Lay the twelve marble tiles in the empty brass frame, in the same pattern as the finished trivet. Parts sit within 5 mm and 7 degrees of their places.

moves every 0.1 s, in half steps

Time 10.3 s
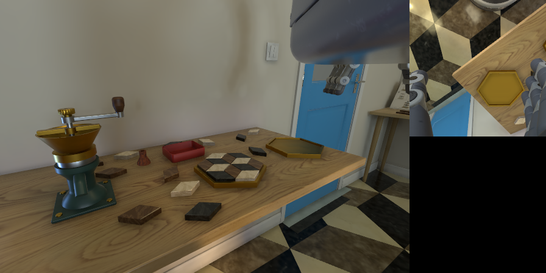C517 R607507379500600500401500517152t500408676i530590678m500590678r470590678e576367317

hold
B505500494
B518500480
R502502502 B533499464
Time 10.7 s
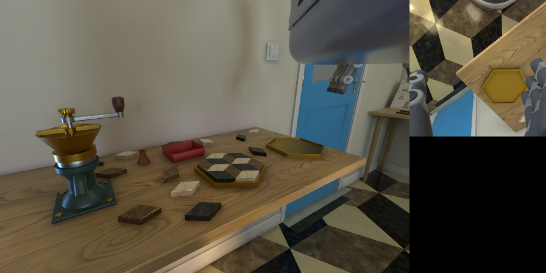C517 R613506381500600501402500521152t500408676i530590678m500590678r470590678e578367320

B543498453
R504502504 B544498453
B535499463
B520500479
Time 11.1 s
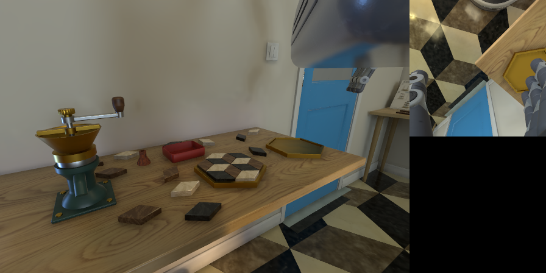C517 R633507391500600500406500533152t500408676i530590678m500590678r470590678e591367334

hold
R495498497
hold
hold
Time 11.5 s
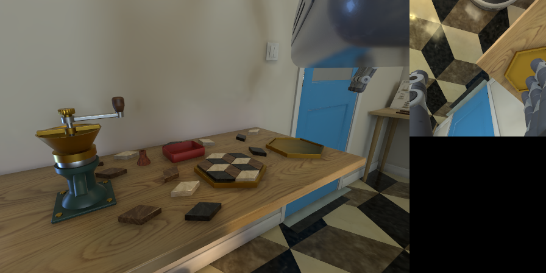C517 R633507391500600500406500533152t500408676i530590678m500590678r470590678e592367335

hold
R500498498
hold
hold
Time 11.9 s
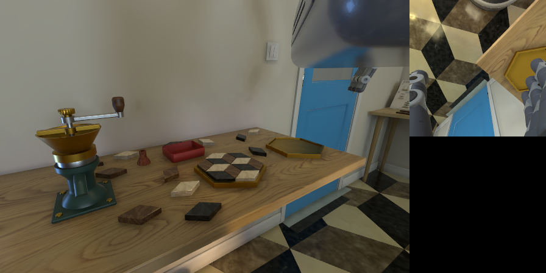C517 R633507390500600500406500533152t500408676i530590678m500590678r470590678e592367335

hold
Ri500502499r500502499
Ri500511495r500511495
Ri500517491r500517491
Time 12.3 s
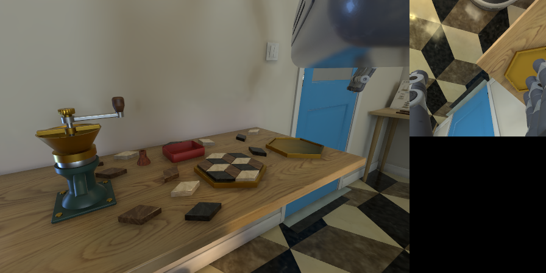C517 R633507391500600500406500533152t500408676i530596676m500590678r470596676e592367335

Ri500523487r500523487
Ri500521487r500521487
Ri500518487r500518487
hold
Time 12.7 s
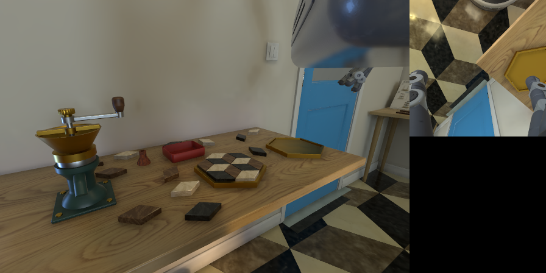C517 R633507391500600500406500533152t500407676i530621660m500590678r470621660e592367335

hold
Ri500504496r500504496
R500506500t500509500i500503497m500492500r500503497
R500516500t500512500m500488500
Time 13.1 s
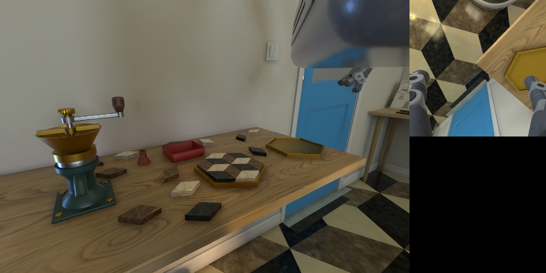C517 R633508391500600500406500533150t500412677i530621660m500585679r470621660e592367335

R494534501t500511500m500489500
R488550502502500498500t500509499i500504496m500490499
R466558503503502495500t500508499m500489499r500504496
R434558507504506491500t500507500m500489500
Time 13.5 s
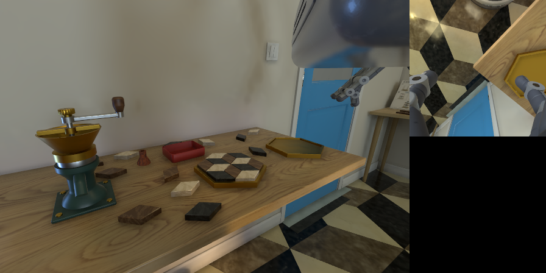C517 R628519391502600501406502535123t500424676i530620661m500570678r470620661e593371340

R408550511506506489500t500506500m500488500
R396534513507506486500t500507500m500488500e443500522
R393524514507508486500t500508500m500488500e438498517
R395516513506508489500t500508499m500488500e428500517
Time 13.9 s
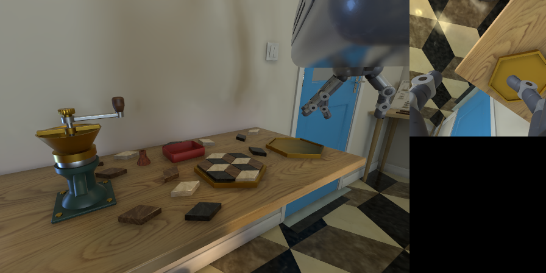C517 R605527394512599505409509540101t500432676i530620661m500556678r470620661e581371346

R396514513506508489500t500508500m500488499e417504515
R396512513505508487500t500509500m500488494e413506512
R398510513505508487500t500509500m500488488e412508510
R396508513505510487500t500510500m500487484e413512505
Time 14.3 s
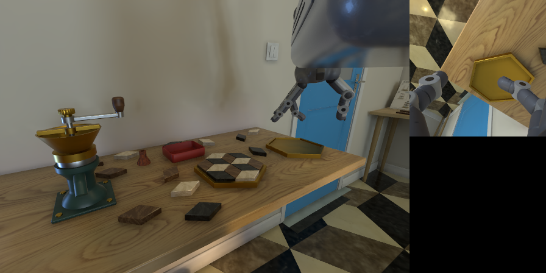C517 R583529397523597508413516546075t500441676i530620661m500540669r470620661e562373349

R393508514505510487500t500510500m500496493e417514505
R387506515505510487500t500510499m500497494e414518501
R383506516505512485500t500511492m500498497e406524499
R379506517505512485500t500512488
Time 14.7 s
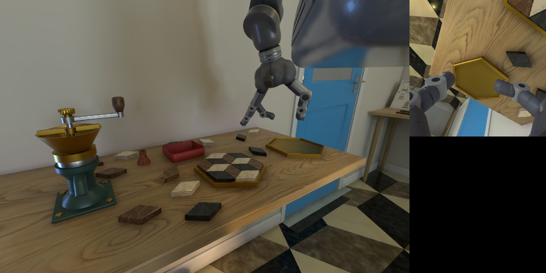C517 R557530401534593510419524554056t500454672i530620661m500534661r470620661e542377350

R377504517505510485500t500512484
R378504515505510485500t500510494i500504497m500495498r500504496
R378504515505512485500t500498502i500505496m500500499r500505496
R377506517505512485500t500499500m500501500
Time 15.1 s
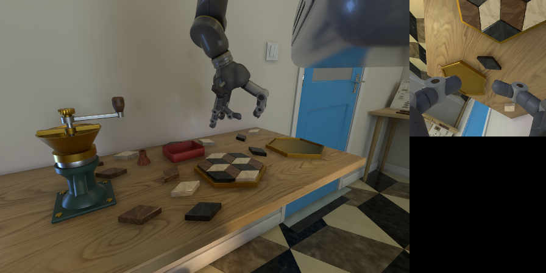C517 R530531404546588509428531562046t500462664i530623658m500531659r470620661e523386349

R377506517505512485500t500500495
R379506517503512485500t500503496i500501499m500497499r500503497
R381504516503512485500t500505499i500497502m500489496r500498501
R385506515503512485500t500500499i500501498m500501501r500502498
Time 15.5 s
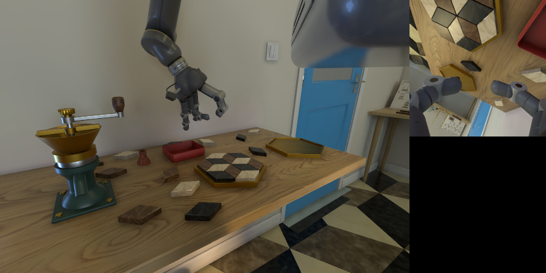C517 R506532408556582507437537569041t500465660i530622660m500529658r470621661e506402349

R397508515503510487500t500500498i500504496r500503497
R415508513504508489500i500503497m500507502r500506494
R439506510503506493500r500503497
R460506506501504496500i500503497m500501500
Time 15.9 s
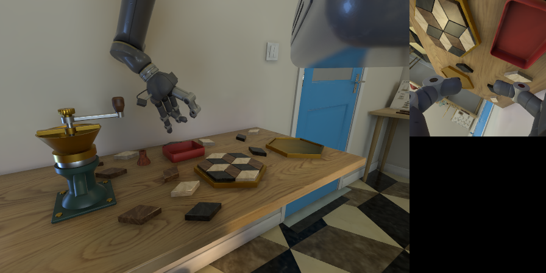C517 R486534410564577504446541574045t500465658i530617663m500533660r470619662e495420349

R480506504502502498500i500503497r500503497
R492504502r500506494
Ri500504497
Rr500507494
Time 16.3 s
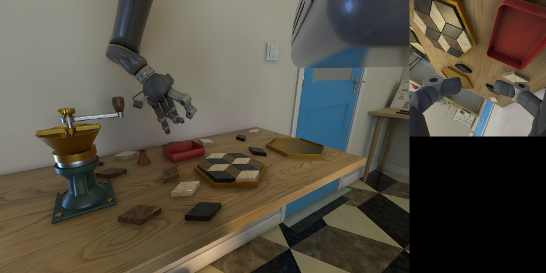C517 R484534411565576504447541574045t500465658i530617664m500533660r470619662e494424349

hold
Ri500505496r500503497
R498500500500498502500i500505496r500503497
R494498499500492502500i500504496
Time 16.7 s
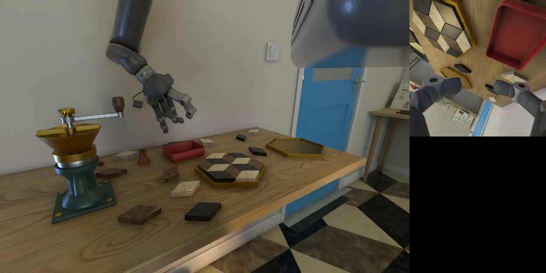C517 R484534411564577504446540574045t500465658i530622659m500533660r470621660e494423349

R487498498499482504500r500505496
R477502499500472508500i500503497
R467504501498460513500r500503497
R457508499497448517500
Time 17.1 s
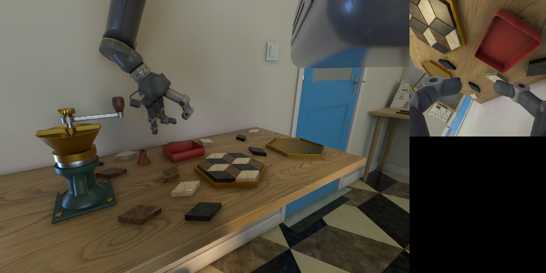C517 R477535411555581519426537556045t500465658i530622659m500534660r470625657e494417346

R444510497494438522500
R437514492492432522500
R431516492490430520500
R427520492486430521500
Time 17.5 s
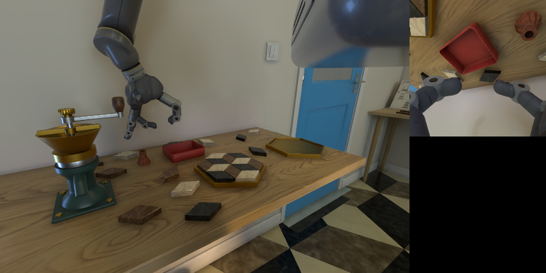C517 R462539410527590535404526509045t500465658i530622659m500533660r470625657e498407343

R421522492484430520500
R416524489481430518500
R409524486479430517500
R403528483478432513500
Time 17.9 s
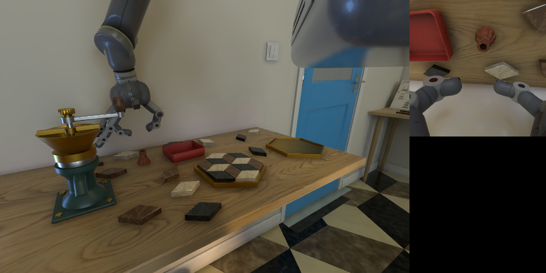C517 R442545406499596527412511455045t500465658i530622659m500533660r470625657e504408352

R398532480478434511500
R390534473479440508500
R390536471481448506500
R400536471484460503500
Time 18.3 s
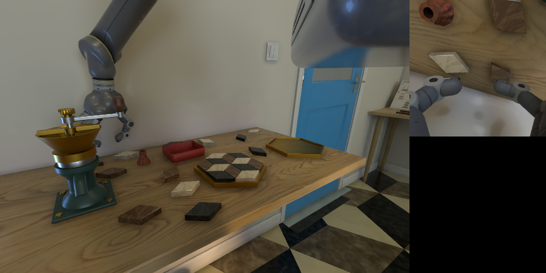C517 R418552400487599509439499421045t500465658i530622659m500533660r470625657e504427362

R419532474488474502500
R441526479494486501500
R461520490498494502500
R479514498498498502500
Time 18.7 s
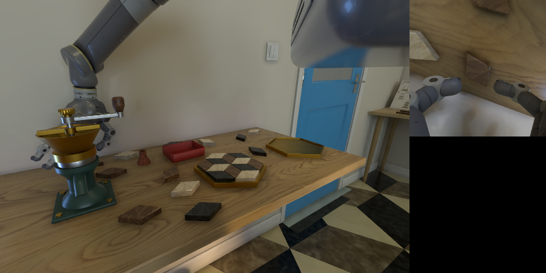C517 R406557396486599503447495415045t500465658i530622659m500533660r470625657e497444358

R492508502
R498502502
hold
hold
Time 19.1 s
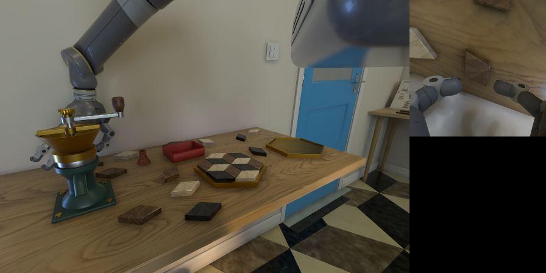C517 R405558396485599503447495415045t500465658i530622659m500533660r470625657e496446358

R502508500500502500500
R504518499500504500500
R504526499500504500500
R502526500
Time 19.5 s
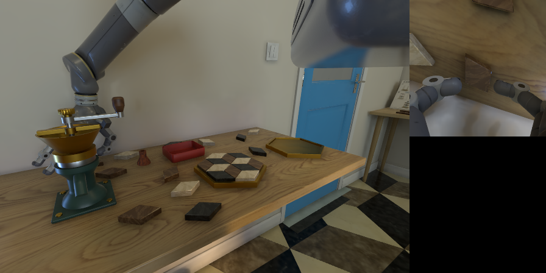C517 R406562396486599503445494416045t500465658i530622659m500533660r470625657e496448358

R500522500
R500516500t500506500i500502498m500496500
R500510500t500507500m500495500
R500506498m500495500
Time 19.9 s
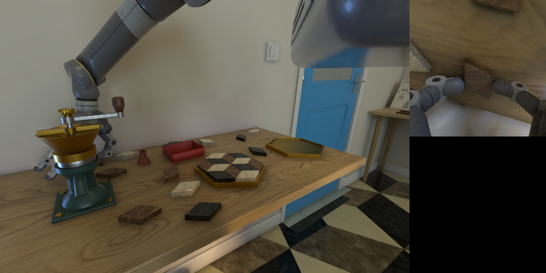C517 R406566396486599503445494416037t500469658i530622660m500530660r470625657e495452357

Rt500504500m500495500
Rt500499500m500499500r500499501
R500502500t500501499i500501499m500496498r500496504
Ri500497502m500495498r500493506
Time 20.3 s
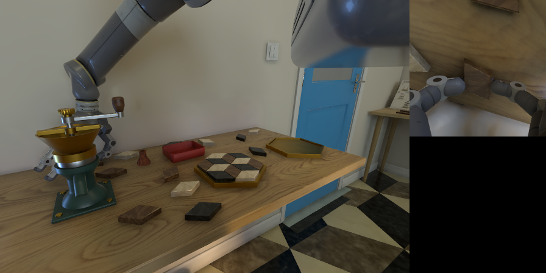C517 R405566396485599503445494416036t500470658i530621661m500529660r470623658e495452357

R500500500t500503499i500495504r500493506
R502492500i500495504r500492506
R504482499i500498502r500492506
R510464500500504500500r500492506
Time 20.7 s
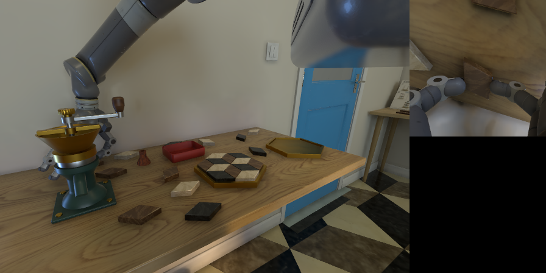C517 R406564396486599503445495417034t500470658i530613667m500528660r470613666e496450357

R521446502500506500500r500492505
R551444508500514500500r500496503
R582452514500522500500r500498501
R604464518500528500500r500498501
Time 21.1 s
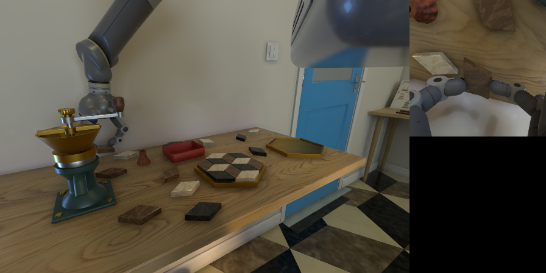C517 R419552398485599506435495425034t500470658i530613667m500528660r470608670e503431362

R617474521500532498500r500499500
R621484522498534498500r500499500
R621490524498534498500
R622494526500534498500
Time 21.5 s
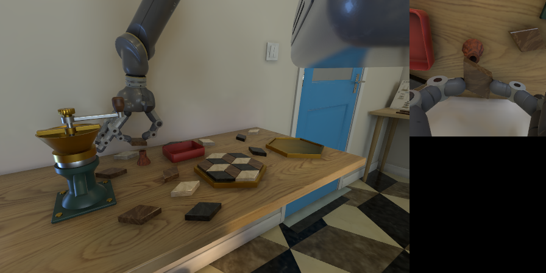C517 R446549404487599509417495444034t500470658i530613667m500528660r470606670e517413366

R622496526500534498500i500501499
R622498526498534498500
R622498526498534500500i500500499m500497500
R620500527500534500500i500498501
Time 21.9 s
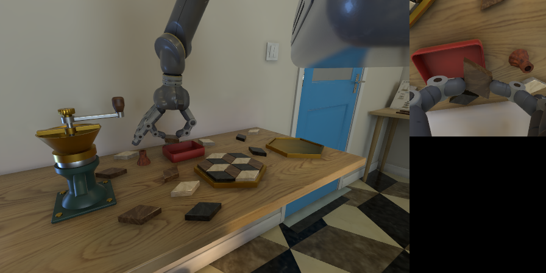C517 R473549410490599512405494468034t500470658i530613666m500528660r470606670e529403367

R620502527500532498500i500496503m500497499
R620504527500534498500t500503499i500494504
R620504527500534498500
R620504527500534498500i500498501m500496499
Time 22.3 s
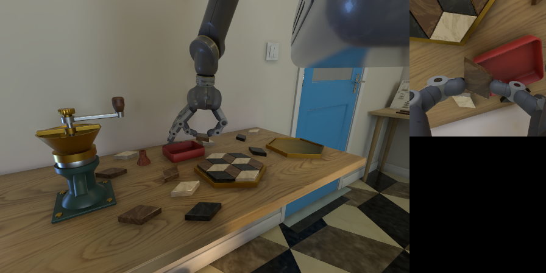C517 R500550416494599514400494494034t500470658i530607670m500528660r470606670e539398368

R622504526500534498500i500499500
R622504528500534498500
R620506527500534500500
R620508527500534500500
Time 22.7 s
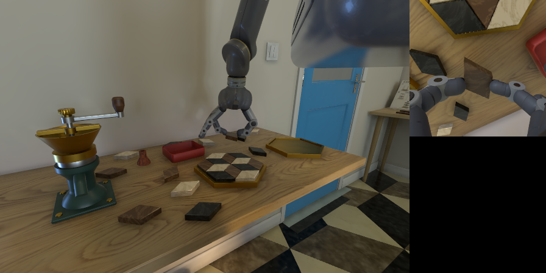C517 R527551422497599515402494521034t500471658i530607670m500528661r470606670e550396370

R620508527500534500500
R620510527500534498500
R620510527500534498500
R607510525500530500500
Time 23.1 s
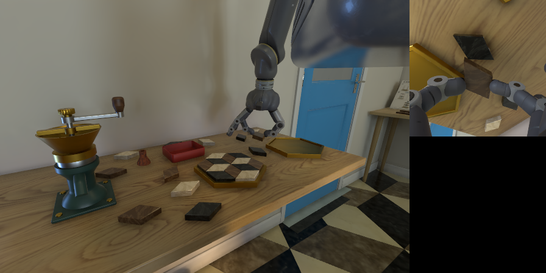C517 R554553428502599515411495545034t500471658i530607670m500528661r470606670e563397373

R594510520502526500500
R572510514502520500500
R549508510500514500500
R528506507500508500500
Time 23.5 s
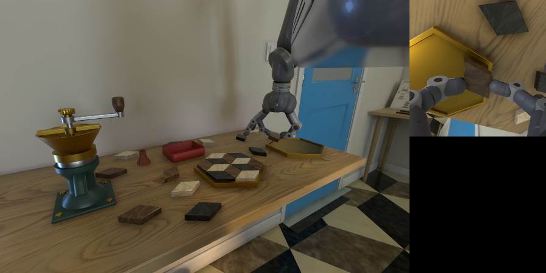C517 R568556431503599514418494557034t500471658i530607670m500528661r470606670e572400375

R511504504
R502502502
hold
hold
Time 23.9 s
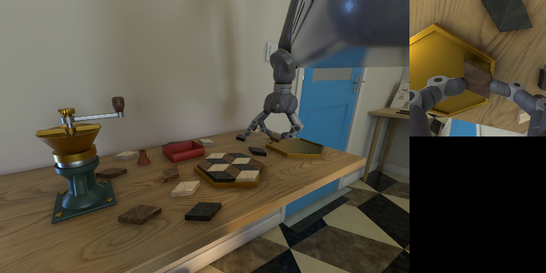C517 R569556431504599515418494558034t500471658i530607670m500528661r470606670e573400375

R500506498
R500516498500498498500
R500522500
R500522500
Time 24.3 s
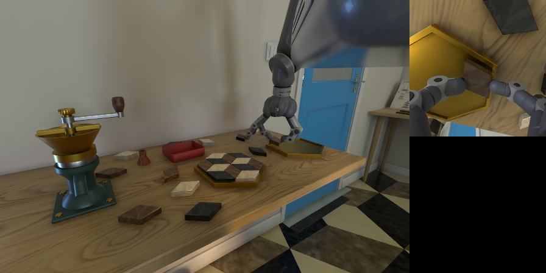C517 R569559431504599514418495557034t500471658i530607670m500528661r470606670e572403377

R498516500
R496512499t500502499m500497498
R496508501t500501500m500499500
Rt500499500m500501500
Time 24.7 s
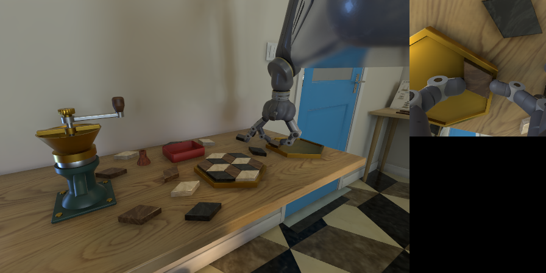C517 R568563431504599514418495557034t500470658i530607670m500528661r470606670e571405378

R500500500t500498500m500502500
Rt500497500m500504500
Ri500507496m500503500r500507496
Ri500512492r500512492
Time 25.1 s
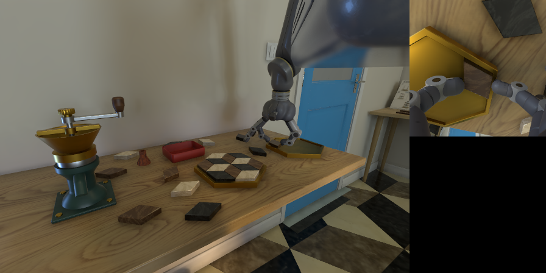C517 R568563431504599514418495557040t500468658i530610668m500531661r470610668e570405378

R500498500t500496500i500513491m500502500r500513490
R498488500i500510492m500503499r500511492
R494476499i500507494r500507494
R476466493501502496500r500505496
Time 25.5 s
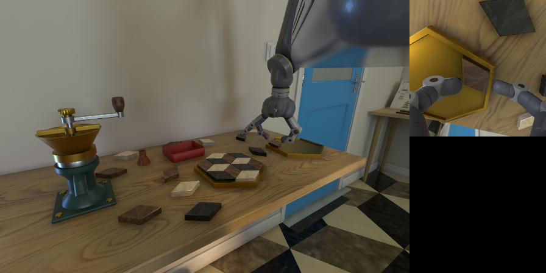C517 R567559431505599515418495557045t500465658i530622659m500533660r470623659e570403377

R454460487500504490500i500503498
R425458483500504482500e394468471
R403460477500506478500e385476466
R393464475499508476500e389486465
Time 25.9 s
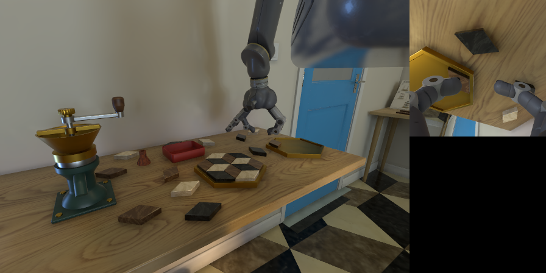C517 R550550426518597514420506560046t500465658i530625657m500534660r470625657e550397371

R389466474499508474500
R382468471499508474500
R380470471499510474500
R380474471499510474500
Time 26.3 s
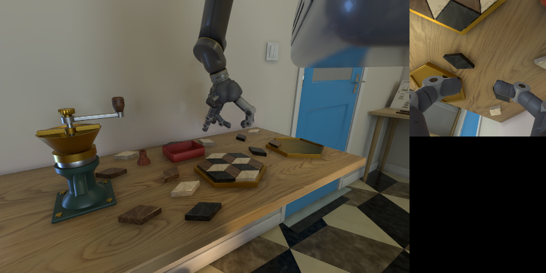C517 R524543420537592512428521566046t500465658i530625657m500534660r470625657e527398362

R378478472500510471500
R378482470500510471500
R378484470499512474500
R390492473500512478500
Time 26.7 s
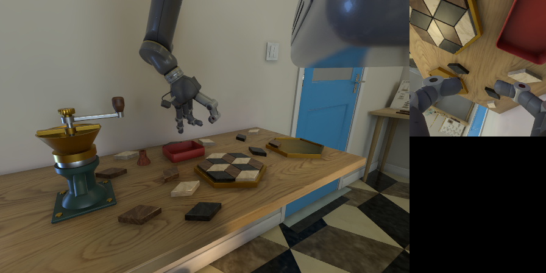C517 R498538414556583507439535572046t500465658i530625657m500534660r470625657e506410355

R406502478500510480500
R431512483499506486500
R455518489498504490500
R479516496
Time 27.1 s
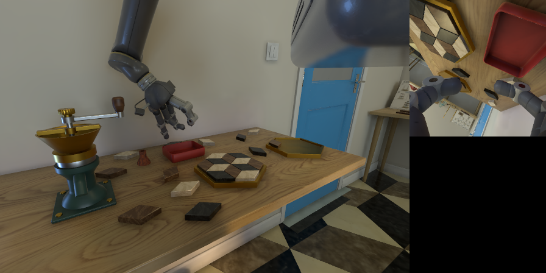C517 R484541410564577504447541574046t500465658i530625657m500534660r470625657e495426352

R496512501
R500506502
hold
hold
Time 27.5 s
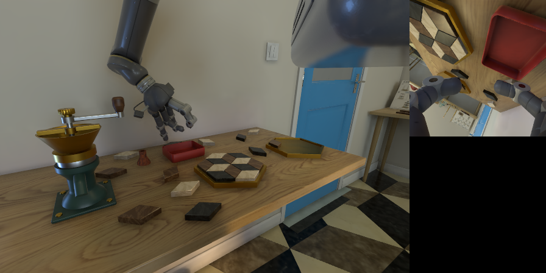C517 R484542410564577504447541574046t500465658i530625657m500534660r470625657e494429352

R504510499
R505520497
R504528497
R502530500
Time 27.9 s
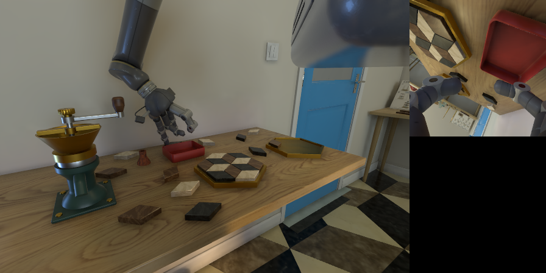C517 R484547410564577504447541574046t500465658i530625657m500534660r470625657e494431352

R502526500502500500500
R502520500
R500514500
R500508500
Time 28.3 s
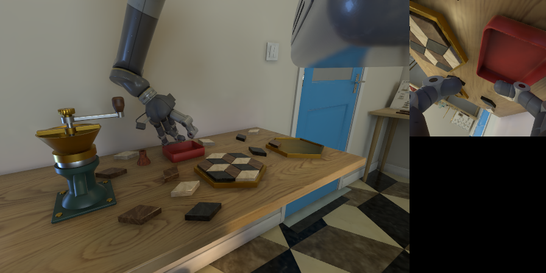C517 R485551410565576504447541574046t500465658i530625657m500534660r470625657e493435353

R497504505
R494500509
R493500514
R489500517i500501499
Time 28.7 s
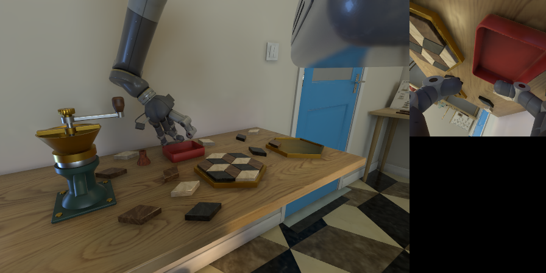C517 R483551412564576504447541574046t500465658i530624657m500534660r470625657e493437353

R488500519i500500499
R488500519
R489498517
R494500511i500499501
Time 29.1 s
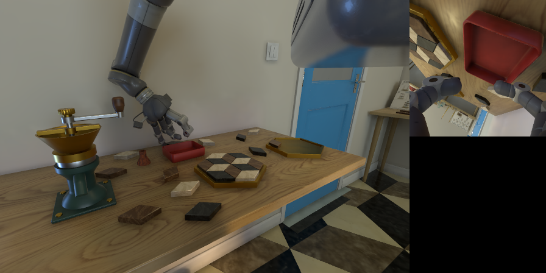C517 R480551416564576504447541574046t500465658i530624657m500534660r470625657e493443354

R497500507i500501500
hold
hold
hold
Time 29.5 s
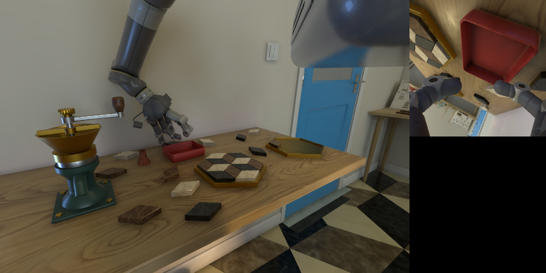C517 R480551417564576504447541574046t500465658i530625657m500534660r470625657e493444355

R500488500t500495506m500505507
R500472498500502500500
R499454496500502502500
R500436492501502504500
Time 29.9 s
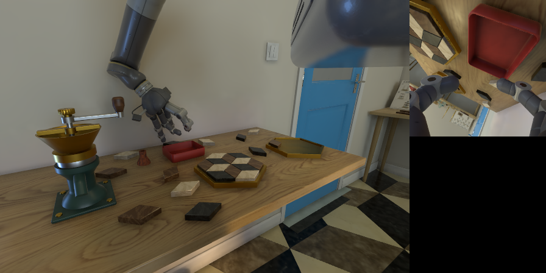C517 R480544416564577504447540575056t500460664i530625657m500539667r470625657e494439354

R502414487499498506500
R503404485500490508500
R507426482502472510500
R508458480501456514500t500499500
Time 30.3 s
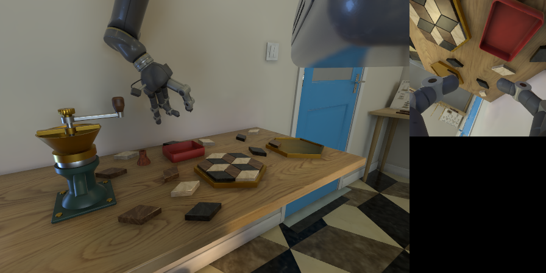C517 R481527413556582514433535566056t500460664i530625657m500539667r470625657e497415349

R504500489499444516500t500499500
R501542506499436516500
R494572522497432517500
R486578540496430519500
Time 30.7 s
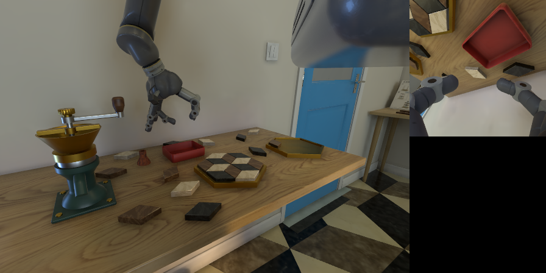C517 R479537416533588535406525525057t500459665i530625657m500539667r470625657e503402346

R478558553494430522500
R476530564490432522500
R476516560488436523500
R484518550488444519500
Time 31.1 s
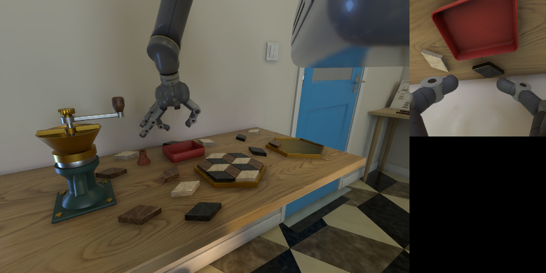C517 R473545428500593536404510475057t500459664i530625657m500539667r470625657e515402358

R486524540487448517500
R484534540487452515500
R483546546484456511500e609590594
R485546546486464509500e596602580
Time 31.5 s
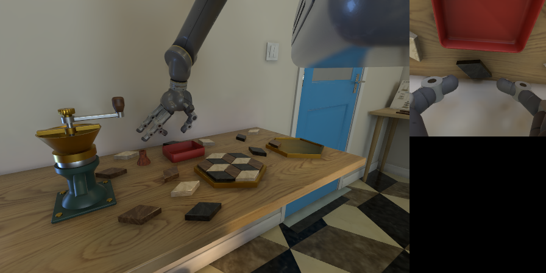C517 R469551434483596524417499445057t500459664i530625657m500539667r470625657e535414376

R488538539489476508500
R492528522493486507500
R498518511
hold
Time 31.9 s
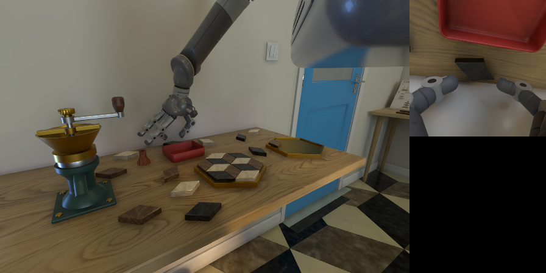C517 R467558440477596516424492435057t500459664i530625657m500539667r470625657e544428384

R500502502500500500500
hold
hold
R500502500
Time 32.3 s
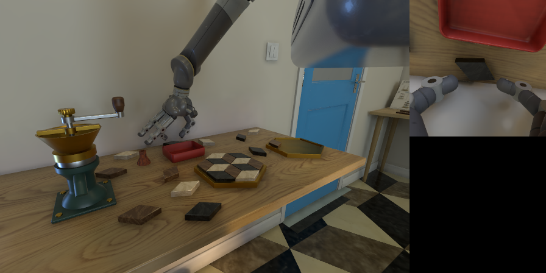C517 R467558440477596516424493435057t500459664i530625657m500539667r470625657e544428384

R498508500
R496516503
R497524505
R497526505
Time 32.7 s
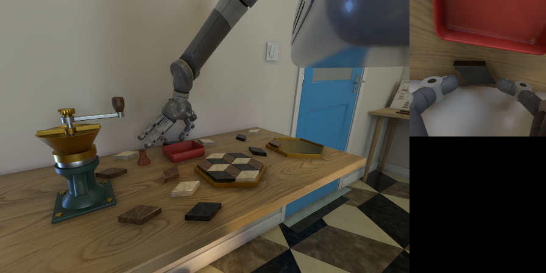C517 R466562441477596516424493435057t500459664i530625657m500539667r470625657e543431384

R498524502
R500518500t500502498m500496494
R502512498t500505493m500495493
R500508498t500505494m500495495
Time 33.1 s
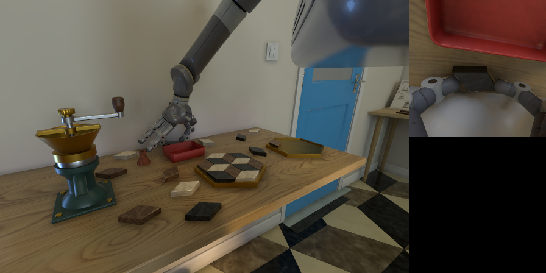C517 R466565441477596516424493435051t500461662i530625657m500535662r470625657e542435385

R500506500m500496498
R500500500t500501501m500499500
Rt500498505i500498502m500497499r500496503
Rt500499505i500494505m500495498r500493506
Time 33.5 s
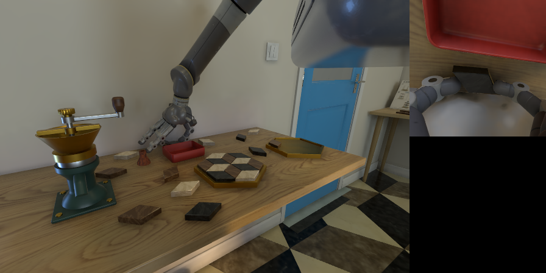C517 R466566441477596516424493435046t500463659i530624657m500533660r470624658e542435385

Rt500502500i500492506r500493506
Rt500503497i500493506m500496499r500492506
Ri500492506r500492506
Rt500502497i500492506m500497500r500492506
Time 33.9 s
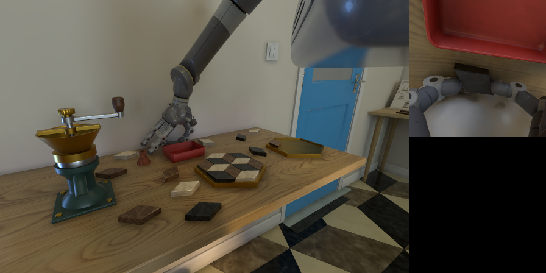C517 R466566441477596516424493435041t500465659i530616664m500529659r470614665e542435385

Ri500496503r500492505
Rt500503499i500497502m500495499r500495503
R500500500500508500500i500499500m500497500r500498501
R500500500500522500500i500500499m500497499r500501499
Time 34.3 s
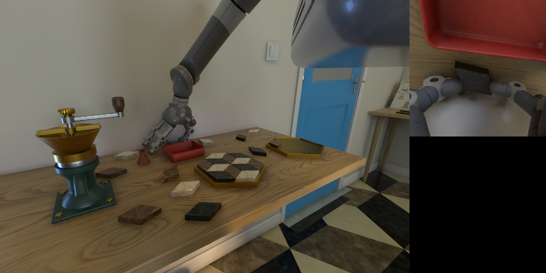C517 R466566441477596517421492439039t500466658i530610668m500528660r470607670e541435384

R500500498500532500500i500499500r500502499
R500500498502534500500i500499501m500496499
R500500500502526500500t500501500i500499501m500498500r500501500
R500500500500512500500t500500499i500501500m500500501r500498501
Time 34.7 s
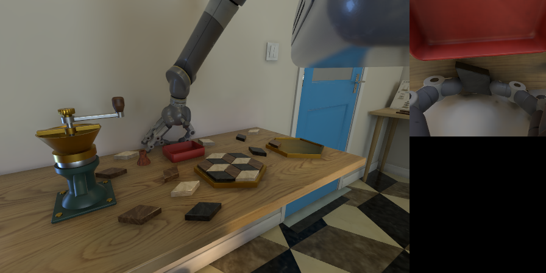C517 R466566440481596522411493456038t500466658i530610668m500528660r470610669e535431381

R499498504500496500500t500499500i500500499m500501500r500499501
R499498504500482500500i500500499r500499500
R500500500500472500500i500499500r500499500
R502500498500466500500t500501500i500505497m500502500r500504497
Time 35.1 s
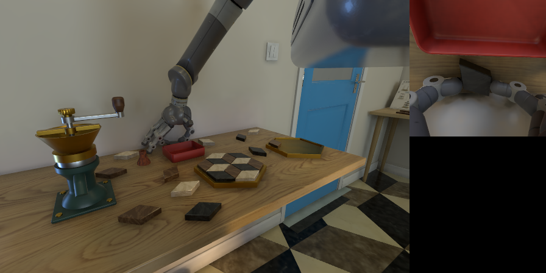C517 R466566440478596519419493442040t500465658i530610668m500528660r470608669e538432383

R502498500500472500500i500508495r500510493
Ri500508494r500510493
Rt500501500i500508494r500509493
Rt500501500i500507495r500507494
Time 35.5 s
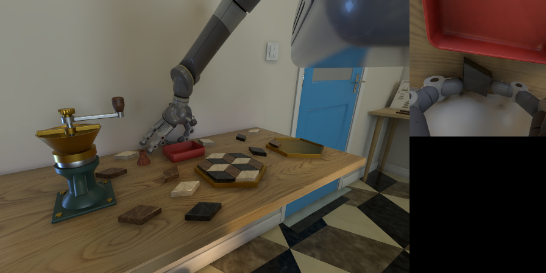C517 R466566441477596517425493435040t500466658i530618662m500530660r470618662e542434384

Rt500506500i500506495m500495500r500507495
hold
Rt500505500
Rt500500499m500498499
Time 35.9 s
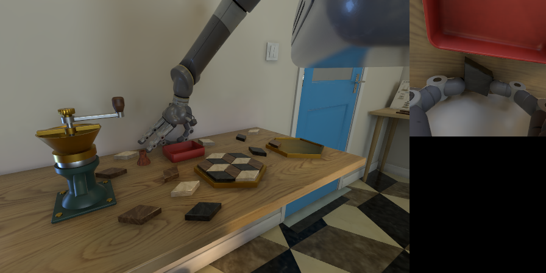C517 R466566441477596517424493435035t500469658i530624657m500528660r470625657e542434384

Rt500502499i500495504m500495498r500495504
Rt500502498i500493506r500493506
Rt500503498i500492506m500495498r500493506
Ri500492506r500492506
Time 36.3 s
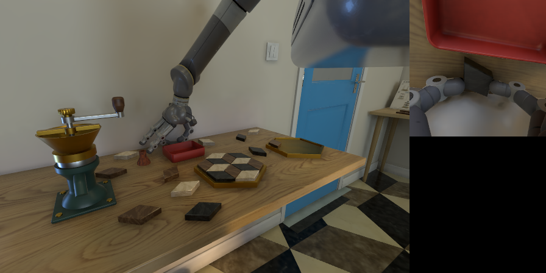C517 R466566441477596517424493435035t500469658i530617663m500527660r470618662e542434384

Ri500492506r500492506
Rt500503499i500493505r500492506
Ri500492505r500492505
R500496498i500492505
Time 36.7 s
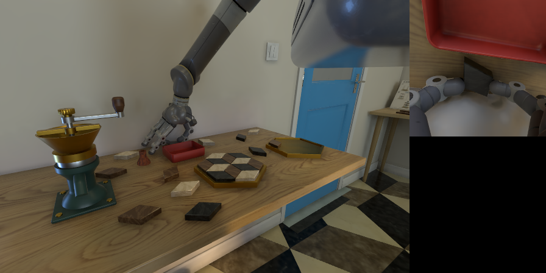C517 R466566440477596517424493435035t500469658i530608669m500527660r470608670e542434384

R500488498i500493504r500496502
R505472497r500495503
R513454493r500496502
R534442487500502500500i500502499m500497499r500499500
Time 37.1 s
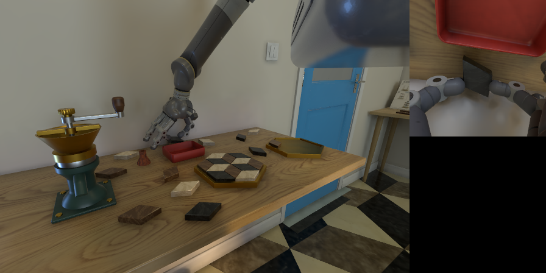C517 R468558439476596517424493435034t500469658i530603672m500527660r470603672e544428384

R567442476500504500500i500504498r500503498
R594452471498506500500i500504498r500505498
R612468469498508500500m500496499r500503499
R621484471500508498500
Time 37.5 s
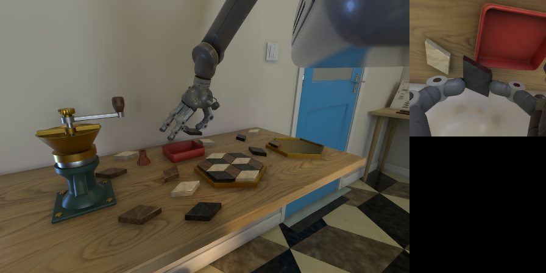C517 R490549433477596518421493439034t500470658i530606670m500527660r470608670e556411380

R623492471500508498500
R621496471498508500500
R625500474498508500500
R625504474498510500500
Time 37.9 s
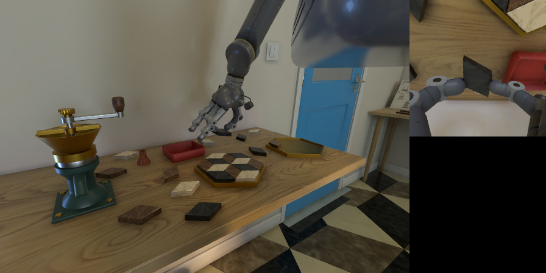C517 R514549428478596520418493444034t500469658i530607670m500527660r470607670e570401376

R623506473500510498500
R621508473500508498500
R621510475500508500500
R625512474498510500500
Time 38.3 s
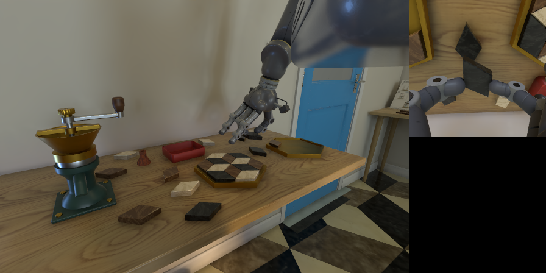C517 R545551421480596521414493450034t500469658i530607670m500527660r470607670e583397371

R623512475498510500500
R613512475500508500500
R602514477500506498500
R582514481500506498500
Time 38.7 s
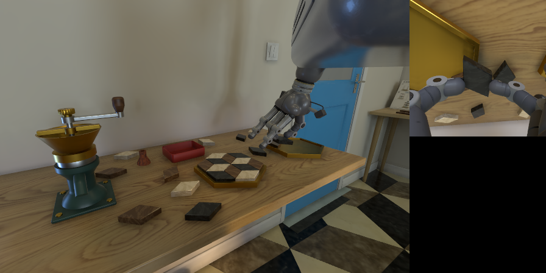C517 R569554416481596522411493456034t500469658i530607670m500527660r470607670e600397366

R559514488
R535512493500504500500
R518508496
R506504499
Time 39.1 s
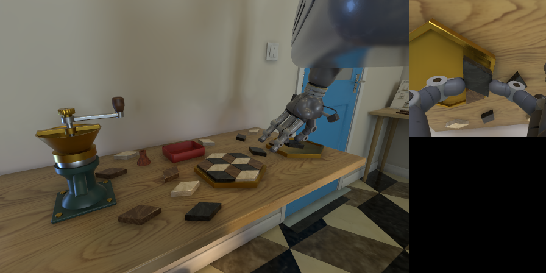C517 R576556414481596522410492458034t500469658i530607670m500527660r470607670e606399365

R502500500500500498500
hold
hold
hold
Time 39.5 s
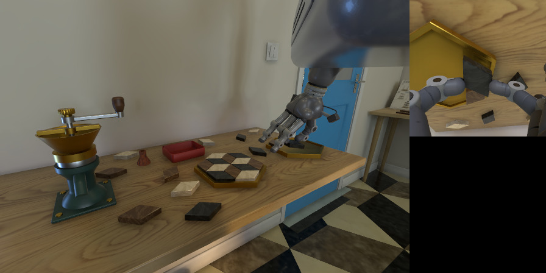C517 R576556414482596522410493458034t500469658i530607670m500527660r470607670e605399365

R498508502497498496500
R499516504495498495500
R498522502
R498522500500500498500
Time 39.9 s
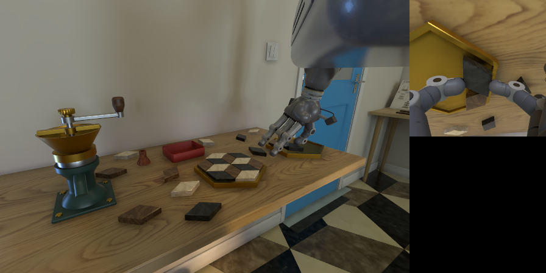C517 R576560415484597520410494457034t500469658i530607670m500527660r470607670e604401367

R497518496
R495510497t500502500m500497499
R498506498t500501500m500499500
R500504498t500499500m500501500
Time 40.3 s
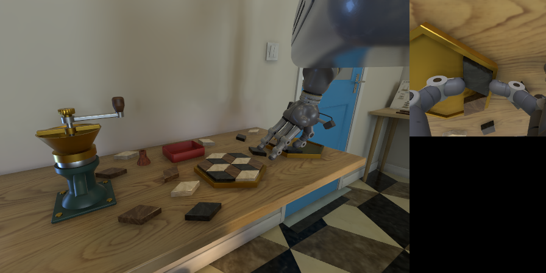C517 R575563415485597520410495457034t500470658i530607670m500527660r470607670e600402370

Rt500497500m500502500
Rm500503500
R500500500i500506496m500503500r500506496
Rt500499500i500512492r500511492
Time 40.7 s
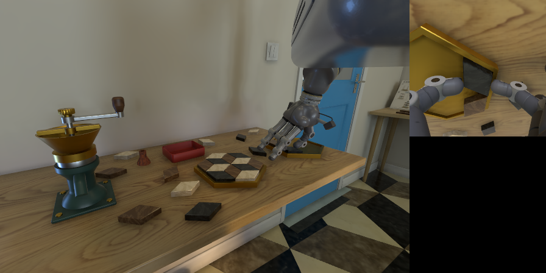C517 R575563414485597520410495457039t500467658i530609669m500530660r470610669e599402370

R500498500t500498500i500514490m500503500r500513490
R498488500t500493505i500511492m500509506r500511491
R492478500500498500500i500507494r500508494
R471474498500496500500
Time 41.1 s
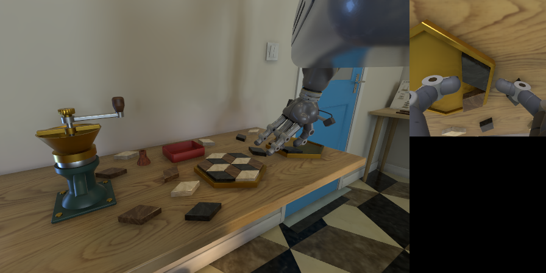C517 R574559414484597520410495456053t500462662i530623659m500538666r470623658e600401369

R445472499498494500500r500502498
R416476499498492498500t500499501
R397480496498490498500i500501499r500501499
R383486495498488498500
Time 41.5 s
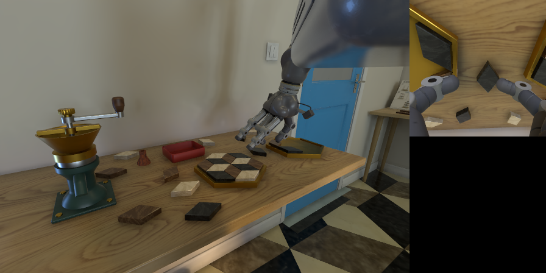C517 R554555414484597517413495450055t500460664i530624657m500539666r470625657e589396370

R377488497498488498500t500499500
R375490497498488498500t500499501
R377492497498486498500
R376494495498486498500
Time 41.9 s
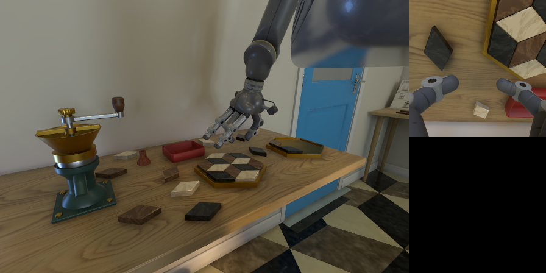C517 R526553413484598514419495442056t500459664i530624657m500539666r470625657e571396372

R374494495498488498500
R375494497498488498500
R374496495498488498500
R376496495498486500500
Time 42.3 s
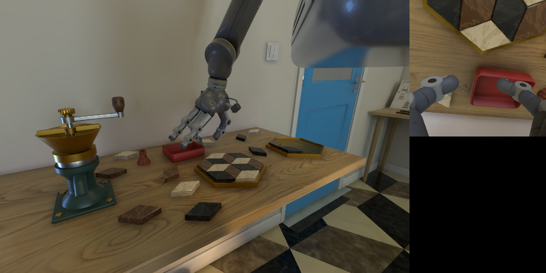C517 R498552412484598510425495435056t500459665i530624657m500539666r470625657e557400374

R377498497500486500500
R375498497500488498500
R374500495498488498500
R375502497498486498500
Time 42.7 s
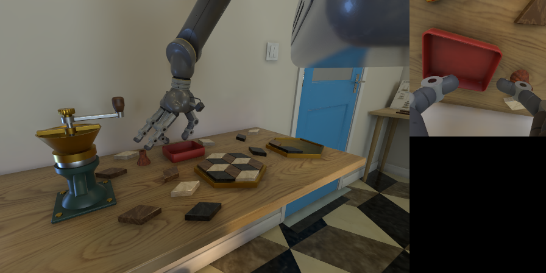C517 R470552411485599507432495427056t500459665i530624657m500539666r470625657e543409376

R377504497500486500500
R377506497500488500500
R379508498500488498500
R390512500500490500500
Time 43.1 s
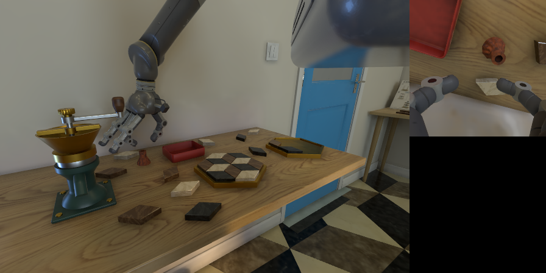C517 R443553410486599505439495421056t500459665i530624657m500539666r470625657e526422375

R406516501500492500500
R431518504500494500500
R456518505500496502500
R479514506502498502500
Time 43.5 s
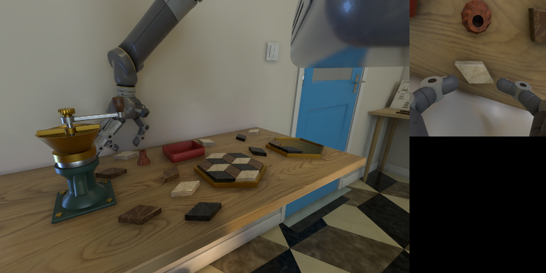C517 R430557411486599503442494419056t500459665i530624657m500539666r470625657e515435372

R493508506
hold
R500502500
hold
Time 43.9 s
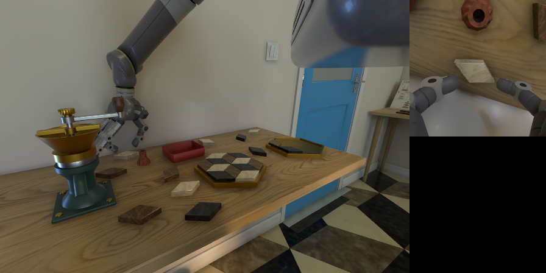C517 R429558411486599504442495419056t500459665i530624657m500539666r470625657e514437372

hold
R500508502
R501518504
R499524504500498500500
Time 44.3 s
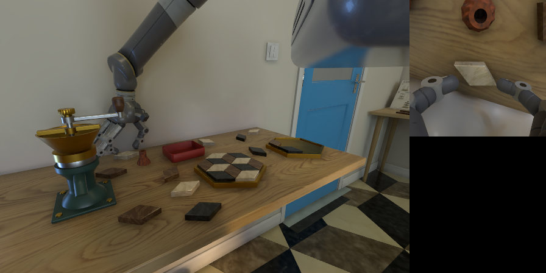C517 R429561412486599504442495418056t500459665i530624657m500539666r470625657e514439372

R499524504
R500524502
R500518502t500502497m500496494
R502510500t500505493m500495494
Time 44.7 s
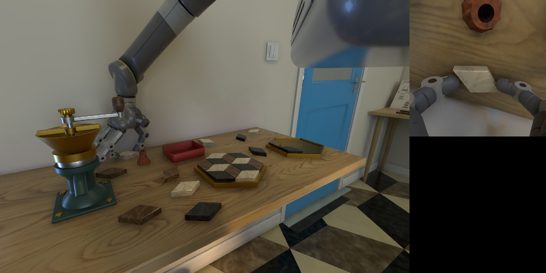C517 R429565413486599504443495418053t500460663i530624657m500536663r470625657e512443372

R502506500m500495495
R500504500m500495498
Rm500501500
Rt500498505i500499501m500499500r500499501
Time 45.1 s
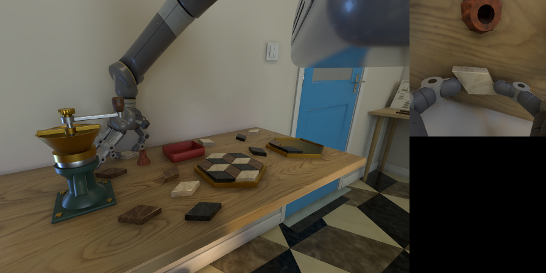C517 R429566412486599504443495418046t500464657i530624657m500533660r470625657e512444372

Rt500499506i500494505m500497499r500493506
Rt500501502i500493506m500495498
Rt500503498i500492506r500493506
Ri500492506m500496499r500492506
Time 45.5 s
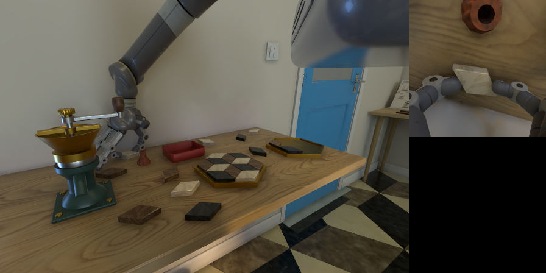C517 R429566412486599504443495418043t500464660i530617663m500530659r470618663e512444372

Rt500502497i500492506r500492506
Ri500492505
Ri500493505r500495503
R502498500i500499501m500499500r500499500
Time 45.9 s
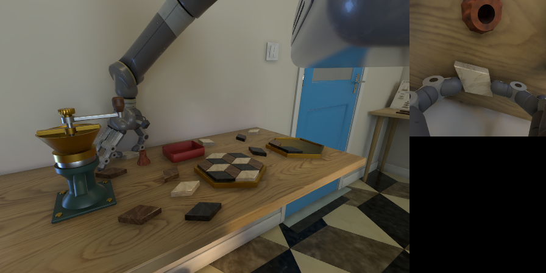C517 R429566412486599504443495418040t500465658i530609669m500529659r470611668e512444372

R502494500t500500501i500504497m500501500r500503498
R500488500t500498503m500502500
R500480500t500496507i500505497m500507503r500504497
R500470500t500495506i500508494m500509507r500506495
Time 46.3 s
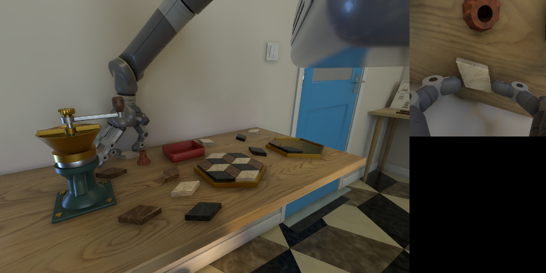C517 R429563412486599504443495418047t500462663i530614665m500533661r470614666e513442372

R500460500t500497503i500509493m500508507r500508493e513474503
R500456500i500508493r500509493
R502458498i500506495
R500464500i500504497r500504497
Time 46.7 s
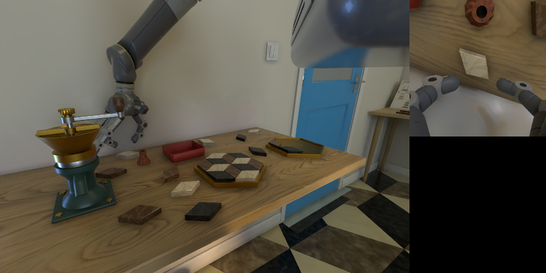C517 R429554412485599504443495418056t500460665i530623658m500539666r470624658e515435372

R502476500
R500486500t500499499
Rt500499500
R500500500
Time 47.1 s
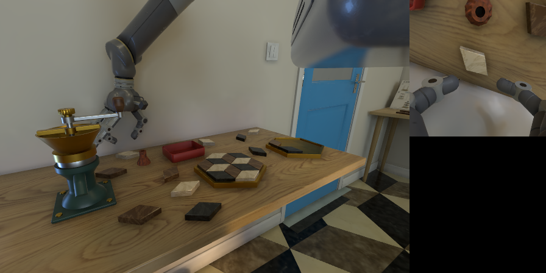C517 R429551412486599504443495418056t500459665i530625657m500539666r470625657e516433372

hold
hold
R502506498t500504494m500496494
R503512495t500502498m500496499r500499501
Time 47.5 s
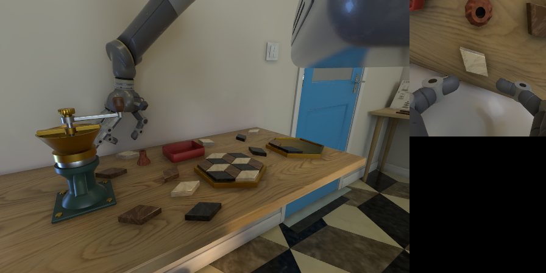C517 R429552412486599504443495418052t500461662i530625657m500536664r470625657e516433372

R510520490t500501498m500497496r500500499
R514524489t500501499m500499500r500500499
R507522496t500501501i500498502m500497498r500497502
R499518506t500499500i500500499m500500498r500501500
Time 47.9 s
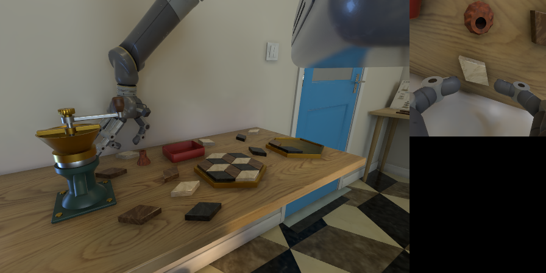C517 R431557411486599504443495418048t500462661i530624658m500534662r470623658e516434373

R497512507t500501500m500501500
R497504505t500502499i500499501m500498499r500497503
Rt500501497i500503497m500501499r500499500
R500500500t500500498i500504497r500501499
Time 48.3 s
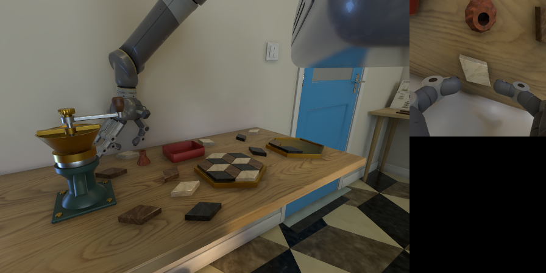C517 R430558412486599504443495418047t500463659i530621660m500534661r470620661e515437373

Ri500505496
hold
R500500500i500502498
R500508502
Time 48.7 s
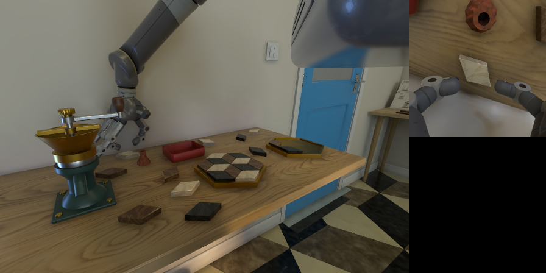C517 R430558412486599504443495418049t500463658i530623658m500535660r470623658e515437373

R499518504
R499524504
R498524502
R500522500
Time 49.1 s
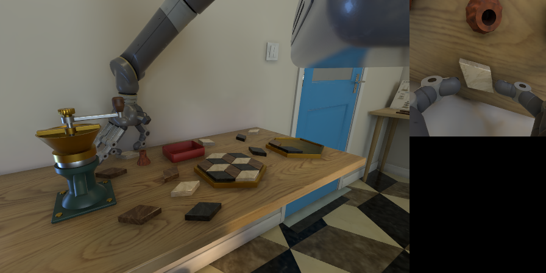C517 R430564413486599504443495418049t500463658i530623659m500535660r470623658e514441373

R500518500t500504500i500502498m500496500
R500512500t500501500i500501499m500497499r500501499
R500506500t500502500i500498502m500496499r500497502
R500502500t500499500i500502498m500499499r500502498
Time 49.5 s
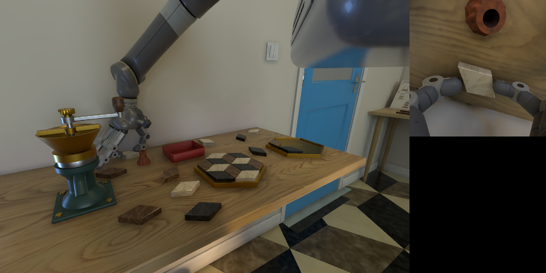C517 R430566413486599504443495418044t500465658i530621660m500532660r470620661e514443373

Rt500501500i500501499m500497499r500501499
Ri500499501m500497499r500501499
Rt500501499i500496503m500497499r500497502
Rt500501499i500496503m500497500r500497503
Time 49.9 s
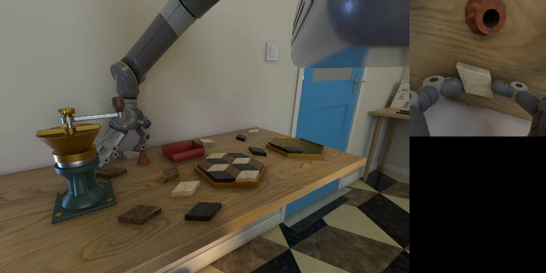C517 R430566413486599504443495418041t500465658i530618663m500529659r470615665e514444373

Rt500503499i500496503m500496500r500498501
Ri500494504
Rt500503499i500494504m500496499r500498501
Rt500503499i500494504m500496499r500494504
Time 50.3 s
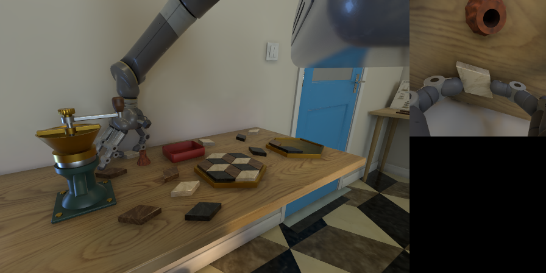C517 R430566413486599504443495418038t500466658i530612667m500528659r470614665e514444373

Ri500494504r500493505
Ri500495503r500494504
hold
Ri500497501
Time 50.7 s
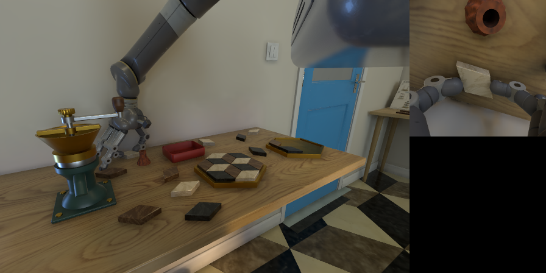C517 R430566413486599504443495418038t500466658i530607670m500528659r470607670e514444373

R500500500500502500500t500504499i500497501m500495499r500498501
R500500500500512500500i500495503m500494498r500496502
R500500500500522500500t500505499i500494504r500495503
R500500498500526500500i500493504m500493498r500494503
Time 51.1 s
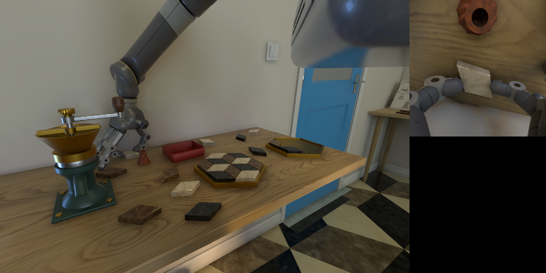C517 R430566413486599505434494425037t500467658i530604672m500528660r470603672e513443372

R500502500500526500500t500503499i500495503m500495498
R500502500502516500500t500501500i500499500m500498500r500501499
R502502500502504500500t500499500i500502498m500501500r500504498
R502502502502490498500t500498500m500502500
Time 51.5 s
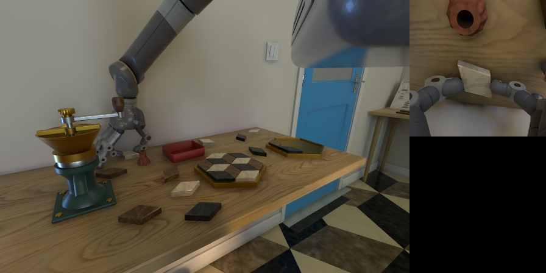C517 R430566413486599506427494431037t500467658i530603672m500528660r470602673e512442372

R502502502502478498500i500502499
R502500502500472500500t500499500i500500501
R503498504500474500500i500499501
R502498502502484500500i500499501
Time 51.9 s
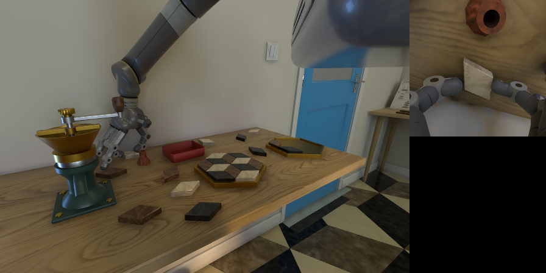C517 R430566413486599504441495419040t500466658i530605671m500530660r470604672e514443373

hold
R500500500500500500500
Rt500506500i500520486m500496500r500520485
Rm500495500
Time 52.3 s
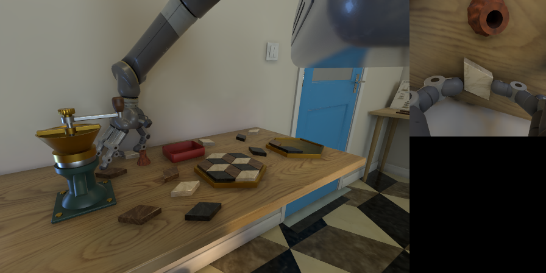C517 R430566413486599504443495418037t500468658i530615665m500528660r470614665e514443373

Rt500506500m500501500
Rt500500499m500499499
Rt500502499i500499501m500495498r500499502
Ri500495505m500493498r500495504
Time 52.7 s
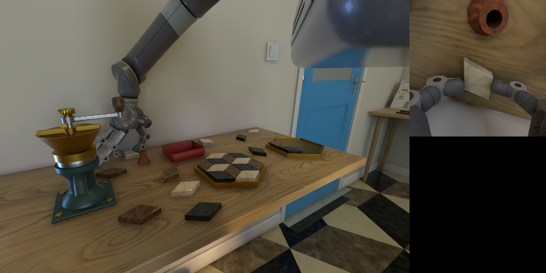C517 R430566413486599504443495418035t500469658i530623658m500528660r470623658e514443373

Rt500502499i500492507r500492506
Rt500503499i500493506r500492506
Ri500494505r500492505
Rr500494505
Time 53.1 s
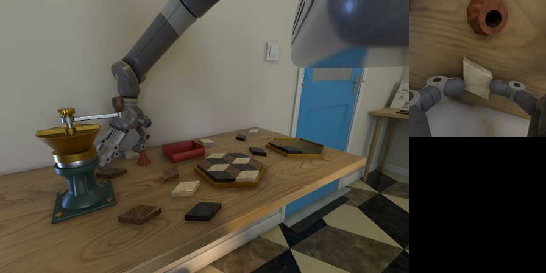C517 R430566413486599504443495418035t500469658i530615665m500527660r470613665e514443373

Ri500497502r500494504
Rr500495504
R502492500i500499501r500492505
R502480500i500497502r500493504
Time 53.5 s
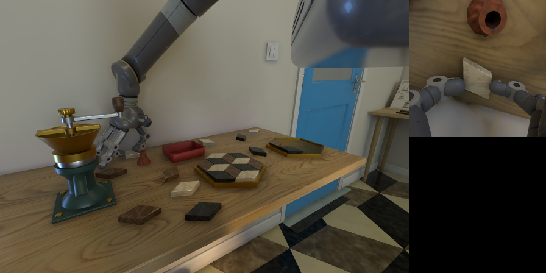C517 R430565413486599504443495418034t500469658i530613667m500527660r470606671e514443373

R504460499
R511442496500504500500i500498501m500496499r500498501
R538428494500516500500i500499501r500501500
R566426493500528500500i500499501
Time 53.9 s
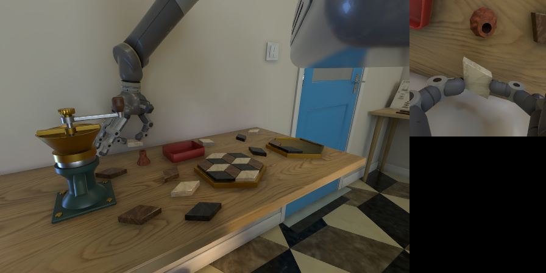C517 R434554412486599505439495421034t500469658i530610669m500527660r470603672e518430373

R595440495500542500500i500499500r500502499e562400502
R615458495498552500500i500503498
R624476497498556498500
R626486499498556498500i500500499r500501499
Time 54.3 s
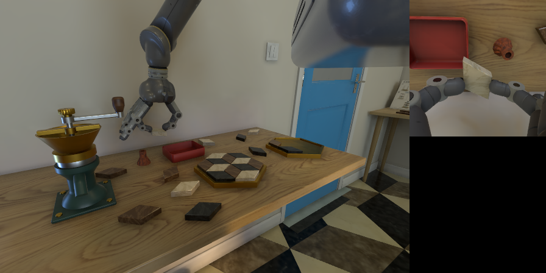C517 R458544412488599510414495449034t500469658i530613667m500527660r470605671e532409372

R624494497498556498500i500501499r500501499
R627498501500558498500i500501499
R625500501500558498500i500497502
R625502501500558498500i500497502r500501500
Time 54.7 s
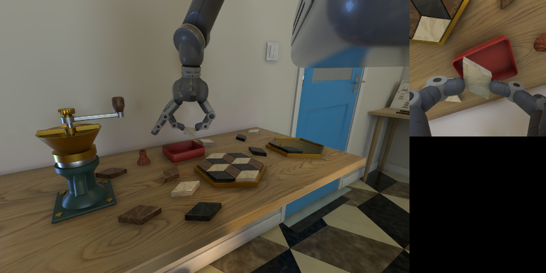C517 R489543412494599514400494497034t500469658i530611668m500527660r470606670e540396367

R625506501500558498500
R625508501498558500500i500498501
R625508501498558500500
R625508501500558498500
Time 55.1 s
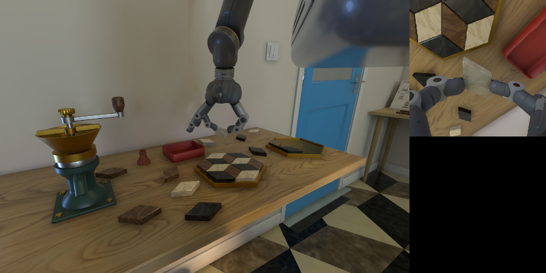C517 R518545412500599515409494541034t500469658i530608670m500527660r470607670e545390365

R625512501500558498500
R623512501500556498500
R625512503500556498500
R625514503500558498500
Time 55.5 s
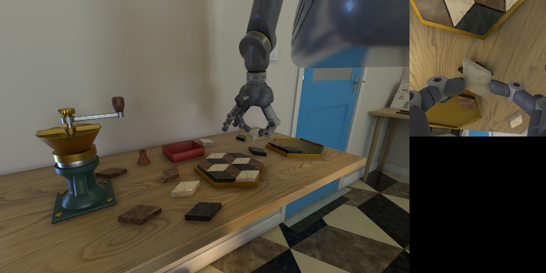C517 R546548413507599513436494576034t500469658i530608670m500527660r470607670e551389365

R625516501500558498500
R623516501500556498500
R623514503500556500500
R623516502500556500500
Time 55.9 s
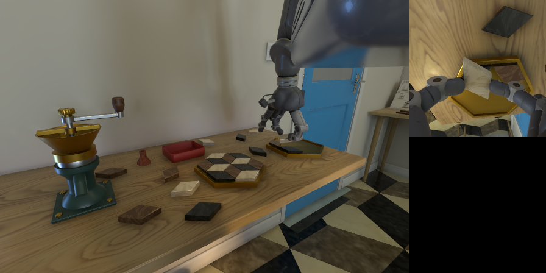C517 R573551413512599508476495597034t500469658i530608670m500527660r470607670e562391369

R610518500500550500500
R594516501502542500500
R571514500500532498500
R547512503500522498500
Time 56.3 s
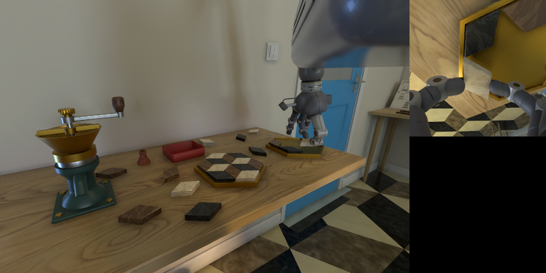C517 R592555413514599504505495600034t500469658i530608670m500527660r470607670e573395372

R525508501500512500500
R512504500500506500500
hold
R500500500
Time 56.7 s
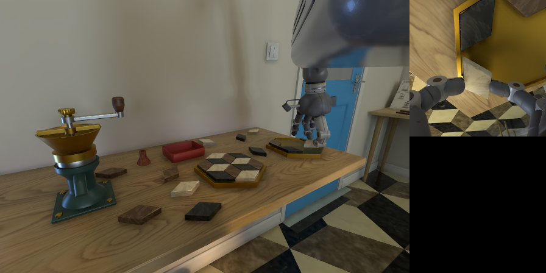C517 R595556413514599503510495599034t500469658i530608670m500527660r470607670e576397373

hold
hold
R500508500
R500516500498500500500
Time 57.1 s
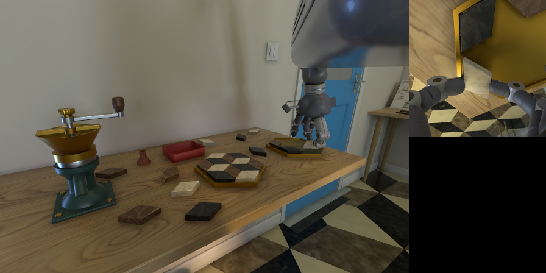C517 R595558413514599503510495599034t500469658i530608670m500527660r470607670e575398373

R500522500
R502524500
R502518498
R501512496t500502499i500499500m500497499
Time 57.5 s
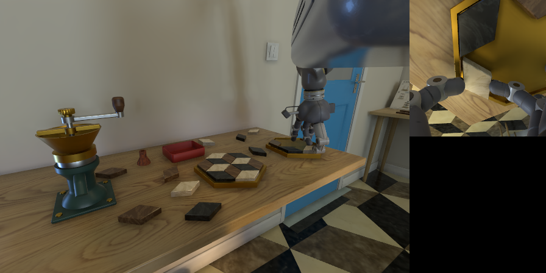C517 R595562413514599502510496599034t500469658i530608670m500527660r470607670e576402376

R499506496t500501500i500499500m500499500
R500504498t500499500i500501500m500501500
Rt500497500i500501500m500502500
Rt500496500m500503500
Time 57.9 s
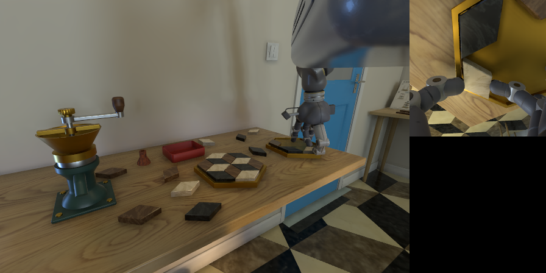C517 R595563412514599503510496599035t500469658i530608669m500527660r470607670e575402376

Rt500497500
Rt500499500i500507495m500502500r500507495
R500498500t500498500i500512492m500504500r500512491
R498488498t500494505i500513490m500509506r500514490
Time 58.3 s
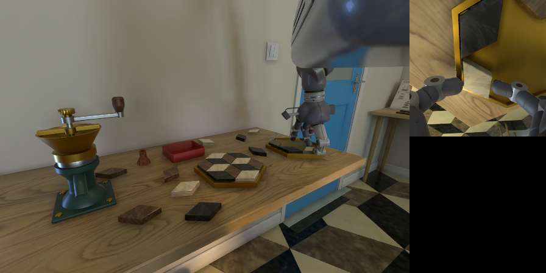C517 R595563412514599502510496599042t500466658i530616664m500532661r470615665e575402376

R489478498500502500500i500510492r500511492
R466474495500510500500t500495505i500506495r500507495
R442476487500518500500r500503497
R415480483500524500500t500499501i500502498
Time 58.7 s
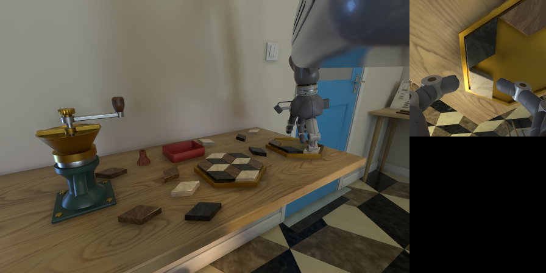C517 R586557410514599502520496598055t500460664i530624658m500539666r470622659e569398373

R394486479500530500500r500503497
R383490477500534498500
R374492475500536500500t500499500
R374494473500536500500
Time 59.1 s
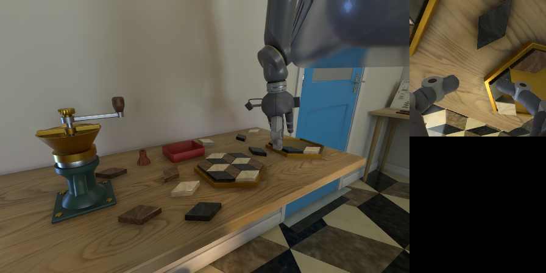C517 R559555405514599498545495589056t500459664i530625657m500539666r470622659e549395370

R374496475500536500500
R372498475498536500500e423506475
R372498475498536500500
R374500475500536500500
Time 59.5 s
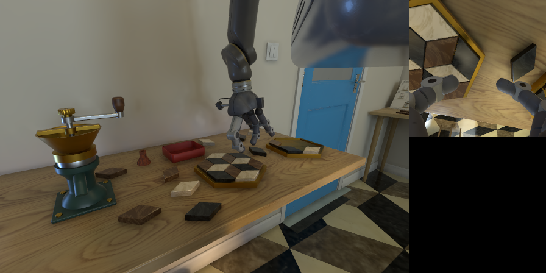C517 R531554399514599494568495573056t500459664i530625657m500539666r470622659e530396363

R374500475500536502500
R372500475500536502500
R374500475500536500500
R374500473500536500500
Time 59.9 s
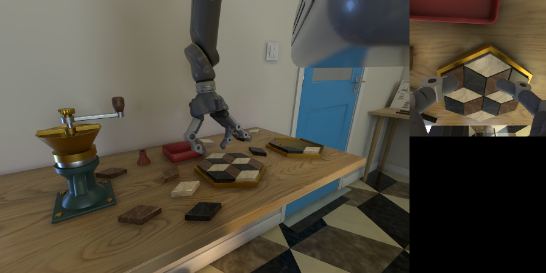C517 R502554393512599490586495550056t500459664i530625657m500539666r470622659e514400355

R374500475500536500500
R374502475500536502500
R374504475500536502500
R376504474500536500500
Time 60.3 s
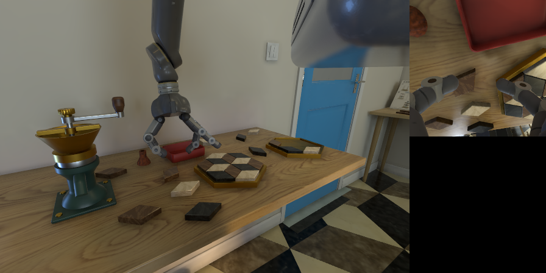C517 R474555388509599487597494524056t500459664i530625657m500539666r470622659e500407346

R374504475500536500500
R374504475500536502500
R379506476502536502500
R387506478500534502500
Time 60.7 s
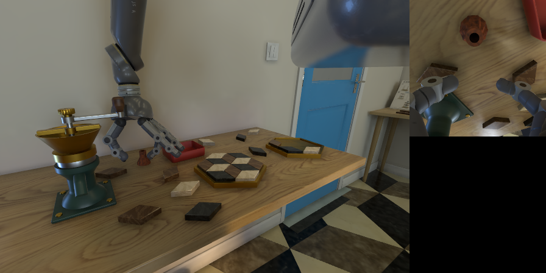C517 R446556382505599486600494495056t500459664i530625657m500539666r470622659e489417338

R404506481500528502500
R430508486500520502500
R453508491500514502500
R473506495500508502500
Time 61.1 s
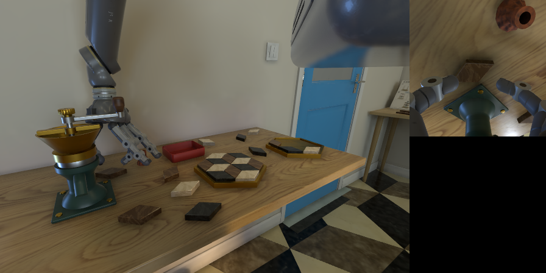C517 R432558379503599485598494481056t500459664i530625657m500539666r470622659e483427334

R487504498
hold
hold
R502500500
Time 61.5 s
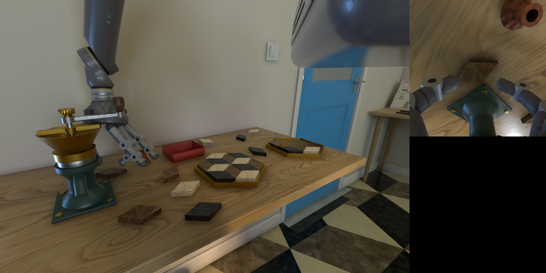C517 R431558379503599485598495480056t500459664i530625657m500539666r470622659e483428334

hold
R500502500
R500508500
R500518500
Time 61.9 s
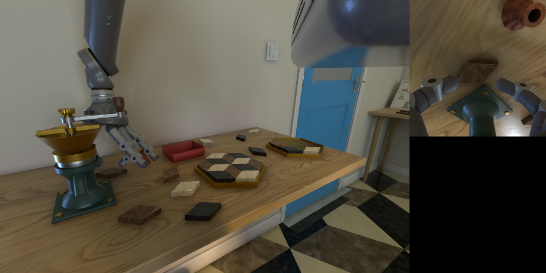C517 R431560379503599485598495480056t500459664i530625657m500539666r470622659e483429334

R500524500
R500526500
R500522500
R502518500t500502497m500496494r500502498
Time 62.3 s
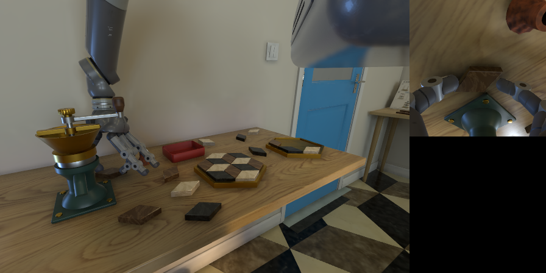C517 R431565379503599485598494480056t500459664i530625657m500538666r470622659e482433335

R500510500t500505493m500495494
R502506500t500505494m500495495
R500504500m500496498r500503497
Rt500499503i500499501m500499500r500503497
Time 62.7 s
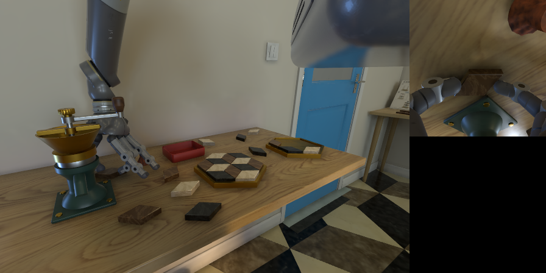C517 R431566379502599485598495480046t500464658i530625657m500533660r470621660e482434335

Rt500498505i500493506m500497500r500499500
Rr500497502
Rt500503498i500492506m500495498r500497503
Ri500492506r500499501
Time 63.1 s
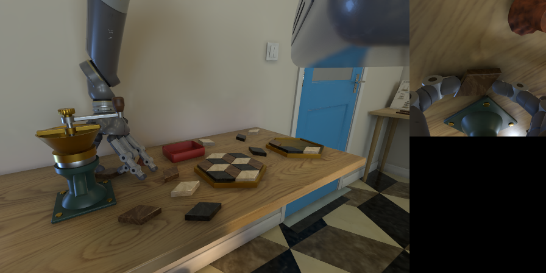C517 R431566379502599485598495480046t500462662i530618662m500532660r470614666e482434335

Rt500504496i500492506m500496499
Ri500492505r500499501
Ri500493504
Ri500495503
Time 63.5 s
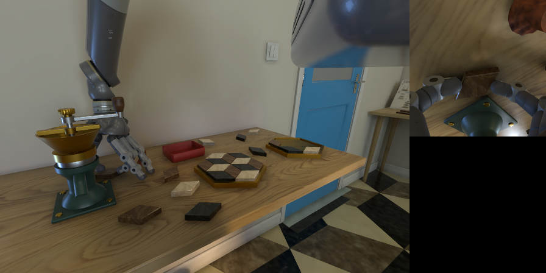C517 R431566379503599485598495480041t500465658i530607669m500529659r470615666e482434335

Ri500498501
R502496500t500501500i500501500m500499500
R500492500t500499501i500502499m500501500r500501500
R500484500t500498503m500503500
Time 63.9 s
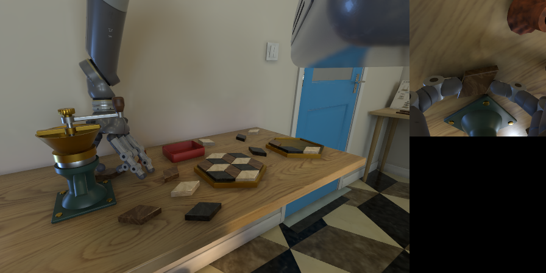C517 R431565379503599485598495480041t500465659i530608669m500529659r470615665e482434335

R500476500t500494508i500506496m500510507r500504497
R500464500t500496504i500511492r500506495
R502458500i500512491
R500456500i500510492r500505495
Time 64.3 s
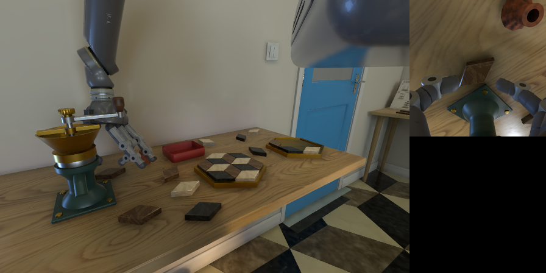C517 R431557379502599485598495480054t500460664i530619661m500538666r470619662e483428334

R500460498i500506495r500505496
R500470500i500504497
R502482500
Rt500499500r500505496
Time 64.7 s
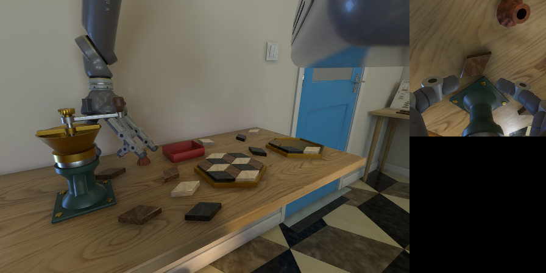C517 R431551379502599485598495480055t500460664i530625657m500538666r470621660e484423333

R500496500
Rt500499501
R500500500
Rt500501498m500498497
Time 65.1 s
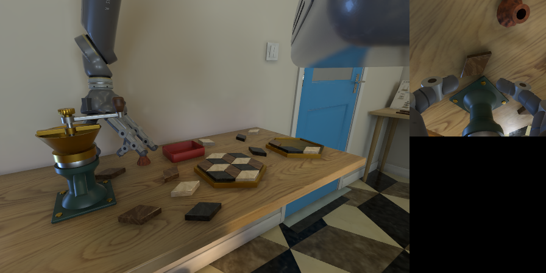C517 R431551379502599485598495480056t500459664i530625657m500538666r470625657e484423333

R500510498500498500500t500502499m500497500r500499501
R500518498500496500500t500503498i500496503m500496499r500495504
R500518498500492500500t500501500i500500499m500499500r500500499
R496514499500486500500t500502500i500499501m500497498r500498502
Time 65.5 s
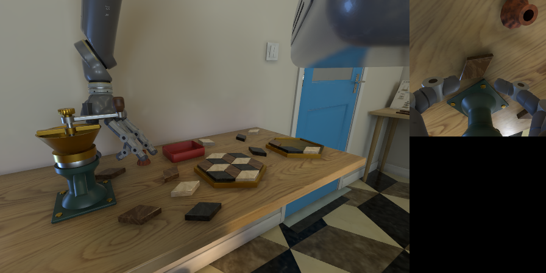C517 R430555378503599485599494485050t500462663i530622659m500535665r470622659e483425333

R497516496500484500500i500493506r500493505
R500518498500488500500t500501500i500492506r500492506
R498514500500494502500t500499498i500503498m500503499r500504497
R500508500
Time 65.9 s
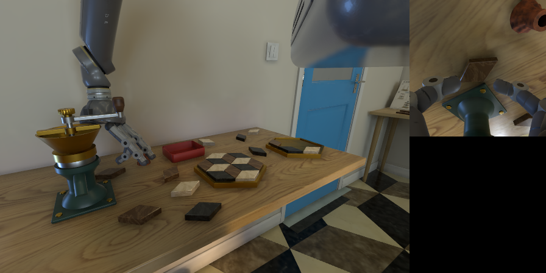C517 R430558378504599485600495493049t500462661i530620661m500534663r470621660e483428334

hold
hold
hold
R500510500r500502498
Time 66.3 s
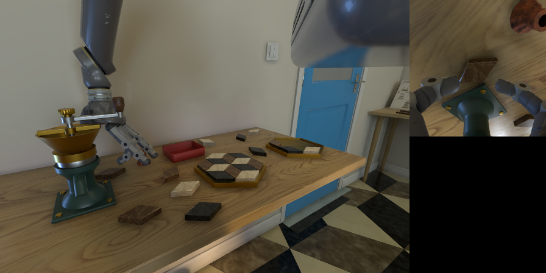C517 R430558378504599485600495493051t500462661i530624657m500536663r470623658e483428334

R500518500
R502524500
R500526500
R502524498
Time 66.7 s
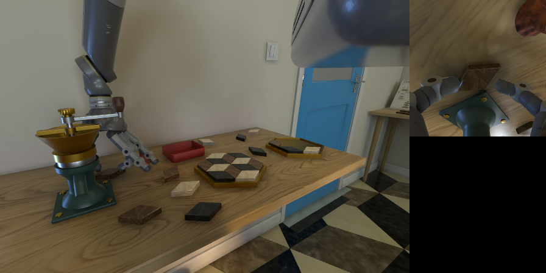C517 R430563378504599485600495493052t500462661i530624657m500537663r470623659e482433335

R500518500t500504497m500496497r500502498
R500510500t500505497m500495497
R500506500m500495498
hold
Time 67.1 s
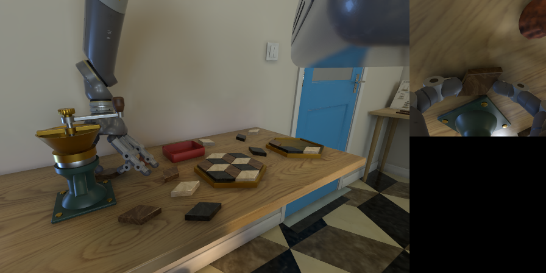C517 R430566378504599485600495493044t500465658i530624657m500532660r470622659e482435335

Rm500499500
Rt500498502i500500501m500498499r500502498
Rt500499501i500494505m500495498r500499501
Ri500493506r500496503
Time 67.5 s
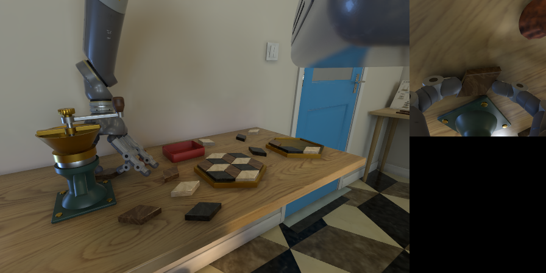C517 R430566378504599486600495493043t500464659i530621661m500530659r470621661e482435335

Rt500501499i500492506m500496499r500495504
Rt500502499i500498502r500495504
Rt500502498r500494505
Ri500502499
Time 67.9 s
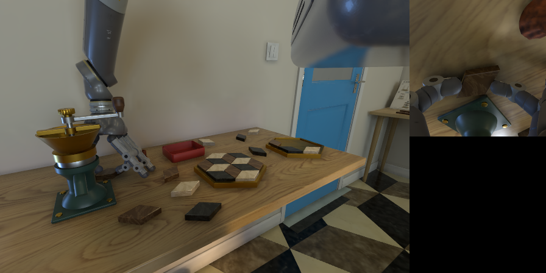C517 R430566378504599486600495493040t500465658i530613667m500529659r470614666e482435335

Rt500501499i500501499r500498501
R502498500t500500501i500499500m500499500r500502499
R502494500t500499502i500499501m500501500r500504497
R500484498t500498504i500498502m500503500
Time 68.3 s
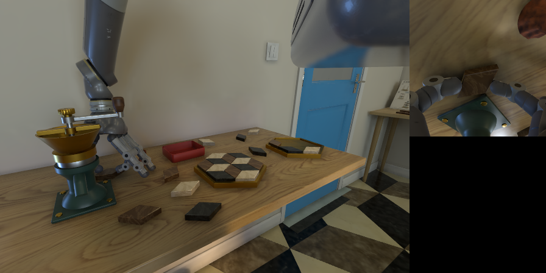C517 R430565378504599485600495493041t500464659i530613667m500529659r470616665e482434335

R500474498t500496505i500501500m500507503r500503498
R500464500t500498501i500507495m500507504r500505496
R500458502r500506495
R502456500t500500499i500505496
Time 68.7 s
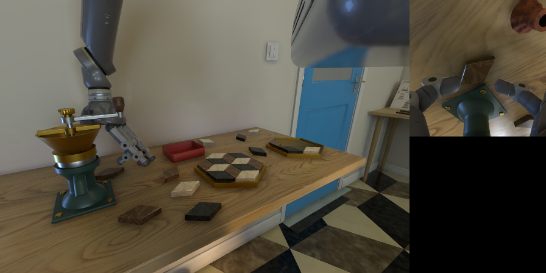C517 R430557378504599486600495493050t500462661i530616664m500536663r470621660e483428334

R500460500i500505496r500504496
R500470500t500499500i500505496
R500482500i500505496r500503497
R500490500i500505495r500503497
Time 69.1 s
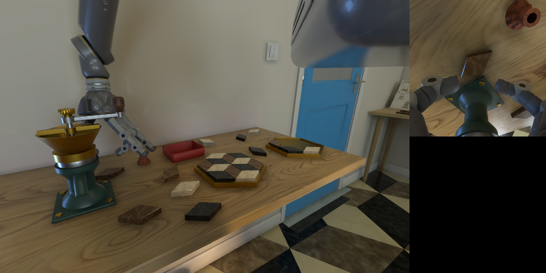C517 R430552378504599486600495493051t500461661i530621660m500536663r470621661e484424333

Ri500504496r500503497
Ri500504496r500503497
Rr500503497
R500502500r500503497
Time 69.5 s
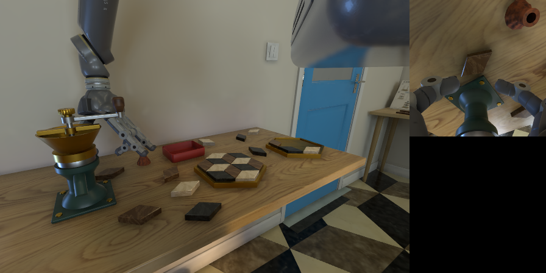C517 R430551378504599486600495493051t500461661i530621661m500536663r470619662e484423333

R500510500500498500500
R502516500500496500500r500503497
R500518500500490500500r500506494
R500516500500486500500r500507494
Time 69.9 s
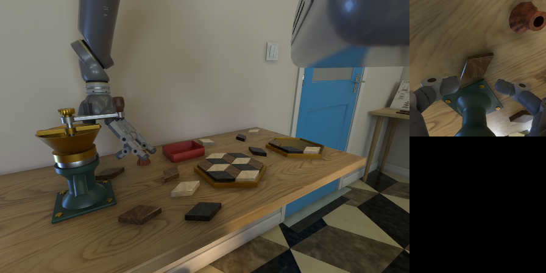C517 R430555378505599486600495498051t500461661i530621660m500536663r470618663e483426333

R500516500500486500500
R498516500500488500500r500504497
R500512498r500503497
R502510498500498500500
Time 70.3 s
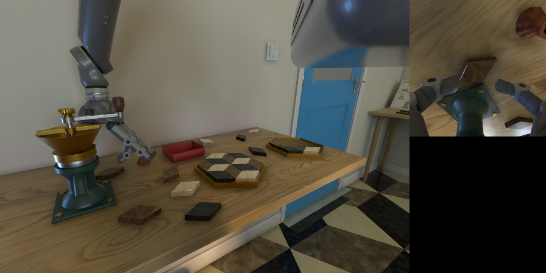C517 R430558378506599486600495505051t500461661i530621660m500536663r470623659e483429334

R500504500
hold
hold
hold
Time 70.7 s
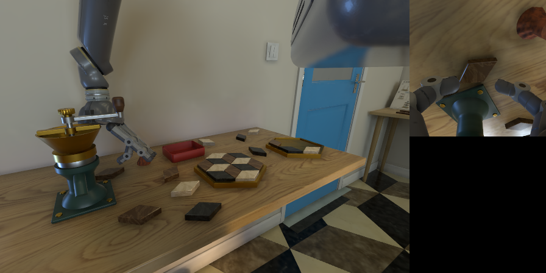C517 R430558378506599486600495505051t500461661i530621660m500536663r470625657e483430334

R500508500502498500500
R500518500
R502524498500498500500i500505496
R502526500
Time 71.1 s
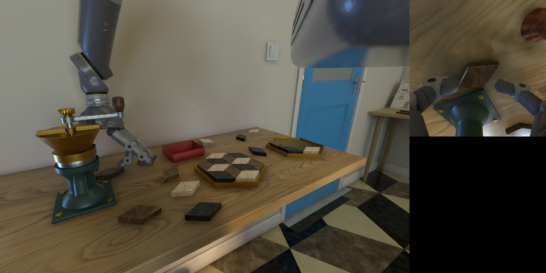C517 R430562378507599487600494507051t500461661i530623659m500536663r470625657e482432334

R502524500
R500518500t500505497i500501499m500496497
R500510500
R500506500m500496498
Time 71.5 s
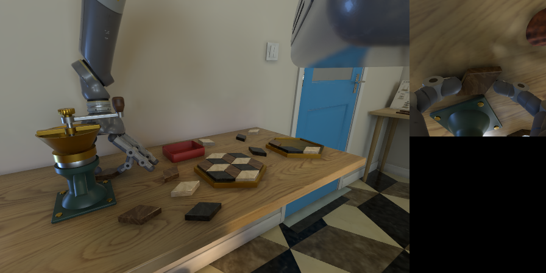C517 R430566378506599487600494507045t500465659i530625657m500533660r470625657e482435335

R500502500
Rm500499500
Rt500498501i500499501m500498499r500499501
Rt500499501i500495505m500496498r500493506
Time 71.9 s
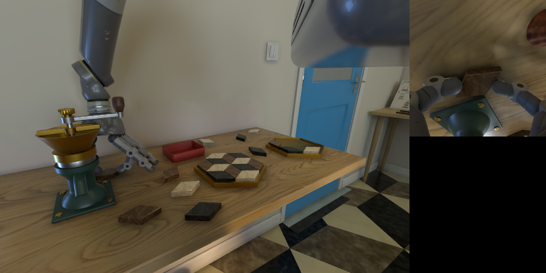C517 R430566378506599487600494507043t500465658i530625657m500531660r470624657e482436335

Ri500493506m500496499
Rt500501500i500492507r500492506
Rt500502499i500495504m500497500r500492506
Rt500502498i500498502r500492506
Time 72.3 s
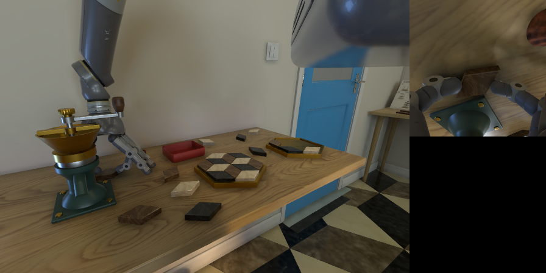C517 R430566378506599487600495507041t500464659i530615665m500529659r470614665e482436335

Rr500492505
Rt500501499r500495503
R500498500t500500501m500499500r500501499
R500494500t500499502i500502499m500501500r500506496
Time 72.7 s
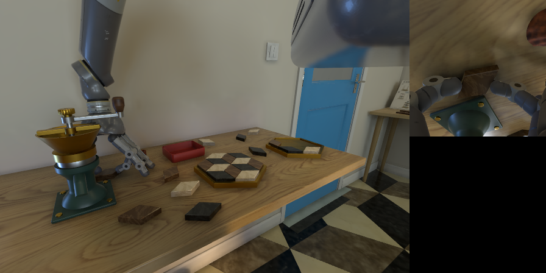C517 R430566378506599487600494507040t500465658i530613667m500528659r470610668e482436335

R500484500t500498504m500503500
R502474500t500496505i500504497m500507503r500506496
R502464500t500498501i500507494m500507504r500507495
R500458500i500508494r500508494
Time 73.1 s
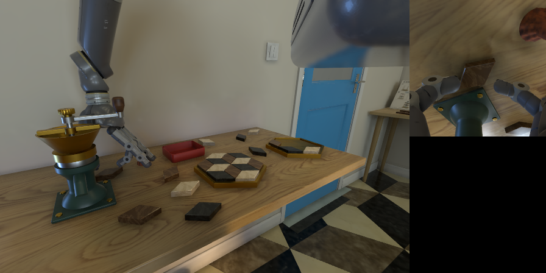C517 R430560378506599487600495507050t500462662i530618663m500535662r470618663e482431334

R500458500r500507494
R500460500i500505496r500505496
R502470500t500499500i500504496m500501500
R500480500
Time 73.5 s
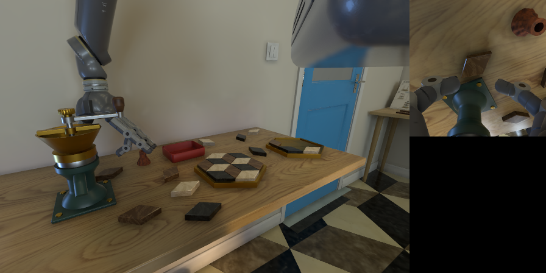C517 R430552378506599487600495507051t500462661i530623658m500536663r470625657e483425333

hold
hold
R500498500
Rr500500499
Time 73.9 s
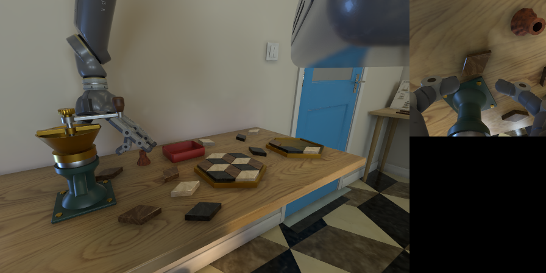C517 R430551378506599487600494507052t500461661i530624657m500536663r470624657e484424333

hold
Rr500501499
R500506498t500501499m500499500r500503497
R500516498500504500500t500503499i500496504m500496499r500502499
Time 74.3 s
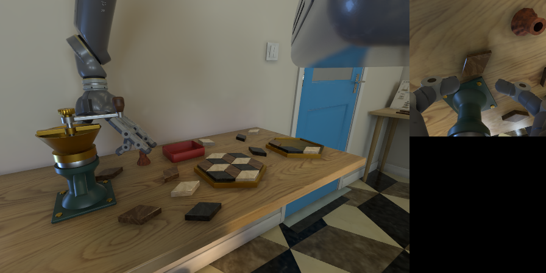C517 R429552378506599487600494507051t500462661i530624657m500536663r470621660e483425333

R500520500500514500500t500501499i500500501m500499500r500503497
R500516500500528500500t500502499i500496503m500496499r500501499
R500512500500534502500t500502499i500495504r500495504
R500512500500530502500i500494505r500492506
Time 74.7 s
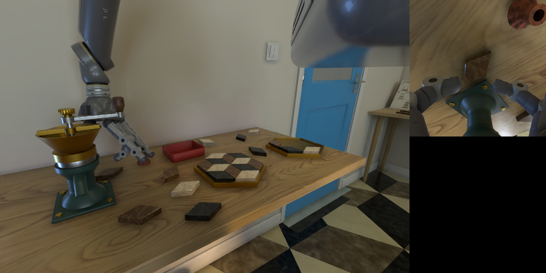C517 R429556378503599485599495486045t500464659i530616664m500532662r470620661e483427333

R500512500500520500500i500498502m500499499r500492506
R500512500500510500500t500500499i500509492m500501498r500507494
R500508498i500509492m500501500r500507494
Rt500500499m500502499r500508493
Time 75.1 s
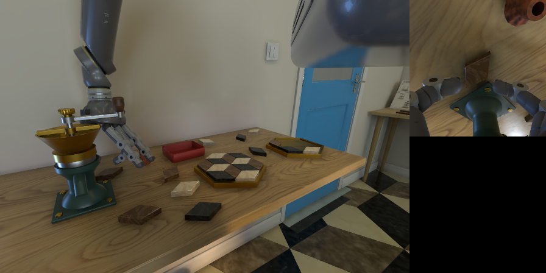C517 R429558378502599485598495479045t500464658i530622659m500533661r470622659e483428333

Ri500504496
hold
hold
R500508500500498500500
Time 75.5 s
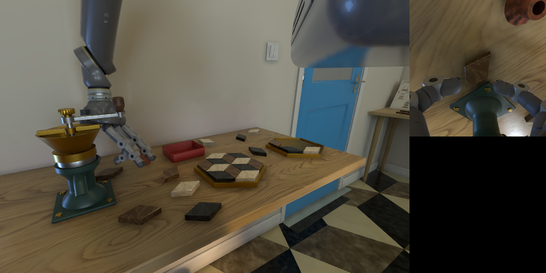C517 R429558378502599485598495479046t500464658i530624657m500534660r470624657e482428333

R500518500500496500500
R500526498
R500526500500498500500
R502522500
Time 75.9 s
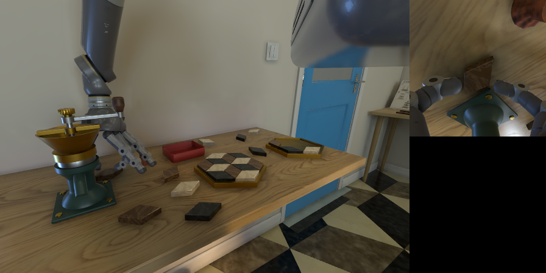C517 R429563377503599485598495481046t500464658i530624657m500534660r470624657e482432334

R502518500t500502500m500496500
R500510500t500509500m500495500
R500506500m500495500
Rt500506500m500495500
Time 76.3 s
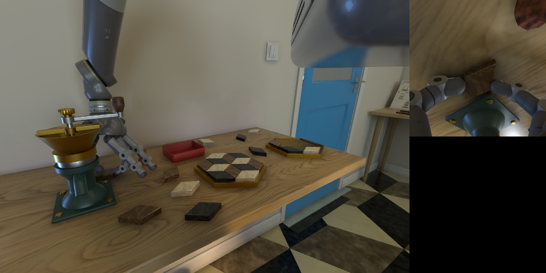C517 R429566377502599485598495481036t500470658i530624657m500530660r470624657e482434334

Rt500499499m500499499
Rt500500499i500498502m500495498r500498502
Rt500501498i500495504m500494497r500495504
Rt500502499i500493506m500495498r500493506
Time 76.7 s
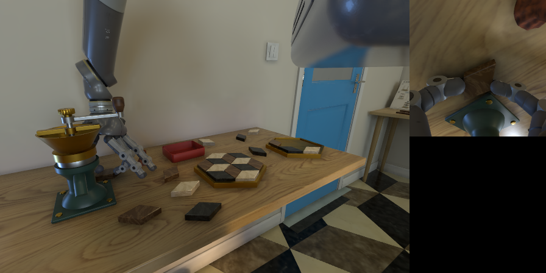C517 R429566377503599485598495481036t500469658i530621659m500528659r470621659e482434334

R500492502i500492506r500492506
R500480502i500492506m500496499r500492506
R504460501i500492506m500497500r500492506
R511440502500498500500t500503499i500493505r500493505
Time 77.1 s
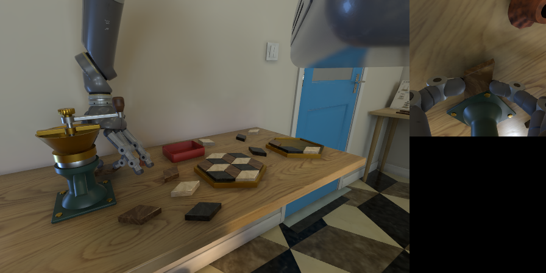C517 R430560378502599485598495481034t500470658i530612666m500527660r470612666e482431334

R537428509500496500500i500494504r500493504
R567426519500494500500i500493504m500497499r500493504
R595440527500490500500i500496503r500496503
R615460532500488498500
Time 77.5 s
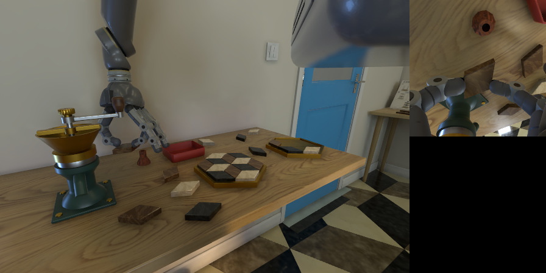C517 R446546382502599486599496487034t500470658i530606671m500527660r470606671e489413334

R621476534500488498500
R624486536498488498500r500501500
R626492536498488498500i500500499
R626496536500488498500i500501499
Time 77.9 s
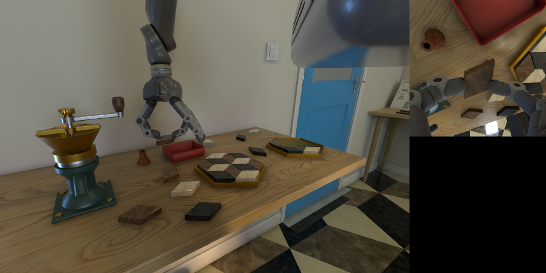C517 R470543389504599486600496496034t500470658i530605671m500527660r470607671e500401341

R623500534500488498500r500501499
R623502534500488498500
R623504534500488498500
R623506534500488498500
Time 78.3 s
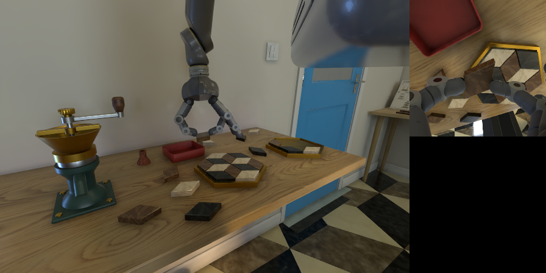C517 R498544397505599486600495505034t500470658i530606670m500527660r470607670e511396350

R624506536500488498500
R626506536500488500500
R623508534500488500500
R623510534502488498500
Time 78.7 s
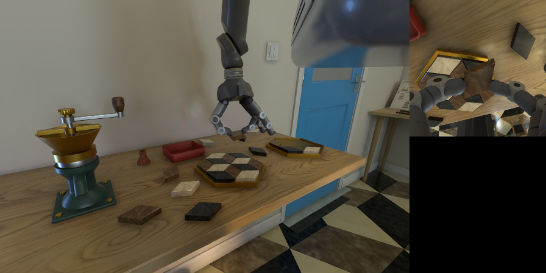C517 R529546406507599487599495516034t500470658i530606670m500527660r470607670e525395359

R623510534502488498500
R623512534500488500500
R624512536500488500500
R624512536500488498500
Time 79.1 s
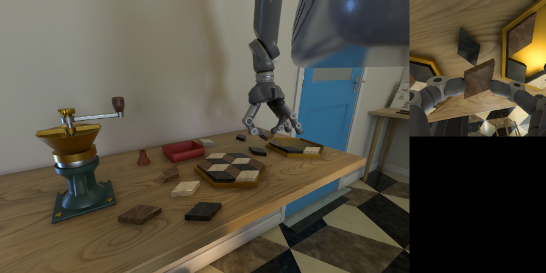C517 R553548413508599487597495524034t500470658i530606670m500527660r470607670e540397368

R621512534500488498500
R623514534502488500500
R623514534502488500500
R621516533500488500500e581526526
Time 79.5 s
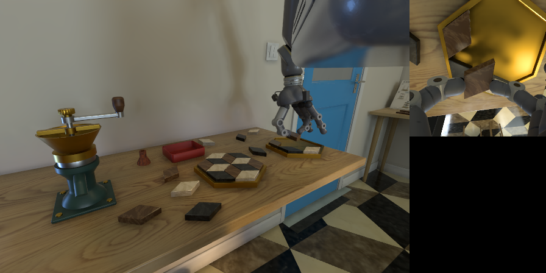C517 R584552421510599488594495535034t500470658i530606670m500527660r470607670e556402375

R606516531500490500500e574528522
R593516528502492500500e560528516
R569512519502494500500e543522512
R547510511502494498500e528516509
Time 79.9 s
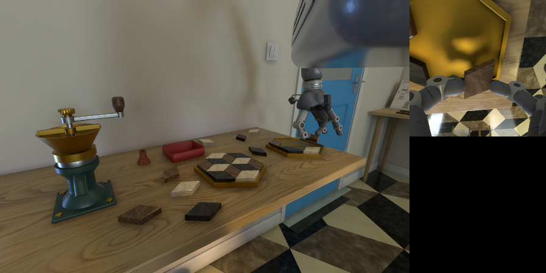C517 R603555426510599489591495540034t500470658i530606670m500527660r470607670e570408379

R526508507e513510505
R511506504
hold
hold
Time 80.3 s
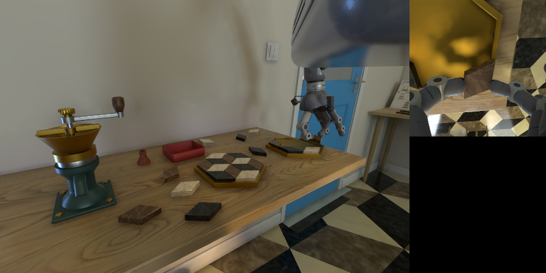C517 R605557427511599489591494541034t500470658i530606670m500527660r470607670e572410380

hold
hold
R500508500
R500516500498500500500
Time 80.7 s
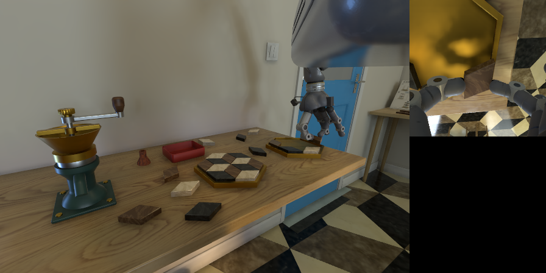C517 R605557427511599490591494541034t500470658i530606670m500527660r470607670e572410380

R500520502
R500522502
R504518497
R505512497t500502500m500497499r500499500
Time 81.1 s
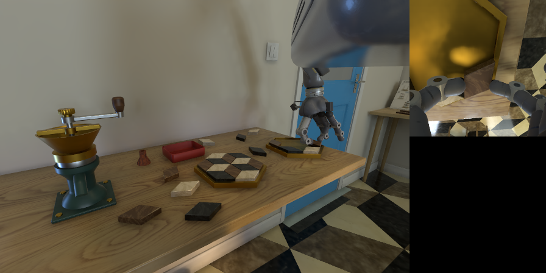C517 R605562427511599488591495541034t500470658i530606670m500527660r470607670e573414382

R504508499t500501500m500499500r500499500
Rt500499500m500501500r500501500
Rt500498500m500503500r500501500
R502502500t500497500
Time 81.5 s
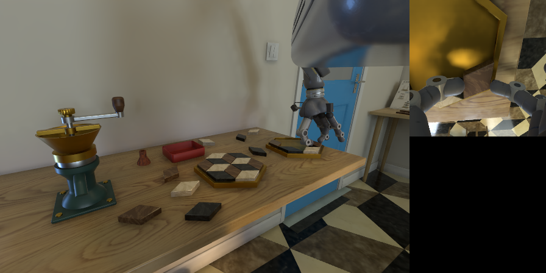C517 R606563427511599489591495541037t500469658i530606670m500529660r470608670e573415382

Rm500503500
hold
R498498500t500497500m500503500
R498488500500502502500i500506496m500503500r500505496
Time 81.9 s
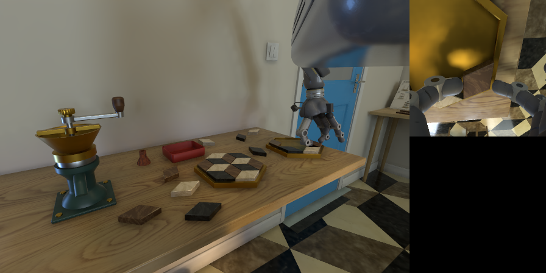C517 R606563427511599489591495541042t500466658i530607670m500532660r470608670e573415382

R497478505i500512492r500511492
R487470517504508501500i500513491r500513490
R472468534507518503500i500511492r500511492
R454474554511526504500i500507494r500507494
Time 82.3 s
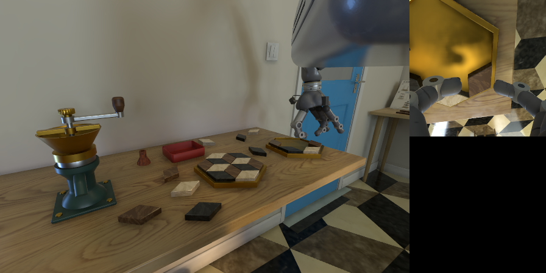C517 R601556433508599492595495532045t500465658i530621660m500533660r470622659e572411381

R443484571517534503500i500505496r500504497
R434492579519540502500r500502498
R427496584521542502500
R428498586522542500500
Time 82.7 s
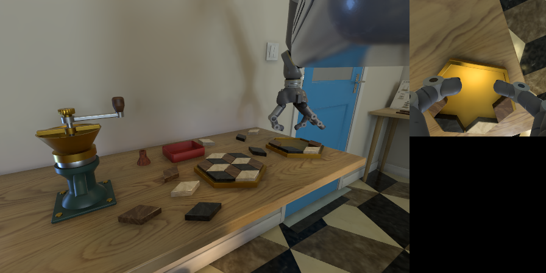C517 R586554451506600504600494500045t500465658i530625657m500533660r470622659e563414382

R428500586522542498500r500503497
R428504586522542496500
R428506586521542494500
R434508579519538492500
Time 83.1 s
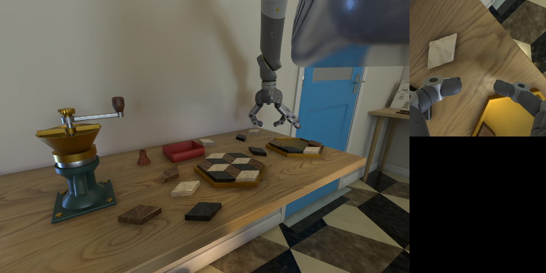C517 R572555468512598515595493471045t500465658i530625657m500533660r470622659e546425383

R444510566515530493500
R459512549511520496500
R474510534507512496500
R488506521505506497500
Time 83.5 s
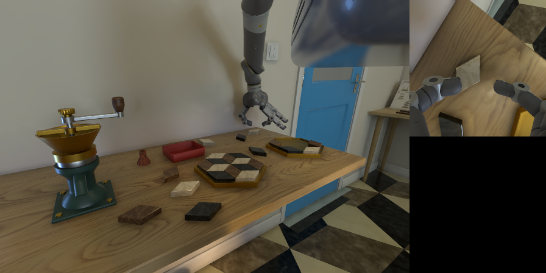C517 R562557481519596520588492453045t500465658i530625657m500533660r470622659e537438384

R492506510
R498502502502500500500
hold
hold
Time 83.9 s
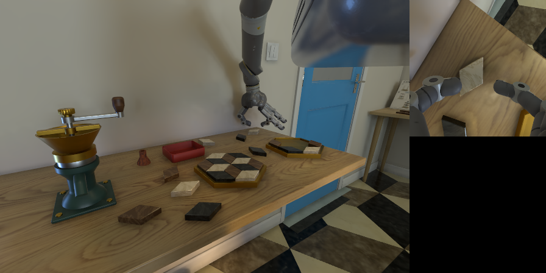C517 R562558481520596521588493453045t500465658i530625657m500533660r470622659e536439384

R500500500
R500502502
R497508505500498500500
R496514509500496500500
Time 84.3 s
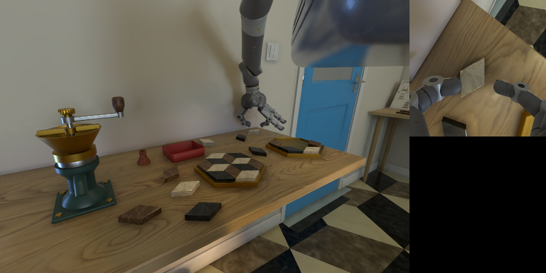C517 R561559482519596521588492454045t500465658i530625657m500533660r470622659e537441384

R494522509500496500500
R495526507500496500500
R497524505
R500518502t500502500m500496500r500502498
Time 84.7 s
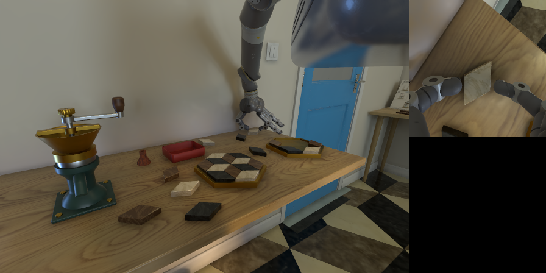C517 R560564484519596521589492456045t500465658i530625657m500533660r470622659e538446385

R502514500t500509500m500495500
R500508500t500507500m500495500
Rm500495500r500503497
R500500500t500499500m500499500
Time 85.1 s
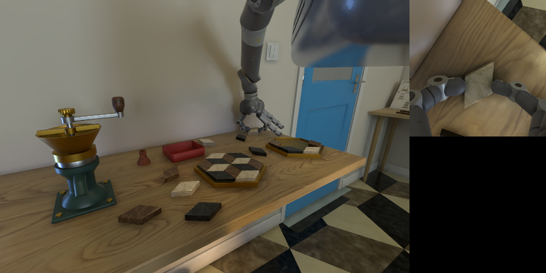C517 R560566484519596522589492456036t500470658i530625657m500529661r470621660e538448385

Rt500500499i500498501m500495498r500502498
Rt500501498i500495505m500494497r500498501
R500500500t500503499i500493506r500496503
R500494500i500492506r500496503
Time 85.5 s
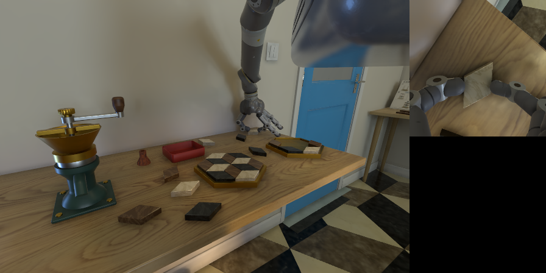C517 R560566484519596522589492456035t500470658i530619662m500528659r470614666e538448385

R502486498i500492506m500496499r500498502
R506476489i500492506
R514468477500502500500i500492505r500501499
R522464459500506500500t500502499i500494504m500497499r500501499
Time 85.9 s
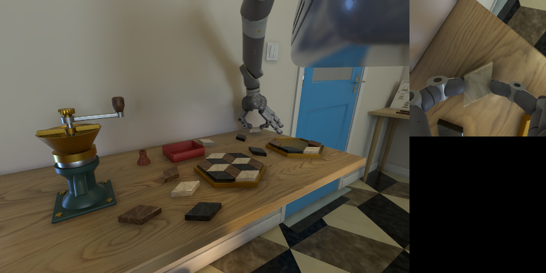C517 R563560480519596522589493454034t500470658i530609669m500527660r470612667e537441384

R529466441500508500500i500498501
R535474430500510500500i500498501m500496499r500498501
R540482425498512500500
R541488420498512500500r500497502
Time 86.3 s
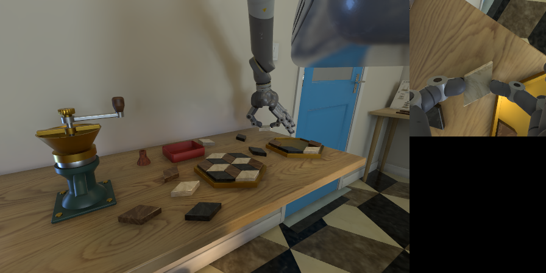C517 R571555464520596521585493448034t500470658i530606671m500527660r470611668e535425380

R541490422498512498500t500503499r500497502
R537496429498512498500
R531500441498510500500
R523506454498508500500
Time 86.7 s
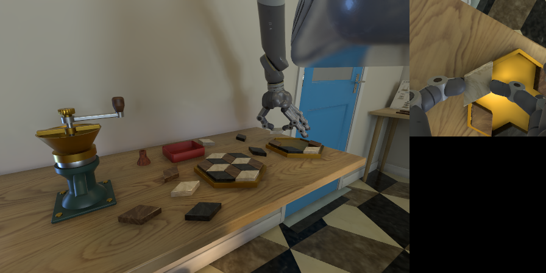C517 R577554451522596519581493442034t500470658i530606671m500527660r470608669e536415377

R516508470
R507506484500502498500
R503506493
hold
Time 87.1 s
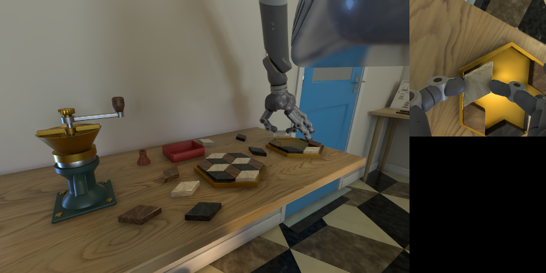C517 R580556446523596518580492440034t500470658i530606671m500527660r470608670e536414377

hold
hold
hold
R502506502498498500500
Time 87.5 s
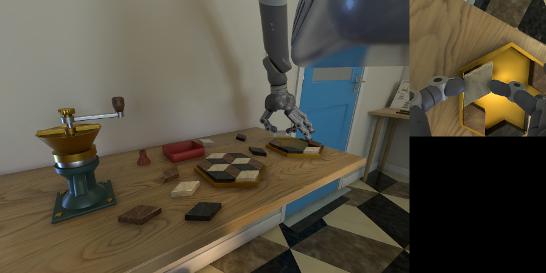C517 R580556446523596518579492440034t500470658i530606671m500527660r470608670e536414377

R504516501
R504522499498498502500
R500522500
R498516502
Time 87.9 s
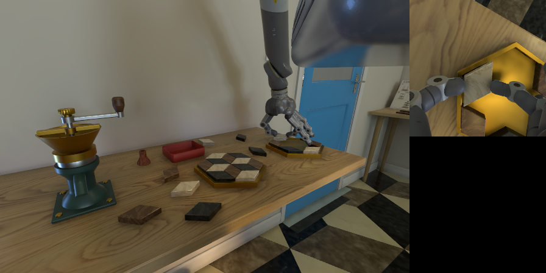C517 R580561446522596517580492441034t500470658i530606671m500527660r470608670e538417379

R495512503t500502499i500501500m500497499
R496508503t500501500i500501500m500499500
R498506500t500499500i500499500m500501500
R500502500502500500500t500497500i500499500m500502500
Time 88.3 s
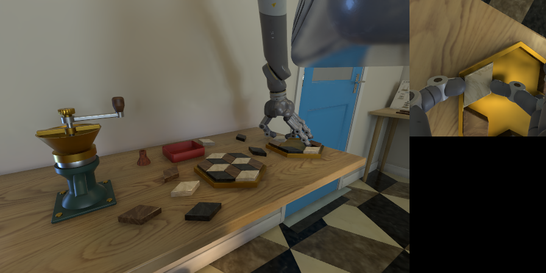C517 R580563447522596517580492441035t500470658i530606671m500528660r470608670e538419379

Rm500503500
Rt500497500i500502499r500501499
R502500500i500510494r500508494
Rt500499500i500513491r500512491
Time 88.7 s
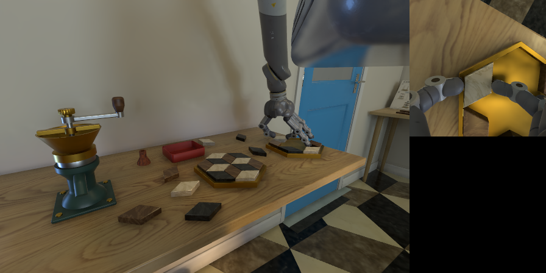C517 R579563447522596517580492441040t500467658i530612667m500531660r470611668e537419379

Ri500513491r500506496
Rr500507494
Rr500508493
Rr500511491
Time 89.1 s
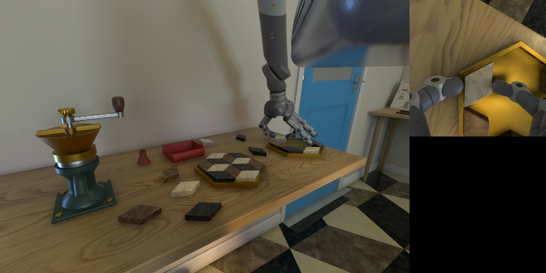C517 R579563447522596517580492440040t500467658i530621660m500531660r470619661e537419379

Rr500510492
hold
Rt500497500i500502498m500503500r500499501
R498488500
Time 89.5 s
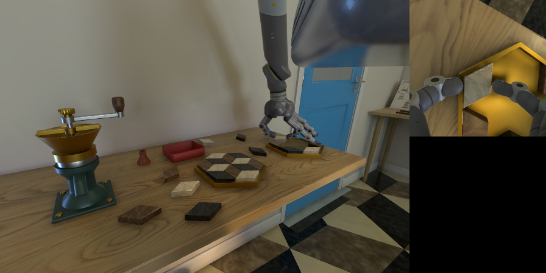C517 R580562447522596517580492441043t500466658i530622659m500532660r470626656e537419379

R496476501498496500500i500502498
R483468506496482503500t500499500i500502498
R467468511495468505500
R454474515491452506500
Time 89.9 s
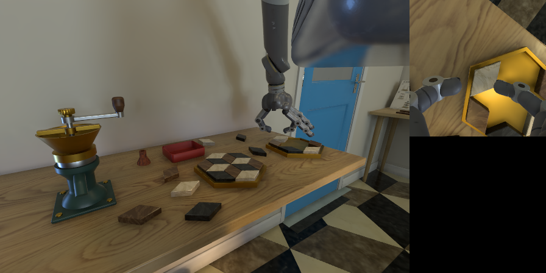C517 R576557448518597518588493452046t500465658i530624657m500534661r470625657e540413378

R441484520489440506500
R433490524487432505500
R429496525484428503500
R428502525484426503500
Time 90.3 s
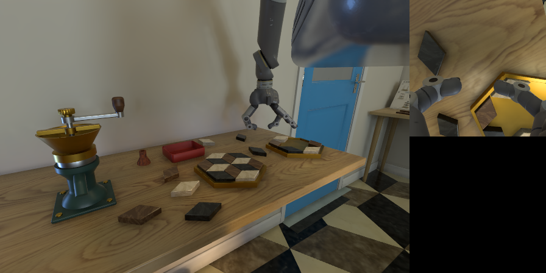C517 R559554454506599513599493510046t500465658i530624657m500534661r470625657e546412379

R428504525484426501500
R434506526485434499500
R439510523489442498500
R451512520491456498500
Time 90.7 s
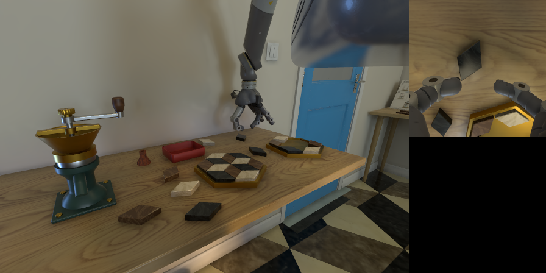C517 R545556459503600504583495556046t500465658i530624657m500534661r470625657e547420382

R467512517494470499500
R480510510498484500500
R491506506500494500500
hold
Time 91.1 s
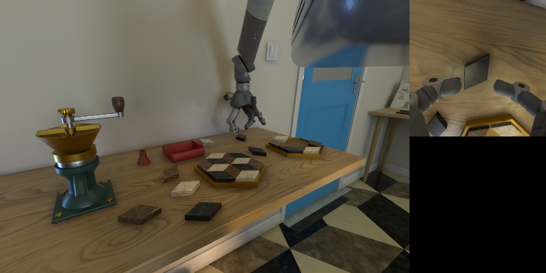C517 R541558461503600503576496565046t500465658i530624657m500534661r470625657e546425384

hold
R500502500
R500500500
R500500500
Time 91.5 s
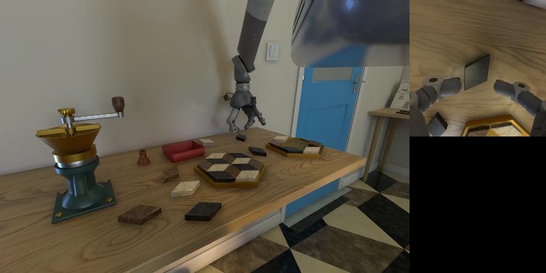C517 R541558461503600503576496565046t500465658i530624657m500534661r470625657e546426384

R500508500
R500518500500502500500
R500524500
R500524500
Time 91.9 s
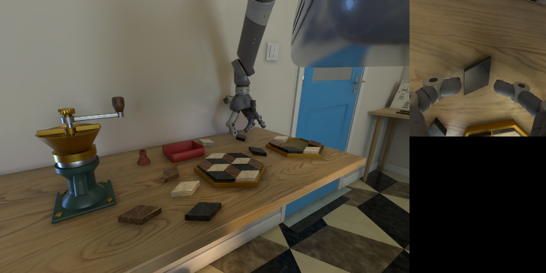C517 R541562461503600502577496564046t500465658i530624657m500534661r470625657e546428384

R500522500
R500518500t500502500m500496499
R500512500t500509500m500494499
R500508500m500495500
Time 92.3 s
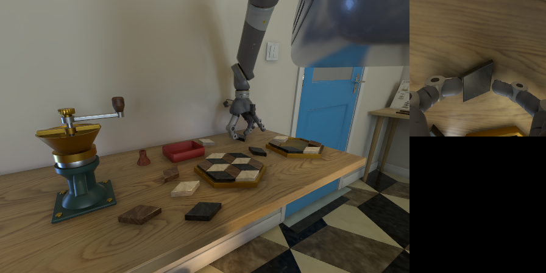C517 R540566461503600502577496564038t500469658i530624657m500530660r470625657e546432385

Rt500506500m500495500
Rt500498500m500499500
Rt500500499i500498502m500496498r500498502
Rt500501499i500493506m500495498r500493506
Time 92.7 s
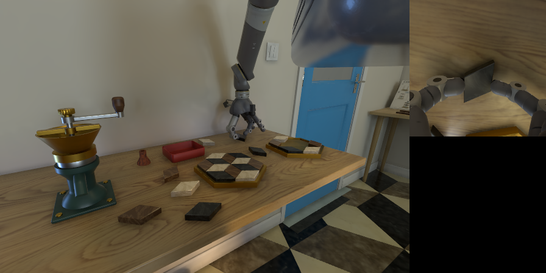C517 R540566461503600503577496564035t500470658i530624658m500528660r470624658e546432385

Ri500493506r500493506
R502492498t500503499i500492506r500492506
R504484497i500492506r500492506
R514472489500494500500i500492506r500492506
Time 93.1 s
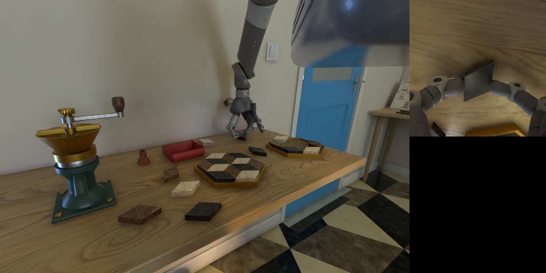C517 R541564460503600503576496565034t500470658i530614666m500528659r470614666e546430385

R528460476500486500500i500492505r500492505
R553460461500472500500i500493504r500495503
R579468447500456500500
R594478438498446500500i500497502r500497502e587432484
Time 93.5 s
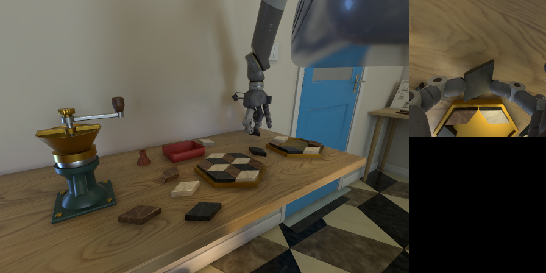C517 R555556451502600504556495582034t500470658i530606670m500528660r470607670e554416382

R599484433498442500500
R594490438498444500500i500500501r500498501
R581496447498450500500i500501500
R561504459498464500500i500501499r500501499
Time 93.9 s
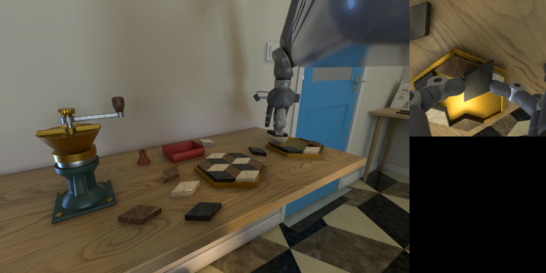C517 R574555438500600504519496598034t500470658i530606671m500528660r470605671e574405378

R543508473500476500500i500502498
R523508485500488500500i500501499
R509508492498496498500
R502504500
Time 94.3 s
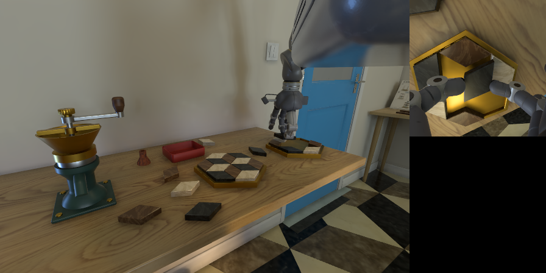C517 R578556435500600504510496599034t500470658i530607670m500528660r470606670e579405377

hold
hold
R502500498
hold
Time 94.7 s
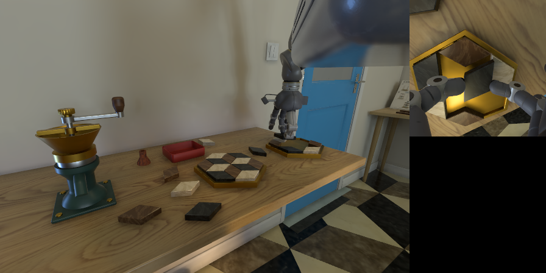C517 R578556435501600504510496599034t500470658i530607670m500528660r470606670e579405377

hold
R500506500
R498514502
R498520502500500498500
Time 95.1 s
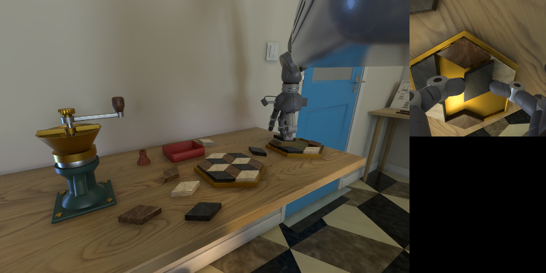C517 R578559435501600504511496599034t500470658i530607670m500528660r470606670e579407378

R498520500
R496512501500500500500
R496508503t500502500m500498500
R496506503t500501500m500499500
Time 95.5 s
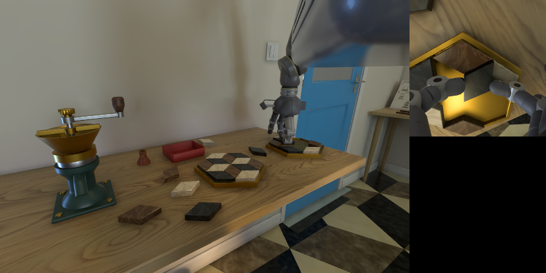C517 R578562436501600503511497599034t500470658i530607670m500527660r470606670e578409380

R498504502t500499500m500501500
Rt500498500m500503500
hold
hold
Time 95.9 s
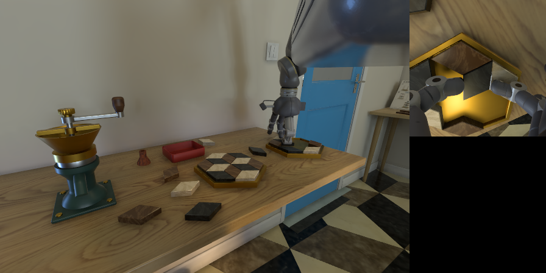C517 R578562436501600503511497599038t500468658i530607670m500530660r470606670e578410380

Rt500499500i500508495r500508495
R500498498t500496500i500510493m500503500r500511493
R500490498t500495501i500512491m500505501r500513491
R498482498i500510492r500510492
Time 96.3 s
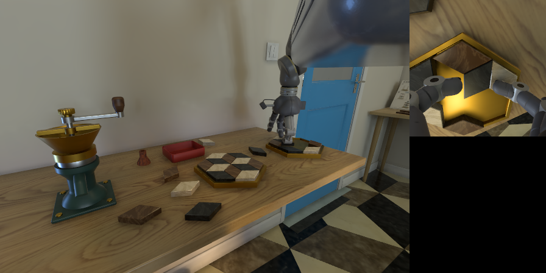C517 R578561436501600503511497599043t500466658i530616664m500532660r470616664e578409379

R488472492i500507494r500507494
R474466485500502500500i500505496r500505496
R454472475500504500500t500499500
R436484464500506500500
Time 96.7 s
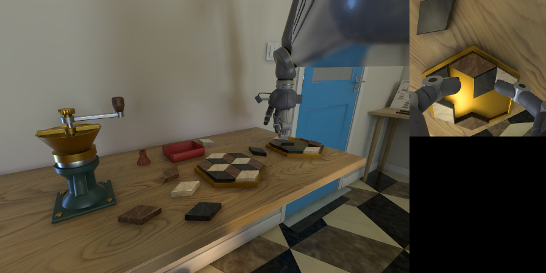C517 R572555432501600504512496599048t500464659i530624657m500535661r470624657e574403376

R424494456500506500500
R421502455500506500500
R428508458500506500500
R438512466500506502500r500500499
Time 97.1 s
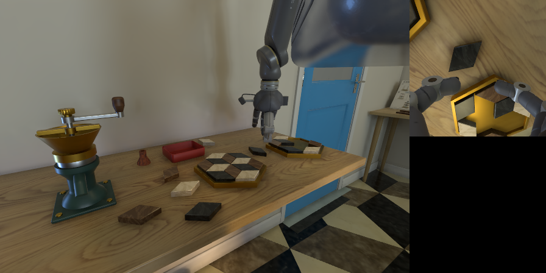C517 R553555422501600504518495598048t500463659i530624657m500535661r470624657e561399374

R456514474
R472514481498502500500r500501499
R486510491r500503497
R493508497r500503497
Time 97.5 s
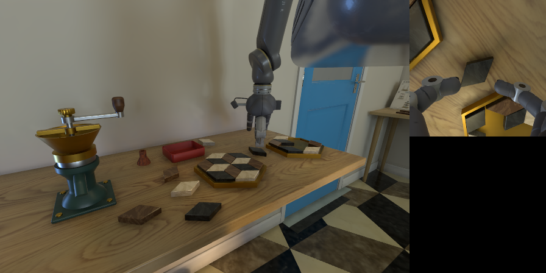C517 R548558419501600504519496598048t500463659i530624657m500535661r470621660e556400374

Rr500505496
Rr500503497
hold
Rr500504496
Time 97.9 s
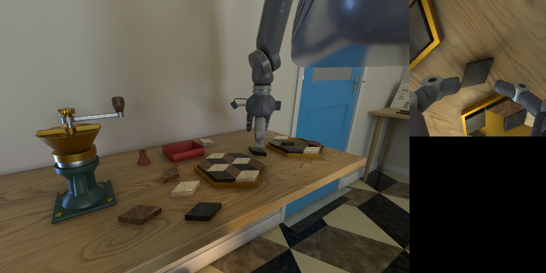C517 R548558419501600504519496598048t500463659i530624657m500535661r470620661e555400374

hold
R502508500r500505496
R502518500r500505496
R500526500
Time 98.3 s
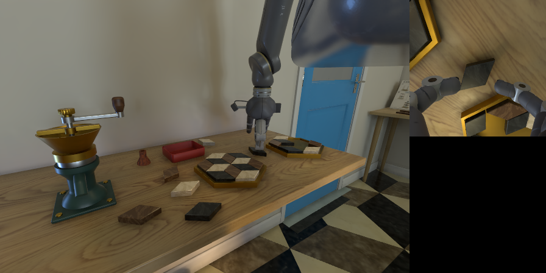C517 R548561419501600504519496598048t500463659i530624657m500535661r470624658e555401375

R500526500r500501499
R500522498r500501499
R500518498t500504499m500496499
R500512500t500501499i500499501m500498499r500501499
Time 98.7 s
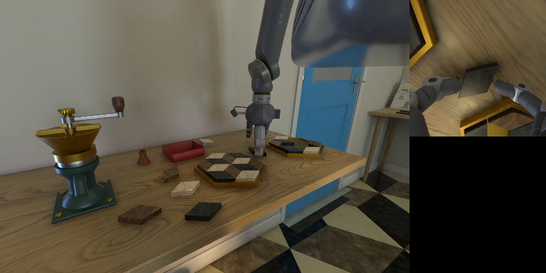C517 R548566419501600503519496598046t500464658i530624657m500533660r470623658e555406377

R500506500t500502500i500494505m500496499r500497502
Rt500498501i500500499m500499500r500502498
Rt500501500i500499501m500497499r500501499
Ri500504497m500497500r500506495
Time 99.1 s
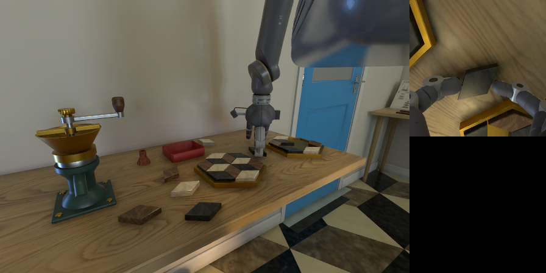C517 R548566419501600504519496598044t500464659i530622659m500531660r470620661e555406378

Rt500509499m500495500
hold
Rt500501499m500500501
Rt500501499i500499501m500496499r500499500
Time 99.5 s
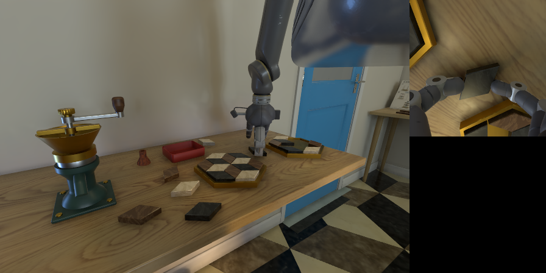C517 R548566418501600504519496598038t500468659i530625657m500530661r470624658e555406378

Rt500501498i500495504m500495498r500496504
Rt500503499i500493506m500494498r500494505
Ri500493506m500495498r500495504
Ri500492506r500496503
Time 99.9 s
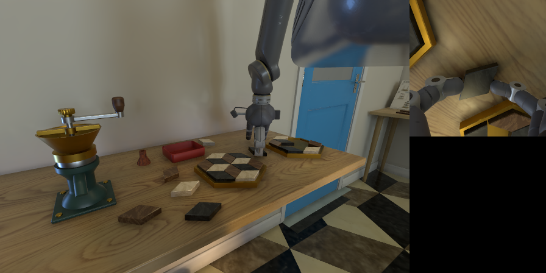C517 R548566419501600504519496598038t500467658i530618663m500528660r470617664e555406378

Ri500494504r500495503
Ri500497502r500496503
R500502500500494500500t500504499i500494504m500494498r500494504
R500502500500482500500i500492505r500492505
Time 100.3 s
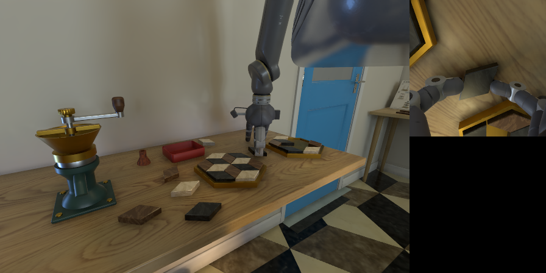C517 R548566419501600504516496599037t500468658i530611668m500528660r470611668e555406378

R500502500500474500500i500492505m500493498
R502502500500474500500i500493504r500492504
R502502500500480500500t500502499i500499501m500497499r500499501
Rt500501500i500504498m500499500r500504498
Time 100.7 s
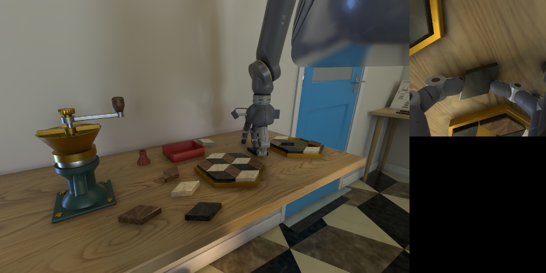C517 R548566419500600504499496600038t500467658i530605672m500528660r470605672e557406378

R500502500500504500500t500498500m500502500
R500500500500516500500
R500500502500524500500m500501500
R500500502500526500500
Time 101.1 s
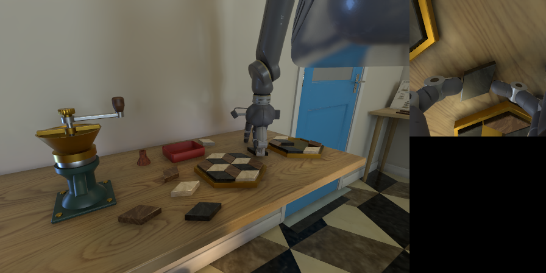C517 R548566419501600504512496599041t500466658i530608670m500530660r470608670e556406378

R500498500500520500500t500501500i500506496r500506496
Ri500509494m500501500r500509494
Ri500510493r500511492
Rt500505499i500511490m500496500r500511490
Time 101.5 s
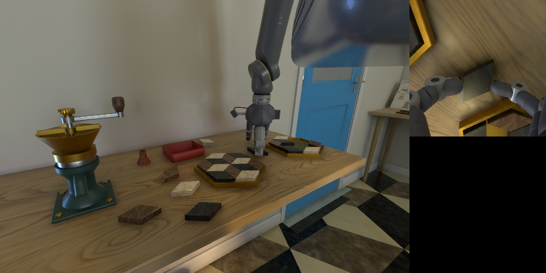C517 R548566419501600504519496598040t500467658i530617664m500530660r470618663e555406378

Rt500506500
Rm500495500
Rt500500499i500503498m500499500
Rt500501498i500498502m500495498r500503497
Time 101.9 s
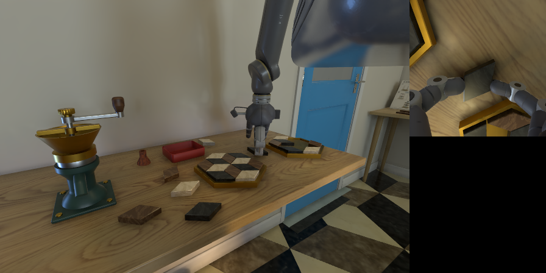C517 R548566419501600504518496598036t500469658i530625657m500529660r470619662e555406377

Rt500502498i500494505r500499501
Rt500503499i500493506m500494498r500497502
Ri500492506r500497502
Ri500492506r500497502
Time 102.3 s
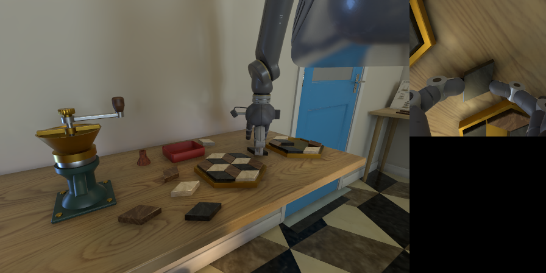C517 R548566419501600504518496598035t500469658i530616664m500527660r470612668e555406377

R500502500i500492506
Ri500492505r500502498
R500500500i500493505r500503498
R500494500i500494504r500503498
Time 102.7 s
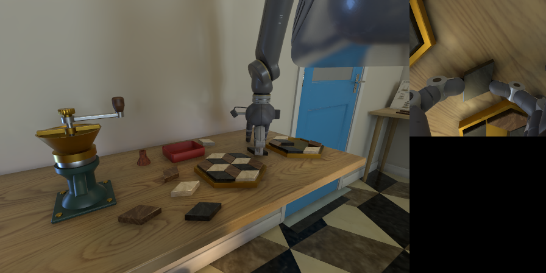C517 R548565419501600504518496598034t500469658i530607670m500527660r470609669e555406377

R502486500i500494503m500496499
R507470503i500498501
R514456507i500499500
R537454519r500501499
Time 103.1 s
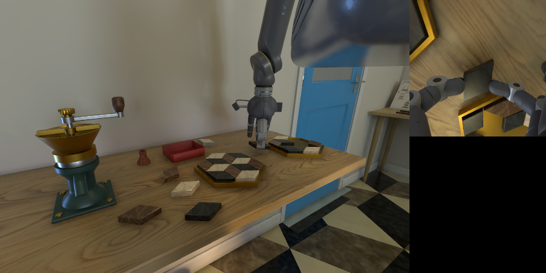C517 R550558420501600504518496598034t500469658i530603672m500527660r470612668e556401375

R561460530500498500500i500501499
R579472539500496500500
R587482546500496500500i500502499r500499500
R589492547500496500500r500498501
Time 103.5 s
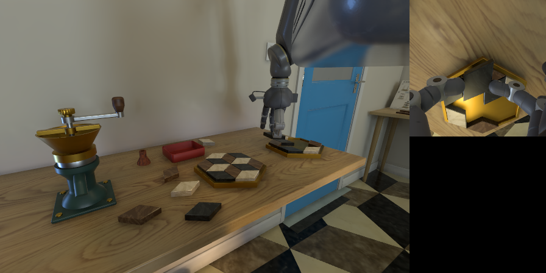C517 R565553428501600504516496599034t500469658i530604671m500527660r470612667e569399375

R591498547500496500500r500497502
R591502547500496500500i500501500r500496502
R589504545500496500500
R578506541502496500500
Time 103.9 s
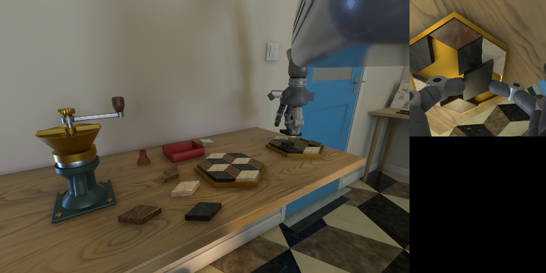C517 R588553439501600503512497599034t500469658i530606671m500527660r470607670e583405377

R568508535502496500500
R550510526
R534510518
R516508509
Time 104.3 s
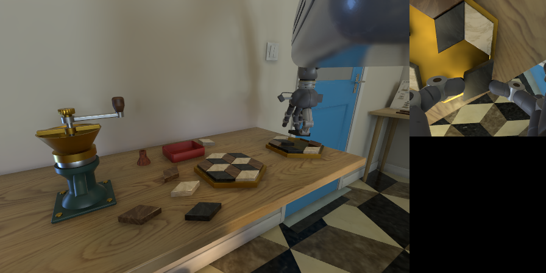C517 R598556445500600504511496599034t500469658i530606671m500527660r470607670e590411378

R507504503
R502502500500498500500
hold
R500500500
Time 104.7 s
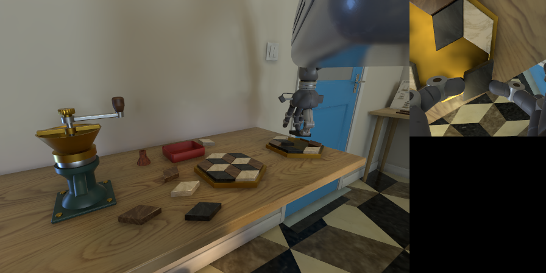C517 R598556445500600504510496599034t500469658i530606671m500527660r470607670e591412378

hold
hold
R500508500500500498500
R500516498498500498500
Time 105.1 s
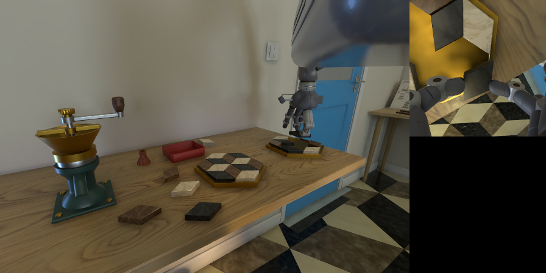C517 R598558445501600503510497599034t500469658i530606671m500527660r470607670e590413379

R500522498
R500522500
R500518500
R500510502t500502499i500500499m500497499
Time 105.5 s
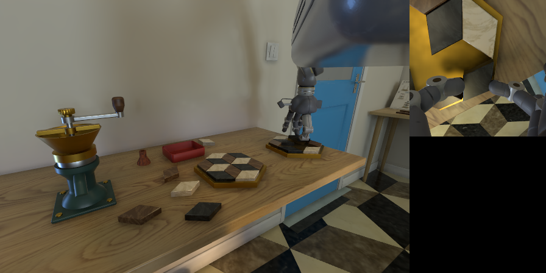C517 R598562445501600503510497599034t500469658i530606671m500526660r470607670e590416380

R500508502t500501500i500500499m500499500
R500510502t500499500i500501500m500501500
Rt500499500i500501500m500503501
Rt500498499m500504501
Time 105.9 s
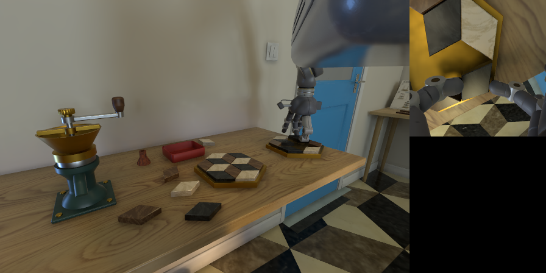C517 R598563445501600503510497599037t500467658i530607670m500528659r470607670e590417381

Rt500499500
hold
hold
R500490498t500497500i500501499m500504500r500501499
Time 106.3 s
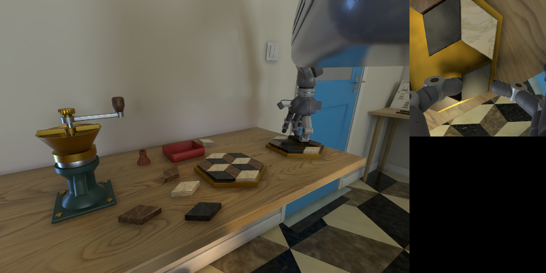C517 R598563445501600503510497599040t500466658i530606671m500530660r470607670e590417381

R494478493500498500500t500496500i500509494r500509494
R478472480500492500500t500498500i500513490r500512492
R457472468500486500500i500514490r500513491
R437480452500480500500i500510492r500509493
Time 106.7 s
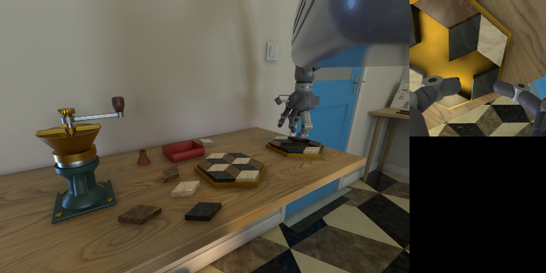C517 R591557439501600503502497600046t500464658i530621661m500533660r470619661e588410378

R422486438500474500500i500506495r500506495
R412488430500470500500r500504497
R408490427498470500500i500504496
R407494425498470500500
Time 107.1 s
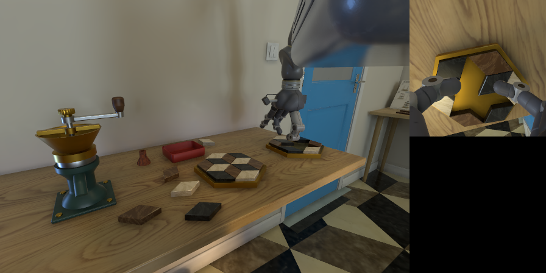C517 R572555424500600504480496598046t500464658i530621660m500533660r470625657e579400374

R408498427498468500500
R406498427498468500500
R405498425500468500500
R407500425500468500500
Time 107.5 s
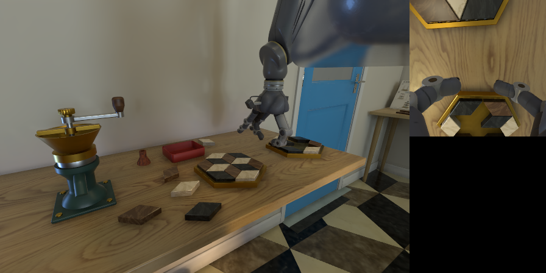C517 R551554407499600504456496590046t500464658i530622660m500533660r470625657e565394371

R405500425498468500500
R405500425498470500500
R405500425500470500500
R405502425500468502500
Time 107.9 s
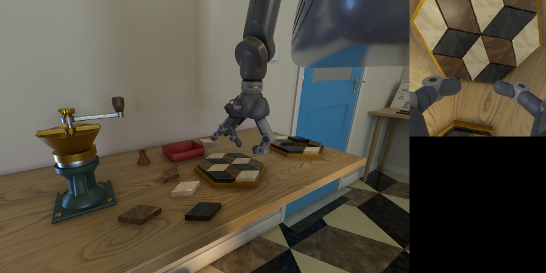C517 R529554391498600504436496576046t500464658i530622660m500533660r470625657e547390366

R407502425498468502500
R407502425498468500500
R408504427500468500500
R405504425500470500500
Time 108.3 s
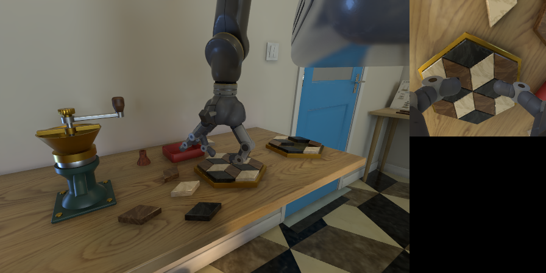C517 R508555374497600503419496558046t500464658i530622660m500533660r470625657e529390357

R408504427498470500500
R417506433498472502500
R429508443500476502500
R448508457500482500500
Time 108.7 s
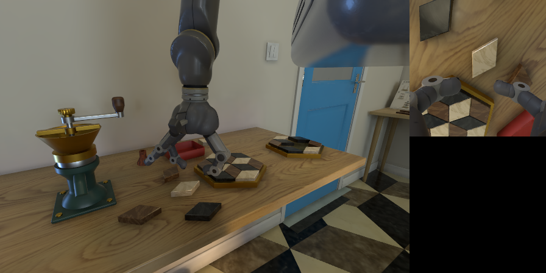C517 R491557360497600502409496541046t500464658i530622660m500533660r470625657e515391348

R463508471500488500500
R481506486500492502500
R491504494
hold
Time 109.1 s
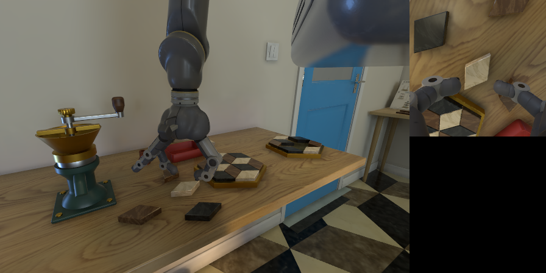C517 R487558357496600502407496536046t500464658i530622660m500533660r470625657e510393345

hold
hold
R502510500
R502518500500502500500
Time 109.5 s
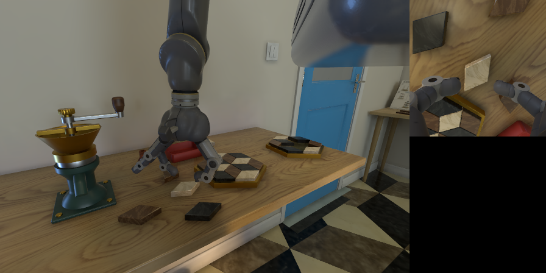C517 R487559357496600502407496536046t500464658i530622660m500533660r470625657e510393345

R500524502
R500526502500502500500
R502524500
R500518500t500503500i500503497m500496500
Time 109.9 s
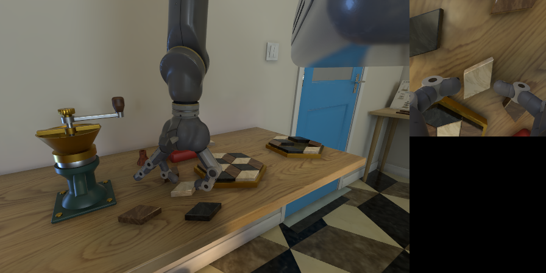C517 R487565357496600502407496538046t500464658i530622660m500533660r470625657e506398346

R500510500t500510500m500495500
R500506500
Rt500506500m500495500
Rt500499500m500499500
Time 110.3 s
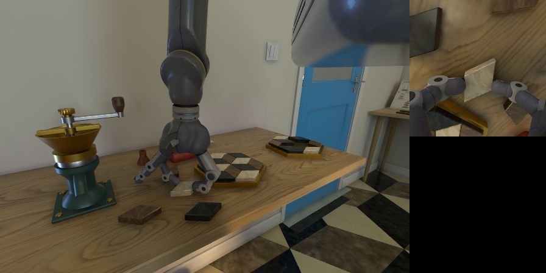C517 R487566357496600502407496538036t500471658i530621661m500529660r470625657e505400347

Rt500500499i500503497m500496499r500499501
Rt500501499i500499501m500495498r500495504
Rt500502499i500496503r500492506
R502492500t500503499i500495504r500492507
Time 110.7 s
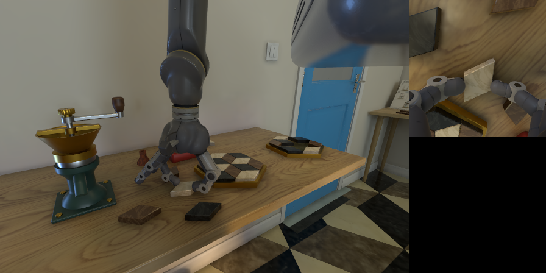C517 R487566357496600502407496538035t500470658i530617663m500528659r470618662e505400346

R504482501i500495504r500492506
R512468508i500494504r500492506
R526458519500502500500i500497502
R551458539500504500500r500495503
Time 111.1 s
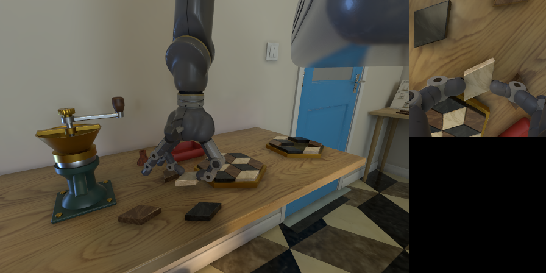C517 R491558360496600502408496538034t500470658i530612667m500528659r470610668e511394347

R575466556498506500500i500497502
R591476567498508500500
R596484572500508500500r500497501
R598490572500508500500r500498501
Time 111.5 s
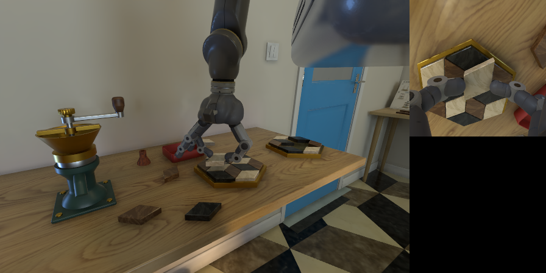C517 R509554373496600502410495543034t500470658i530609669m500528659r470607670e530389357

R598494572500508500500
R599496574500508498500r500501500
R599498574500508498500m500497500
R599500574502508500500
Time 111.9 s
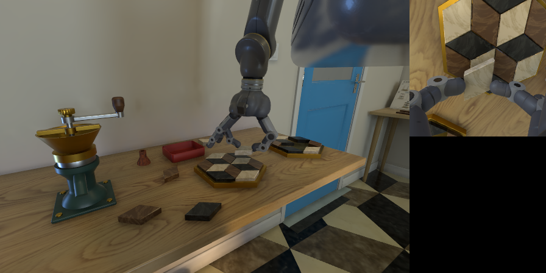C517 R531553390497600502412496548034t500470658i530609669m500528660r470607670e552389366

R599500574502508500500
R601500573500508500500
R598502572500508500500e605524515
R598504572502508500500e596528511
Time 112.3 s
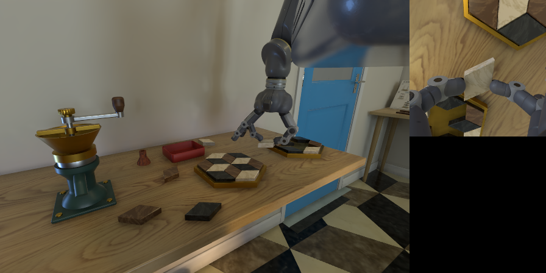C517 R555553408497600502416496554034t500470658i530609669m500528660r470607671e574393370

R596504572502508500500e583530508
R587506566500506500500e569530506
R575508556500506500500
R557508541
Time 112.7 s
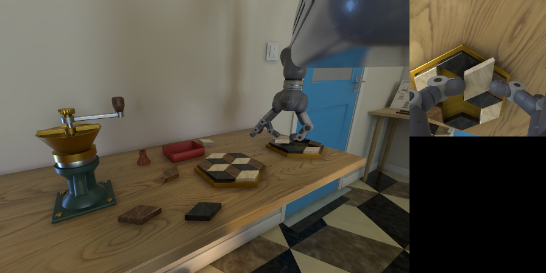C517 R572555421497600502418496558034t500470658i530609669m500528660r470607671e591400372

R538508527502502500500m500496498
R522506516502502500500
R508504509
hold
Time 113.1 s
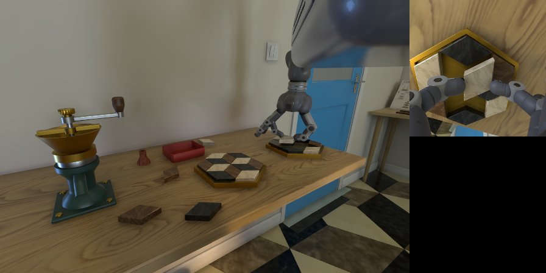C517 R578556425497600503419496559034t500470658i530609669m500528660r470607671e595403373

R500500500
hold
hold
R500508500
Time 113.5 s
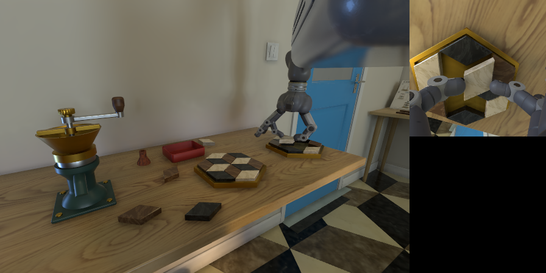C517 R578557425497600503419496559034t500470658i530609669m500528660r470607671e595403373

R498516500500502498500
R498520500
R498518500
R500514498
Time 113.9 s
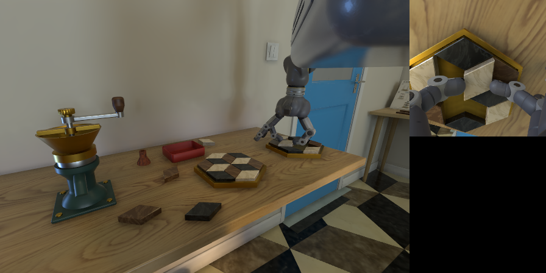C517 R577561425498600503420497559034t500470658i530609669m500528660r470607671e593406375

R498508500
R496504501
R498502500
hold
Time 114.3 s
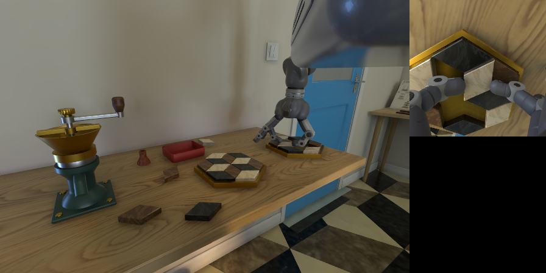C517 R577562425498600503420496559034t500470658i530609669m500528660r470607671e593407375

hold
hold
Rt500501500m500498499
Rt500501500m500499500
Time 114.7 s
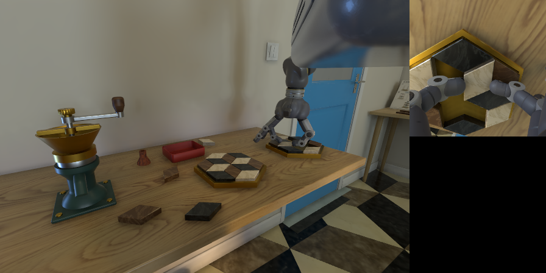C517 R577562425498600503420496559034t500470658i530609669m500528660r470607671e593407375

R500498500t500498500m500502500
Rt500497500m500503500
Ri500503498r500503498
Ri500509493r500510493
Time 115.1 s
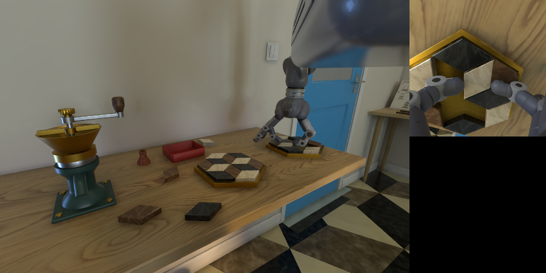C517 R577562425498600503420496559039t500468658i530610669m500530660r470608670e593407375

R500498498t500497500i500512491m500503500r500514490
R497488496t500496500i500511491m500503500r500513490
R493478493500496500500t500497500i500508494r500509493
R478474480498488500500
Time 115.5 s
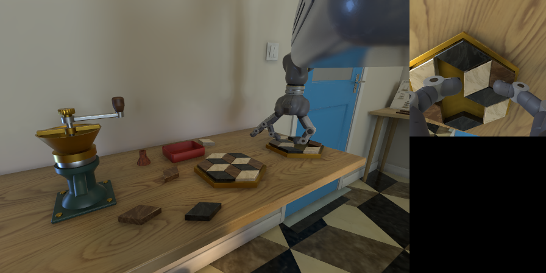C517 R576558424498600503418496557045t500465658i530623659m500533660r470623659e592405374

R460476465498478500500i500503498r500503498
R439480449500468500500
R422486436500460500500
R412490428500456500500i500501499r500501499
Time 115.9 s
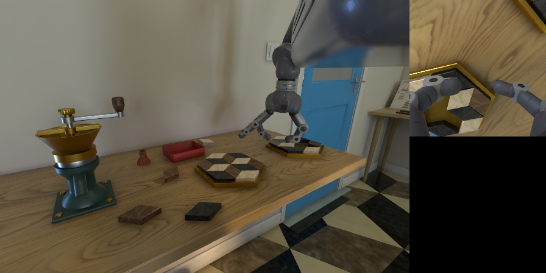C517 R561554412497600502406496534045t500465658i530623659m500533660r470623658e586398372

R407494425500452500500r500502498
R407496423498452500500
R406498421498452500500
R406498421500452500500
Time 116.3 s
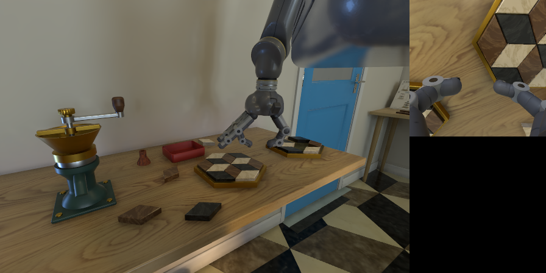C517 R540554394496600501400497497045t500465658i530623658m500533660r470623659e570393370

R406498421500452500500
R405500423498452500500
R407502423498452500500
R407502423498452500500
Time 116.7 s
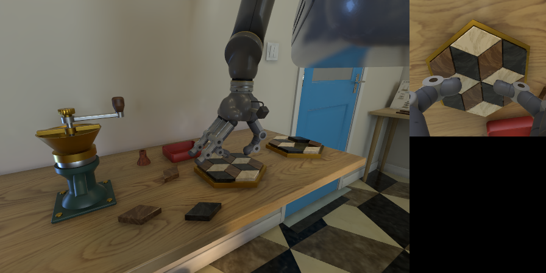C517 R519554377497600499408497460045t500465658i530623658m500533660r470623659e550390366

R406500421500452500500
R406502421500450500500
R405504423498450502500
R407504423498452502500
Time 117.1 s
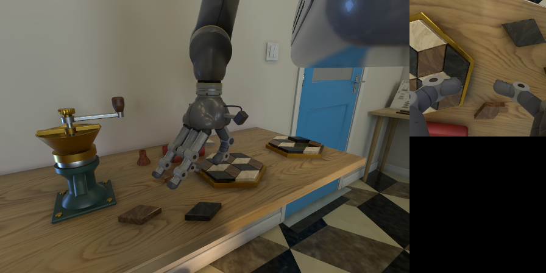C517 R498554360497600497430496429045t500465658i530623658m500533660r470623659e532391360

R407504423500452500500
R404504422500452500500
R409506425500454500500
R419508431498458500500
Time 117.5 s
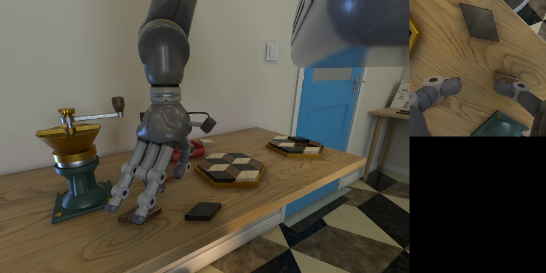C517 R477556343499600497461497408045t500465658i530623658m500533660r470623659e518395354

R429508441498462500500
R446506456500472502500
R463506469500482502500
R480506484500490500500
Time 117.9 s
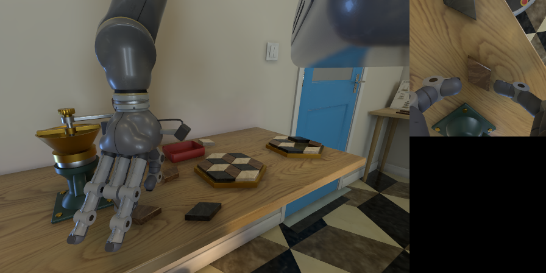C517 R467557334499600497479496402045t500465658i530623658m500533660r470623659e510400351

R491506494498496500500
hold
R500500500500500502500
hold
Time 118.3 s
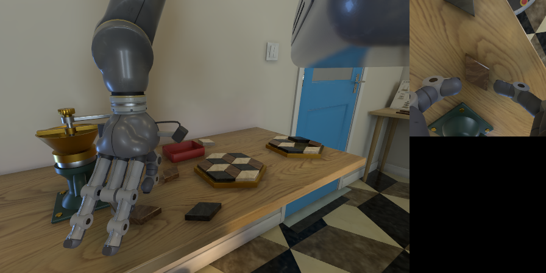C517 R466558333499600496480496402045t500465658i530623658m500533660r470623659e509401352

hold
R500508502
R500518502
R500524502
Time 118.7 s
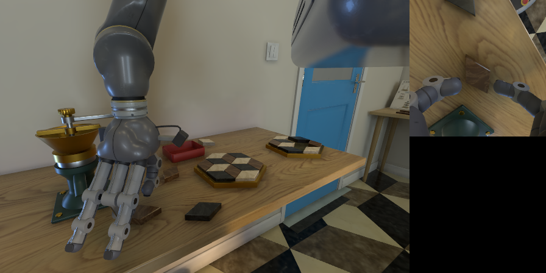C517 R466560333499600496480496402045t500465658i530623658m500533660r470623659e508402352

R500526502
R502522500
R502518500t500502500m500496500r500502498
R500512500t500509500m500495500
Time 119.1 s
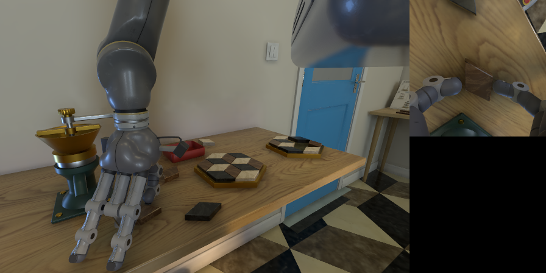C517 R466565334499600496480496402043t500465658i530623658m500531660r470622659e505406351

R500506500m500495500
R500502500t500506500m500499500
Rt500499500m500499500
Rt500500499i500500499m500495498r500501499
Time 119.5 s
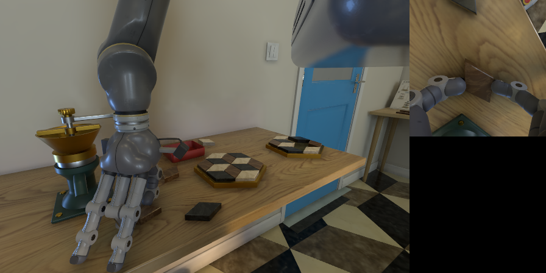C517 R466566334499600496480496402036t500470658i530623658m500530660r470622660e505407351

Ri500496503m500494498r500497502
Rt500502499i500494505m500494498r500495504
R502492502i500495504r500495504
R505480503i500497502r500497502
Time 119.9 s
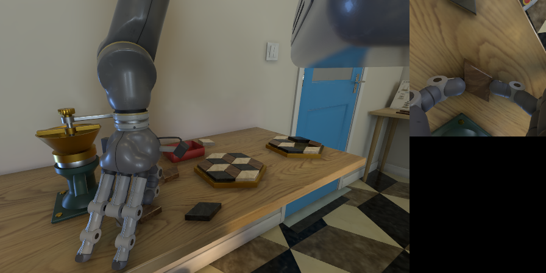C517 R466565334499600496480496402034t500470658i530613667m500527660r470613667e505406351

R515468511500506500500
R530460525500514500500t500503499m500497499
R552462546500524500500
R574470564500534500500
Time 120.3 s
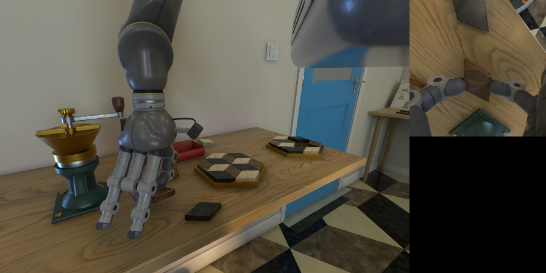C517 R475557341498600497467496406034t500470658i530608670m500528660r470608670e513398353

R589478578500542500500r500505496
R596484582498544500500
R599490584498544498500i500506496r500506496
R599494584500546498500
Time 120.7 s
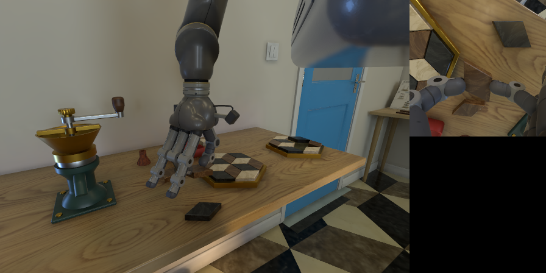C517 R496554360497600496437495423034t500470658i530610669m500528660r470610669e530392360

R596494582502546500500
R596494582502544500500
R599496584500544498500
R597498584500546500500
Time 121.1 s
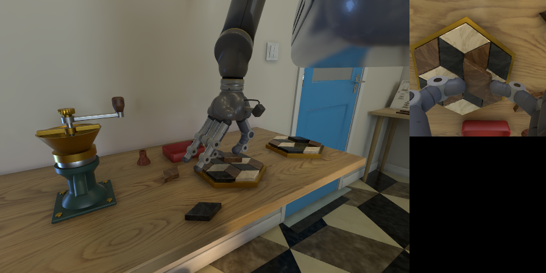C517 R518553378496600498414496449034t500470658i530614666m500528660r470614666e549390366

R597500584500546500500
R597500584500544500500
R597500584502544500500
R597500584502546500500
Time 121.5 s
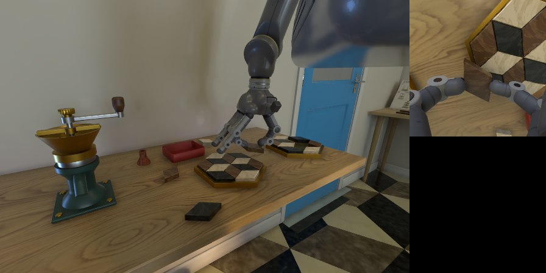C517 R539553397496600500402496482034t500470658i530614666m500528660r470614666e569393370

R596500582500546498500
R597500584500544498500
R597502584502544500500
R596504582502546500500
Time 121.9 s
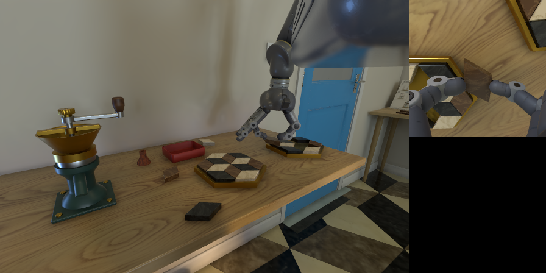C517 R561553416496600501402496518034t500470658i530614666m500528660r470614666e586398372

R596504582502546500500
R594504583502544500500
R587506574500540500500
R574506562500534500500
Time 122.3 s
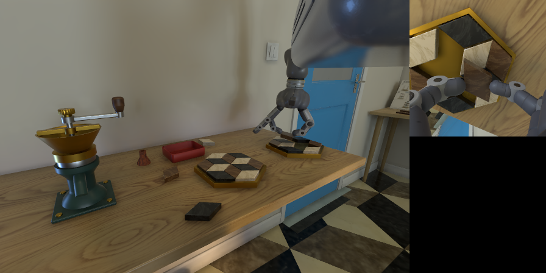C517 R579554432496600502411496546034t500470658i530614666m500528660r470614666e596406373

R555506548502526500500
R537506533502518500500
R520506518
R508504509502504498500
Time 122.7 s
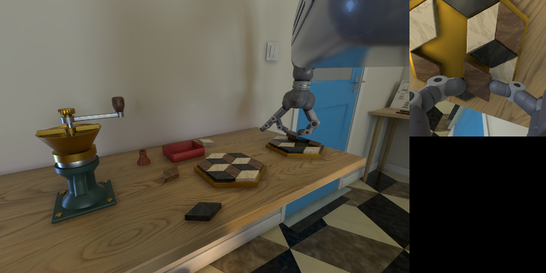C517 R589556440497600502419496558034t500470658i530614666m500528660r470614666e600411375

R502502502
R500500500
hold
hold
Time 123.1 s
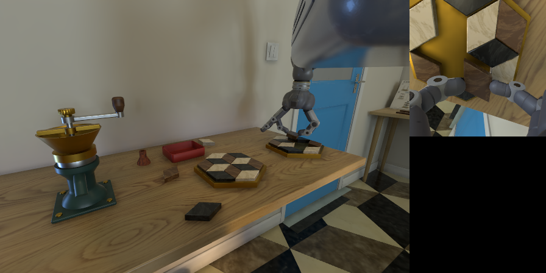C517 R589556440497600503419496559034t500470658i530614666m500528660r470614666e599411375

R498508500502498500500
R496516499
R498520498
R500518500
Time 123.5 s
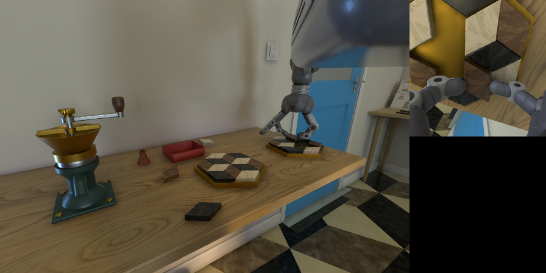C517 R588559440497600503419496558034t500470658i530614666m500528660r470614666e599413376

R500512500
R500510502
R500508502
R500506502
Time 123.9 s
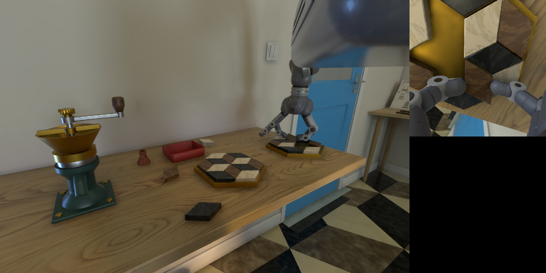C517 R588562440498600504419496558034t500471657i530614666m500528660r470614666e599415377

R500504502
Ri500501499m500496499
hold
hold
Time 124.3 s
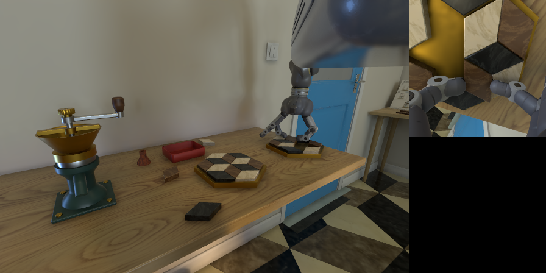C517 R588562440498600504419496558034t500471658i530612668m500528660r470614666e599415377

Rt500501500i500502499m500498500
R500498500t500501500m500500499
Rt500498500m500502500
Rt500497500m500503500
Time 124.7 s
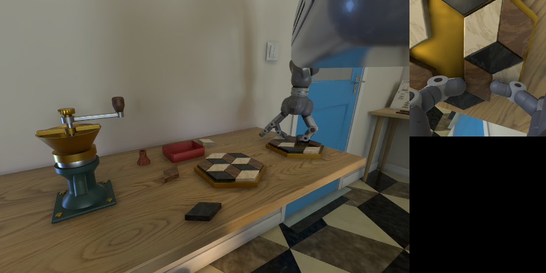C517 R588562440498600504419496558035t500470658i530614666m500529660r470614666e599415377

Ri500501499m500502500r500501499
Ri500506495r500506495
R500498500t500496500i500508493m500503500
R498488500t500495501i500508493m500505501r500505496
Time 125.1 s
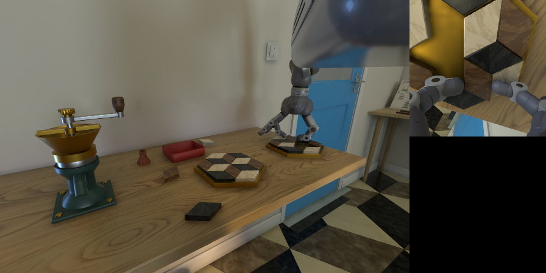C517 R588561440498600504419496558041t500467658i530619661m500532660r470616665e599415377

R494478499500498500500i500506495r500505496
R473470499500492500500r500505496
R449468502500486500500m500501500r500505496
R421472504500480500500t500499500r500505495
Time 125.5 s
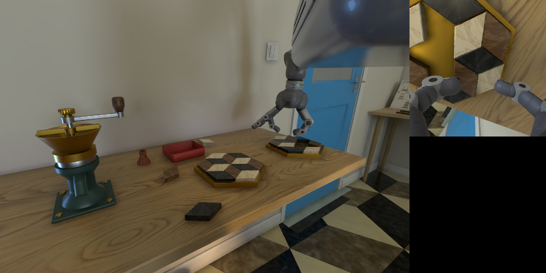C517 R580555440497600504414496552048t500464659i530624657m500535661r470620661e596410376

R403480504498472500500r500505496
R389484504498468500500
R380488504500468500500
R376492505500466500500r500504496
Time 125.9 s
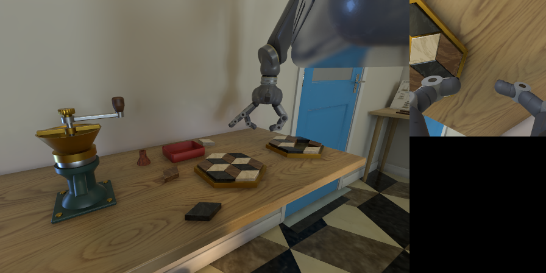C517 R554552441496600502404496529049t500463659i530624657m500535661r470622659e585409378

R376494505500466500500i500500499
R380498504498466500500e446522515
R378500504498466500500i500501499r500504496e446528515
R380504504500466500500r500503497
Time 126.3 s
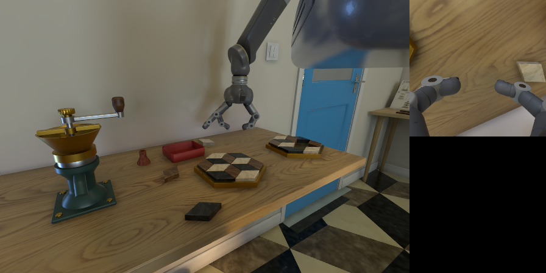C517 R527551442496600500400496503049t500463659i530625656m500535661r470621660e571414382

R378508504500466500500
R393514506500470500500
R410520508500476502500
R436522509500484502500r500503497
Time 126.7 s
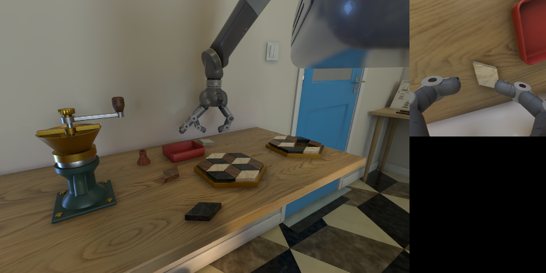C517 R505555444496600499402496482049t500463659i530625656m500535661r470620661e557423385

R463522508502490502500
R483516506
R495510503r500503497
R498504502500500500500
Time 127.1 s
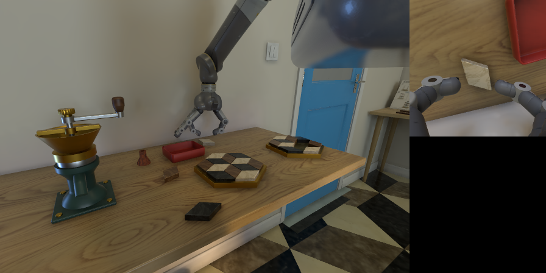C517 R501558445496600499402496479049t500463659i530625657m500535661r470619662e553428385

Rr500503497
Rr500503497
Rr500503497
hold
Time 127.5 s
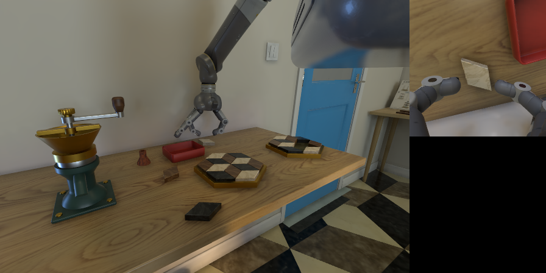C517 R501558445496600499402496478049t500463659i530625657m500535661r470617664e553428386

hold
R499508504
R499518506
R499524504r500506495
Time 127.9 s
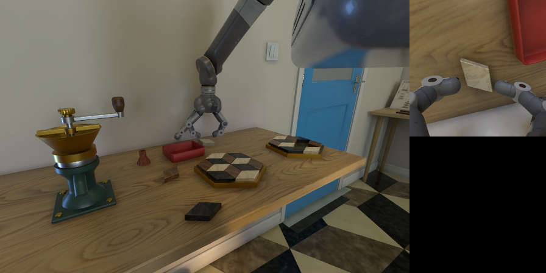C517 R501561446496600499402496479049t500463659i530625657m500535661r470616665e553430386

R499524504
R500524502
R500518500t500504499m500496499r500507493
R498512500t500501500i500499501m500497499r500506495
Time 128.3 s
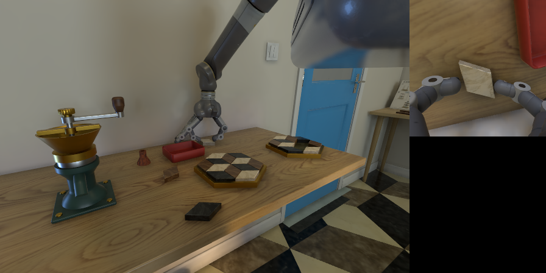C517 R501565446496600499402496479048t500464658i530625657m500535661r470619662e552434387

Rt500502500i500493506m500496499r500502498
R500502500t500498501i500500501m500499500r500505495
Rt500501500i500498502m500497499r500502498
Ri500503497m500497500r500506495
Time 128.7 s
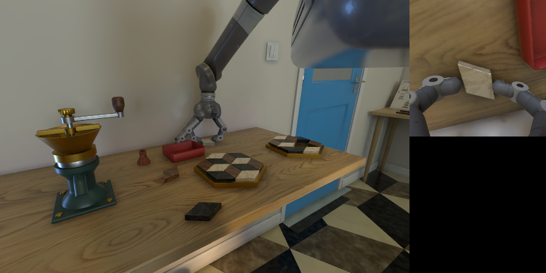C517 R501566446496600499402496478043t500465659i530623659m500531660r470619662e551435387

Rt500509499i500502498m500499500
Rt500500499i500500499m500498499r500504496
Rt500502499i500494505m500495499r500498502
Rm500494499r500495504
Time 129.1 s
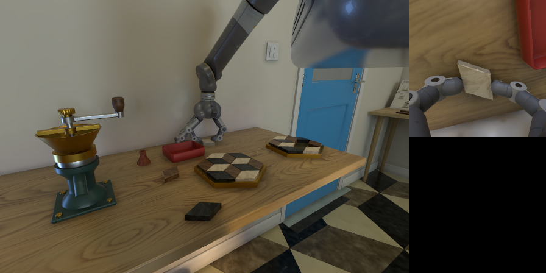C517 R501566446496600499402496478038t500467658i530620660m500528659r470620661e552435387

Ri500494505r500495504
Rt500502499i500492506r500496503
Rt500503499i500492506m500496499r500494504
Ri500492505
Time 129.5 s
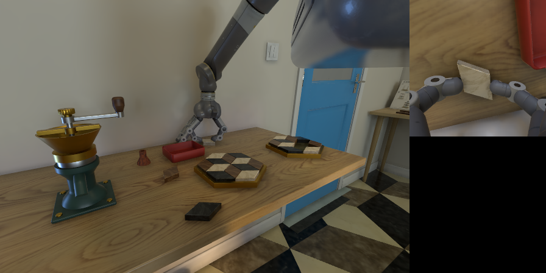C517 R501566446496600499402496478038t500467658i530612667m500528660r470614666e552435387

Ri500493505r500495504
R500502500500502500500t500504499i500494503m500495499r500494504
R500502500500512500500i500493504m500494498
R500500498500520500500i500493504r500497502
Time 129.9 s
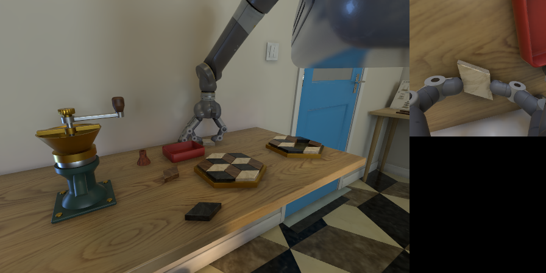C517 R501566446496600499401496484037t500467658i530603672m500528660r470607670e551435387

R500502498500524500500t500504498i500493504r500495503
R500502500500524500500t500503499i500496502m500495499r500496502
R502502500500516500500t500501500i500501499m500498500r500499500
R502502500500504500500t500499500i500503498m500501500r500503498
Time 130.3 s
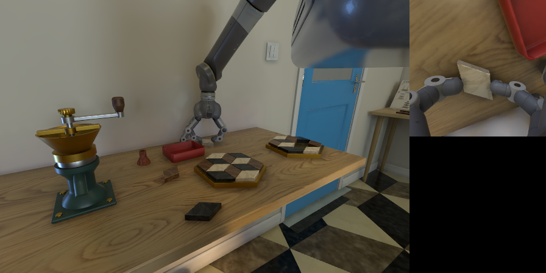C517 R500566446496600500400496498038t500467658i530600673m500528660r470604672e551434386

R502500502500490500500t500498500
R504500501500480500500i500502499m500501500
R504500501500474500500t500499500
R502500500500476500500
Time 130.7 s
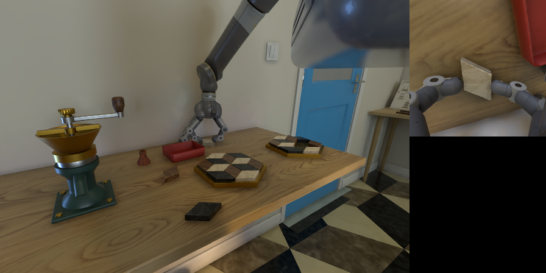C517 R501566446496600499402496482040t500466658i530603672m500529660r470607670e552434387

R500498500500486500500
R500498500
hold
Rt500506500i500522485m500496500r500518486
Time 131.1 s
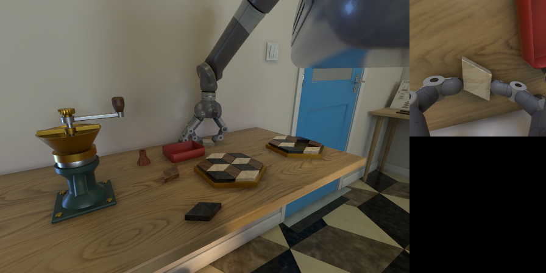C517 R501566446496600499402496479040t500466658i530604672m500529660r470607670e552435387

Rt500507500m500495500
hold
Rt500501499i500505496m500498499r500505496
Rt500502498i500499501m500495497r500497503
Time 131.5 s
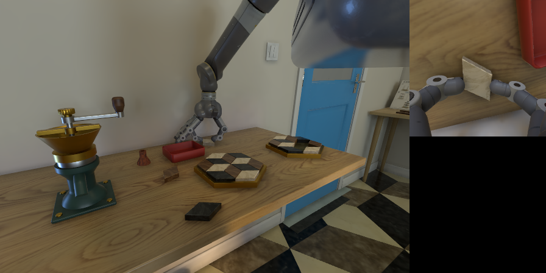C517 R501566446496600499402496479035t500469658i530624658m500527660r470624657e552434387

Ri500494505r500493506
Rt500503498i500492506m500495498r500493506
Rt500503499i500493506m500495499r500492506
Ri500492506r500492506
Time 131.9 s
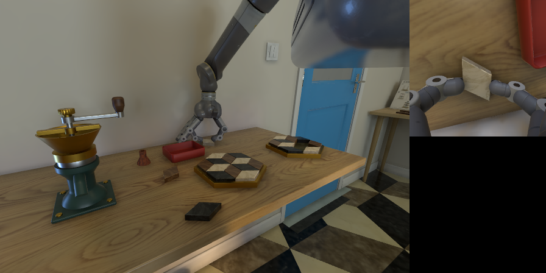C517 R501566446496600499402496479035t500469658i530617664m500527660r470615665e552434387

Ri500492506r500492506
Ri500496503r500492505
Ri500497502r500495503
R500492500r500497502
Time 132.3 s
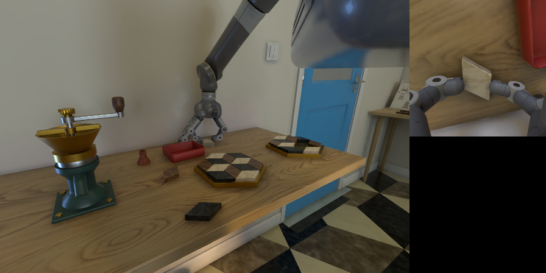C517 R501565446496600499402496479034t500469658i530610669m500527660r470607670e552434387

R502482500r500496502
R507462496500502500500t500504499i500498501
R519446492500508500500r500498501
R549440488500526500500t500503499
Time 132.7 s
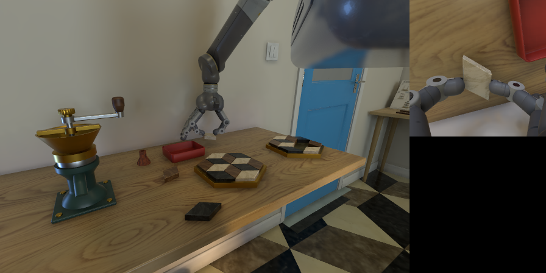C517 R504557445496600500401496484034t500469658i530608670m500527660r470604672e554427386

R578446484500542500500i500499500
R605460483498556500500m500496498r500501499
R619476482498566500500i500498501
R623488485498570500500r500501499e560456482
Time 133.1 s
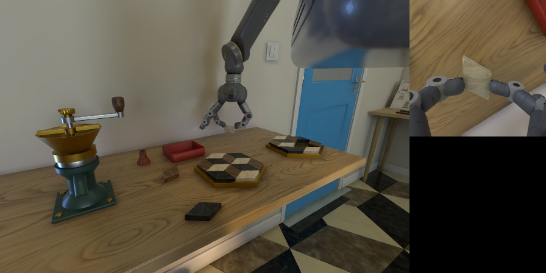C517 R524549442496600502403495522034t500469658i530606670m500527660r470604671e566412381

R623496485498570500500e556466483
R624502487498570498500i500501500r500501499e548472484
R624506487498570498500
R624508487500570498500
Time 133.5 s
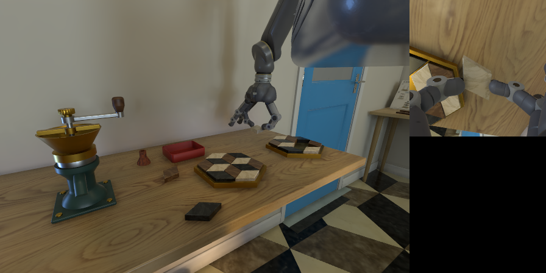C517 R555550438497600503434496575034t500469658i530607671m500527660r470605670e578405377

R624510487500570498500i500501499r500501500
R622510487500570500500
R620514488500568500500
R610516488500560500500i500499500
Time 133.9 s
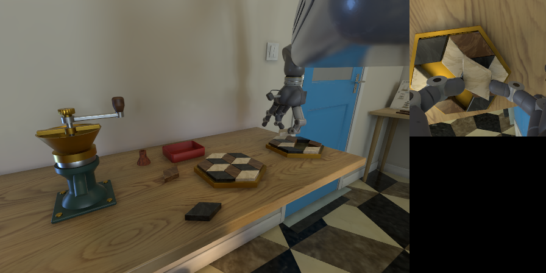C517 R582553436499600504481496598034t500469658i530608670m500527660r470607670e587403375

R594516489500552498500
R568514492500540498500
R546512495500526500500
R526508497500514500500
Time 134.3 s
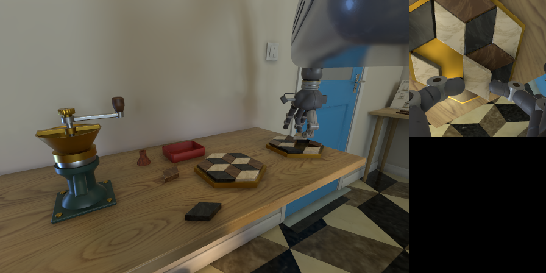C517 R596556434500600504508496600034t500469658i530606670m500527660r470606670e592406375

R512506498502506498500
R502502500
R498500500500500500500
hold
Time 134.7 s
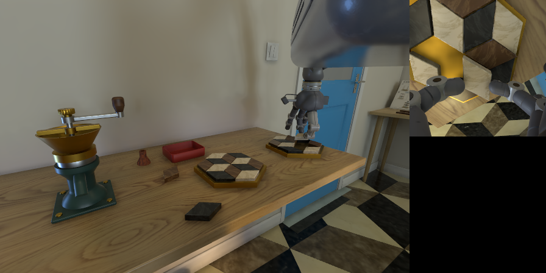C517 R597556434501600504510496599034t500469658i530606670m500527660r470606670e592406375

hold
R502506500
R504514499
R504520499
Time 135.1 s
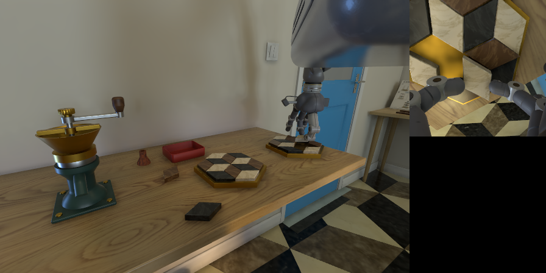C517 R598559434501600504510496599034t500469658i530606670m500527660r470606670e593407376

R502518500
R500514500
R498512500
hold
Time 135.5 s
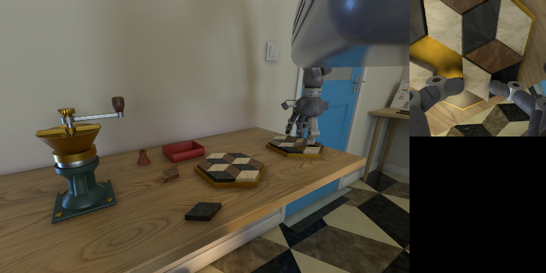C517 R597562434501600504510496599034t500469658i530606670m500526659r470606670e593410377

R500502502
hold
hold
hold
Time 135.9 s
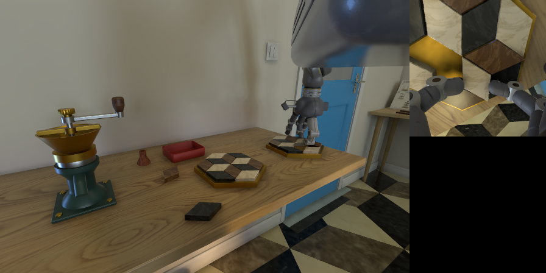C517 R597562434501600504510496599034t500468658i530606670m500526659r470606670e593410377

Rt500502500m500499500
R500498500t500501500m500499500
Rt500498500m500502500
Rt500497500m500503500
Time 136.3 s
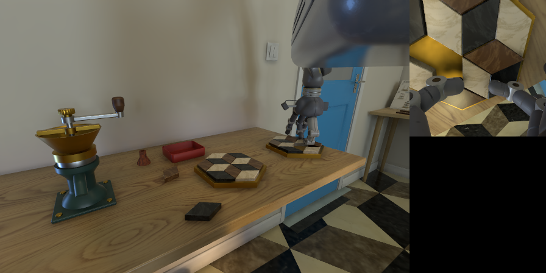C517 R597562434501600504510496599035t500468659i530606670m500526660r470606670e593410377

Ri500503498m500504500r500503498
Rt500499499i500511493m500503500r500510493
R502498500t500498499i500513491m500504500r500514490
R502494500t500495502i500512491m500507503r500512491
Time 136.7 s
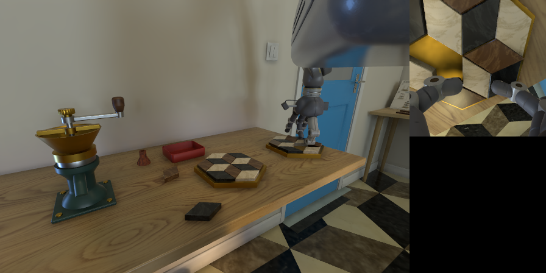C517 R598561434501600504510496599042t500466658i530617663m500531660r470617663e593410377

R500488498i500509493r500509493
R497482495495500497500
R494476491491500494500m500502501r500504497
R489478484486500491500i500501499
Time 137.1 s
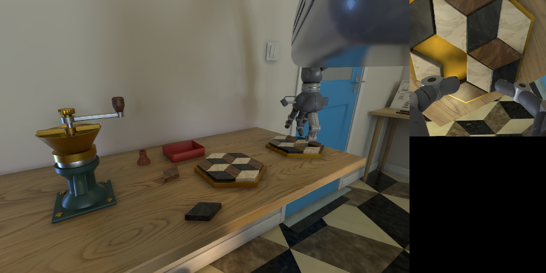C517 R597557432504600500510500600051t500461660i530624658m500536663r470625657e590407376

R485482478481500488500
R487488476479502486500
R487494476478504484500
R490498480481502488500
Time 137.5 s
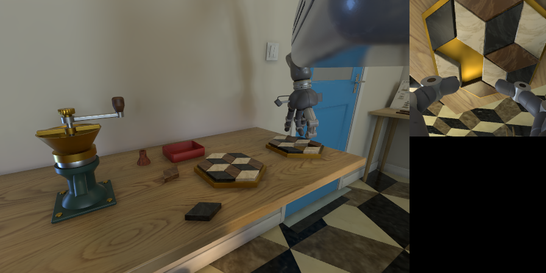C517 R594555427514598484512514598052t500461661i530624657m500536663r470625657e579407379

R491500484486502491500
R494502489490502492500
R496504493
R498504498498500498500
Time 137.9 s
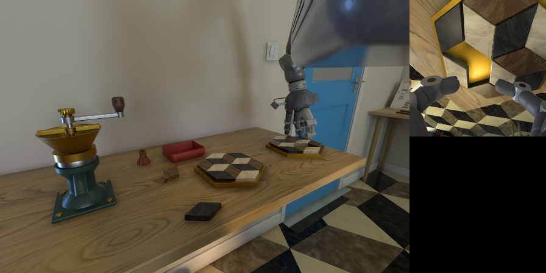C517 R593555424518596478514519597052t500461660i530624657m500536663r470625657e574410380

hold
hold
hold
R499504496
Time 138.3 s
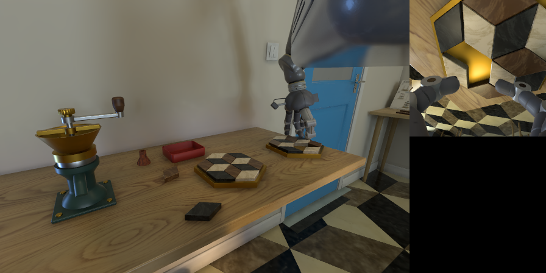C517 R593556425518596478514519597052t500461660i530624657m500536663r470625657e574410380

R500508492
R500506490
R500504492
R498502492
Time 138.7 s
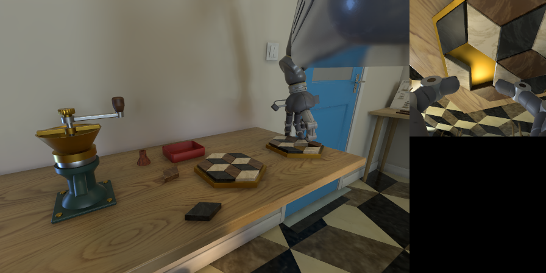C517 R593557423518596478514519597052t500461660i530624657m500536663r470625657e574410380

R498502492
R499500494
R501500496
hold
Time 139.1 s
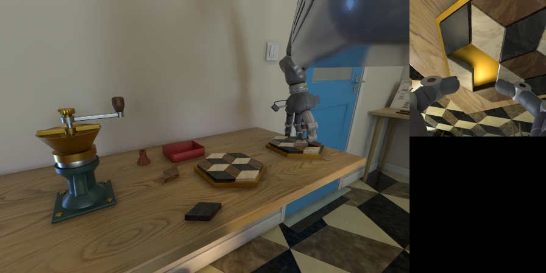C517 R593557421518596478514519597052t500461660i530625657m500536663r470625657e574410380

hold
R500496502
R499494504
R501494504
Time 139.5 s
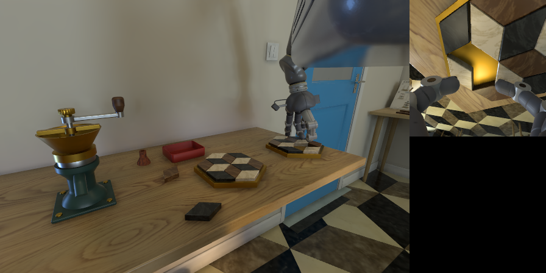C517 R593556422518596478514519597052t500461660i530625657m500536663r470625657e574409380

R500498502
hold
hold
R501492496
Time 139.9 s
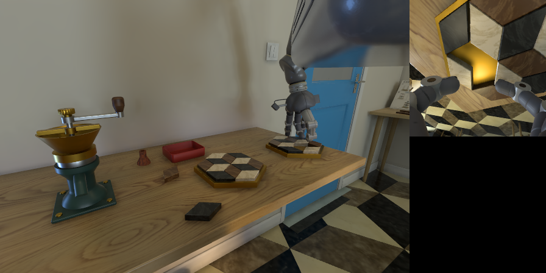C517 R593556422518596478514520597052t500461660i530625657m500536663r470625657e574409380

R502484487
R507482472
R510484457
R513486444
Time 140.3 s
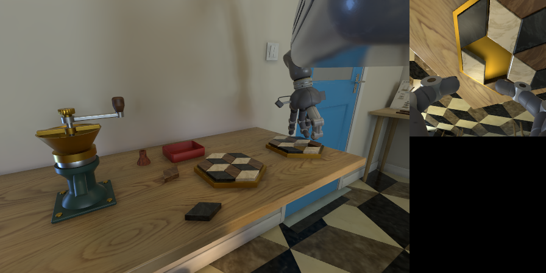C517 R594553416518596478514519597052t500461660i530625657m500536663r470625657e574404377

R515490436
R516498429
R516504429
R515510432
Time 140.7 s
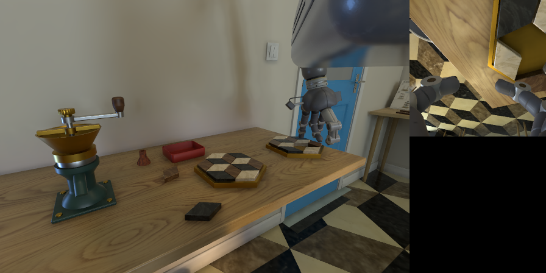C517 R598552400518596479514519597052t500461660i530625657m500536663r470625657e575397373

R513518436
R509522455
R505524474
R502520487
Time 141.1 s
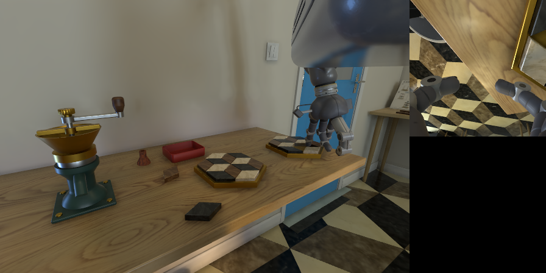C517 R600557391518596478514519597052t500461660i530625657m500536663r470625657e576398373

R499512496
R499506494
R500502490
R500500490
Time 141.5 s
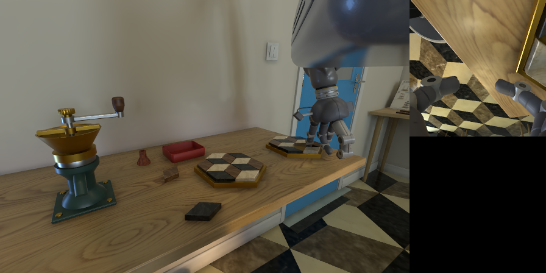C517 R600558389518596478514520597052t500461660i530625657m500536663r470625657e576399374

R500500492
R499500494
hold
R500496502
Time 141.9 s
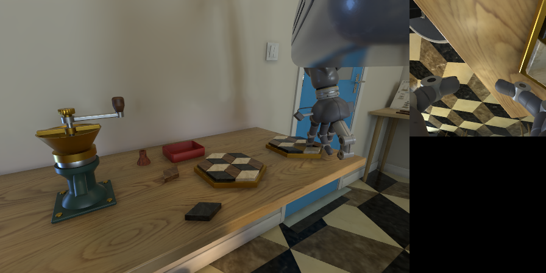C517 R599558388518596478514519597052t500461660i530625657m500536663r470625657e576398374

R501494506
R501496506
hold
hold
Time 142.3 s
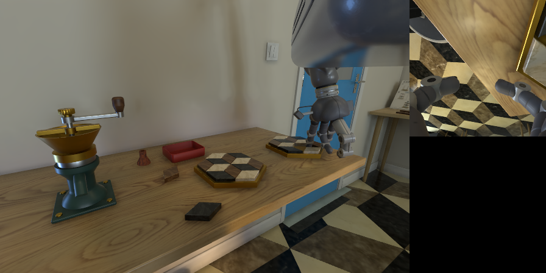C517 R600558389518596478514520597052t500461660i530625657m500536663r470625657e576398373

hold
R500488500
R496476499500498500500
R479466496502488500500
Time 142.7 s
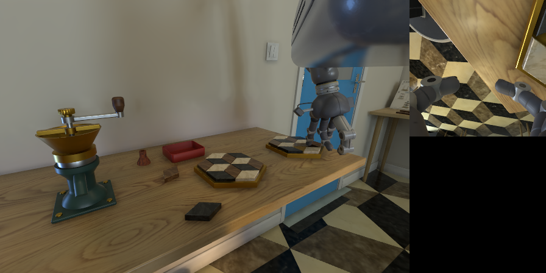C517 R599555389518596478513519597052t500461660i530625657m500536663r470625657e575396372

R456462495502476502500
R427470490503462504500
R404480489505450505500
R389490488505442505500
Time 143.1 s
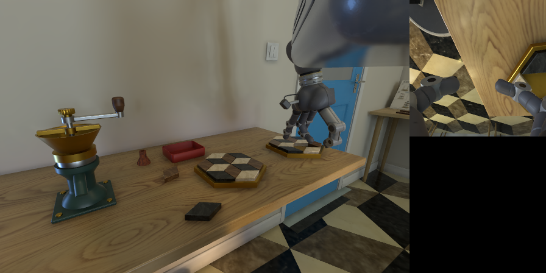C517 R581548387521597489480515597052t500461660i530625657m500536663r470625657e565388366

R383496485504436507500
R381500486502434508500
R383502487502436508500
R381506487502436510500
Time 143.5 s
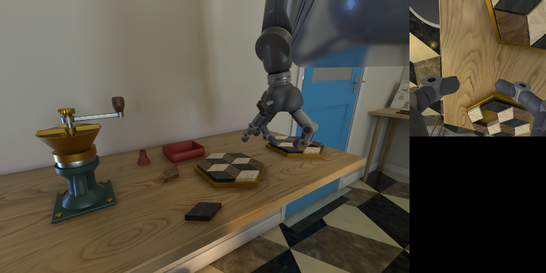C517 R555548385518598501435511575052t500461660i530625657m500536663r470625657e547385360

R381508486500436510500
R383508487498436509500
R383508489498436509500
R381510487498436511500e475512499
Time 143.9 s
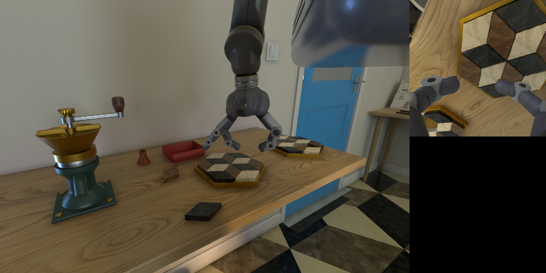C517 R528550382510599506406507534052t500461660i530625657m500536663r470625657e536386357

R381510488496438509500e485516507
R383510489496438509500e491522516
R383512489494436509500e495528524
R385514489493438507500e498538531
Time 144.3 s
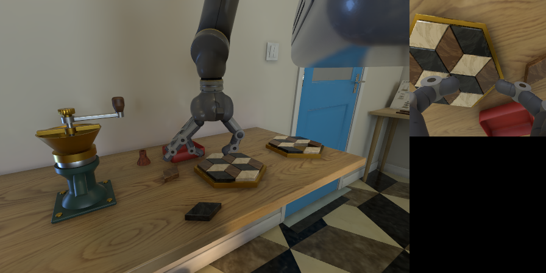C517 R501553379501600505401502484052t500461660i530625657m500536663r470625657e533391360

R386514491493438506500e499546537
R396514493493444506500
R409514494493452506500
R433514493495464503500
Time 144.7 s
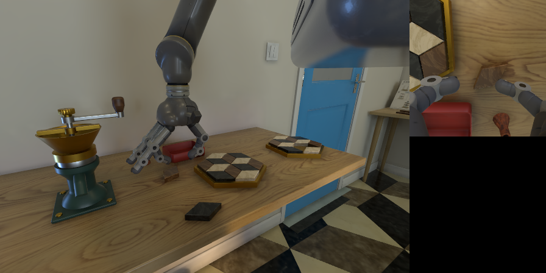C517 R481556377498600499414498450052t500461660i530625657m500536663r470625657e532401368

R456512495496476503500
R475510497498488502500
R490506500500496502500
hold
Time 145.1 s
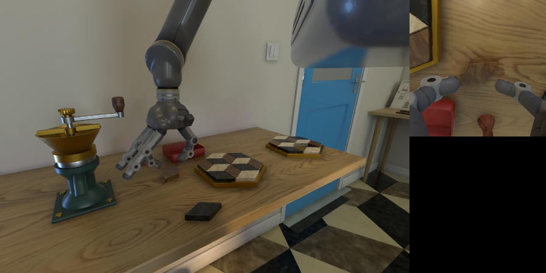C517 R474558377497600498420496439052t500461660i530625657m500536663r470625657e530406370

R500500500
R500500500500500500500
hold
hold
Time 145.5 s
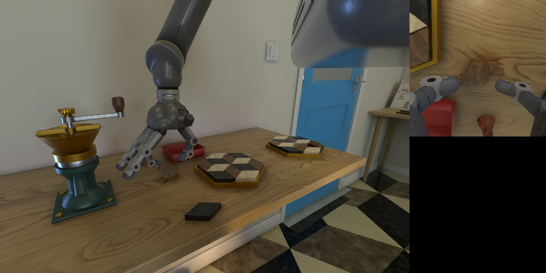C517 R474558377497600498421496439052t500461660i530625657m500536663r470625657e530406370

R502508500
R502518500500502500500
R500524500
R498524498
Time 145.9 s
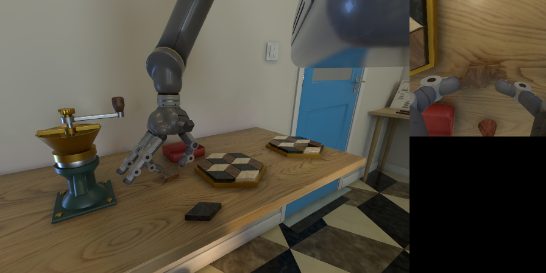C517 R474562377497600497420496440052t500461660i530625657m500536663r470625657e528409370

R500522498
R502518500t500505497m500496497
R502512500t500506497m500495497
R500506500t500505498
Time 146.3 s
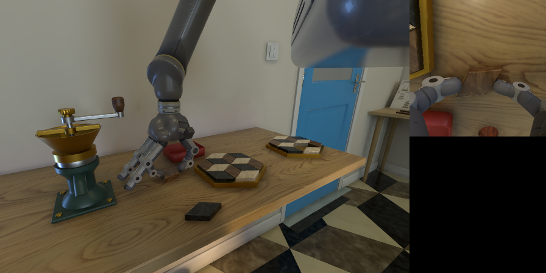C517 R475566376497600497420496440044t500465658i530625657m500533660r470625657e526412371

Rm500497499
Rt500497502m500499500
R500500500t500498502i500496503m500496499r500498502
Rt500499501i500493506r500494505
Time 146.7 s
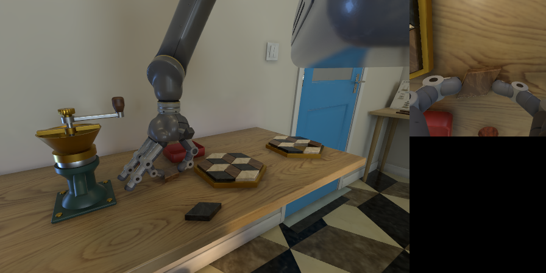C517 R474566376497600498420496440044t500464659i530624658m500531660r470625657e526412371

Rt500501499i500492506m500496499r500492506
Rt500502498i500492506r500493506
Rt500502498i500492506r500492506
Ri500493505m500498499r500492506
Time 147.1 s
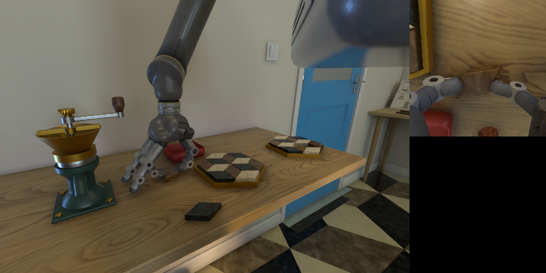C517 R474566376497600498420496440040t500465658i530614665m500529659r470616664e526412371

Rt500503499i500493505m500496499r500496503
R500500500500498500500t500504499i500493504m500495499r500497502
R500500500500486500500i500494504m500495499r500497502
R500500500500472500500t500504499i500493504m500494499r500496502
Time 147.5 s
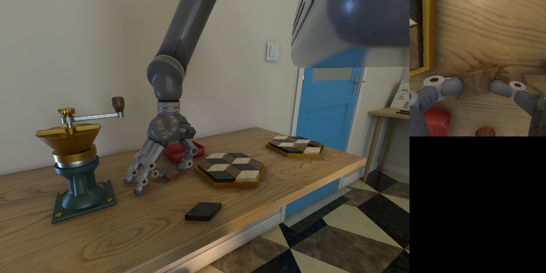C517 R474566376497600497423496436039t500466658i530606671m500528659r470610669e527412371

R500500500500466500500i500492504r500495503
R500500500500468500500i500496502m500495499r500497502
R500500500500480500500t500501499i500502499m500499499r500501500
R500502500500496500500t500499500m500501500r500503498
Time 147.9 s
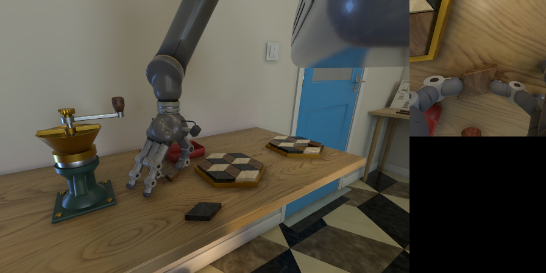C517 R474566377498600497439496421039t500466658i530602673m500528660r470608670e529413373

R500502500500514500500i500504498
R500500502500530500500m500501500
R500498502500534500500
R498498502500532500500t500501500i500520485m500502501r500516488
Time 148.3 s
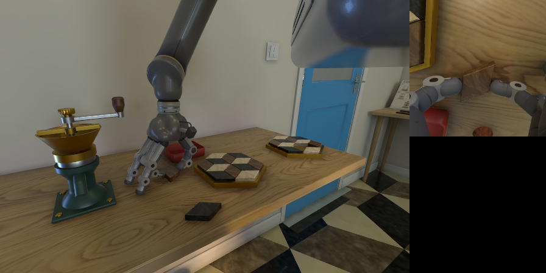C517 R474566377497600497423496436040t500465658i530605671m500529660r470609669e527413372

R500498502500520500500t500499501i500519486m500499500r500515488
Rt500501500i500511492m500496499r500507494
Rt500502500i500506495m500501500r500505496
Rm500497500
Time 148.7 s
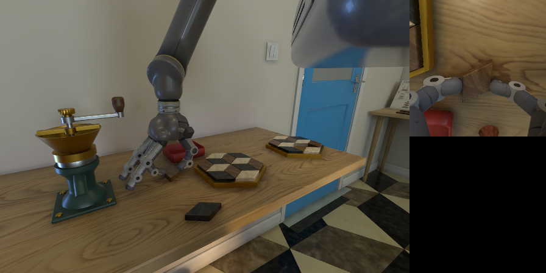C517 R474566377497600497420496440039t500466658i530622659m500528660r470623658e527412371

Rt500507500m500501501
hold
Rt500502499m500499499
Rt500501498i500496503m500494497r500498501
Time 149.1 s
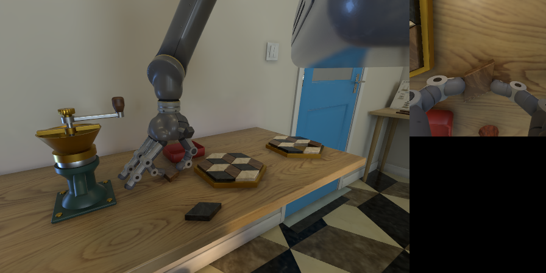C517 R474566377497600497420496440036t500469658i530624657m500529660r470624658e527412371

Ri500494505m500493497r500495504
Rt500502499i500493506r500493505
Ri500493505m500495499r500496503
Ri500492506r500499501
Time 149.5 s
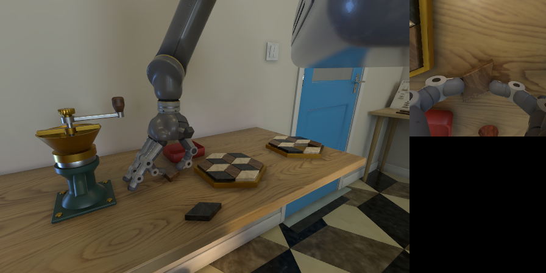C517 R474566377497600497420496440035t500468658i530615664m500526659r470612668e527412371

Ri500492505r500501499
Ri500494504
R500500500t500503499i500494504
R500492500i500495503r500497502
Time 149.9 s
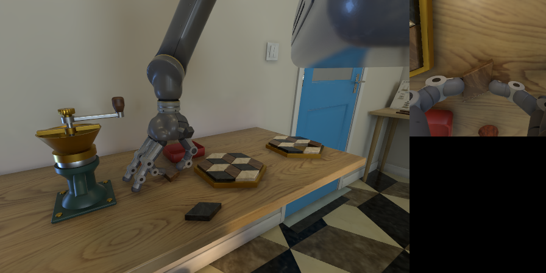C517 R474565377497600497420496440034t500469658i530608669m500526659r470613667e527412371

R504482501i500494504r500495504
R515468505500502500500i500495503
R535456511500504500500i500497502m500496499r500498501
R564458524500504500500i500500501r500503497
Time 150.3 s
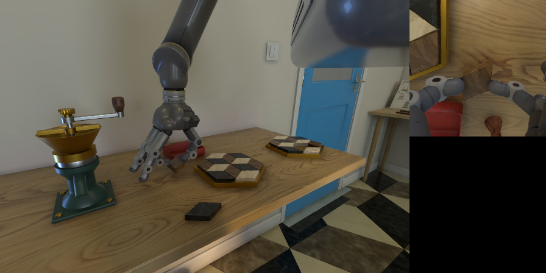C517 R479558379497600498419496442034t500469658i530603672m500526660r470608670e531406370

R593468534500504500500i500501499
R610478541500506500500i500501499r500499500
R617484543500508500500i500501499r500495503
R621490543500508498500i500502499
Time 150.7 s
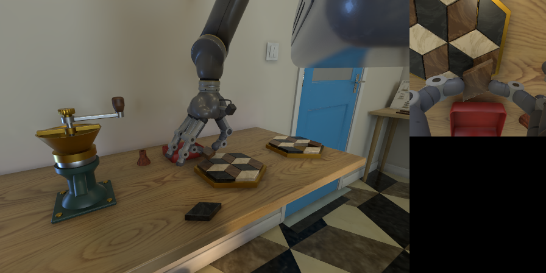C517 R504553388496600498416496446034t500469658i530604671m500526660r470607670e549398372

R621494543500506498500i500502499
R621496545498506500500r500499500
R619498545498506500500
R621500545500508498500
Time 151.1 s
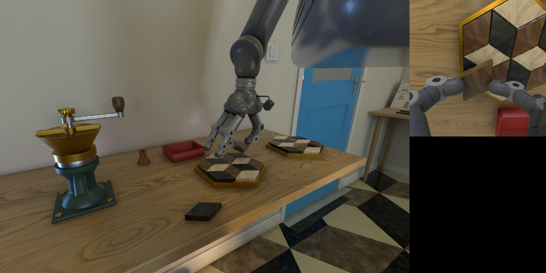C517 R531553398496600497414495450034t500469658i530605671m500526660r470605670e570397373

R619500545502508498500
R619500545500508500500
R621502545500508500500
R623506544500506500500
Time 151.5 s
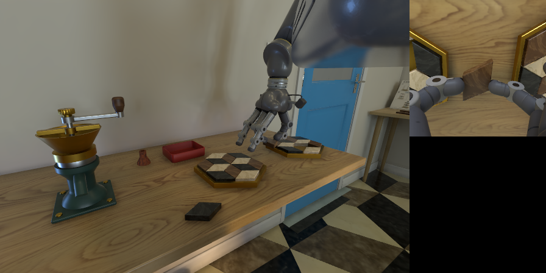C517 R558553408496600498411495455034t500469658i530605671m500526660r470606670e590398371

R617506544500506500500
R606506540502506498500
R593508534502506498500
R568508525
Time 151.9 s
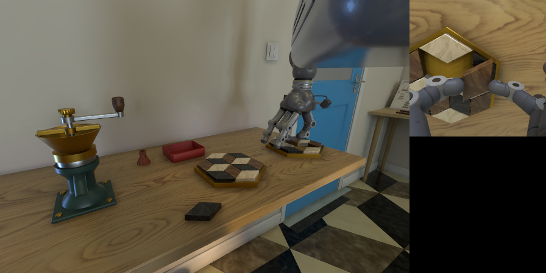C517 R580555416496600498409496458034t500469658i530605671m500526660r470606670e606403368

R546508517500504500500
R525506511
R511504504
hold
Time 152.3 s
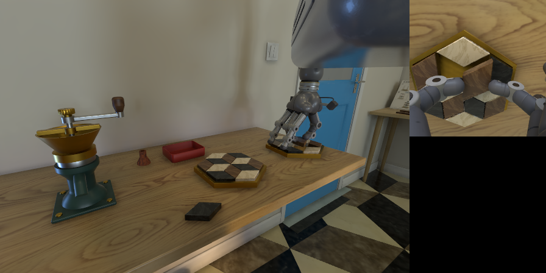C517 R585556418496600498409495460034t500469658i530605671m500526660r470606670e610406367

R500500500
R500500500
hold
R500500500
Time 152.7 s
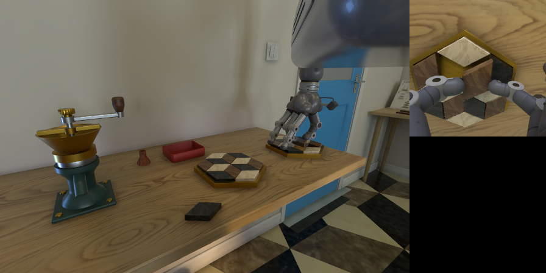C517 R585556418496600498409496460034t500469658i530605671m500526660r470606670e610406367

R500508500
R502516498502500500500
R502518498
R500516500
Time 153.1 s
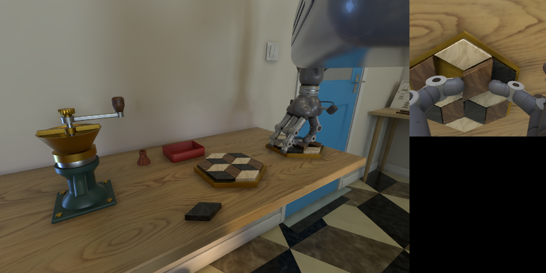C517 R586559418496600499409496459034t500469658i530605671m500526660r470606670e609408369

R500514500
R500510498
R500504498
R498502500
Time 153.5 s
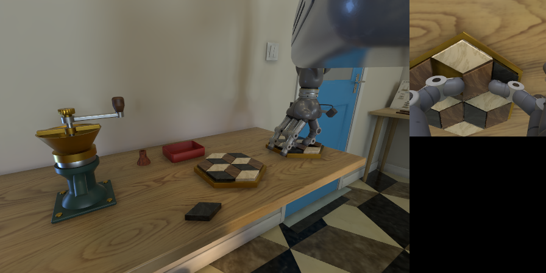C517 R585562418496600499409496460034t500469658i530605671m500526660r470606670e609409370

hold
R500500500
hold
R500498498500500502500
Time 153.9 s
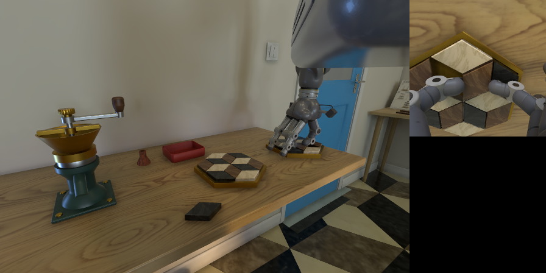C517 R585562418496600499409496460034t500469658i530605671m500526660r470606670e609409370

R500500500
hold
hold
hold
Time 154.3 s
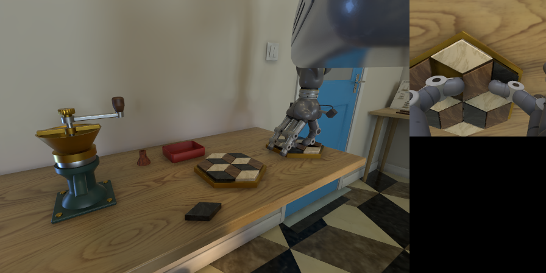C517 R585562418495600499409495460034t500469658i530605671m500526660r470606670e610410370

R500498498t500501500m500498499
Rt500499500m500499500
R500498500t500498500m500502500
Rt500497500m500503500
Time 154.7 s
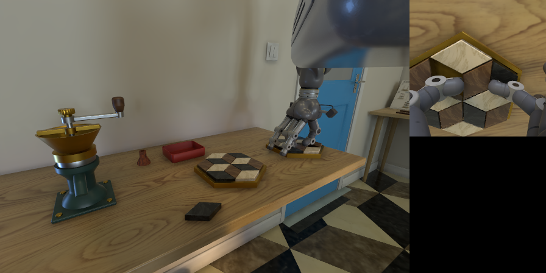C517 R585562418495600499409495460035t500468658i530605671m500526660r470606670e610410369

Rt500498500i500509495m500505500r500509495
Rt500499500i500513491r500512493
R500498500t500499500i500514490m500504500r500513491
R500488498t500498500i500505495m500504500r500510492
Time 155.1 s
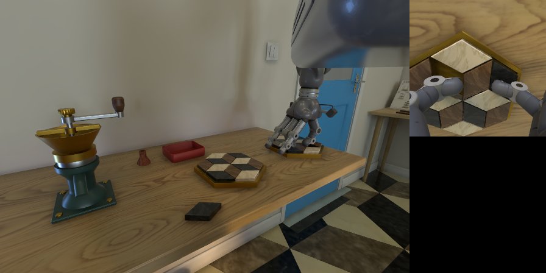C517 R585562418495600499409495460041t500466658i530616665m500531660r470617664e610409369

R494478493500498500500i500505496r500507494
R477472478500492500500i500506495
R459474461500484500500
R440480445500478498500i500503497r500501499
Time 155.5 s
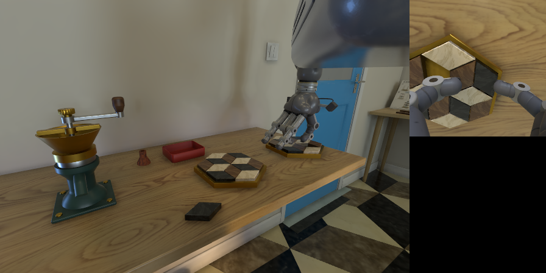C517 R581556413495600499411495454045t500465658i530623658m500534660r470624658e607403367

R424484430500474498500r500501499
R414490420500470500500i500502498e445466501
R411494416498468500500
R411496414498468500500i500504496
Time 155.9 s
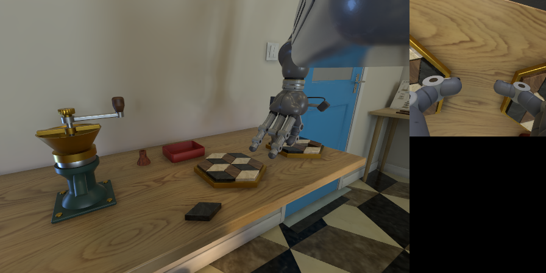C517 R560554394497600498426496433046t500465658i530622659m500534660r470624657e594395367

R409498414498468500500
R409500414498468500500
R411502416500468500500i500504496e394484499
R414502418500470500500e404492497
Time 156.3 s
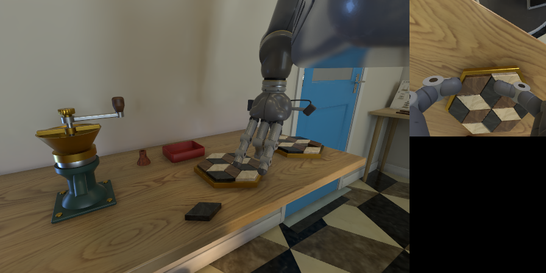C517 R540554375497600497445496417046t500465658i530622660m500534660r470624657e571390368

R413502416498470500500e411498496
R411502416498468500500e407502493
R409504412500468500500e408506490
R408506411500468500500
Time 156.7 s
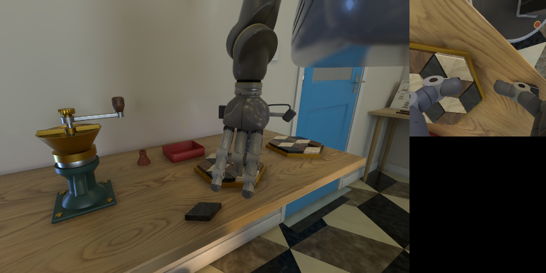C517 R520554356498600497467496406046t500465658i530622660m500534660r470624657e550390366

R411508414500468500500
R419508423500470500500
R429508431498474500500
R444508446498480500500
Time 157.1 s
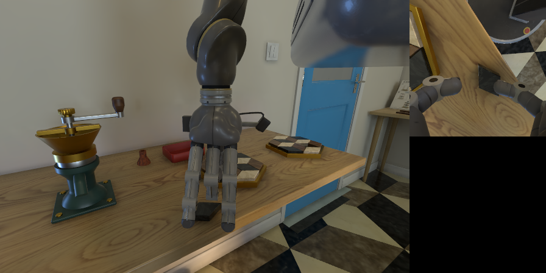C517 R503556339500600496488496401046t500465658i530622660m500534660r470624657e533394363

R460508463500486500500
R477508478
R490506492500498502500
R498502498498498502500
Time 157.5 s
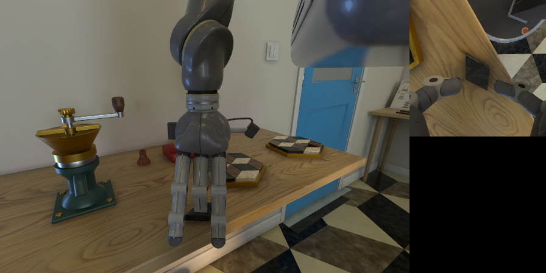C517 R498558335500600496493496400046t500465658i530622660m500534660r470624657e527397362

hold
R500500500
hold
hold
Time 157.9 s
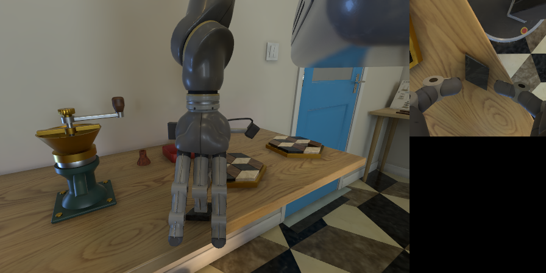C517 R498558335499600496493496400046t500465658i530622660m500534660r470624657e527397362

R500508502
R500516502
R500522502
R500526502
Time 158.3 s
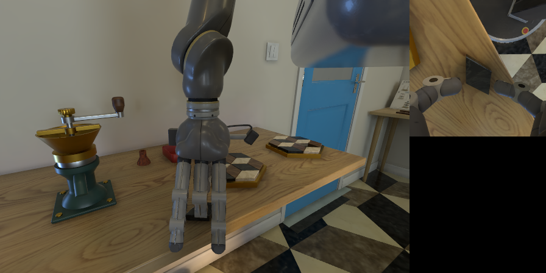C517 R498562336500600496493496400046t500465658i530622660m500534660r470624657e526400364

R502524500
R500518500t500501500i500503497m500498500
R500512500t500509500m500495500
R500506500
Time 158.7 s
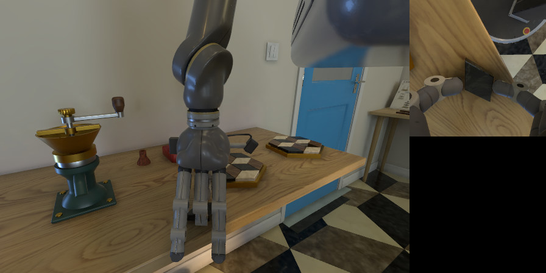C517 R498565336500600496493496400042t500466658i530621660m500532660r470624657e525405366

R500504500t500506500m500495500
Rt500500499m500501500
Ri500503497m500497499r500499501
Rt500501499i500499500m500495498r500493506
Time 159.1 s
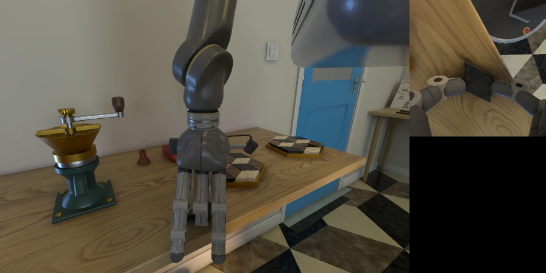C517 R498566336499600496493496400036t500470657i530620661m500530660r470624658e524406367

R500500500i500497503
R502492502i500496503r500492506
R502484502500502500500i500496503m500496499r500492506
R509472506500512500500m500497500r500492506
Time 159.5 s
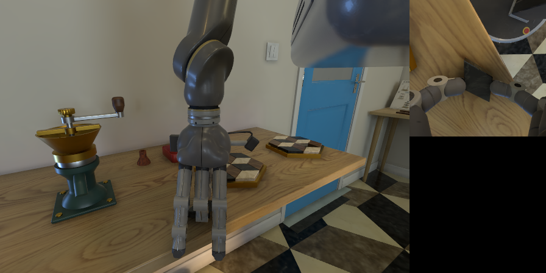C517 R499564336499600496492496400034t500470658i530615665m500528659r470615664e525404366

R520460516500524500500t500502499i500495503r500492505
R535462530500540500500r500494504
R547470541500556500500t500503499i500497502m500497499r500496503
R555480550500568500500i500496503r500497502
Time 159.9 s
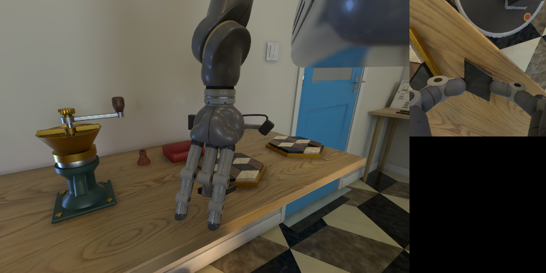C517 R507556343498600497457496410034t500471658i530610668m500528660r470607670e537396366

R560486553500574500500r500498501
R562490553500576500500i500498501r500501499
R562492553500574500500i500501499r500500499
R560494553500574500500
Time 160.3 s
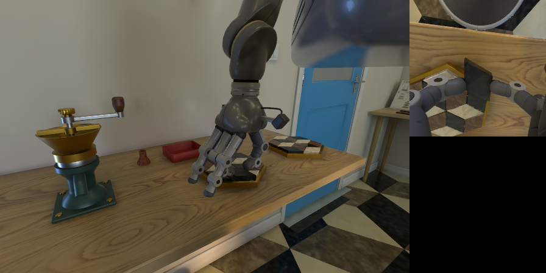C517 R521554355496600498414496449034t500471658i530608670m500528660r470606670e557394370

R560494553500574500500i500499500
R560494553500574500500e569494496
R560496555500574500500
R560498553500574498500
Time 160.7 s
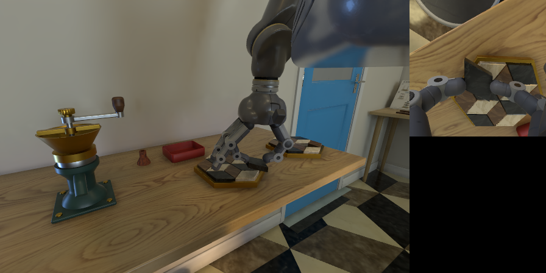C517 R534553368496600500400496505034t500471658i530606670m500528660r470605670e573393370

R562498553500574498500
R562498553502574500500
R560498553502574500500
R560500553500574500500
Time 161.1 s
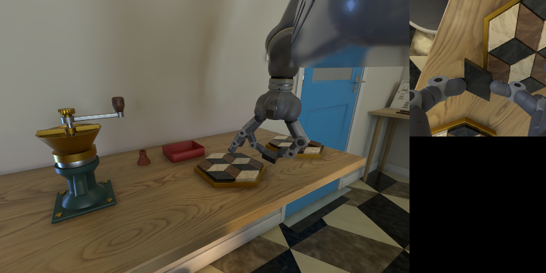C517 R548553380497600503419496559034t500471658i530606670m500528660r470605670e586393368

R560500553500574500500
R560500553502572500500
R560500553502572500500
R560500555500574500500
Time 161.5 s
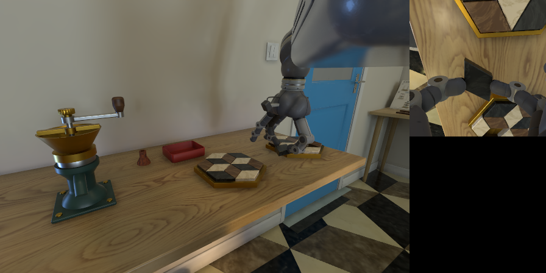C517 R561553391499600504465496594034t500471658i530606670m500528660r470605670e596394366

R560500555500574500500
R560502553500574500500e536514495
R560502553502574500500e534516495
R560502553502574500500
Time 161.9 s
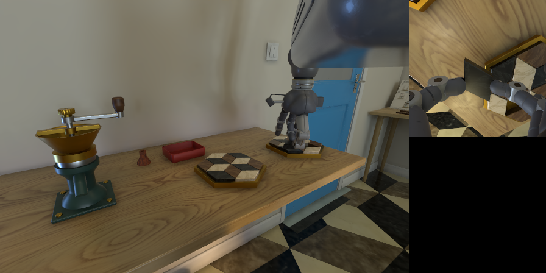C517 R575553404501600504522496597034t500471658i530606670m500528660r470605670e604397365

R560502553500574500500
R558502555500574500500
R560504553502574500500
R555506548502566500500
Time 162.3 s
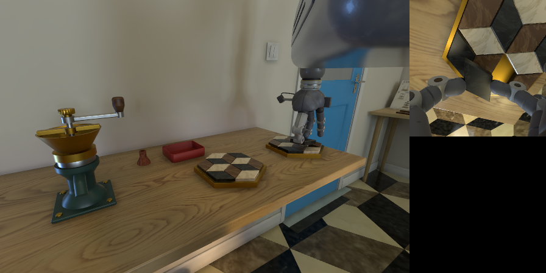C517 R586554414503600503568496574034t500471658i530606670m500528660r470605670e609402365

R548504543502558500500e514522507
R537506533500546498500
R525506523500532498500
R513506514502518500500
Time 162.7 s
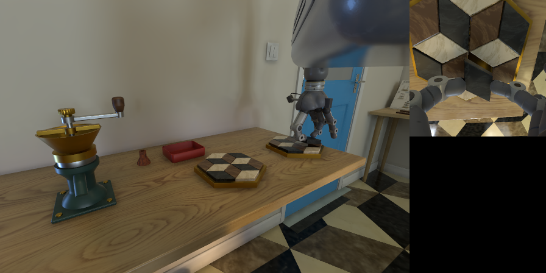C517 R595556422504600501590496543034t500471658i530606670m500528660r470605670e611406367

R506504507502508500500
hold
hold
R500498500500500500500
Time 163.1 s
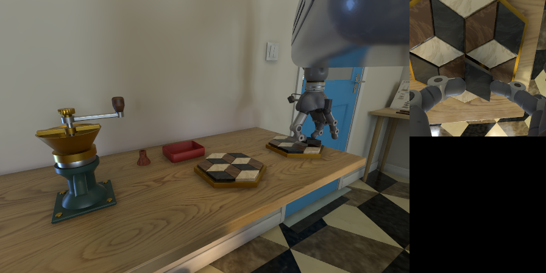C517 R595556423504600501591496541034t500471658i530606670m500528660r470605670e611407367

hold
R500500500
R500506500500498498500
R498514500
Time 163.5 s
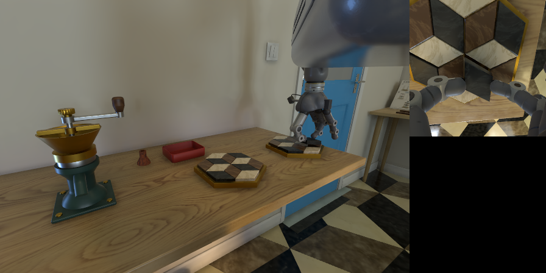C517 R596557423505600501591495541034t500471658i530606670m500528660r470605670e610407368

R498516500498498498500
R500516500
R500512500
R500508500
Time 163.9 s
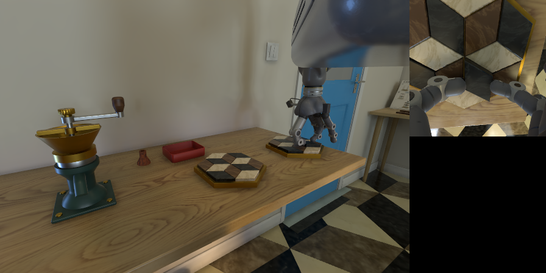C517 R595561423505600500591495542034t500471658i530606670m500528660r470605670e610410370

R500504500
R500504500
hold
hold
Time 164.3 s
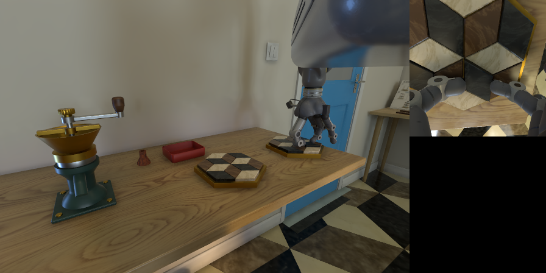C517 R595561423505600500591495542034t500471658i530606670m500528660r470605670e609410370

hold
Rt500501500m500498499r500501500
R500498500t500501500m500499500r500501500
Rt500499500m500501500r500499500
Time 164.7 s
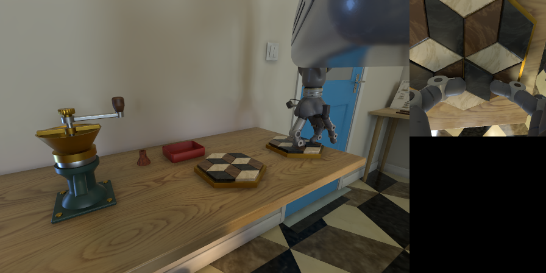C517 R595561423505600500591495542034t500471658i530606670m500528660r470607670e609410370

Rt500497500m500503500r500499500
Ri500504497r500504497
Rt500497500i500511493m500502500r500511494
R500498500t500496500i500513491m500503500r500515491
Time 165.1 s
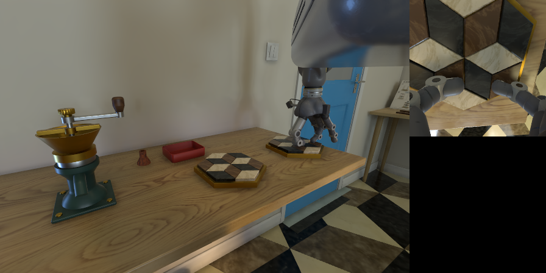C517 R595561423505600500591495542039t500468658i530613666m500531660r470613666e609410370

R500492500t500496500i500511492r500512491
R498482500i500508493m500503500r500507494
R496470503t500494506i500506495m500509509r500505496
R494460509t500493509r500505496
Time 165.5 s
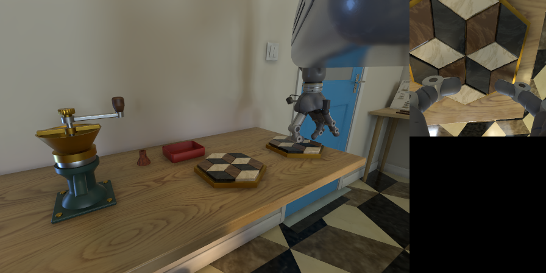C517 R595556423505600501591495542052t500463661i530623658m500538665r470621660e609407369

R487450517t500494508m500506507r500505496e499476486
R481442526e495476487
R474440534t500497503e488478492
R470440541t500499500e483482497
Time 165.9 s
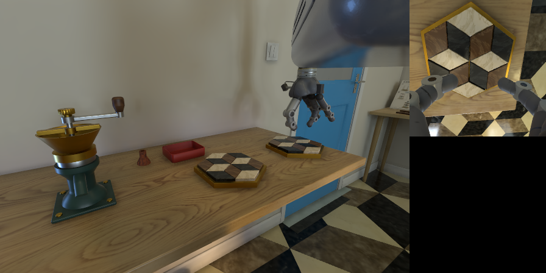C517 R590543430505600501591495542061t500457669i530624657m500541669r470624657e608402366

R466442544t500500499e480486502
R466444544e478490502
R469450539t500500499e480492504
R474456532
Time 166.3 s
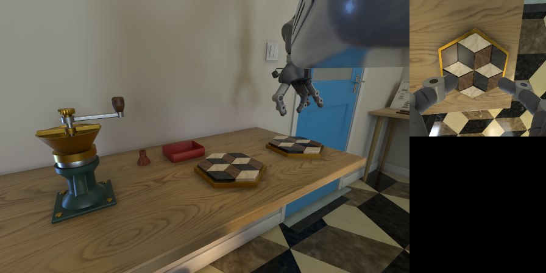C517 R583531439505600500591495542061t500457667i530624657m500541669r470625657e603399366

R484464524
R491474514
R495482507
hold
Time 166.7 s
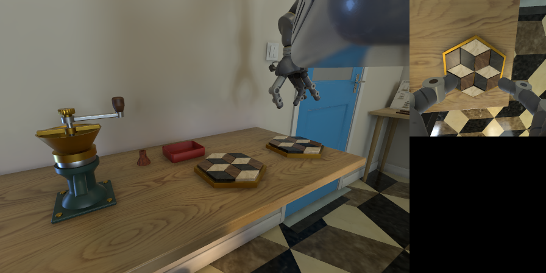C517 R581526442505600500591495542061t500457667i530624657m500541669r470625657e601397366

R500498498
hold
hold
hold
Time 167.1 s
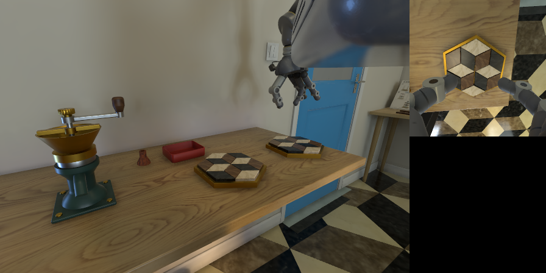C517 R581526441505600500591495542061t500457667i530624657m500541669r470625657e601397366

hold
hold
hold
hold
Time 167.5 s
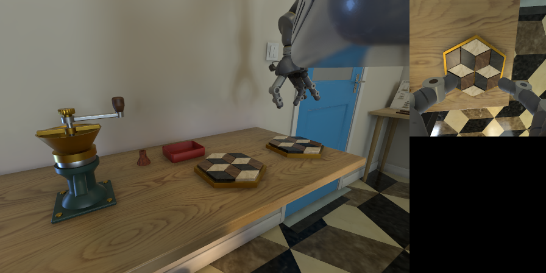C517 R581526441505600500591495542061t500457667i530624657m500541669r470625657e601397366

hold
hold
hold
hold
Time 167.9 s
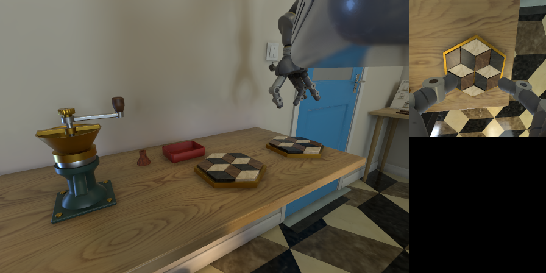C517 R581526441505600500591495542061t500457667i530624657m500541669r470625657e601397366

hold
hold
hold
hold
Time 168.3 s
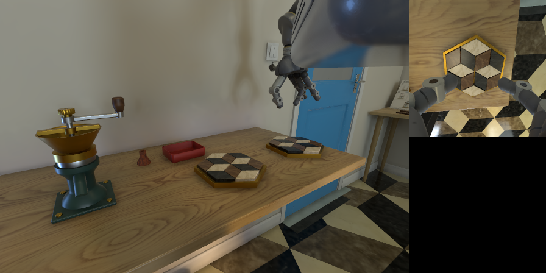C517 R581526441505600500591495542061t500457667i530624657m500541669r470625657e601397366

done
